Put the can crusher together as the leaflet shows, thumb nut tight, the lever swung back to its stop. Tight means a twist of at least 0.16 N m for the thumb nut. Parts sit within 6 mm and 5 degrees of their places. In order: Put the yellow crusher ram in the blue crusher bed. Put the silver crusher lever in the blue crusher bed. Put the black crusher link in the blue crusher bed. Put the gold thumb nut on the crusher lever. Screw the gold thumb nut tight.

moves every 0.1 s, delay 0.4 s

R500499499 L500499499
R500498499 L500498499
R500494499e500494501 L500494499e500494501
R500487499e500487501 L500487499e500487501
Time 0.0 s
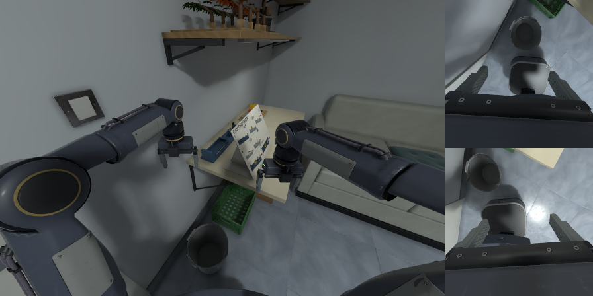C536 R549608336500600500600500501110e579538265 L461600358500600500600500501110e437541283 E500536

R500481499e500481501 L500481499e500481500
R500476499e500479500 L500476499e500479500
R500471499e500478500 L500471499e501478500
R499473499e500478500 L500473499e501478501
R499477499e499478501 L500477499e500478501
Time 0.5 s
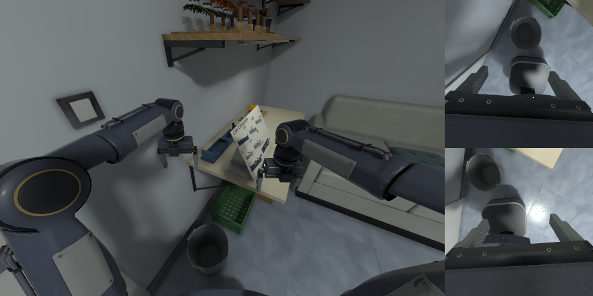C536 R549607336500600500600500501110e579538265 L461600358500600500600500501110e437541283 E500536

R500479499e499478501 L500479499e500478501
R500478499e500478501 L499478499e500478501
R500477499e500478501 L500477499e500478500
R500477499e500478501 L500477499e500478500
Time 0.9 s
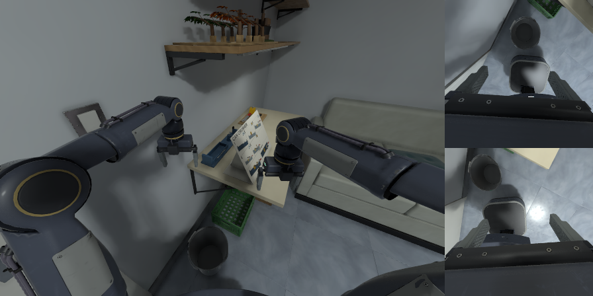C536 R549606336500600500600500501110e579538264 L461598358500600500600500501110e437541283 E500536

R500477499e500478501 L500476499e500478501
R500477499e500478501 L500477499e500478501
R500478499e499478501 L500479499e500479501
R500477499e499478501 L500477499e501478500
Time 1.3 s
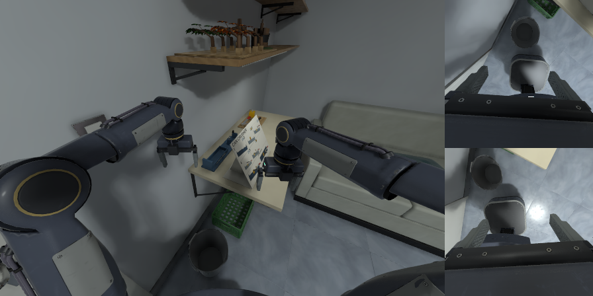C536 R549606336500600500600500501110e579538264 L461599358500600500600500501110e437541283 E500536

R500478499e500478501 L500478499e501478500
R500478499e500478501 L500477499e500478500
R500478499e500478501 L500478499e500478501
R499478499e500478501 L499478499e500478500
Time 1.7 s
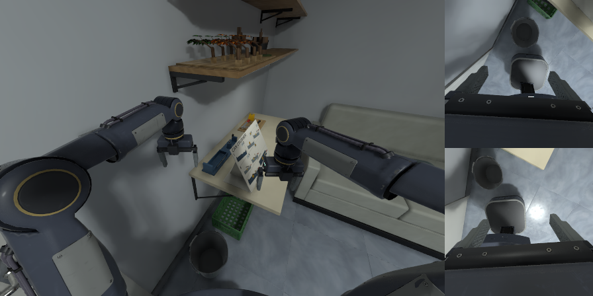C536 R549606336500600500600500501110e579538264 L461598358500600500600500501110e437541283 E500536

R499481499e500478501 L500482498e500478500
R500487499e500482501 L500487498e499482500
L500494499
hold
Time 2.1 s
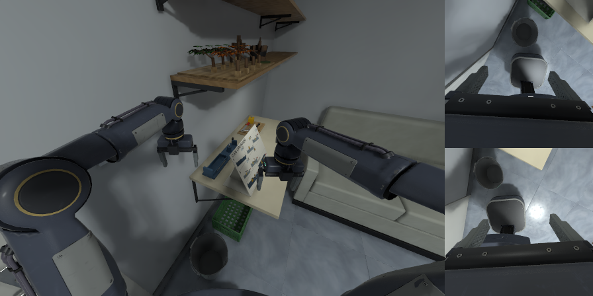C536 R549606336500600500600500501110e579538264 L461598358500600500600500501110e437541283 E500536

hold
hold
hold
hold
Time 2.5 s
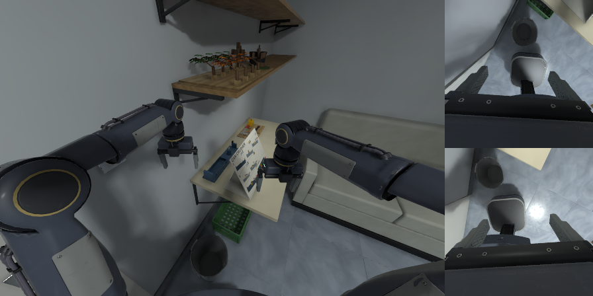C536 R549608337500600500600500501110e579538265 L461600358500600500600500501110e436541283 E500536

B500497494
B499490482
B498482467
B497474454
B496468442
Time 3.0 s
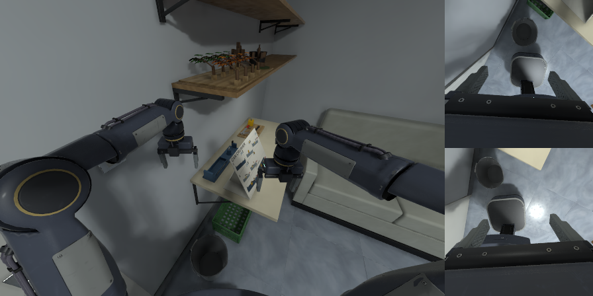C536 R549607336500600500600500501110e579538265 L461600358500600500600500501110e437541283 E500536

B495463432
R501499498 B495460426
B494457422
B494456419
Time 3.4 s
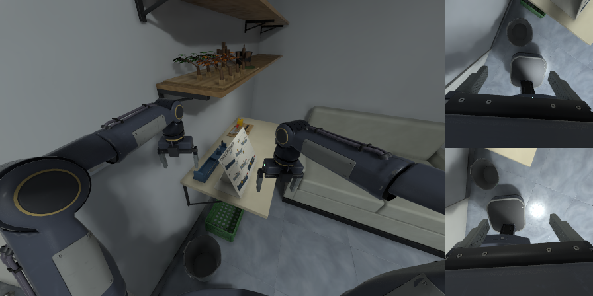C536 R550607336500600500600500501110e579538264 L461600358500600500600500501110e437541283 E500536

B494458423
B494460428
B495465436
B496471446
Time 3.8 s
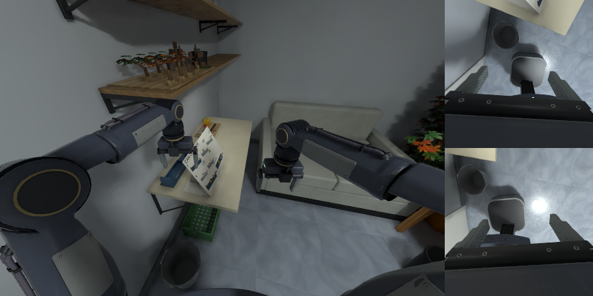C536 R549607336500600500600500501110e579538264 L461600358500600500600500501110e437541283 E500536

B498478459
B499485473
B500493487
B502498496
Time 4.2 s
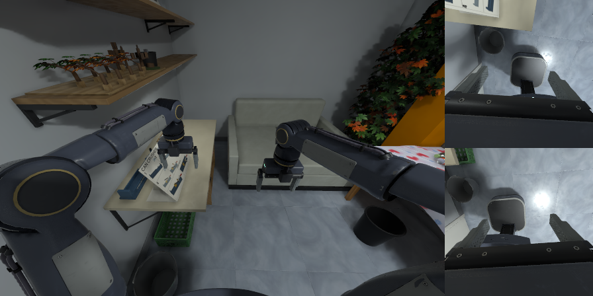C536 R549607336500600500600500501110e578538264 L461600358500600500600500501110e436541283 E500536

B506501500
B511501500
B516500500
B522500499
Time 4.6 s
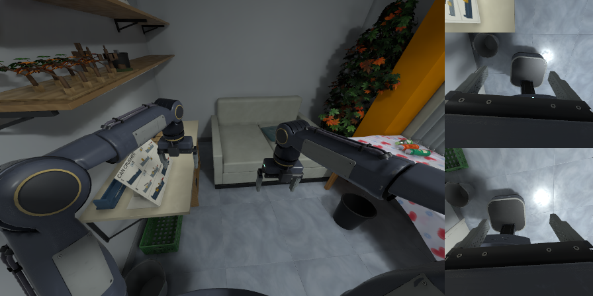C536 R549607336500600500600500501110e578538265 L461600358500600500600500501110e436541283 E500536

B527501499
B531501498
B535501498
B540501498
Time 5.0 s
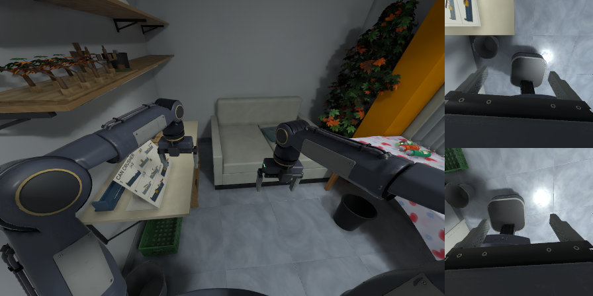C536 R549607337500600500600500501110e579538265 L461600358500600500600500501110e437541284 E500536

B545501498
B550501498
B554501497
B557501497
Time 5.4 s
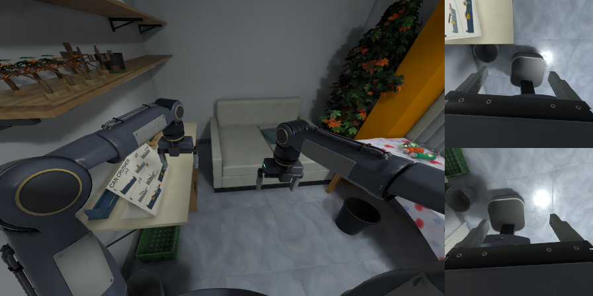C536 R549607337500600500600500501110e579538265 L461600358500600500600500501110e437541284 E500536

B561501497
B563502497
B565502496
B569501496
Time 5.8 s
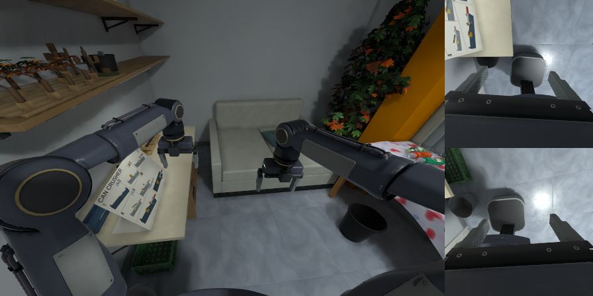C536 R549607337500600500600500501110e579538265 L461600358500600500600500501110e437541284 E500536

B572501496
B574501496
B574502496
B576502496
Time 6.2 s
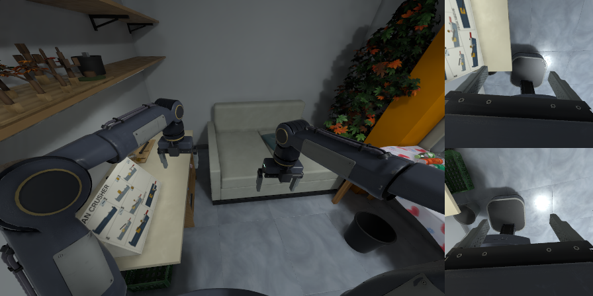C536 R549607336500600500600500501110e579538265 L461600358500600500600500501110e437541283 E500536

B576502496
B578501496
B580501496
B578502496
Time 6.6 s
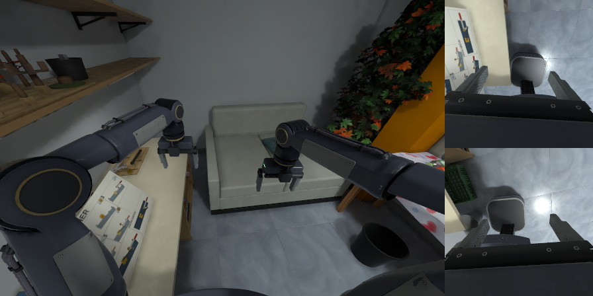C536 R549607337500600500600500501110e579538265 L461600358500600500600500501110e436541284 E500536

B580502496
B576502496
B577501496
B574501496
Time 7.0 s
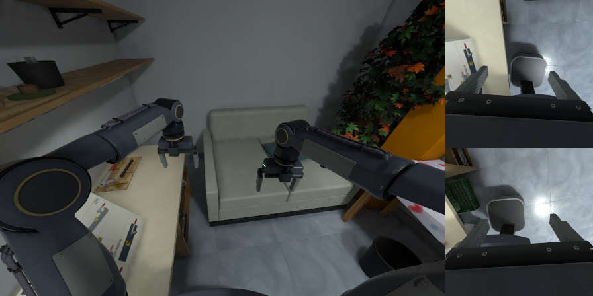C536 R549608336500600499600500501110e579538264 L461600358500600500600500501110e437541283 E500536

B574501496
B573502496
B570502496
B566502496
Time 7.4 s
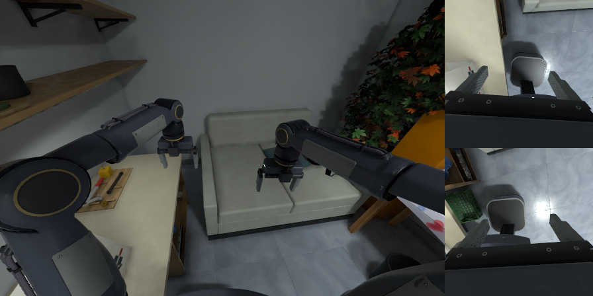C536 R549607336500600500600500501110e579538264 L461600358500600500600500501110e437541283 E500536

B565501496
B562501497
B559501497
B553501497
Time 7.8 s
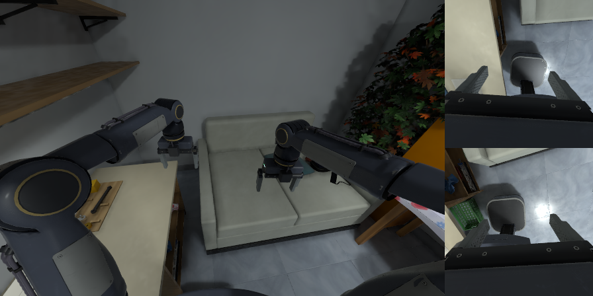C536 R549608336500600499600500501110e579538264 L461600358500600500600500501110e437541282 E500536

B551501497
B547501498
B543501498
B538501498
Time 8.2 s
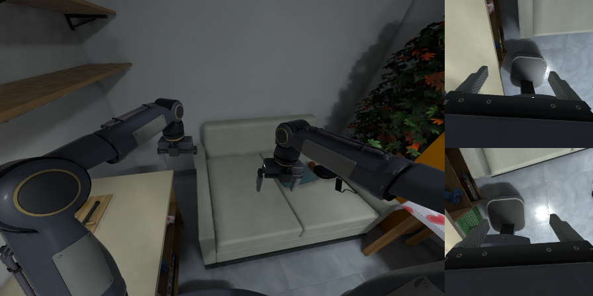C536 R549608336500600499600500501110e579538264 L461600358500600500600500501110e436541282 E500536

B533501498
B528501499
B523500499
B519500499
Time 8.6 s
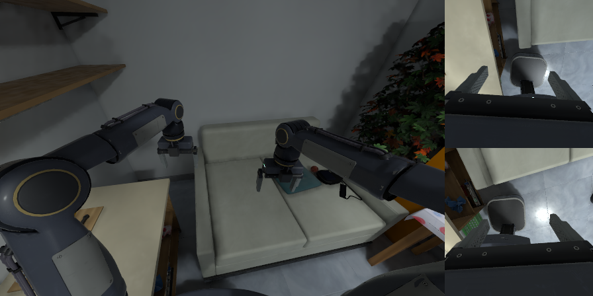C536 R549607336500600500600500501110e579538264 L461600358500600500600500501110e437541283 E500536

B513500499
B508501499
hold
hold
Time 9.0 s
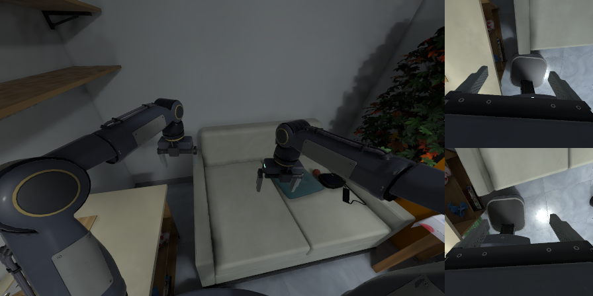C536 R549607336500600500600500501110e579538264 L461600358500600500600500501110e437541283 E500536

hold
hold
hold
hold
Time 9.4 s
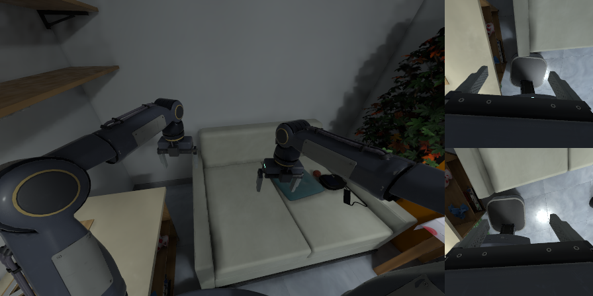C536 R549607336500600500600500501110e579538264 L461600357500600500600500501110e436541283 E500536

hold
E502500
E516502
E541504
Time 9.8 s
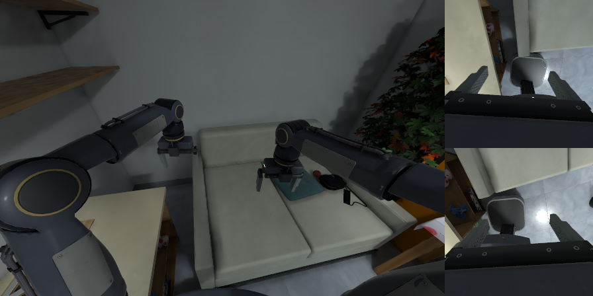C536 R549607336500600500600500501110e579538264 L461600358500600500600500501110e437541283 E500536

E573508
E605511
E632514
E652515
E662516
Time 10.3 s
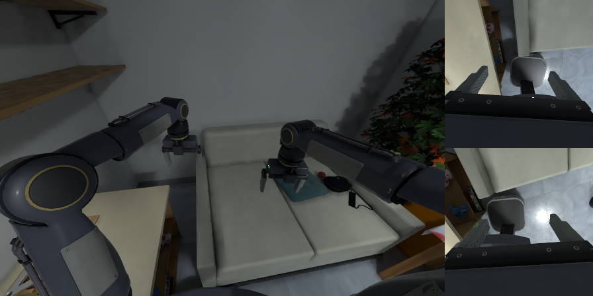C536 R555607334500600500600500495110e581538261 L468600360500600500600500495110e439541287 E503536

E664517
E656516
E638514
E613511
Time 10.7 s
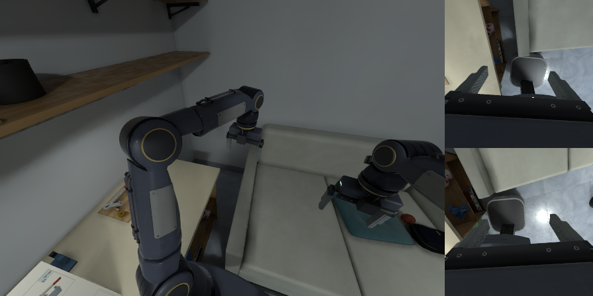C539 R598606298500600500586500449110e587537221 L533599362500600500586500449110e474540310 E531539

E581508
hold
hold
hold
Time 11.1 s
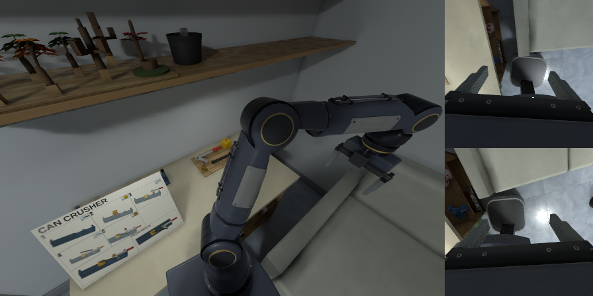C543 R620605226500600500537500407110e564535172 L608597316500600500537500407110e530539312 E569543

hold
hold
hold
hold
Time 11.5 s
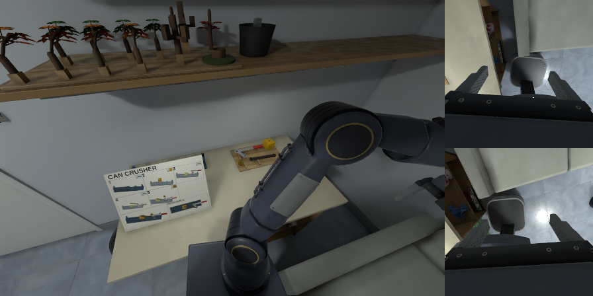C545 R615604195500600500510500401110e546535158 L628597284500600500510500401110e551538302 E585545

L496505511
L493511524500502501500
L490517539500505503500
L489520547500508504500
L487523551500510506500
L486524552500512507500
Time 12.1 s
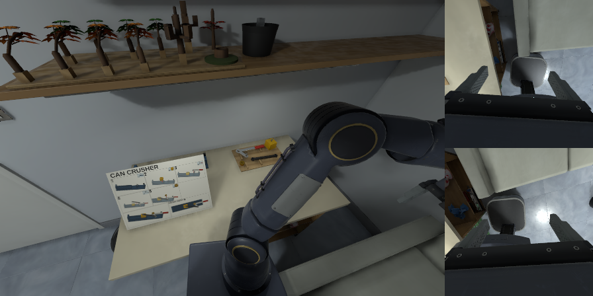C545 R615604194500600500510500400110e546535158 L628598285500600500509500400110e551538302 E585545

L486524552501513507500
L486523552501513507500
L486523551501513507500
L486523552502513507474
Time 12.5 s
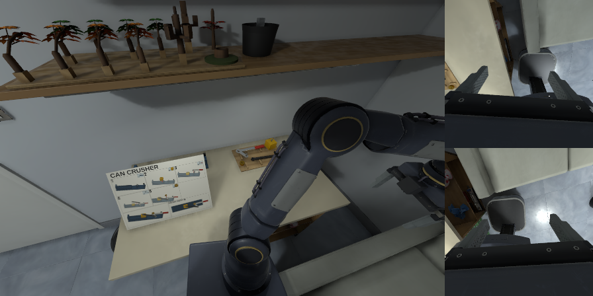C545 R615604194500600500510500400110e546535158 L624606302494600500500500400110e549539307 E585545

L487522552503513507500
L487522552503513507500
L487523552503513507500
L487522551503513506500
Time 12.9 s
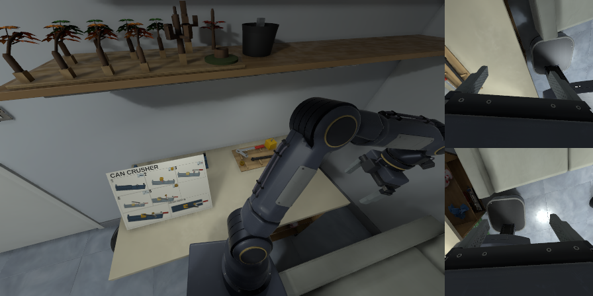C545 R615604194500600500510500400110e546535158 L618616324484599503481499402110e551542312 E585545

L486523553504513506500
L486523553504513506500
L487523552504513506500
L487522553504513506500
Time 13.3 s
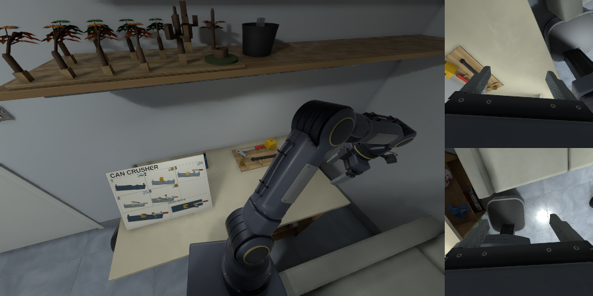C545 R615604194500600500510500400110e546535158 L613625345475596509463500407093e555546317 E585545

L488522552505513506500
L488522553506513505500
L489522552506513505500
L488522553506513505500
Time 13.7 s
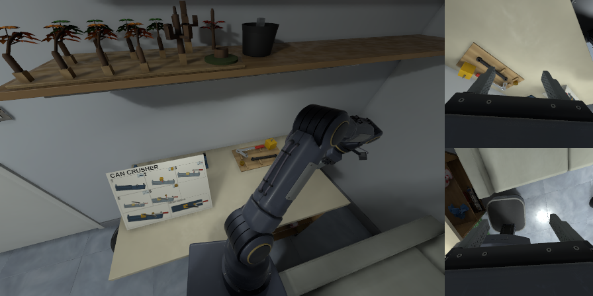C545 R615604194500600500510500400110e546535158 L607635367469593519447500415084e560552323 E585545

L489522552506513504500
L489522553506513504500
L490522552506513504500
L490523552507514504500
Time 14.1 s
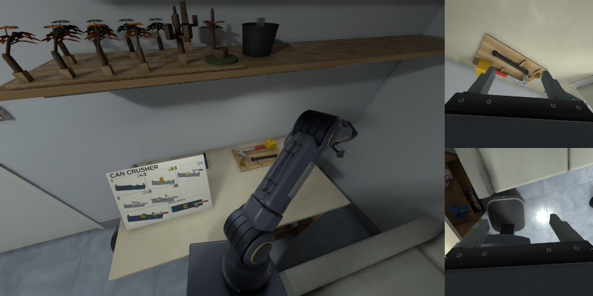C545 R615604194500600500510500400110e546535158 L603645389466589531432500426084e564560330 E585545

L490524552507514503500
L490523551507512502500
L491523549506510502500
L492524545505508501500
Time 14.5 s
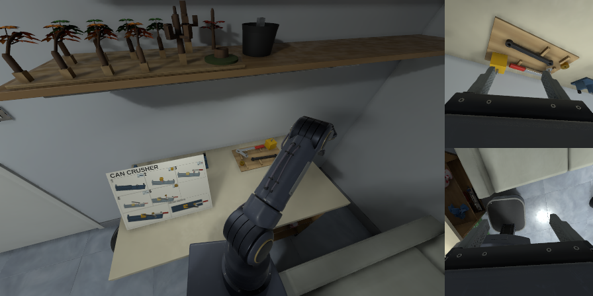C545 R615604194500600500510500400110e546535157 L598654410467584543420499440084e566570337 E585545

L494521534
L495516522
L498508510
hold
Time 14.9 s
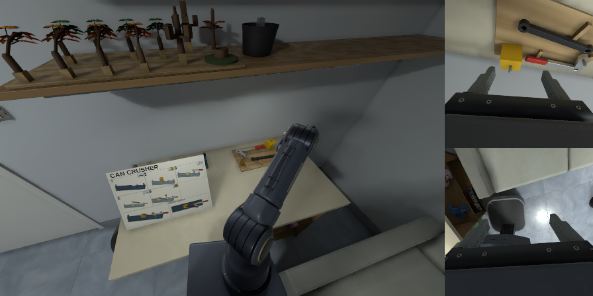C545 R615604194500600500510500400110e546535157 L594664431471578555411499454084e567582345 E585545

hold
hold
hold
hold
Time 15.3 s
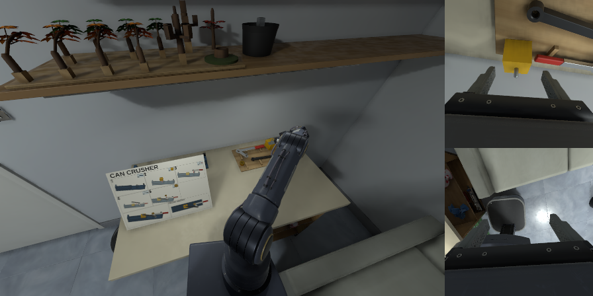C545 R615604194500600500510500400110e546535157 L591672442473577558409500458084e566594350 E585545

L500497498
hold
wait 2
L498506503501501501500
L497514508
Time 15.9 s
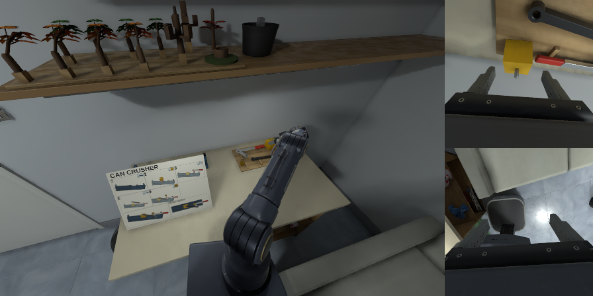C545 R615604194500600500510500400110e546535157 L592672442473577558409500458084e566594350 E585545

L495519512501500501500
L494519514
L494517512
L495513510
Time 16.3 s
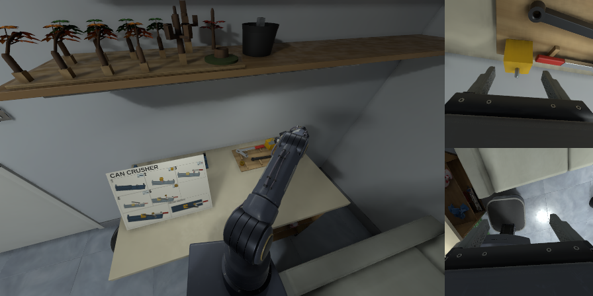C545 R615604194500600500510500400110e546535157 L592672442473576559409500458084e566594350 E585545

L497506505501501500500
hold
L499498499
L499498499500500500460
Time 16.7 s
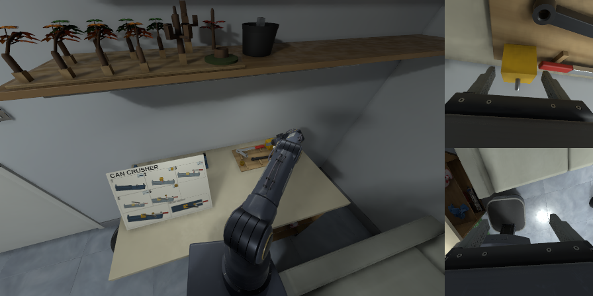C545 R615604194500600500510500400110e546535157 L590680448472576559409499458084e566606352 E585545

L499499500500500500460
L499499499500500500460
L499499499500500500460
L499498499500500500460
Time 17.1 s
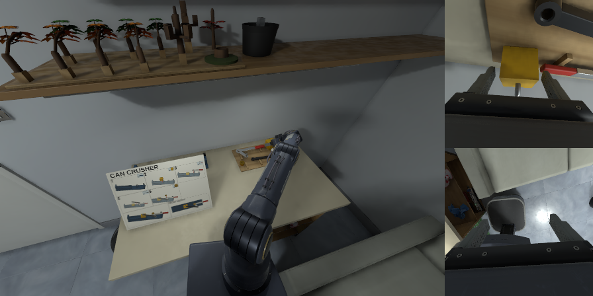C545 R615604193500600500510500400110e546535157 L589682449473575560409500459084e565609353 E585545

L499498499500500500490
L499498499500500499490
L499498499500500500490
hold
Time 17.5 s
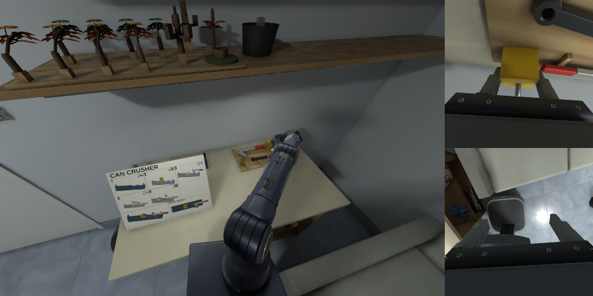C545 R615604194500600500510500400110e546535157 L589683449472575560409499459058e565610353 E585545

L500498499501500500500
hold
hold
L499498499
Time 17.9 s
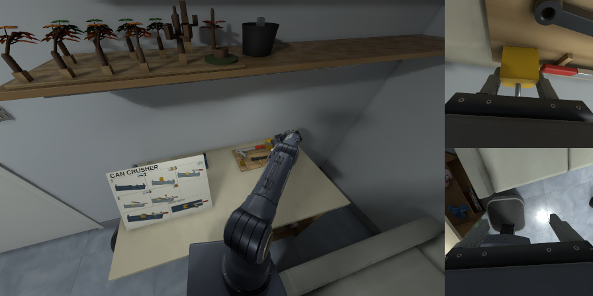C545 R615604194500600500510500400110e546535157 L589682450473576559409499459058e565610353 E585545

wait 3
L499486499
L496473498
L484460495500499500500
L470459490500497500500
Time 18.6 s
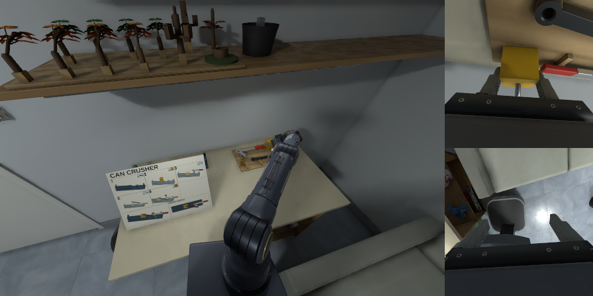C545 R615604193500600500510500400110e546535157 L589682449473575560409500459058e565609353 E585545

L457466487500493500500
L449476484500490500500
L444486483500487500500
L442490483500486500500
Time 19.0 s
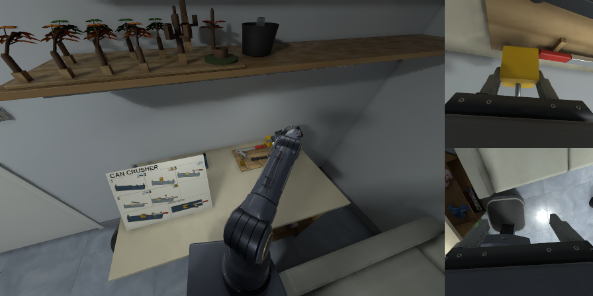C545 R614604193500600500510500400110e545535157 L585672448472575560409500458058e564600353 E585545

L443494483500486500500
L442495482500486500500
L443496482500486501500e482484499
L443495482500486501500e482486499
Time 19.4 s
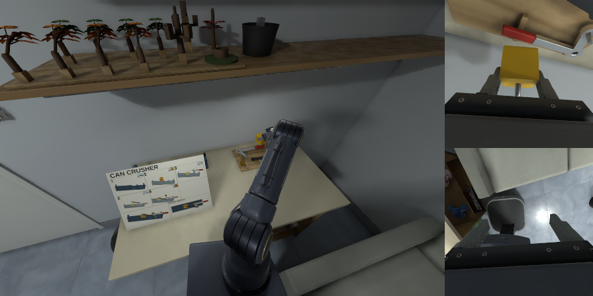C545 R615604193500600500510500400110e546535157 L565664442464575555416500446058e557580350 E585545

L443495483500486500500
L442495482500486500500
L444496482499486500500
L443496482500486500500
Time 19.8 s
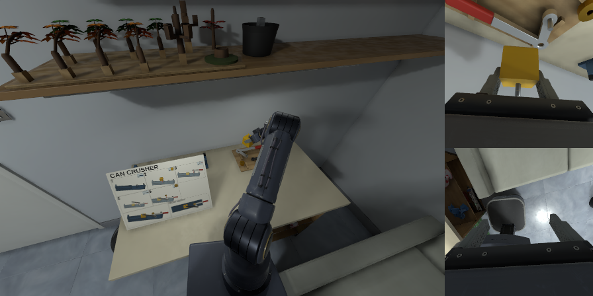C545 R615604194500600500510500400110e546535157 L542662435454575547428500430058e550571348 E585545

L444495482500486500500
L445495482500486500500
L444495482500486501500
L443495482500486500500
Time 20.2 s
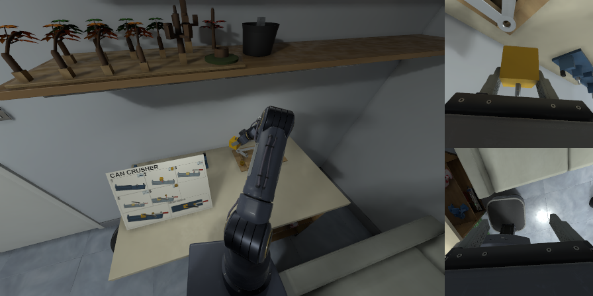C545 R615604194500600500510500400110e546535157 L519661428446576537444500417058e543566347 E585545

L444496481500486500500
L444495481500486500500
L446495482500487501500
L443495482500486501500
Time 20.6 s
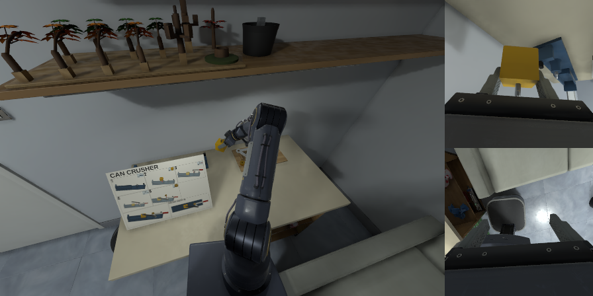C545 R615604194500600500510500400110e546535157 L497660421439575526461500408058e537564348 E585545

L445496482500486500500
L446496482500486500500
L446495482500487500500
L444495481500487500500
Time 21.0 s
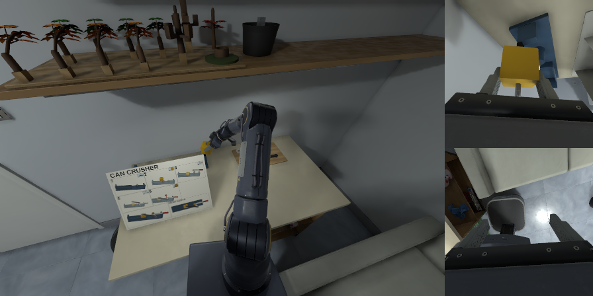C545 R615604194500600500510500400110e546535157 L474659414436575513479499402058e530563349 E585545

L446496482500487500500
L447499482500486501500
L446503482500486501500
L449509483501488500500
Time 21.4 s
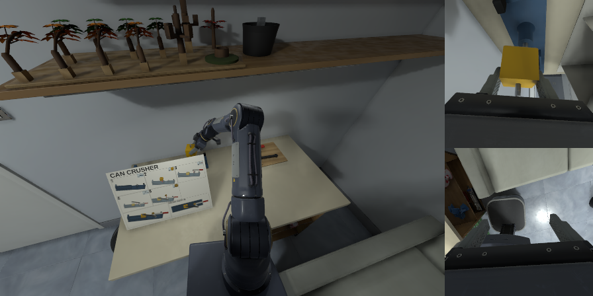C545 R615604193500600500510500400110e546535157 L451657407435576500499499400058e521565351 E585545

L454519484501490500500
L463528487500493501500
L478530492500496501500
L491523497
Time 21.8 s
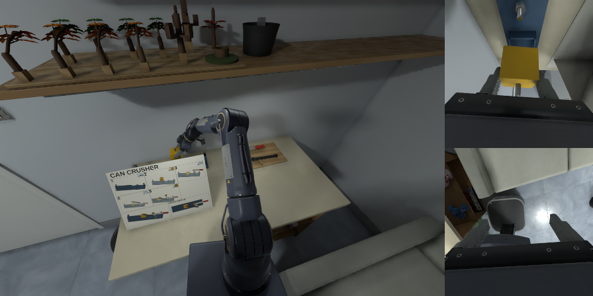C545 R615604194500600500510500400110e546535157 L430658399436575487518499402058e510571354 E585545

L499512499
hold
hold
hold
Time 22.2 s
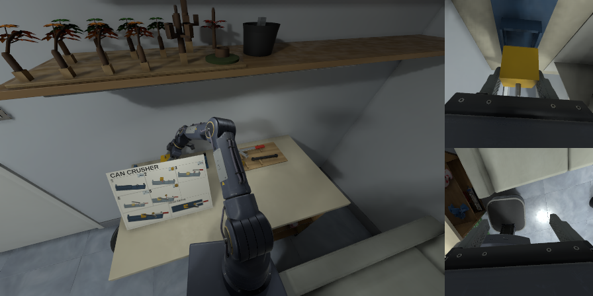C545 R615604193500600500510500400110e547535157 L417669395437575482527499404058e500582357 E585545

L500499500
L500500500
L500501501
L501502500
L501504500500500499500
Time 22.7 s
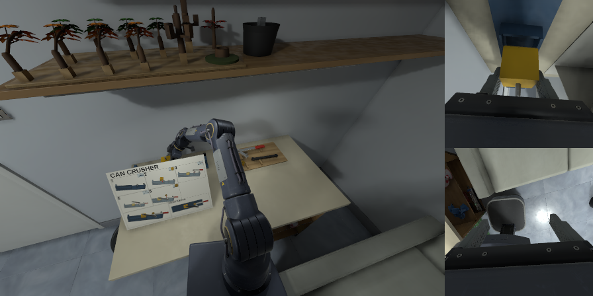C545 R615604193500600500510500400110e546535157 L417672395437575482527500404058e499585358 E585545

L500505499
L499504499500500500500
L500504499
L501505500
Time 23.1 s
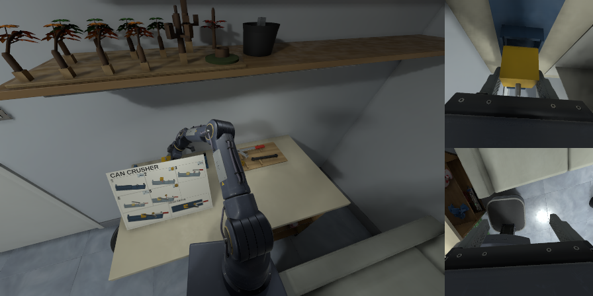C545 R615604193500600500510500400110e546535157 L417673395437575482527499404058e499586359 E585545

L501505499
L500505499
L500504499
L500505499
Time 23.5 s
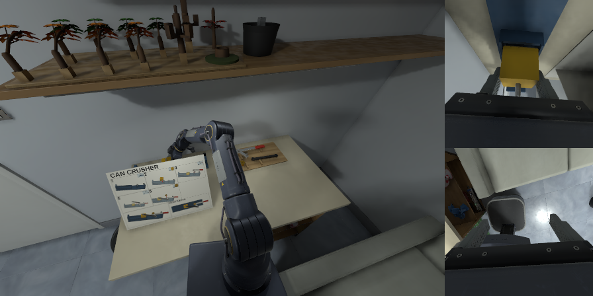C545 R615604193500600500510500400110e546535157 L417675395437576482527499404058e499587359 E585545

L500504499
L500504499
L500504499
L500505499
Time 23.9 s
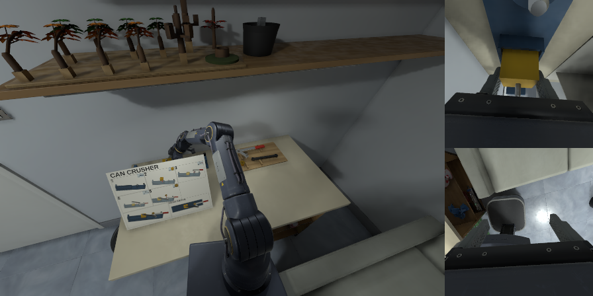C545 R615604193500600500510500400110e547535157 L417678396437576482527499404058e499589360 E585545

L500504499
hold
hold
L500500499500500500514
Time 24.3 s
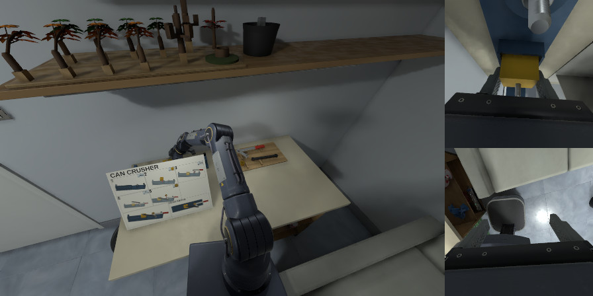C545 R615604193500600500510500400110e546535157 L417681395437576482527499404058e498591360 E585545

hold
hold
hold
L500500499
hold
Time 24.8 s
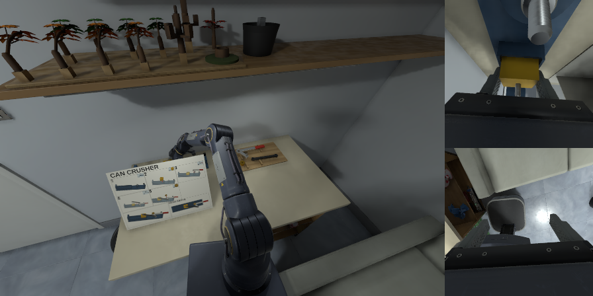C545 R615604194500600500510500400110e546535157 L417681396437575482527499404058e498592360 E585545

L500494499
L501482500
L507471502500500499500
L521465506500500498500
L536468511501500496500
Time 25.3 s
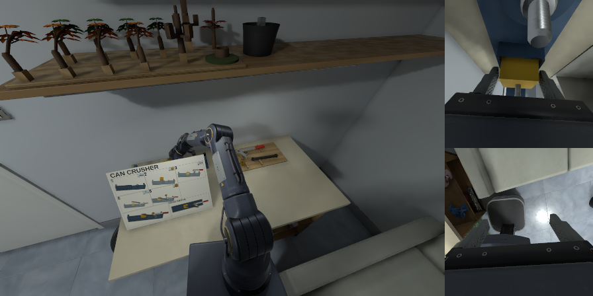C545 R615604194500600500510500400110e546535157 L417682396437575482527499404072e498592360 E585545

L549478515502500494500
L553490515502500492500
L556497516502500490500
L556500517503499490472
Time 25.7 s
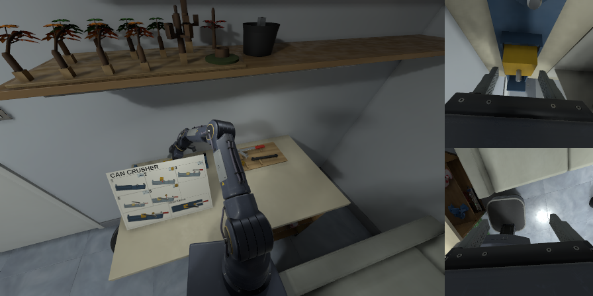C545 R615604194500600500510500400110e547535157 L420672397438576482527499404072e501585359 E585545

L557503517503499490500
L556504517503500490500
L557504517503500490500
L557504518503500490500
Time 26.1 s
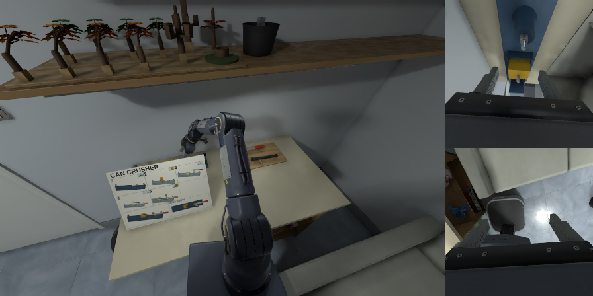C545 R615604194500600500510500400110e546535157 L441666403446583484526499404072e508576357 E585545

L557504517502500490500
L558504518503500490500
L555503517503500490500
L556504516503500490500
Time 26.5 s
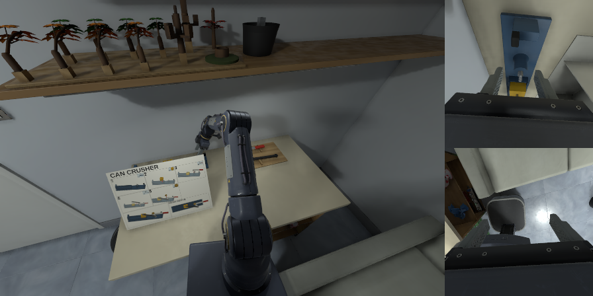C545 R615604194500600500510500400110e546535157 L465668411458590488527500404049e514574356 E585545

L557504517503500490500
L556503517503499490500
L555503517503499490500
L557504517503500490500
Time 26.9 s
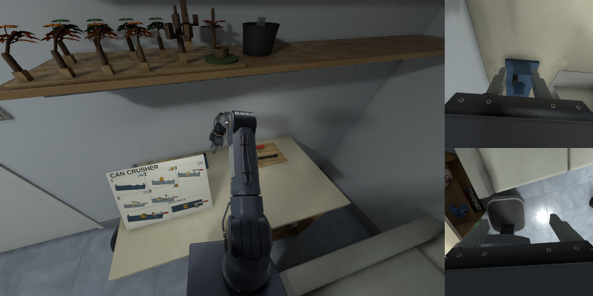C545 R615604194500600500510500400110e546535157 L488670419471595492527500404044e518575357 E585545

L557504517503500490500
L555504517503500490500
L554506517502500491500
L546508514502500494500
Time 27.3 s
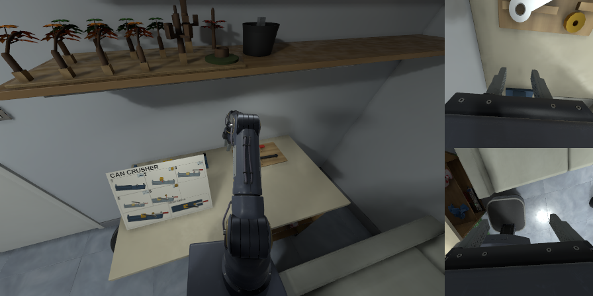C545 R615604194500600500510500400110e546535157 L511672426484599495528500404044e523579359 E585545

L534510509
L522509506
L509505502500500499500
hold
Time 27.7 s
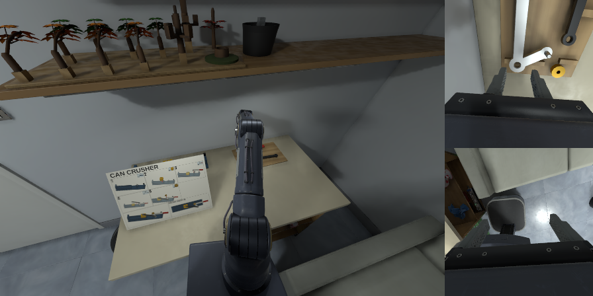C545 R615604193500600500510500400110e546535157 L534674434497600499528499404044e528587362 E585545

hold
hold
L498506500501500500500
L497514500
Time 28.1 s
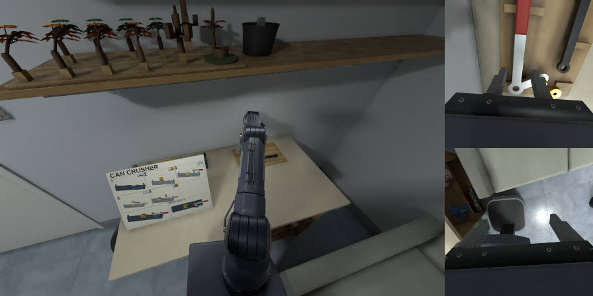C545 R615604193500600500510500400110e546535157 L545678437500600499528499404044e533596363 E585545

L497521500
L498522500
L499520500
L499515499
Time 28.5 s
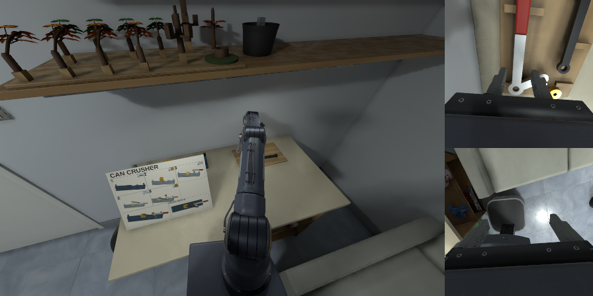C545 R615604193500600500510500400110e546535157 L545678437500600500528500404044e532596364 E585545

L500507499
hold
hold
L499499499500500500460
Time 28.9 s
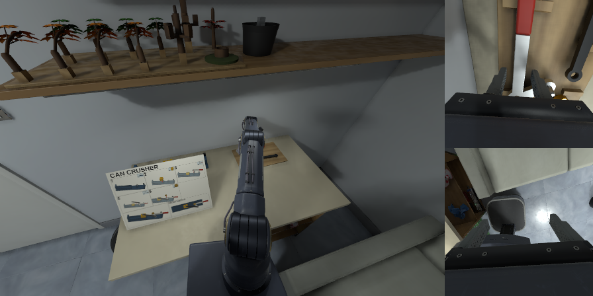C545 R615604193500600500510500400110e546535157 L544688437500600500528500404044e532602365 E585545

L499499499500500500460
L499499499500500500460
hold
L499499499501500500466
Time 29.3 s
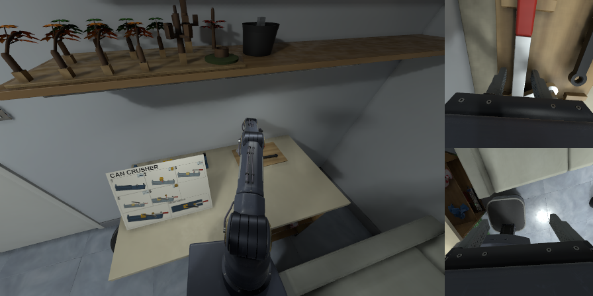C545 R615604193500600500510500400110e546535157 L544690437500600500528500404044e532603365 E585545

hold
L499499498500500500500
hold
hold
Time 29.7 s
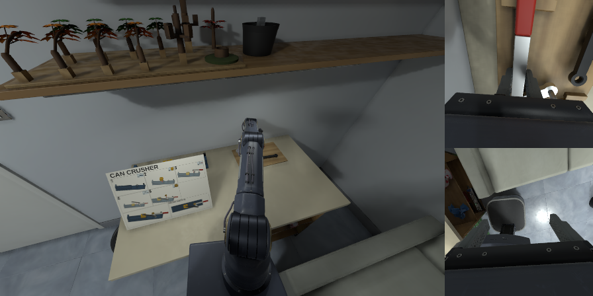C545 R615604193500600500510500400110e546535157 L544690438500600500528500404022e532604365 E585545

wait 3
L494489498
L487479495
L472472490
L458473484
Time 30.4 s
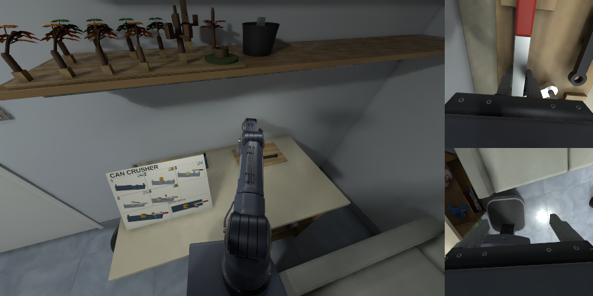C545 R615604193500600500510500400110e546535157 L544690437500600500528500404021e532603365 E585545

L448477482
L447481481
L446484480
L446485480
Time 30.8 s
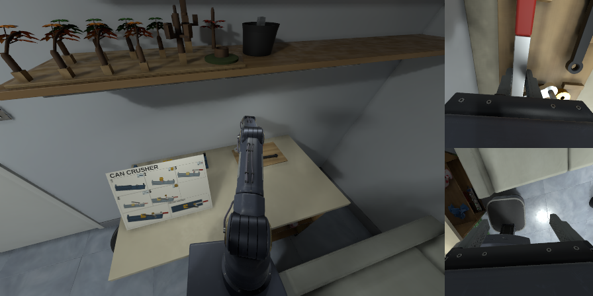C545 R615604193500600500510500400110e546535157 L539684435500600500528500404021e530594363 E585545

L445485480
L444485480
L445486480
L444486480
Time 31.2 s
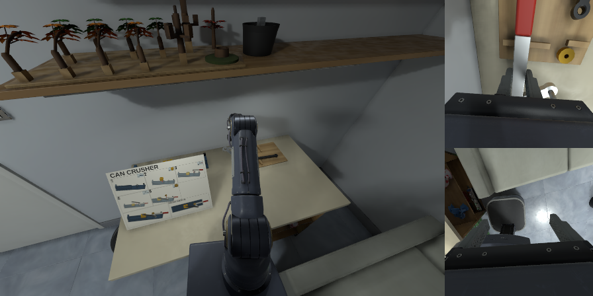C545 R615604193500600500510500400110e546535157 L518676428500600501528500404021e519579359 E585545

L446487481499501500500
L445489480
L445495480
L450501482
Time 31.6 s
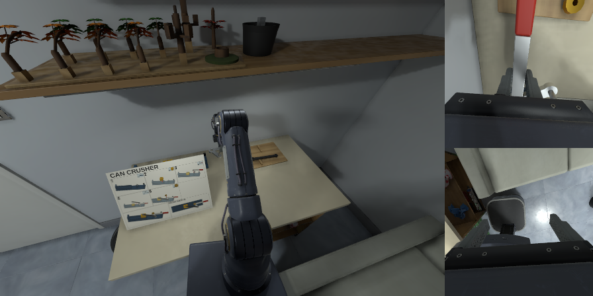C545 R615604193500600500510500400110e546535157 L495671420500600500528500404021e509571354 E585545

L463509486
L478513491
L491510496
hold
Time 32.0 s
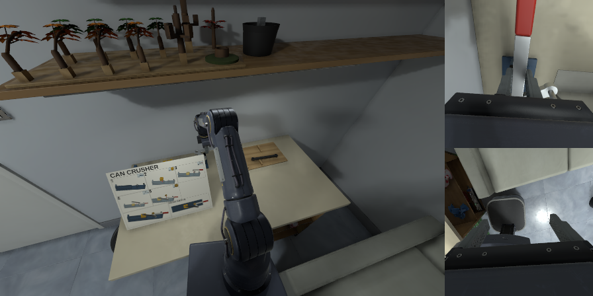C545 R615604194500600500510500400110e546535157 L473667412500600500527500404021e500569350 E585545

hold
hold
L500499499
L500501498
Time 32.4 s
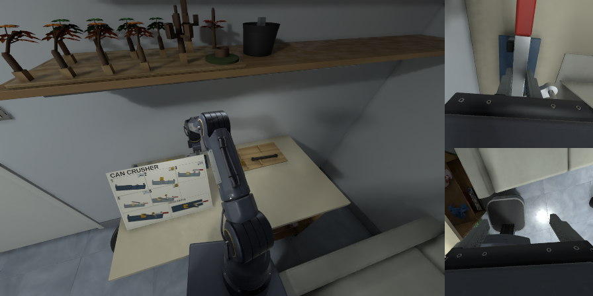C545 R615604194500600500510500400110e547535157 L463672408500600499527499404021e495571350 E585545

L500502498
L500504499
L500504499500501499500
L500505499
L499504499
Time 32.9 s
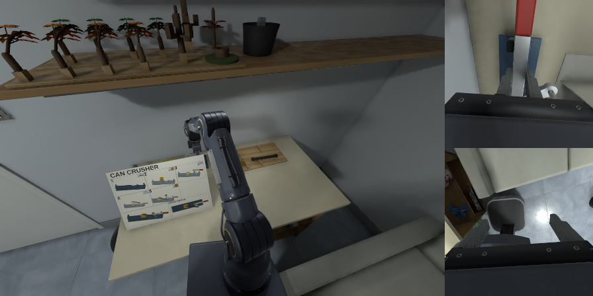C545 R615604193500600500510500400110e546535157 L463672408500600499527500404021e495572350 E585545

L500504499
L500504499
L500505499
L500505499500499500500
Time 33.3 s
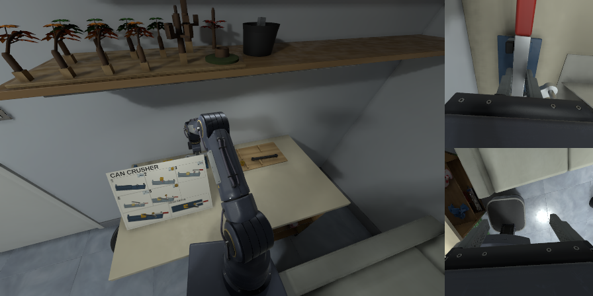C545 R615604194500600500510500400110e546535157 L463675408501600499526499403021e494573351 E585545

L500504500
L500504499
L500504499
L500505499500499500500
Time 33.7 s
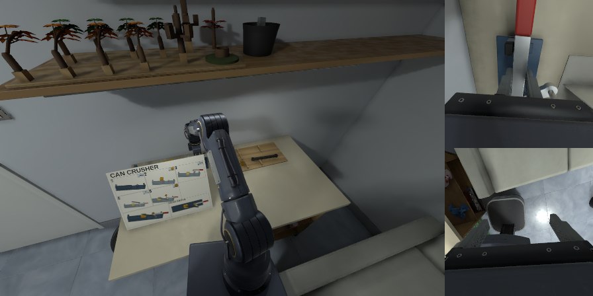C545 R615604193500600500510500400110e546535157 L463677408501600499526499403021e494574352 E585545

L500504500
hold
hold
hold
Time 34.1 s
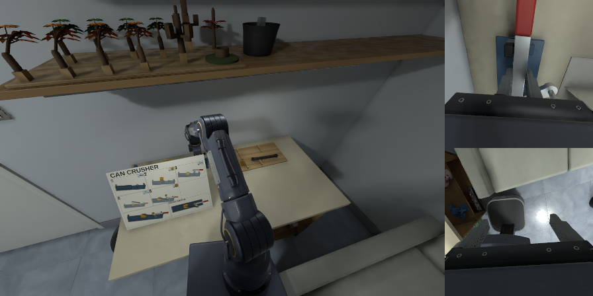C545 R615604193500600500510500400110e546535157 L463679408500600499527499404021e493576352 E585545

L500499499
hold
hold
hold
L500498499
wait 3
L500499499500500500514
hold
hold
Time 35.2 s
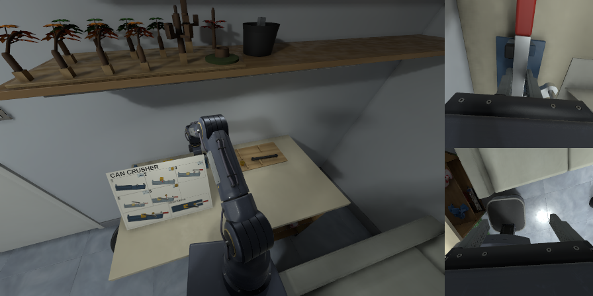C545 R615604194500600500510500400110e546535157 L463680408500600499528499404021e493576353 E585545

hold
hold
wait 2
L500490499
L502477499
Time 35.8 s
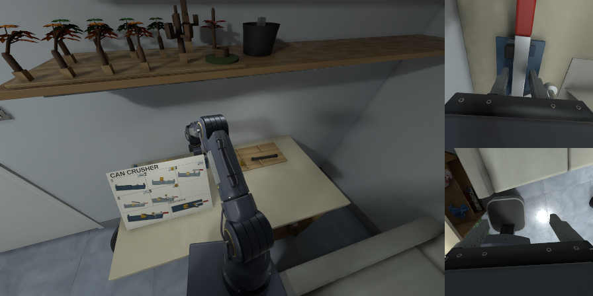C545 R615604194500600500510500400110e546535157 L463680408500600499528499404035e493576353 E585545

L514467500
L530466502
L545474503500500501500
L552485504
L557495504500500501500
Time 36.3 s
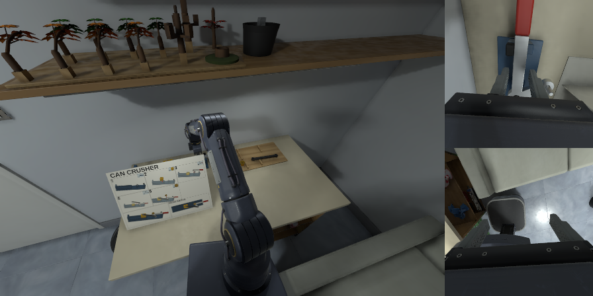C545 R615604194500600500510500400110e546535157 L463674408500600499528499404035e494574352 E585545

L558499504500500502503
L557502504
L557504504499500501500
L557504504499501501500
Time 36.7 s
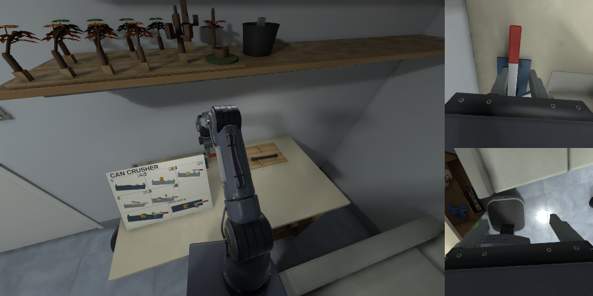C545 R615604194500600500510500400110e546535157 L482666410499600499528500404035e503565349 E585545

L557504504
L556504504500500501500
L557505504500500501500
L557505504500500502500
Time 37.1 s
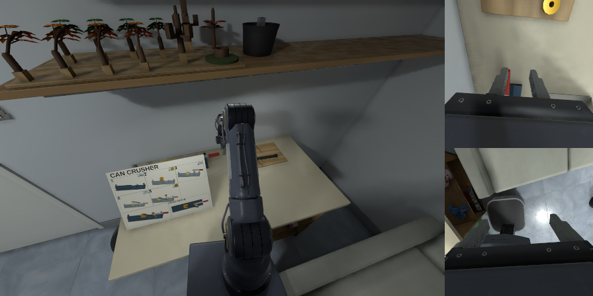C545 R615604194500600500510500400110e546535157 L506667413497600499528500404038e514563349 E585545

L556504504
L557504504500501501500
L556505504500501501500
L555507504500500501500
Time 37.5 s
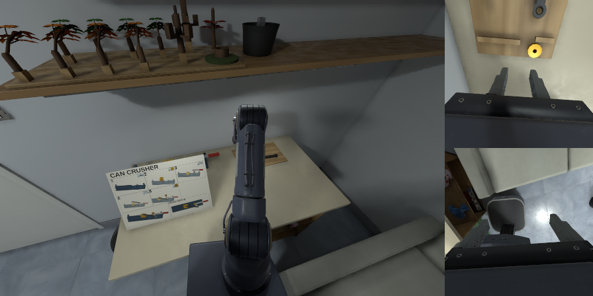C545 R615604194500600500510500400110e546535157 L529669415495600498527500404038e525566351 E585545

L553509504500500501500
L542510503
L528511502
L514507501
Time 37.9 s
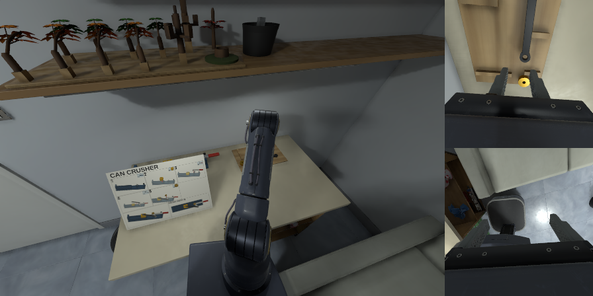C545 R615604194500600500510500400110e546535157 L552672417492600498526500404038e536572353 E585545

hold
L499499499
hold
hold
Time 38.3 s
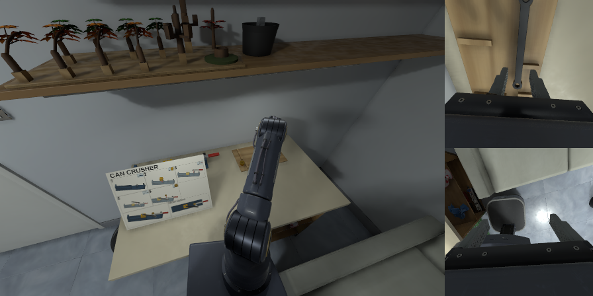C545 R615604194500600500510500400110e546535157 L568676419491600498527500404038e546581355 E585545

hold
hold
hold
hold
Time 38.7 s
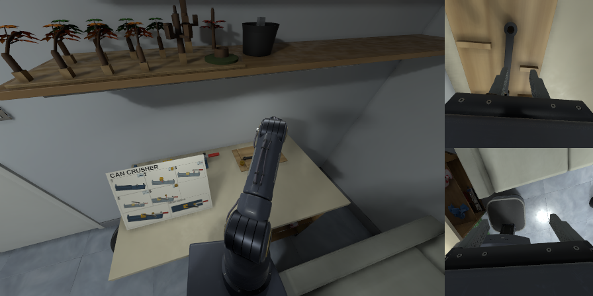C545 R615604194500600500510500400110e546535157 L569677419492600498526500404038e546582356 E585545

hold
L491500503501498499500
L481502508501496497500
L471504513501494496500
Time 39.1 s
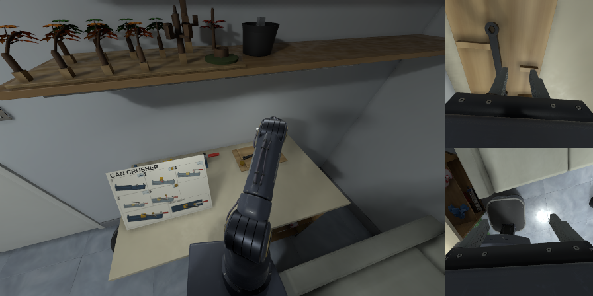C545 R615604194500600500510500400110e546535157 L568677419492600498526500404038e546582356 E585545

L468504515501493495500
L471503513502494495500
L479502508501496496500
L489501504501498498500
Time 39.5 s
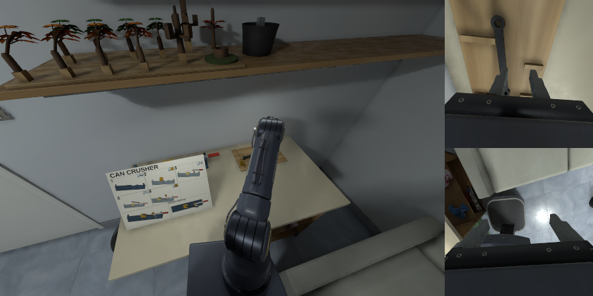C545 R615604194500600500510500400110e546535157 L564678421494600498530500405038e544582356 E585545

L496500501
hold
hold
L499506499
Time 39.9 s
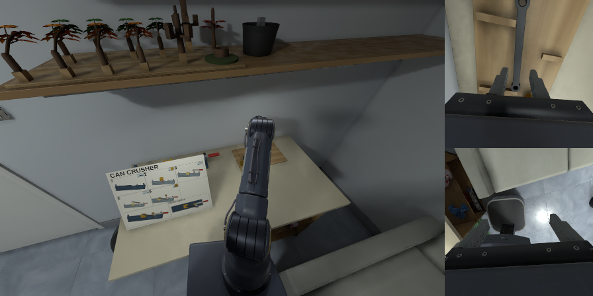C545 R615604193500600500510500400110e546535157 L554679426500600500537500407038e537583359 E585545

L499513499
L499520499
L499521500500500500500
L499520499
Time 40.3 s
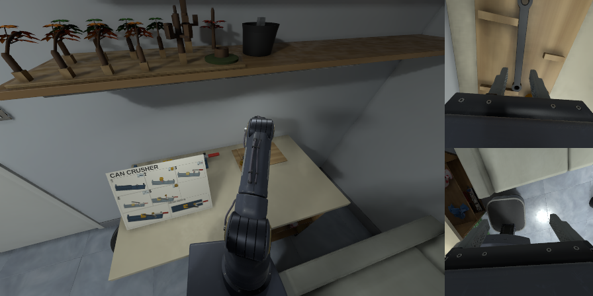C545 R615604193500600500510500400110e546535157 L553679426500600500537500407038e536583359 E585545

L499515499
L500507499
hold
hold
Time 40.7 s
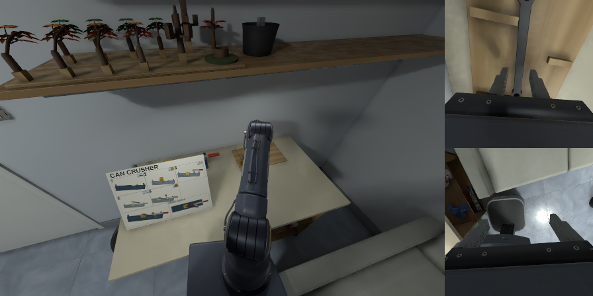C545 R615604194500600500510500400110e546535157 L553688426500600500537500407038e537588361 E585545

L499499499500500500461
hold
hold
hold
hold
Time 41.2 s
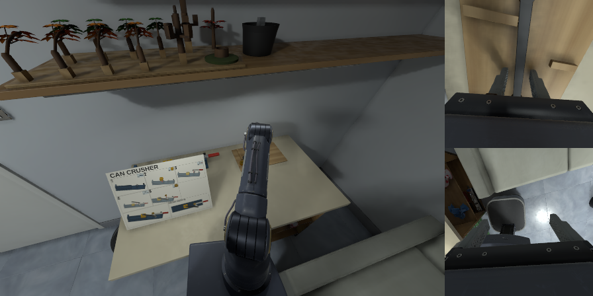C545 R615604193500600500510500400110e546535157 L553691426500600500537500407038e537591361 E585545

hold
hold
hold
L496486498
L491474496500498500500
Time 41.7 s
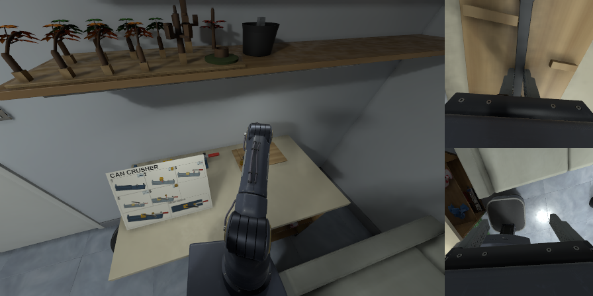C545 R615604193500600500510500400110e546535157 L553691426500600500537500407015e537591361 E585545

L476466493500490500500
L463470488500480500500
L456476487500472500500
L456483486500467500500
L455488486500464500500
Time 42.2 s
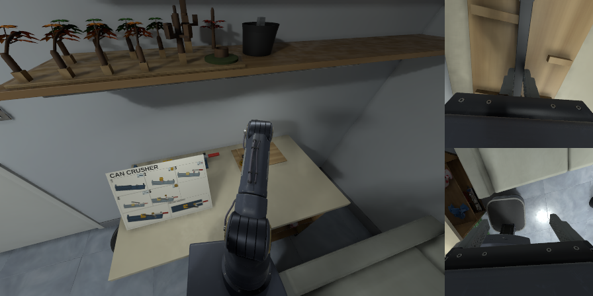C545 R615604193500600500510500400110e546535157 L551685425500600500539500408015e536587360 E585545

L455490486500464500500
L454492486500465500500
L455492486500465500500
L454492485500464500500
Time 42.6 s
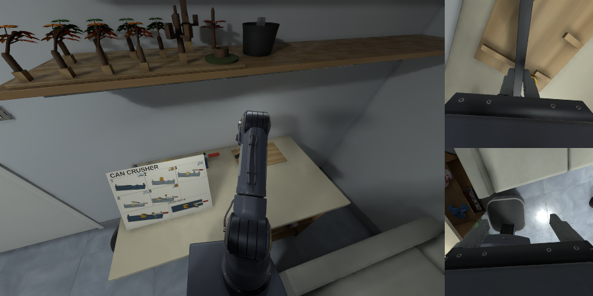C545 R615604193500600500510500400110e546535157 L534676420500600500573500432015e530574356 E585545

L454492486500465500500
L454493486500465500500
L455493486500465500500
L455493486500465500500
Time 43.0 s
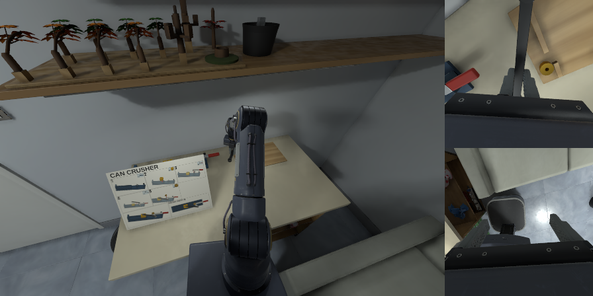C545 R615604194500600500510500400110e546535157 L515673414500600500597500476015e525568353 E585545

L454492486500464500500
L453492486500464500500
L454493485500465500500
L454493485500464500500
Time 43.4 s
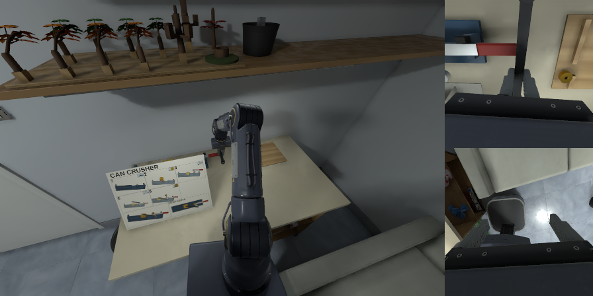C545 R615604194500600500510500400110e546535157 L497671409500600500596500526015e520565351 E585545

L455493486500465500500
L453493486500464500500
L454494486501465500500
L453496485501468500500
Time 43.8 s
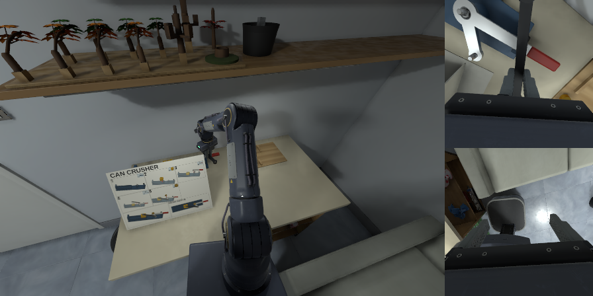C545 R615604194500600500510500400110e546535157 L478668403500600500572500570015e515565350 E585545

L454497485500472501500
L462501488500482501500
L474505491500492500500
L486504495
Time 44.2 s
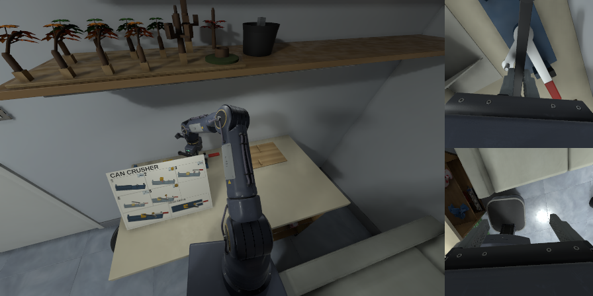C545 R615604194500600500510500400110e546535157 L460666398500600500528500596015e509567351 E585545

L495501498
hold
hold
hold
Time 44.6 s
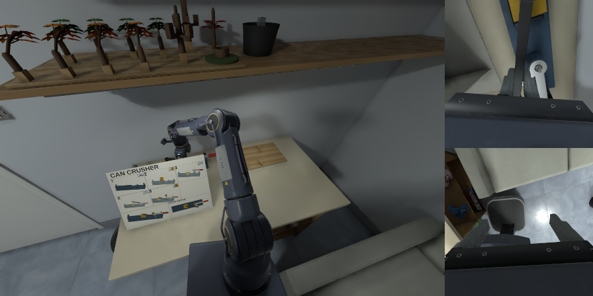C545 R615604194500600500510500400110e547535157 L446667393500600500507500600015e502571353 E585545

hold
hold
L501499499
hold
L500499500
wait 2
L500500498500500501500
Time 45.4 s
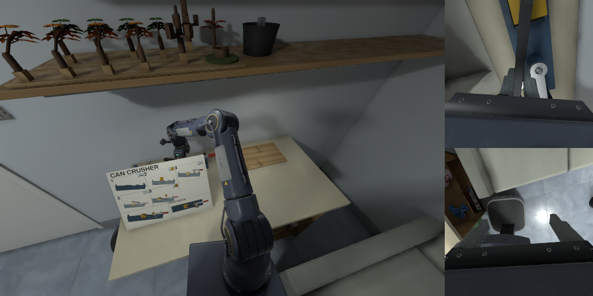C545 R615604194500600500510500400110e546535157 L445667393500600500507500600015e501572353 E585545

L501500497501502503500
L501502497501502504500
L500503498501502503500
L500504499500501502500
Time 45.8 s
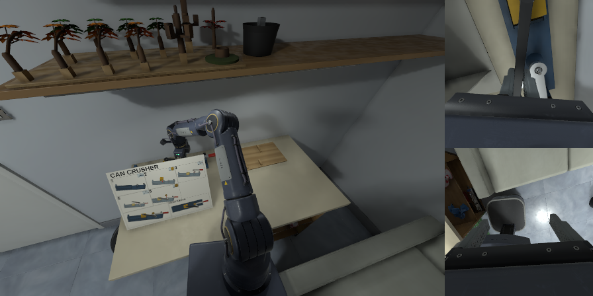C545 R615604194500600500510500400110e546535157 L445668393500600500507500600015e501572353 E585545

L500503499500500501500
L500503499
L499502499
L499503499
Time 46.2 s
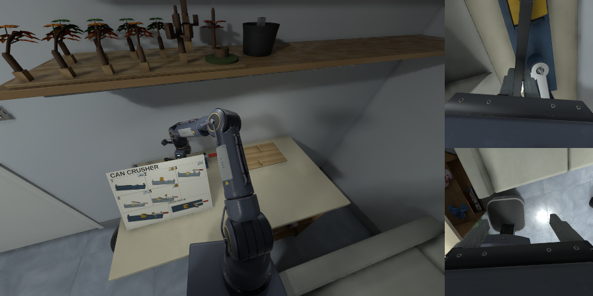C545 R615604194500600500510500400110e546535157 L446669393496600501509500600015e503571353 E585545

L500503499
L500504499
L500505499500500498500
L499505500500499497500
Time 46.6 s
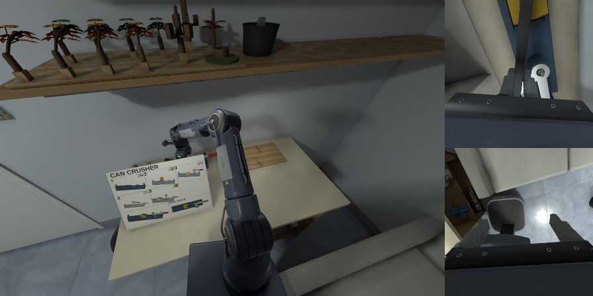C545 R615604194500600500510500400110e546535157 L446670393495600501509500600015e503572353 E585545

L500506500
L500505500500499498500
L500505499500499499500
L500504500500499499500
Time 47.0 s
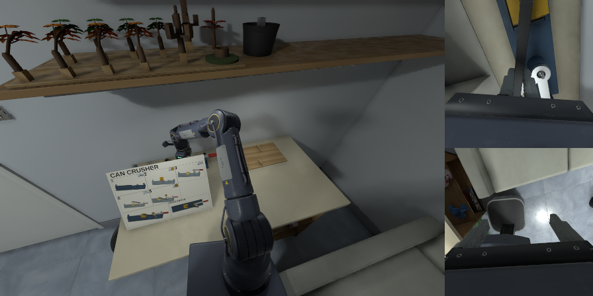C545 R615604194500600500510500400110e546535157 L445672393495600501509500600015e503573354 E585545

L500503500500499499500
hold
L500499499500500500500
hold
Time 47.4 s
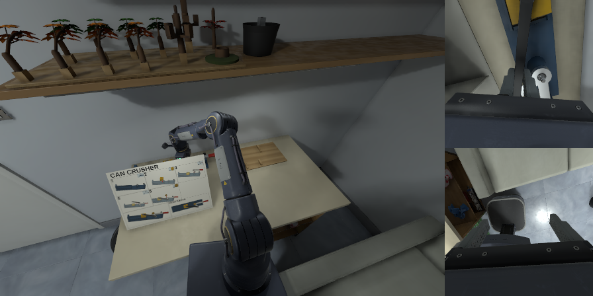C545 R615604194500600500510500400110e547535157 L445675393499600500508500600015e501575354 E585545

hold
hold
hold
hold
L500499499500500500515
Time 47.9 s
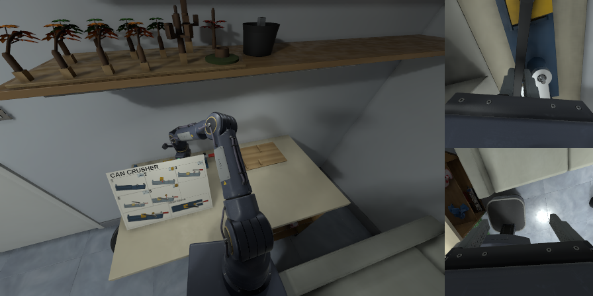C545 R615604194500600500510500400110e546535157 L445676393499600500507500600015e500576355 E585545

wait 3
L500496499
L501486499
L507476500
L521472502
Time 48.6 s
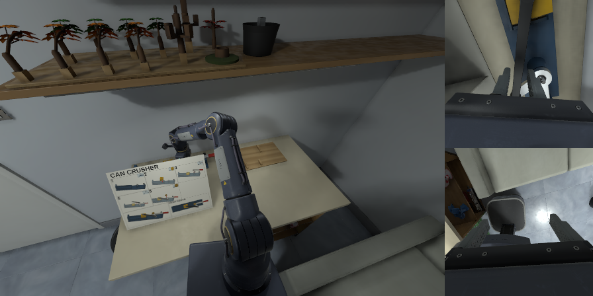C545 R615604194500600500510500400110e546535157 L445676393499600500507500600030e500576355 E585545

L537475505
L547484506500499499500
L552493507500499499522
L553501507
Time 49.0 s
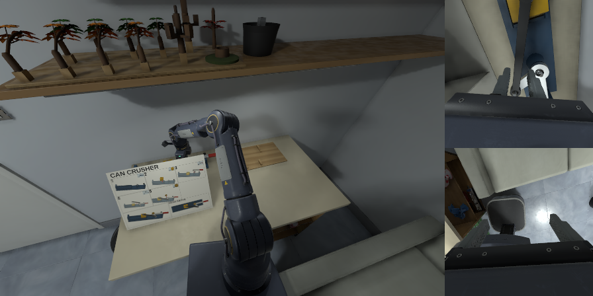C545 R615604194500600500510500400110e547535157 L447669394499600500508500600030e502573354 E585545

L554504507
L553505506
L553506507500499500500
L552507507
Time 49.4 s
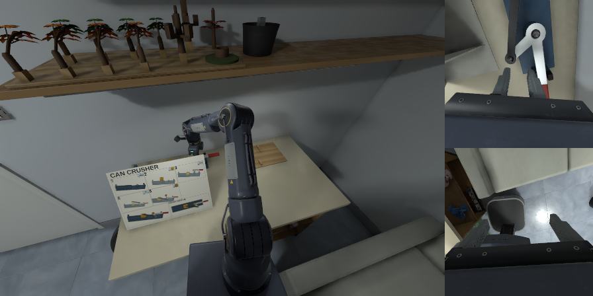C545 R615604194500600500510500400110e546535158 L467664397500600500507500600030e512565350 E585545

L554507507
L554507507
L552507507
L553508507500499499500
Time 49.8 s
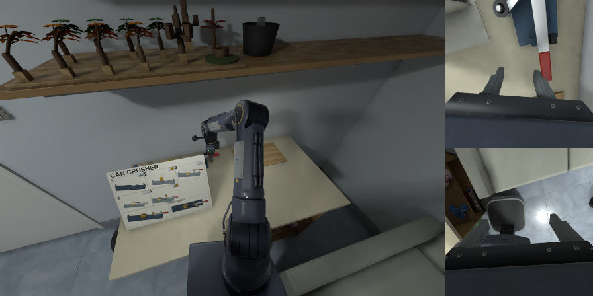C545 R615604194500600500510500400110e546535158 L488667400499600500506500600052e523562348 E585545

L551508507
L551510507
L545511506
L534512504
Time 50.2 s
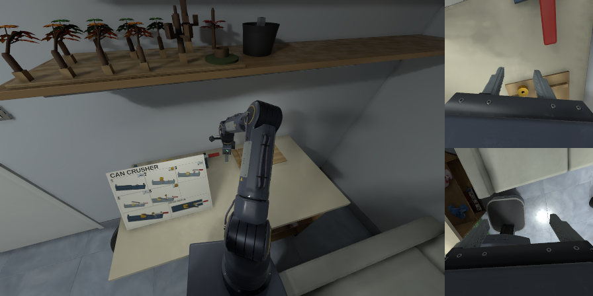C545 R615604194500600500510500400110e546535157 L511670404500600500506500600052e532562347 E585545

L522511502
L510506501
hold
hold
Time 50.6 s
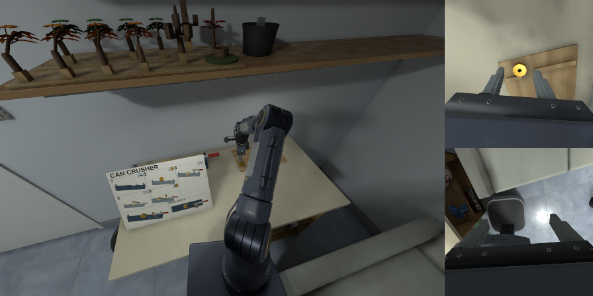C545 R615604194500600500510500400110e546535157 L530675407500600500505500600052e541565348 E585545

hold
hold
hold
L498499499
hold
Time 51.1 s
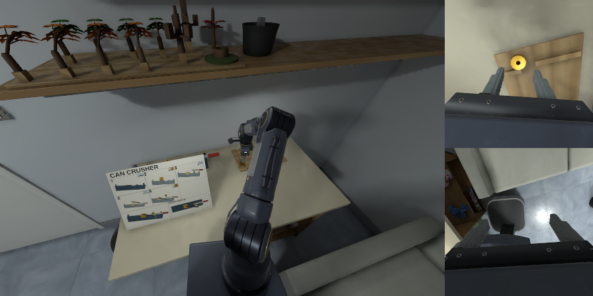C545 R615604194500600500510500400110e546535157 L534677408500600500505500600052e544568349 E585545

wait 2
L498506498
L497514497
L497522497501499500500
L497523498
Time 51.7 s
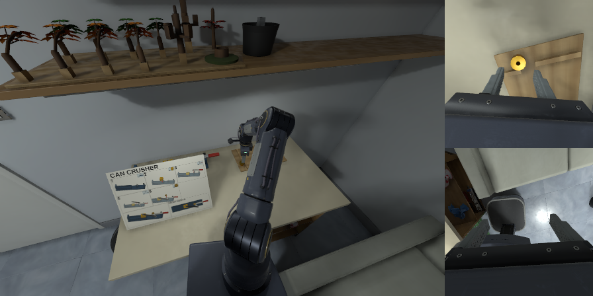C545 R615604194500600500510500400110e546535157 L534677408500600500505500600052e544568349 E585545

L499521499
L499516499
L499508499
L499502499
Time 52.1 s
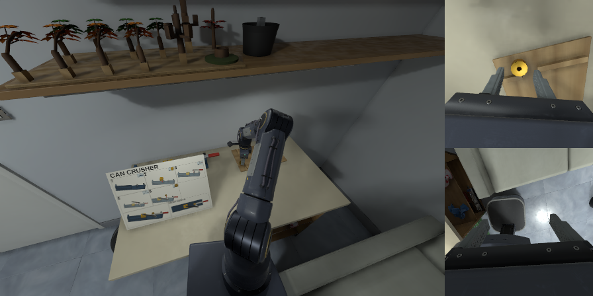C545 R615604194500600500510500400110e546535157 L533684407500600500504500600052e544571350 E585545

hold
L500499499500500500460
L500499499500500500460
L499499499500500500460
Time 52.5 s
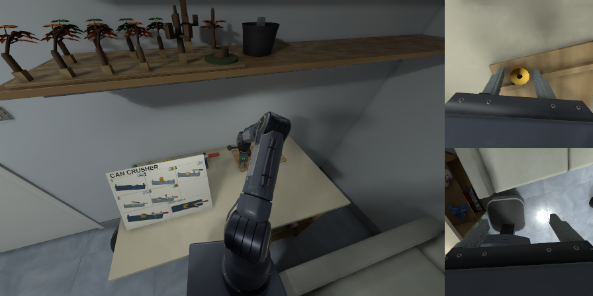C545 R615604194500600500510500400110e546535157 L533690407500600501504499600052e545575353 E585545

hold
L499499499500500500460
L499499499500500500466
hold
hold
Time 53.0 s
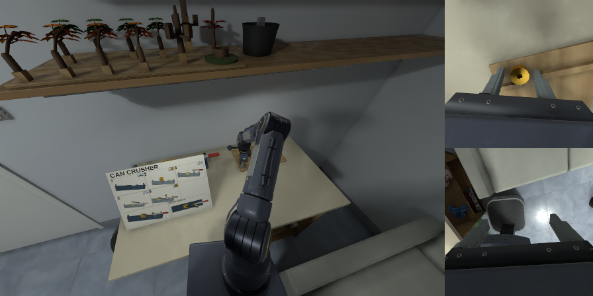C545 R615604194500600500510500400110e546535157 L533690407500600500504500600048e545575353 E585545

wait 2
L495487499
L488475499500499500500
L472469498500492500500
L457471496500485500500
L447476496500479500500
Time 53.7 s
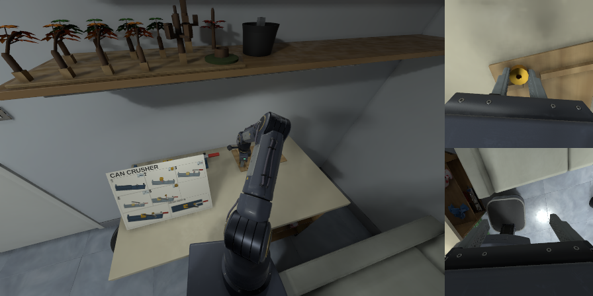C545 R615604194500600500510500400110e546535157 L533690407500600500504500600032e545575353 E585545

L444480497500476500500
L444485496500475500500
L443486496500475500500
L441486496500475500500
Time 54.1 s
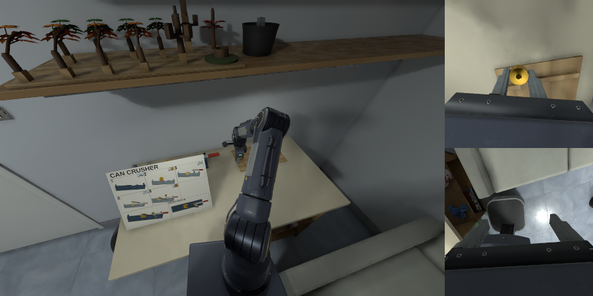C545 R615604194500600500510500400110e546535157 L523680406500600500494500600032e540569350 E585545

L442487496500476500500
L441487496500475500500
L443487496500476500500
L443487496500475500500
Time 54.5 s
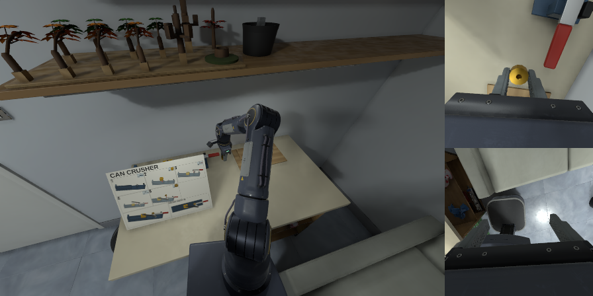C545 R615604194500600500510500400110e546535157 L500673405500600500460500592032e532567351 E585545

L442488496500475500500
L443491496500477500500
L447493497501481500500
L457498497501487500500
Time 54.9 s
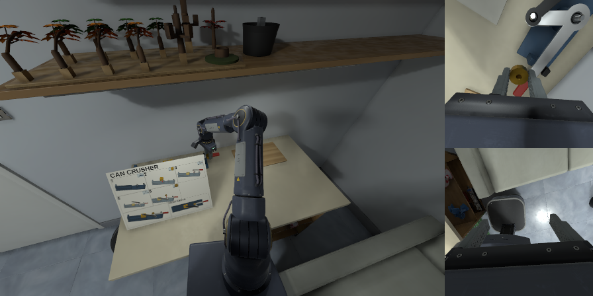C545 R615604194500600500510500400110e546535157 L477668404500600500431500572032e523570354 E585545

L470502498
L486503498500499501500
hold
hold
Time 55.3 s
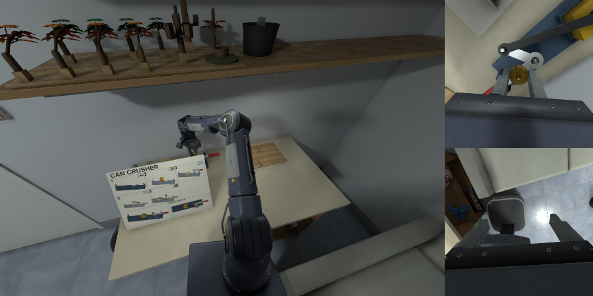C545 R615604194500600500510500400110e546535157 L454665402500600500412500547032e511576357 E585545

hold
hold
hold
L500499500
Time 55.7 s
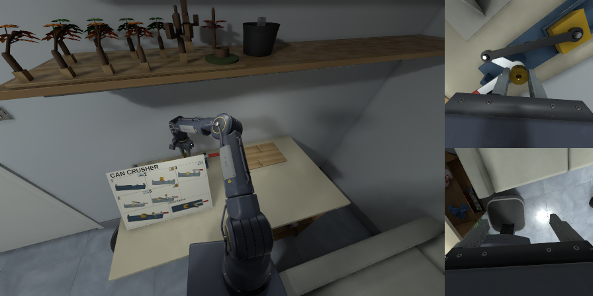C545 R615604194500600500510500400110e547535157 L447666402500600500409500542032e506580358 E585545

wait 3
L501500500
L502502501500500499500
L503503502
L502504502
L502503503
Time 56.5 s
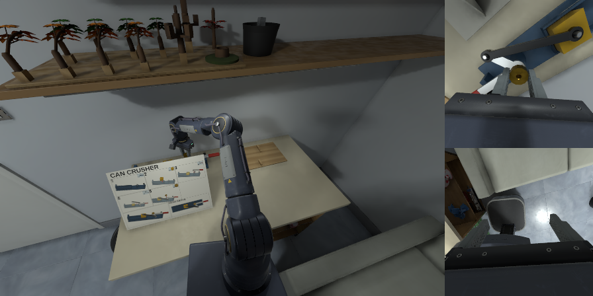C545 R615604194500600500510500400110e546535157 L447666402500600500409500542032e506580358 E585545

L502503503
L502503502
L501504501
L500505500
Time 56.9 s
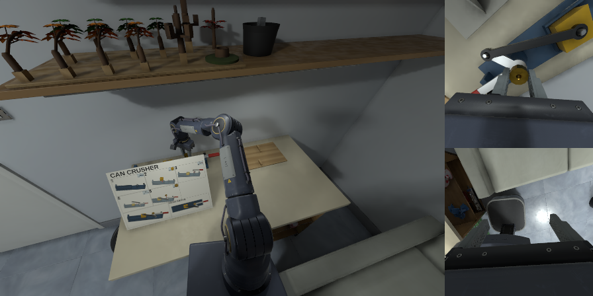C545 R615604194500600500510500400110e546535157 L448667403500600500409500542032e506581358 E585545

L500505499
L500505499
L500505499
L500499499
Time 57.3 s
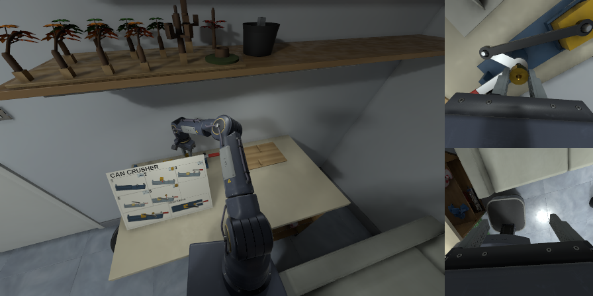C545 R615604194500600500510500400110e546535157 L448669404501600500409501542032e506582359 E585545

hold
hold
hold
hold
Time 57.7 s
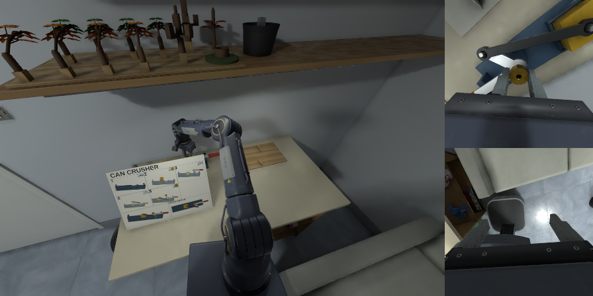C545 R615604194500600500510500400110e546535157 L448671404500600500409500542032e505584359 E585545

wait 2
L500499499
L500500499
L500502499
L500503499
L500503499
L500503499
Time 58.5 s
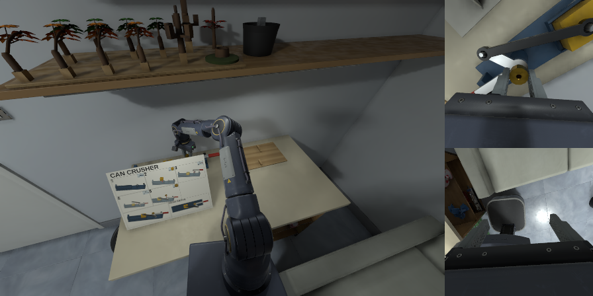C545 R615604193500600500510500400110e546535157 L448671404500600500409500542032e505583359 E585545

L500504499
L500504499
hold
hold
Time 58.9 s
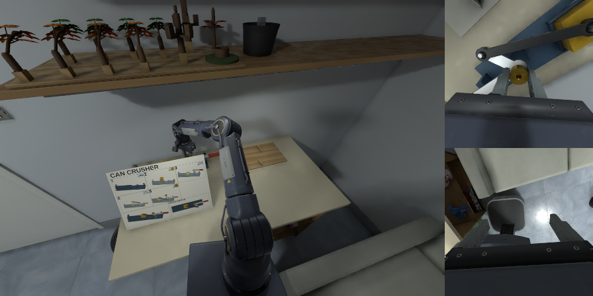C545 R615604194500600500510500400110e546535157 L448672404500600500409500542032e505584359 E585545

L500502499500503500500
L500502499500522500500
L500502499500543500500
L500502499500554500500
L500502499500557500500
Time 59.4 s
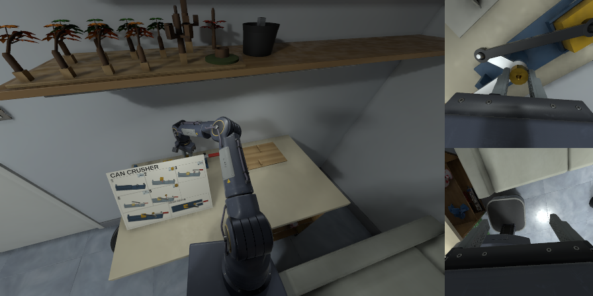C545 R615604194500600500510500400110e546535158 L448673404500600500409500542032e505585360 E585545

L500502499500558500500
L500502499500558500500
L500502499500557500500
L500502499500558500500
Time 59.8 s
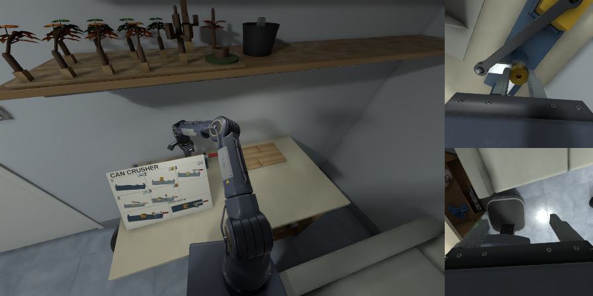C545 R615604194500600500510500400110e546535158 L448673405500600500439500580031e503583359 E585545

L500502499500558500500
L500502499500557500500
L500502499500558500500
L500502499500557500500
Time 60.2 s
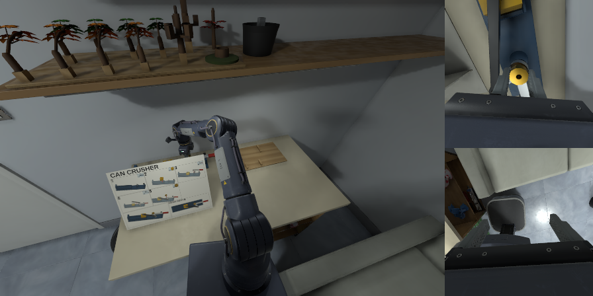C545 R615604194500600500510500400110e546535158 L448673404500600500516500599031e500581357 E585545

L500502499500558500500
L500502499500558500500
L500502499500557500500
L500502499500558500500
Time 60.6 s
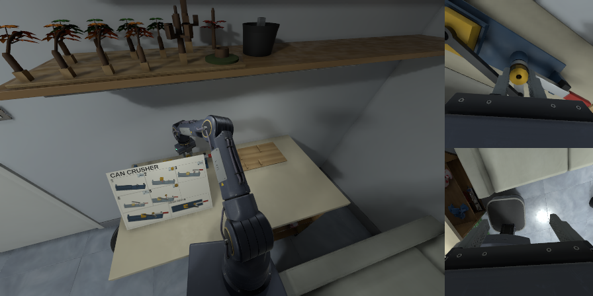C545 R615604194500600500510500400110e546535158 L448673404500600500582500557031e497579355 E585545

L500502499500557499500
L500502499500557500500
L500502499500558500500
L500502499500558499500
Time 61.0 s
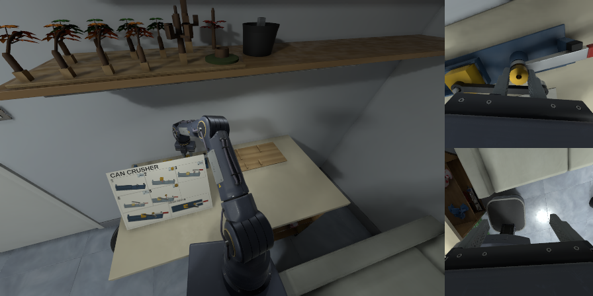C545 R615604194500600500510500400110e546535158 L448673404500600500598500480031e493577353 E585545

L500502499500558500500
L500502499500558500500
L500502499500558499500
L500502499500556500512
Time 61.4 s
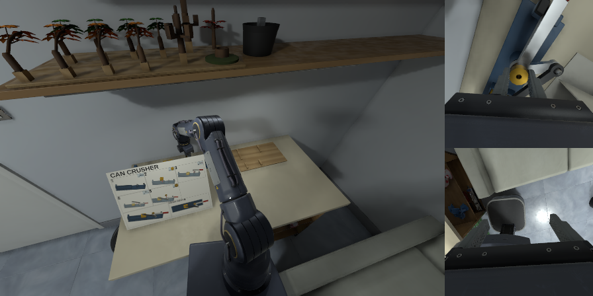C545 R615604194500600500510500400110e546535158 L448673404500600500554500416031e490576351 E585545

L500502499500544500500
L500502499500529500500
L500502499500514500500
hold
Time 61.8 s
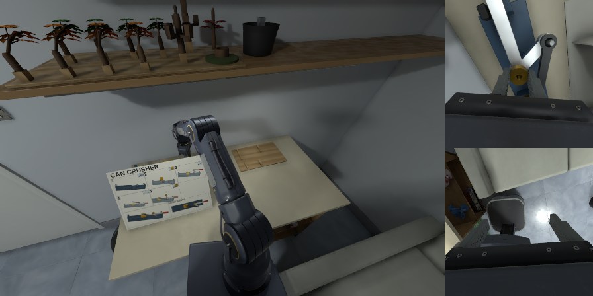C545 R615604194500600500510500400110e546535158 L448673405500600500477500403031e486575349 E585545

hold
hold
hold
L501499499500477500500
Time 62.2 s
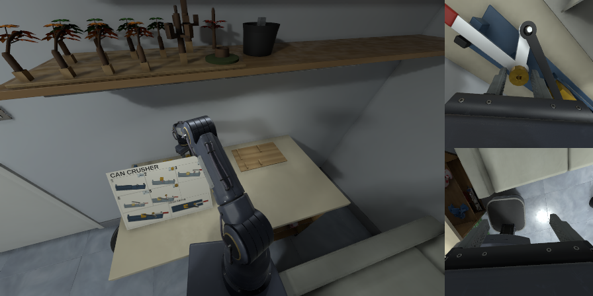C545 R615604194500600500510500400110e547535157 L448674404500600500436500423043e483575347 E585545

L501499499500454500500
L500499499500443500500
L499499499500442500500
L500499499500442500500
L500499499500442500500
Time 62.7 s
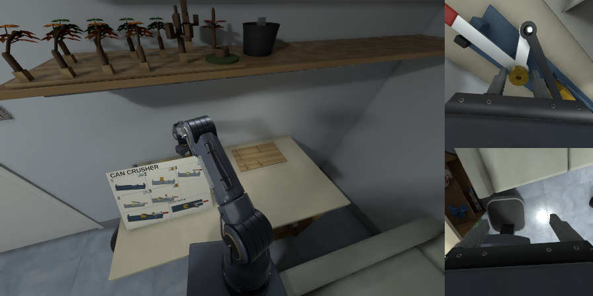C545 R615604194500600500510500400110e547535157 L448674404500600500445500417043e484575348 E585545

L500499498500441500500
L500499499500443500500
L500499499500442500500
L500499499500441500500
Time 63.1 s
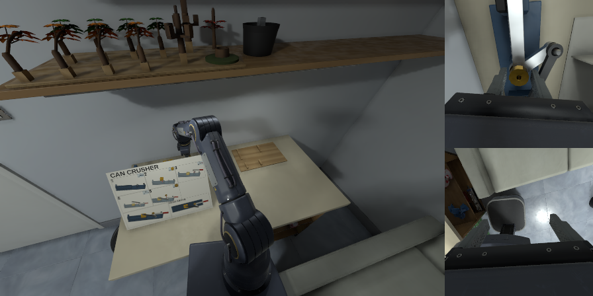C545 R615604194500600500510500400110e547535157 L448674404500600500522500403043e488576350 E585545

L500500499500441500500
L500500499500443500500
L500499499500443500500
L500499499500442500500
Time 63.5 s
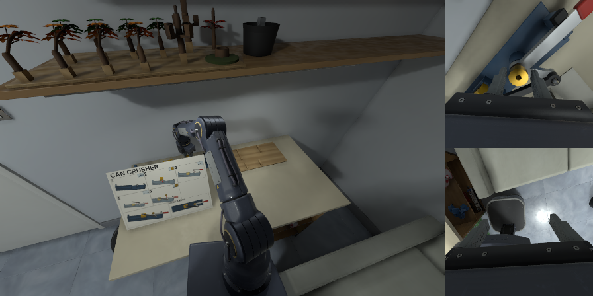C545 R615604194500600500510500400110e546535157 L448674404500600500587500450043e492577352 E585545

L500499499500442500500
L500499500500442500500
L500499499500442500500
L500500499500443500500
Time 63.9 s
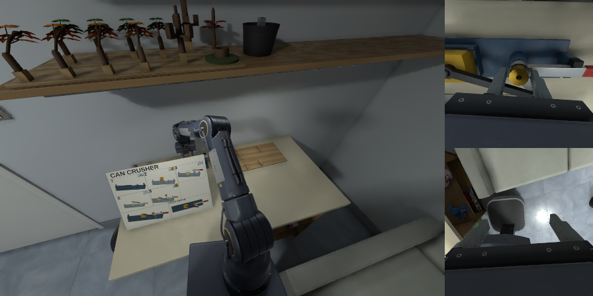C545 R615604194500600500510500400110e546535157 L448674404500600500595500530043e496578354 E585545

L500499499500443500500
L499499499500442500500
L499499499500442500500
L500500499500442500500
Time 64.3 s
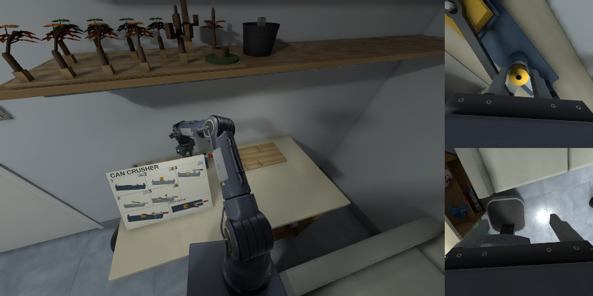C545 R615604194500600500510500400110e546535157 L448674404500600500542500591043e499580356 E585545

L500499500500441500500
L500499499500442500500
L500499499500442500500
L500500499500444500460
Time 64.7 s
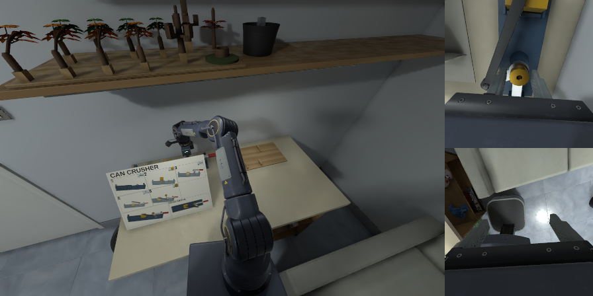C545 R615604194500600500510500400110e546535157 L448674404500600500463500593043e502582358 E585545

L500499499500457500460
L499499499500473500460e505505502
L500499499500486500500
L500500499500495500467
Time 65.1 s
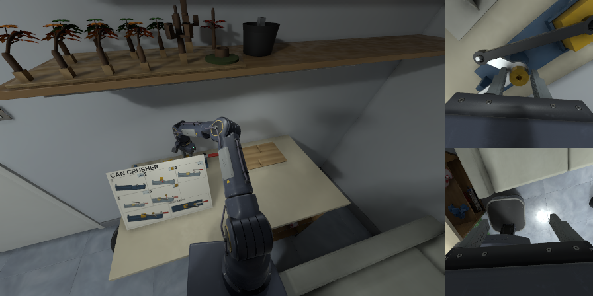C545 R615604194500600500510500400110e546535157 L448674404500600500407500536043e505585360 E585545

hold
hold
hold
hold
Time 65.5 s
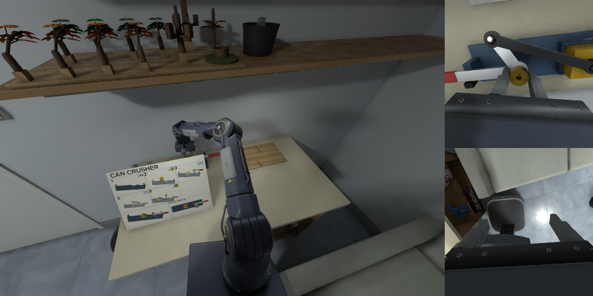C545 R615604194500600500510500400110e546535157 L448674404500600500400500492033e506587361 E585545

L500500499500523500500
L500500499500546500500
L500500499500559500500
L500500499501559500500
L500500499501559500500
L501500499500558500500
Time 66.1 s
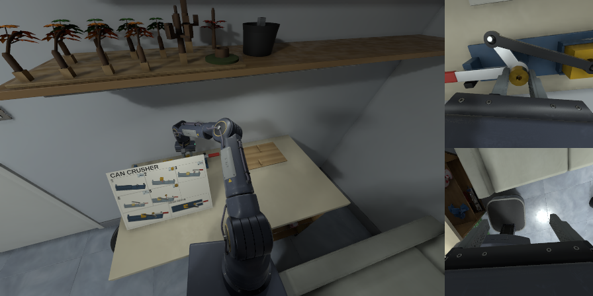C545 R615604194500600500510500400110e546535158 L448674404500600500400500500032e506587361 E585545

L501500499500559500500
L501500499500559500500
L501500499500559499500
L501500499500558499500
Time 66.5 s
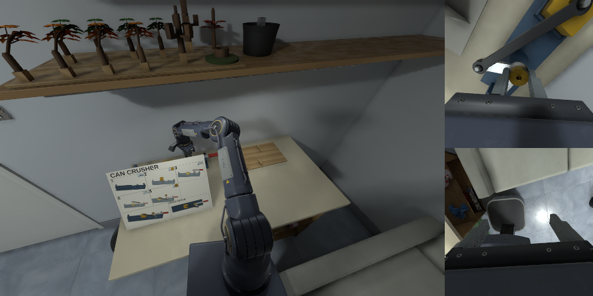C545 R615604194500600500510500400110e546535158 L448674404500600500432500574032e503584359 E585545

L501500499500558500500
L501500499500559500500
L501500498500559499500
L501500498500557499500
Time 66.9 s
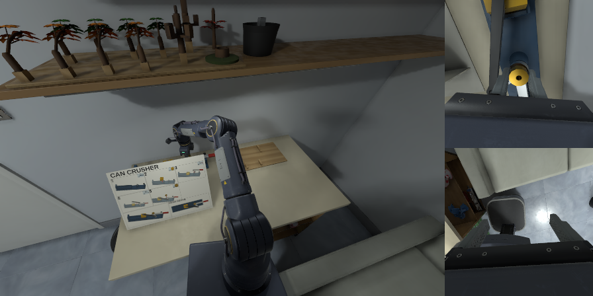C545 R615604194500600500510500400110e547535158 L448674404500600500509500600032e500581357 E585545

L501500498500557500500
L501500498500559500500
L501500498500559499500
L500500498500559500500
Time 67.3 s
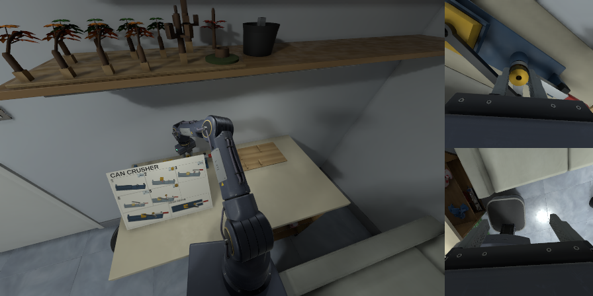C545 R615604194500600500510500400110e547535157 L448674404500600500579500561032e497579355 E585545

L500500498500558500500
L500500498500557500500
L500500498500558500500
L500500498500558500500
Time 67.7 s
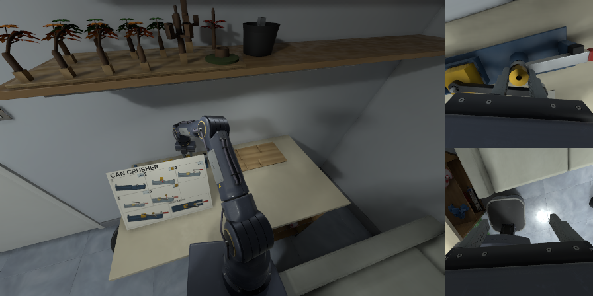C545 R615604194500600500510500400110e547535157 L448674404500600500599500484032e493577353 E585545

L500500498500559500500
L500500499500558500500
L500500499500557500500
L500500499500556500511
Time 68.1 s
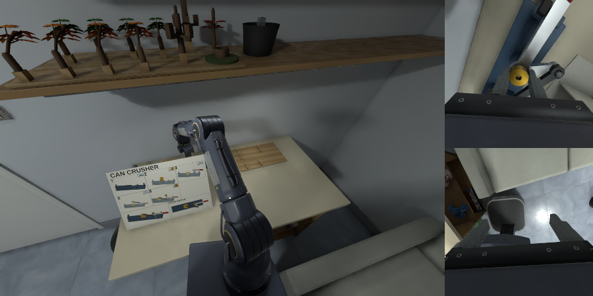C545 R615604194500600500510500400110e546535157 L448674404500600500556500417032e489576351 E585545

L500500499500543500500
L500500499500529500500
L500500499500513500500
hold
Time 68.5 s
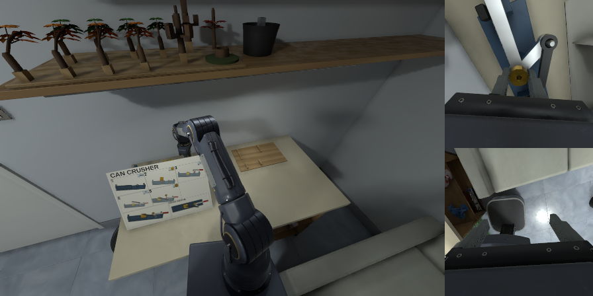C545 R615604194500600500510500400110e547535158 L448674404500600500476500403032e485575348 E585545

hold
hold
hold
hold
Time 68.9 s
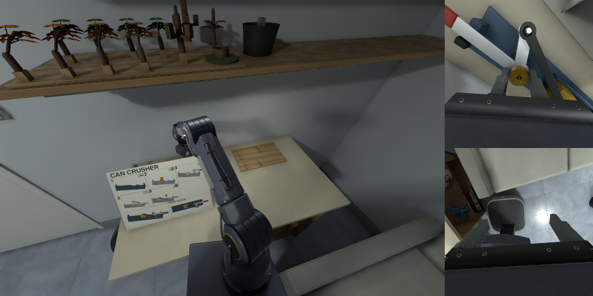C545 R615604194500600500510500400110e547535158 L448675404500600500436500423042e483575347 E585545

L500499499500478500500
L500499499500456500500
L500499499500445500500
L500499499500445500500
L500499499500445500500
L500499499500444500500
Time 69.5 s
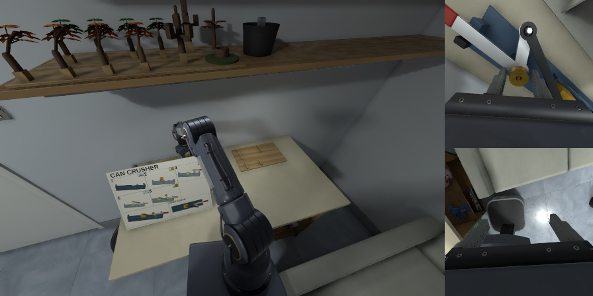C545 R615604194500600500510500400110e547535157 L448675404500600500444500417043e483575347 E585545

L500499499500444500500
L500499499500445500500
L500499499499444500500
L500499499499445500500
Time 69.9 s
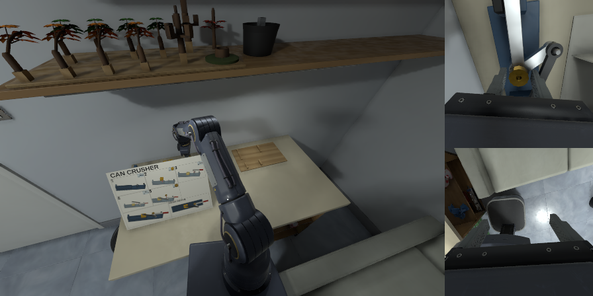C545 R615604194500600500510500400110e546535157 L448675404500600500519500402043e487576350 E585545

L500499499500444500500
L500499499500444500500
L500499499500445500500
L499499499500445500500e511506507
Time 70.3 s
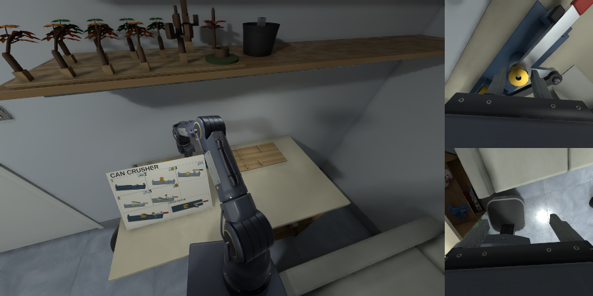C545 R615604194500600500510500400110e546535157 L448675404500600500583500445043e491577352 E585545

L500499499500444500500
L500500499500444500500
L500500499500444500500
L500499499500445500500
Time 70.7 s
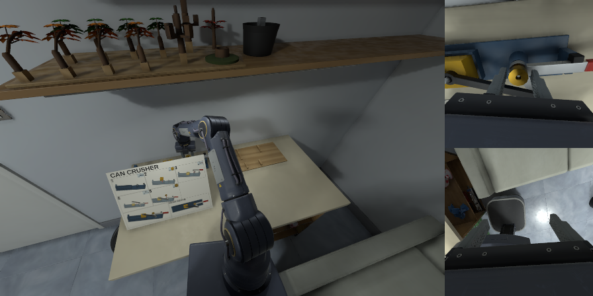C545 R615604194500600500510500400110e546535157 L448674404500600500598500520043e495578354 E585545

L500499499500444500500
L500499499500444500500
L499499499500443500500
L500499499500444500500
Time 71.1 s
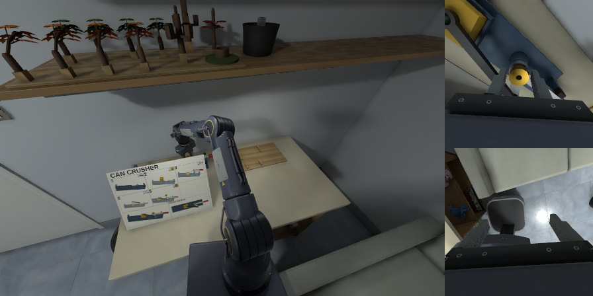C545 R615604194500600500510500400110e546535157 L448675404500600500555500584043e499580356 E585545

L500500499500445500500
L500499499500445500500
L499499499500444500500
L500499499500445500460
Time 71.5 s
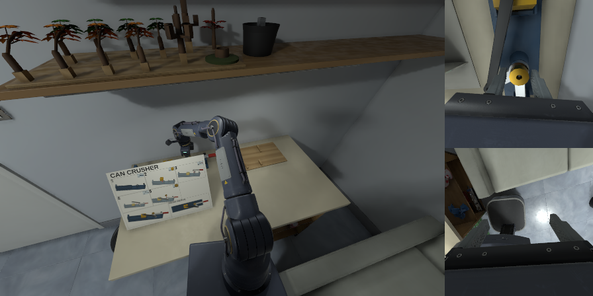C545 R615604194500600500510500400110e546535157 L448675404500600500478500597043e502583358 E585545

L500500500500458500460
L499499499500473500460
L499499499500487500500
L500499499500495500462
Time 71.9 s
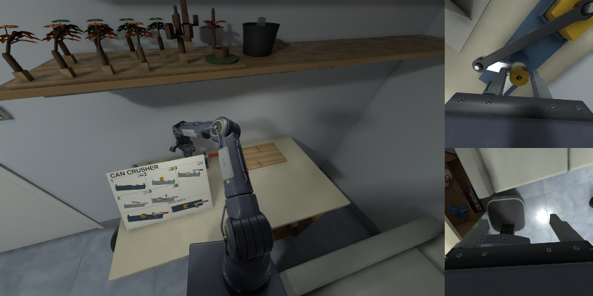C545 R615604194500600500510500400110e546535157 L448675404500600500415500553043e505585360 E585545

hold
hold
hold
hold
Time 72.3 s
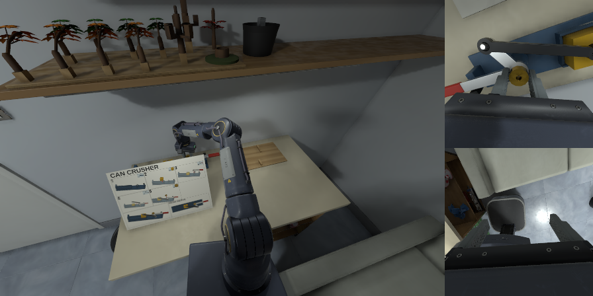C545 R615604194500600500510500400110e546535157 L448675404500600500401500512033e506587361 E585545

L500499499500522500500
L500499499500544500500
L500499499500556500500
L500499499501557500500
L500499499501557500500
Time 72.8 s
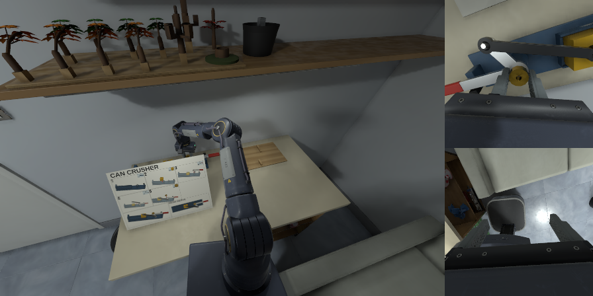C545 R615604194500600500510500400110e546535157 L448675404500600500401500513033e506587361 E585545

L500499499500556500500
L500499499500556500500
L501499499500556500500
L501499499500555500500
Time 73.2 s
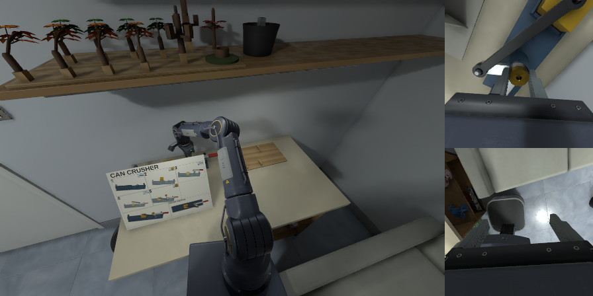C545 R615604194500600500510500400110e546535157 L448675404500600500438500579033e504584359 E585545

L501499499500556500500
L501499499500556499500e494497497
L501499499500556499500
L501499499500557500500
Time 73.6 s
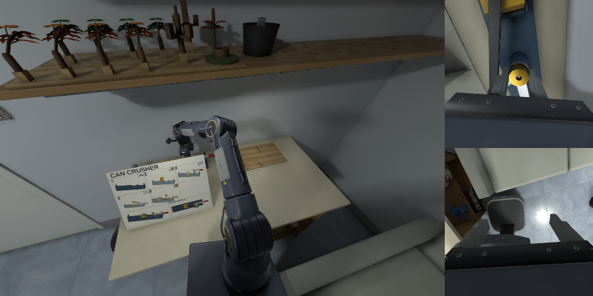C545 R615604194500600500510500400110e547535157 L448675404500600500512500599033e501582357 E585545

L500499499500556500500
L500499498500556499500
L500499498500557500500
L500500498500556500500
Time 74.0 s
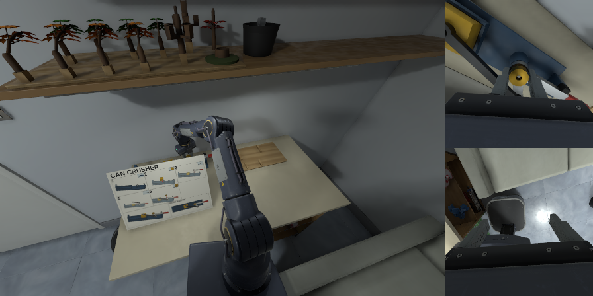C545 R615604194500600500510500400110e547535157 L448675404500600500579500561033e498580356 E585545

L501500498500556499500
L500500499500555500500
L500500499500556500500
L500500499500556500500
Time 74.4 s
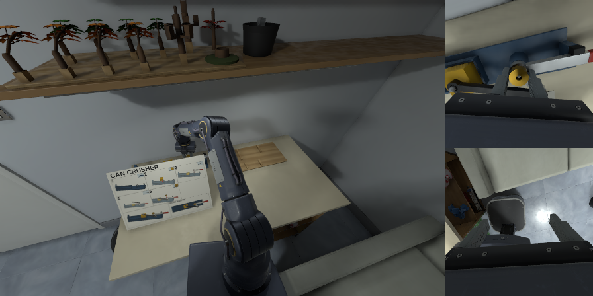C545 R615604193500600500510500400110e547535157 L448675404500600500599500486033e495578354 E585545

L500500499500556500500
L500500499500556500500
L500500499500556500500
L500500499500555500500
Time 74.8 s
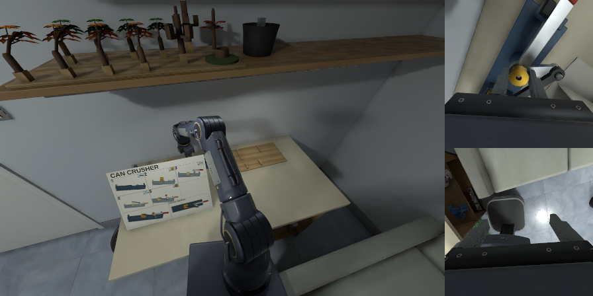C545 R615604194500600500510500400110e546535158 L448675404500600500559500420033e491577352 E585545

L500500499500553500510
L500500499500541500500
L500499499500527500500
L500499499500514500500
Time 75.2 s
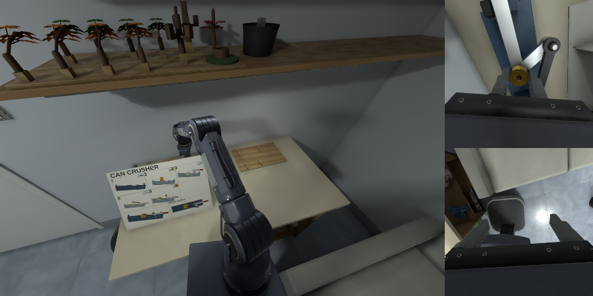C545 R615604194500600500510500400110e547535158 L448675404500600500484500401033e487576350 E585545

hold
hold
hold
hold
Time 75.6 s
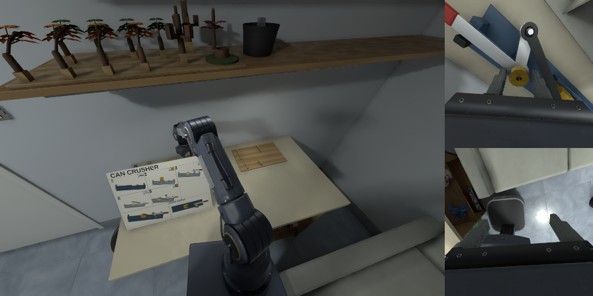C545 R615604194500600500510500400110e547535157 L448675404500600500437500422043e484576348 E585545

L500499499500477500500
L500499499500454500500
L500499499500443500500
L500499499500443500500
L500499499500443500500
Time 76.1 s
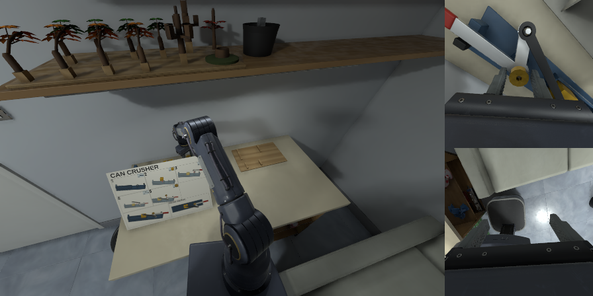C545 R615604194500600500510500400110e547535157 L448675404500600500437500422043e484576348 E585545

L500498499500442500500
L500499499500442500500
L500499499500442500500
L501500499500442500500
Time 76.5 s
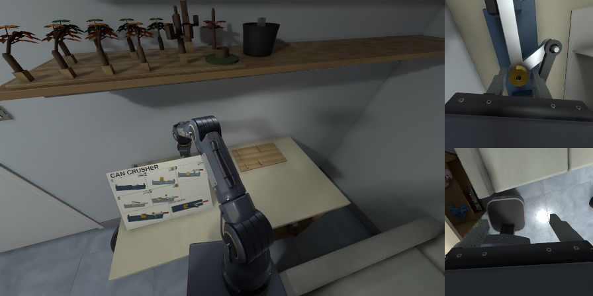C545 R615604194500600500510500400110e547535157 L448675404500600500511500401043e487576350 E585545

L500499499500442500500
L500499499500442500500
L500499499500443500500
L500499499500443500500
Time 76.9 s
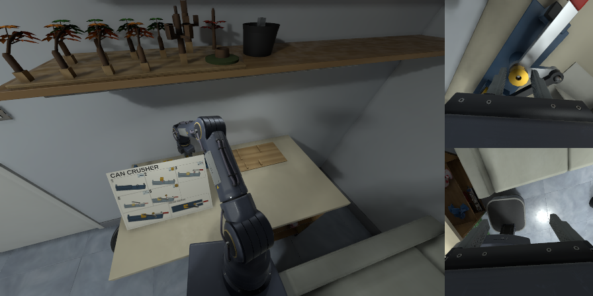C545 R615604194500600500510500400110e546535157 L448675404500600500580500440043e491577352 E585545

L500499499500443500500
L500499499500443500500
L500500499500443500500
L500500499500441500500
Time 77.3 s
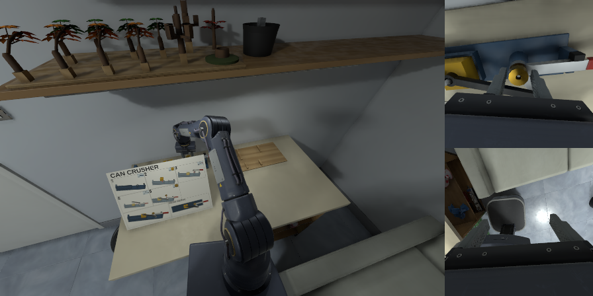C545 R615604194500600500510500400110e546535157 L448675404500600500598500518043e495578354 E585545

L499499499500442500500
L499499500500442500500
L499499499500442500500
L500500499500443500500
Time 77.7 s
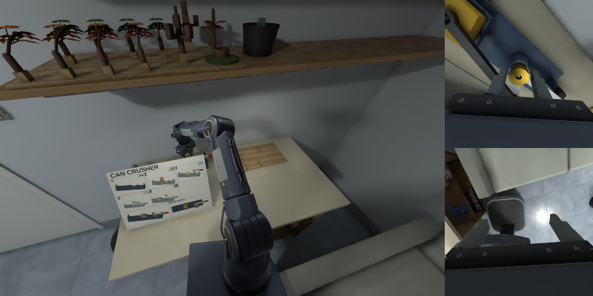C545 R615604194500600500510500400110e546535157 L448675404500600500555500584043e499580356 E585545

L500499499500443500500
L500499499501443500500
L500499499501443500500
L500500499500442500500
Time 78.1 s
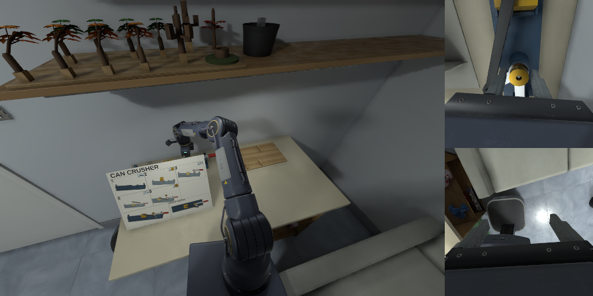C545 R615604194500600500510500400110e546535157 L448675404500600500475500597043e501583358 E585545

L500499500500445500460
L500499499500456500460
L500499499500472500460
L500500499500487500500
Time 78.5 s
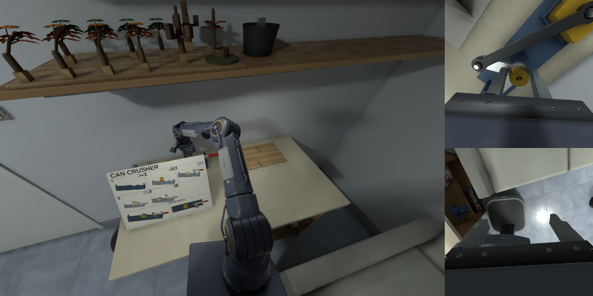C545 R615604194500600500510500400110e546535157 L448675404500600500413500549043e504585360 E585545

hold
L500499499500500500467
hold
L500499499500500500500
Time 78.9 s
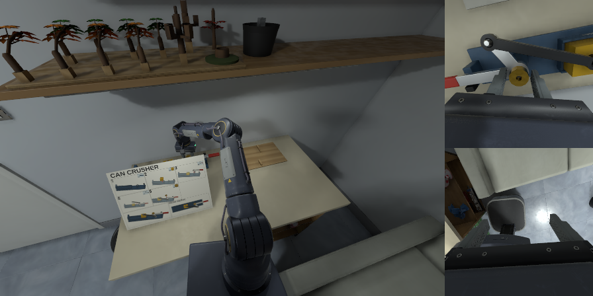C545 R615604194500600500510500400110e546535157 L448675404500600500400500497039e506587361 E585545

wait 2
L500499499500523500500e500501500
L500499499500545500500
L500499499500556500500
L500499499500557500500
L500499499500558499500
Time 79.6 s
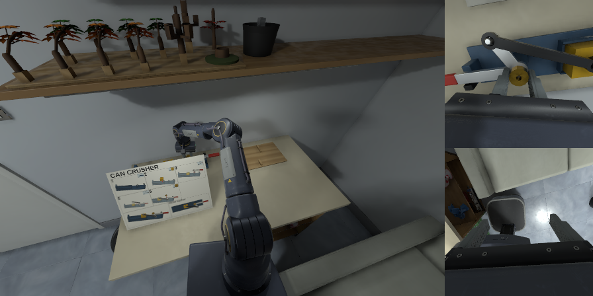C545 R615604194500600500510500400110e546535157 L448675404500600500400500496032e506587361 E585545

L500499499500557499500
L500499499500558500500
L500499499500558500500
L500499499500558499500
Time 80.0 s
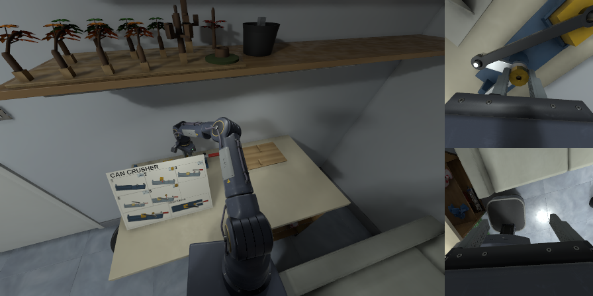C545 R615604194500600500510500400110e546535157 L448675404500600500421500562031e505585360 E585545

L500499499500558500500
L500499499500558500500
L500499499500558500500
L500499499500557500500
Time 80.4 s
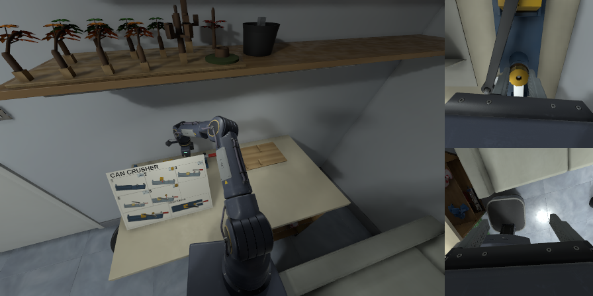C545 R615604194500600500510500400110e546535157 L448675404500600500491500600031e502582358 E585545

L500499499500558500500
L500499499500558500500
L500499499500558500500
L500499499500558500500
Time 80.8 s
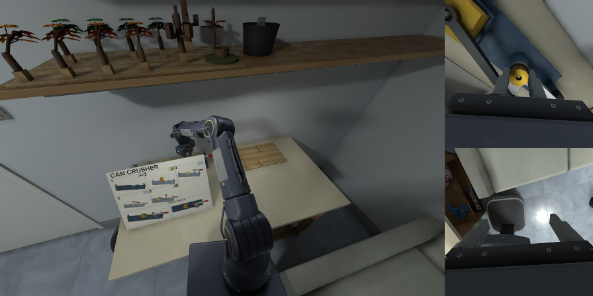C545 R615604194500600500510500400110e546535157 L448675404500600500566500575031e498580356 E585545

L500499499500557500500
L500499499500557500500
L500499499500558500500
L500499499500558500500
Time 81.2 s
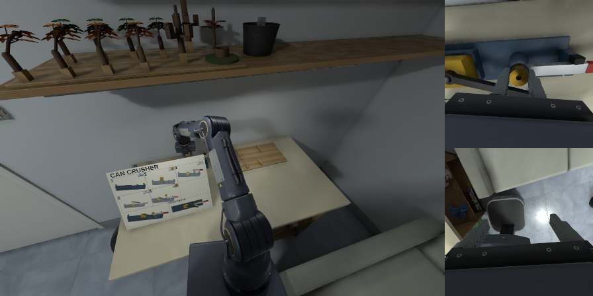C545 R615604194500600500510500400110e546535157 L448675404500600500600500502031e494578354 E585545

L500499499500557500500
L500499499500557500500
L500499499500559500500
L500499499500558500500
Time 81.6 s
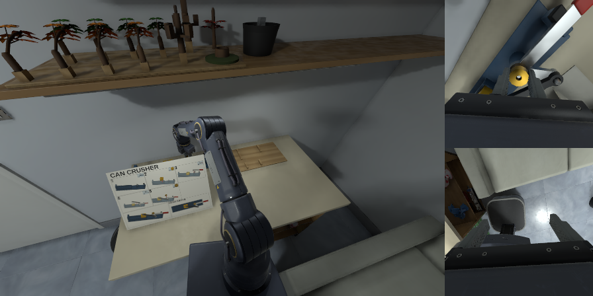C545 R615604194500600500510500400110e546535157 L448675404500600500570500429031e491577352 E585545

L500499499500555500512
L500499499500542500500
L500499499500529500500
L500499499500514500500
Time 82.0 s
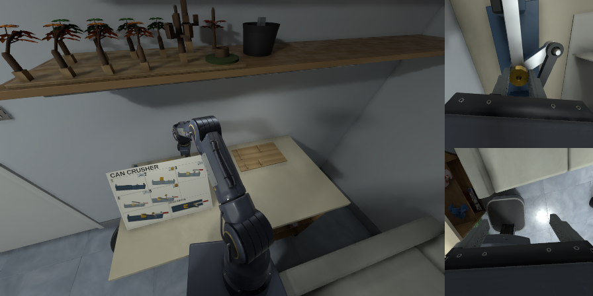C545 R615604194500600500510500400110e547535157 L448675404500600500497500400031e487576349 E585545

hold
hold
hold
hold
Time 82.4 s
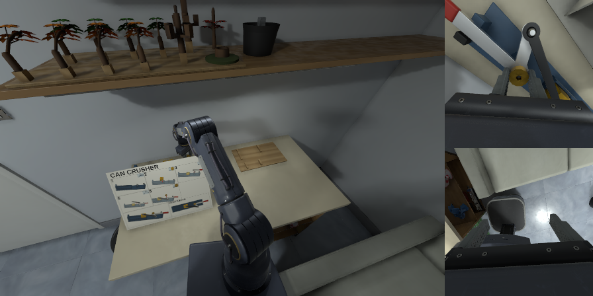C545 R615604194500600500510500400110e547535157 L448675404500600500440500420039e484576348 E585545

L500499499500478500500
L500499499500455500500
L501499499501444500500
L501499499501443500500
L500499499500443500500
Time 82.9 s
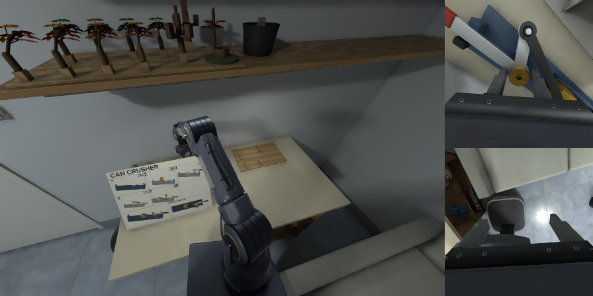C545 R615604194500600500510500400110e547535157 L448675404500600500437500422043e484576348 E585545

L500499499500442500500
L500500499500443500500
L500499499500442500500
L500499499500442499500
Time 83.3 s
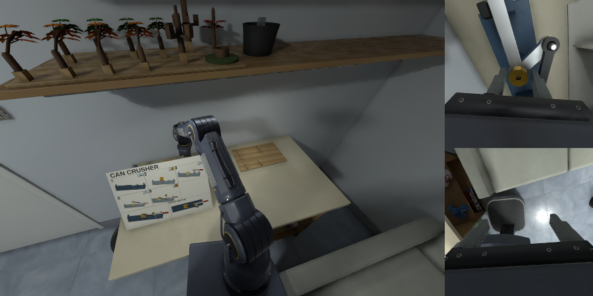C545 R615604194500600500510500400110e546535157 L448675404500600500501500400043e487575349 E585545

L500499499500442500500
L500499499500443500500
L500499499500442500500
L499499499500442500500
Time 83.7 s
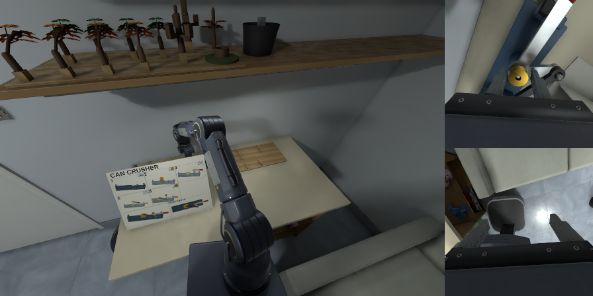C545 R615604194500600500510500400110e546535157 L448675404500600500574500432043e491577352 E585545

L500500499500443500500
L500499499500443500500
L500499499500442499500
L500499499500443499500
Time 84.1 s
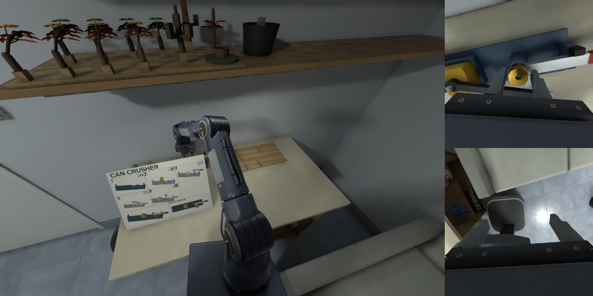C545 R615604194500600500510500400110e546535157 L448675404500600500600500509043e495578354 E585545

L499500499500443500500
L500499499500443500500
L500499499500442500500
L500499499500444500500
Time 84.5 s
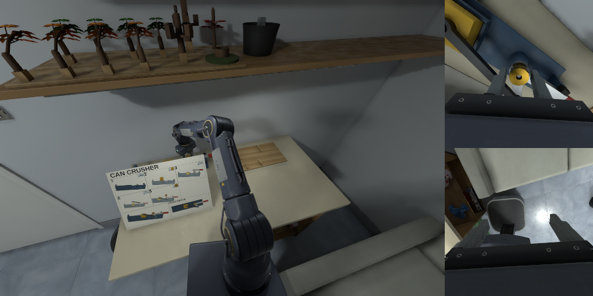C545 R615604194500600500510500400110e546535157 L448675404500600500562500579043e498580356 E585545

L500500499500444500500
L500499499500442500500
L500499500500442500500
L499499500500442500500
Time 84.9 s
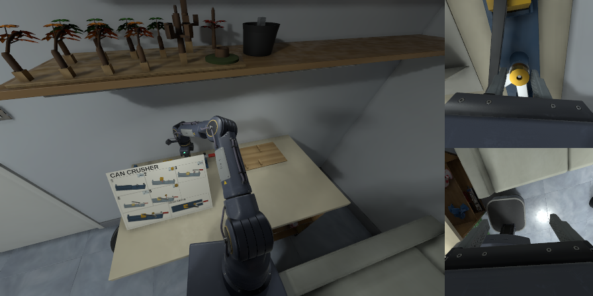C545 R615604194500600500510500400110e546535157 L448675404500600500485500599043e501582358 E585545

L500500499500445500460e507509505
L500499499500458500460
L500499499500472500460
L500499499500486500461
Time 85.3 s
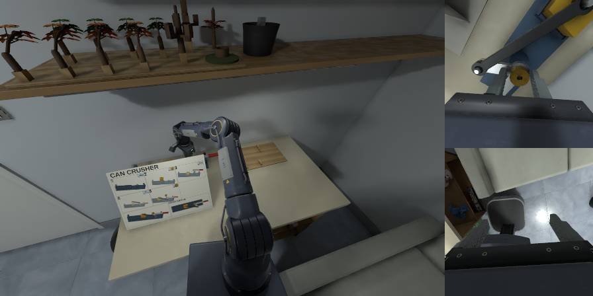C545 R615604194500600500510500400110e546535157 L448675404500600500418500558043e504585360 E585545

hold
hold
hold
hold
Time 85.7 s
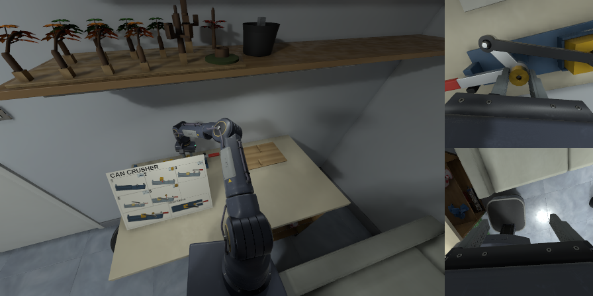C545 R615604194500600500510500400110e546535157 L448675404500600500400500501033e506587361 E585545

hold
L500500499500522500500
L500500499500544500500
L500500499500555500500
L500500499500556500500
L500500499500555500500
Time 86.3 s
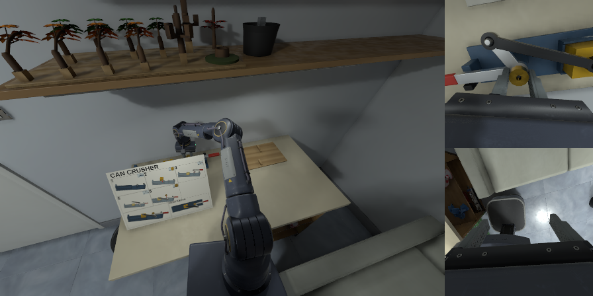C545 R615604193500600500510500400110e546535157 L448675404500600500400500496033e507587361 E585545

L500500499500554500500
L500500499500554500500
L500500499500556500500
L500500499500556500500
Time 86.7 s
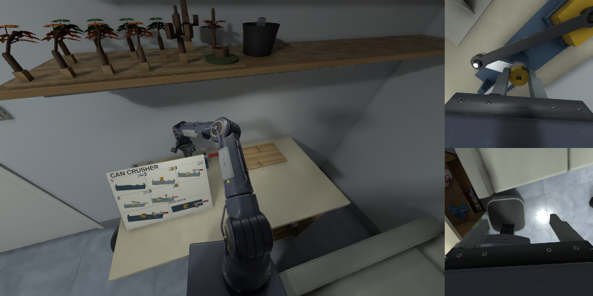C545 R615604194500600500510500400110e546535157 L448675404500600500420500561033e504585360 E585545

L500500499500556500500e495496497
L500500499500555500500
L500500499500555500500
L500500499500557500500
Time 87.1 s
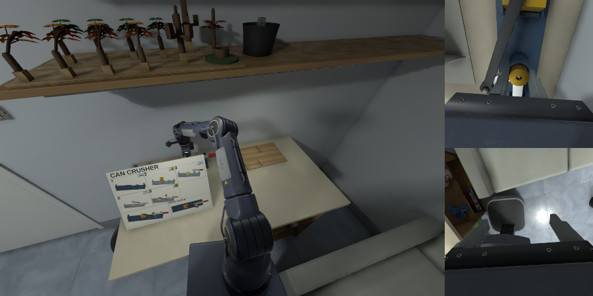C545 R615604194500600500510500400110e546535158 L448675404500600500485500599033e501583358 E585545

L500500499500555500500
L500500499500556500500
L500500499500555500500
L500500499500556500500
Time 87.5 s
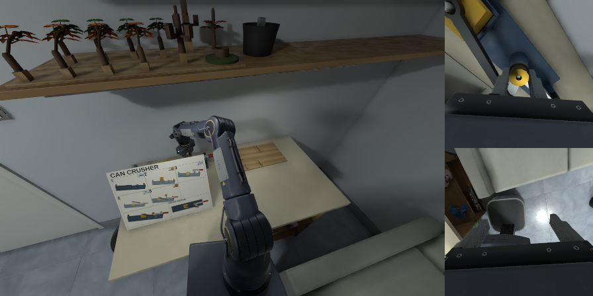C545 R615604194500600500510500400110e546535158 L448675404500600500560500580032e499581357 E585545

L500500499500557500500
L500500499500555500500
L500500499500556500500
L500500499500556500500
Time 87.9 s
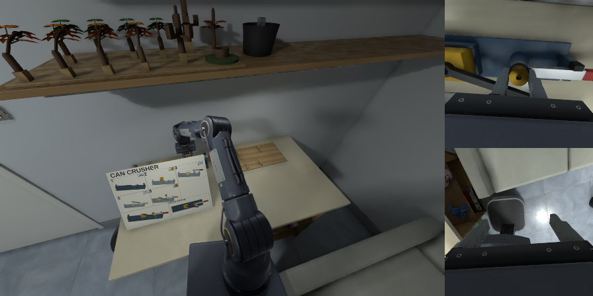C545 R615604194500600500510500400110e546535158 L448675404500600500599500515032e495579355 E585545

L500500499500555500500
L500500499500545500500
L500500499500536500500
L501500499500530500500
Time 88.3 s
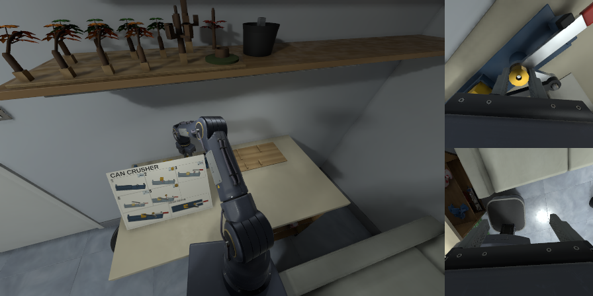C545 R615604194500600500510500400110e546535158 L448675404500600500581500441032e492577352 E585545

L501500499500527500500
L501500499500519500500
hold
hold
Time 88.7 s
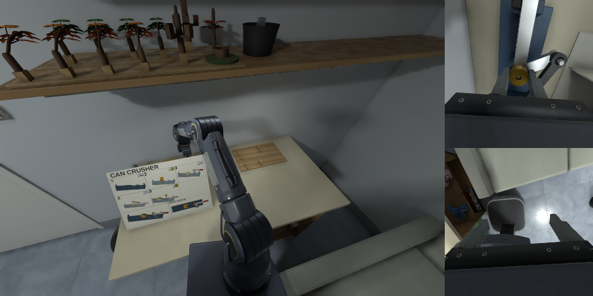C545 R615604194500600500510500400110e547535158 L448675404500600500527500404033e488576351 E585545

hold
L500500499500501500514
hold
hold
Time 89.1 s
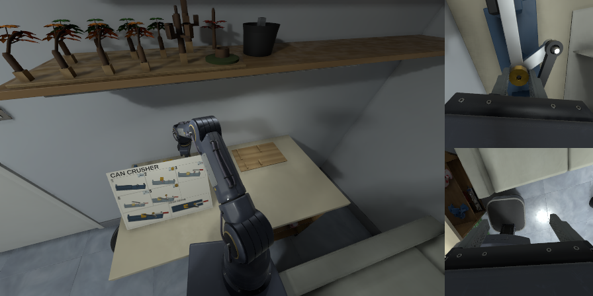C545 R615604194500600500510500400110e547535158 L448675404500600500502500400033e487576350 E585545

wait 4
L500499499
L500493499
L500484499
L500472498
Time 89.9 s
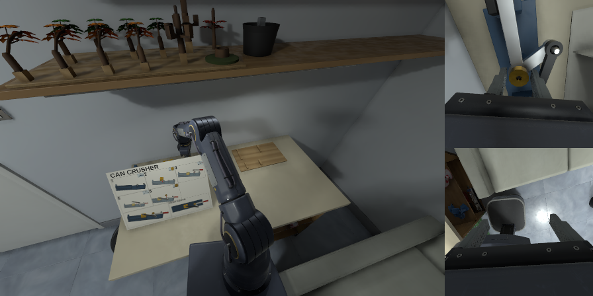C545 R615604194500600500510500400110e547535157 L448676404500600500502500400047e487576350 E585545

L501462495
L504458491500500500533
L509462484
L511472480e516474486
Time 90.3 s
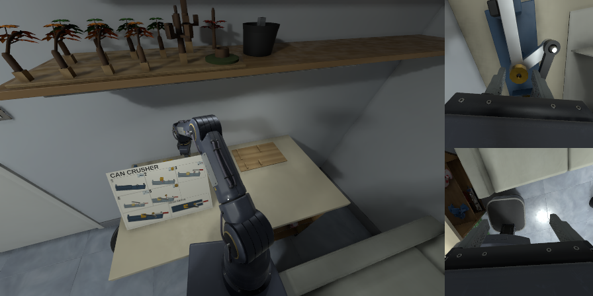C545 R615604194500600500510500400110e547535157 L448672404500600500501500400047e488575349 E585545

L510481481e517480490
L507490487e513488495
L503496493
hold
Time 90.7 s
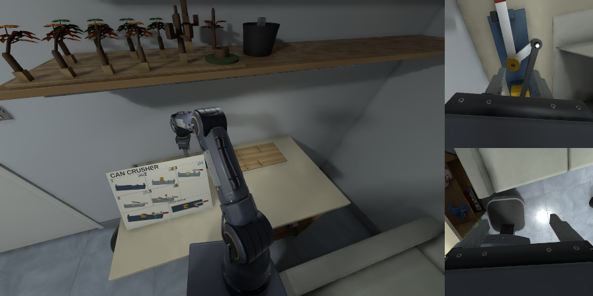C545 R615604194500600500510500400110e546535157 L451657400500600500501500400047e491564344 E585545

L500500499
hold
hold
hold
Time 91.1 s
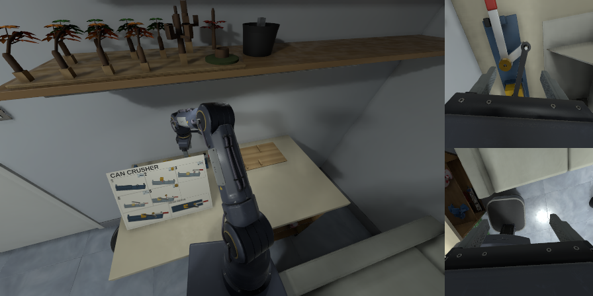C545 R615604194500600500510500400110e546535158 L453653396500600500501500400080e497558341 E585545

hold
hold
hold
hold
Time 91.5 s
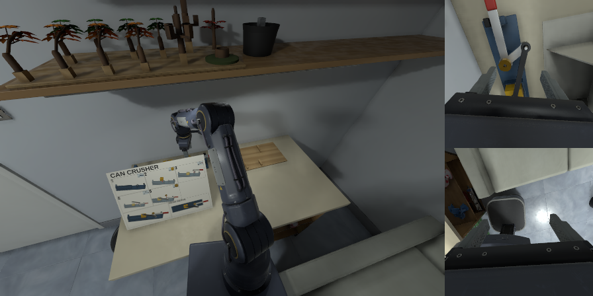C545 R615604194500600500510500400110e546535158 L453653396500600500501500400080e497559341 E585545

hold
hold
hold
hold
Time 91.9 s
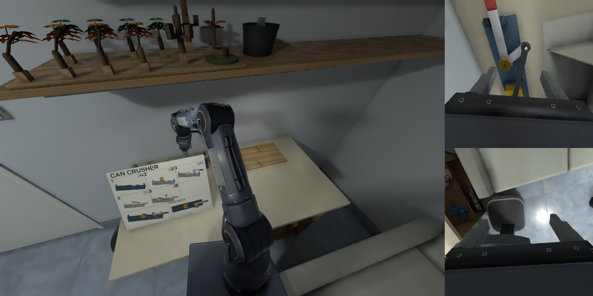C545 R615604194500600500510500400110e546535157 L453653396500600500501500400080e497559341 E585545

done
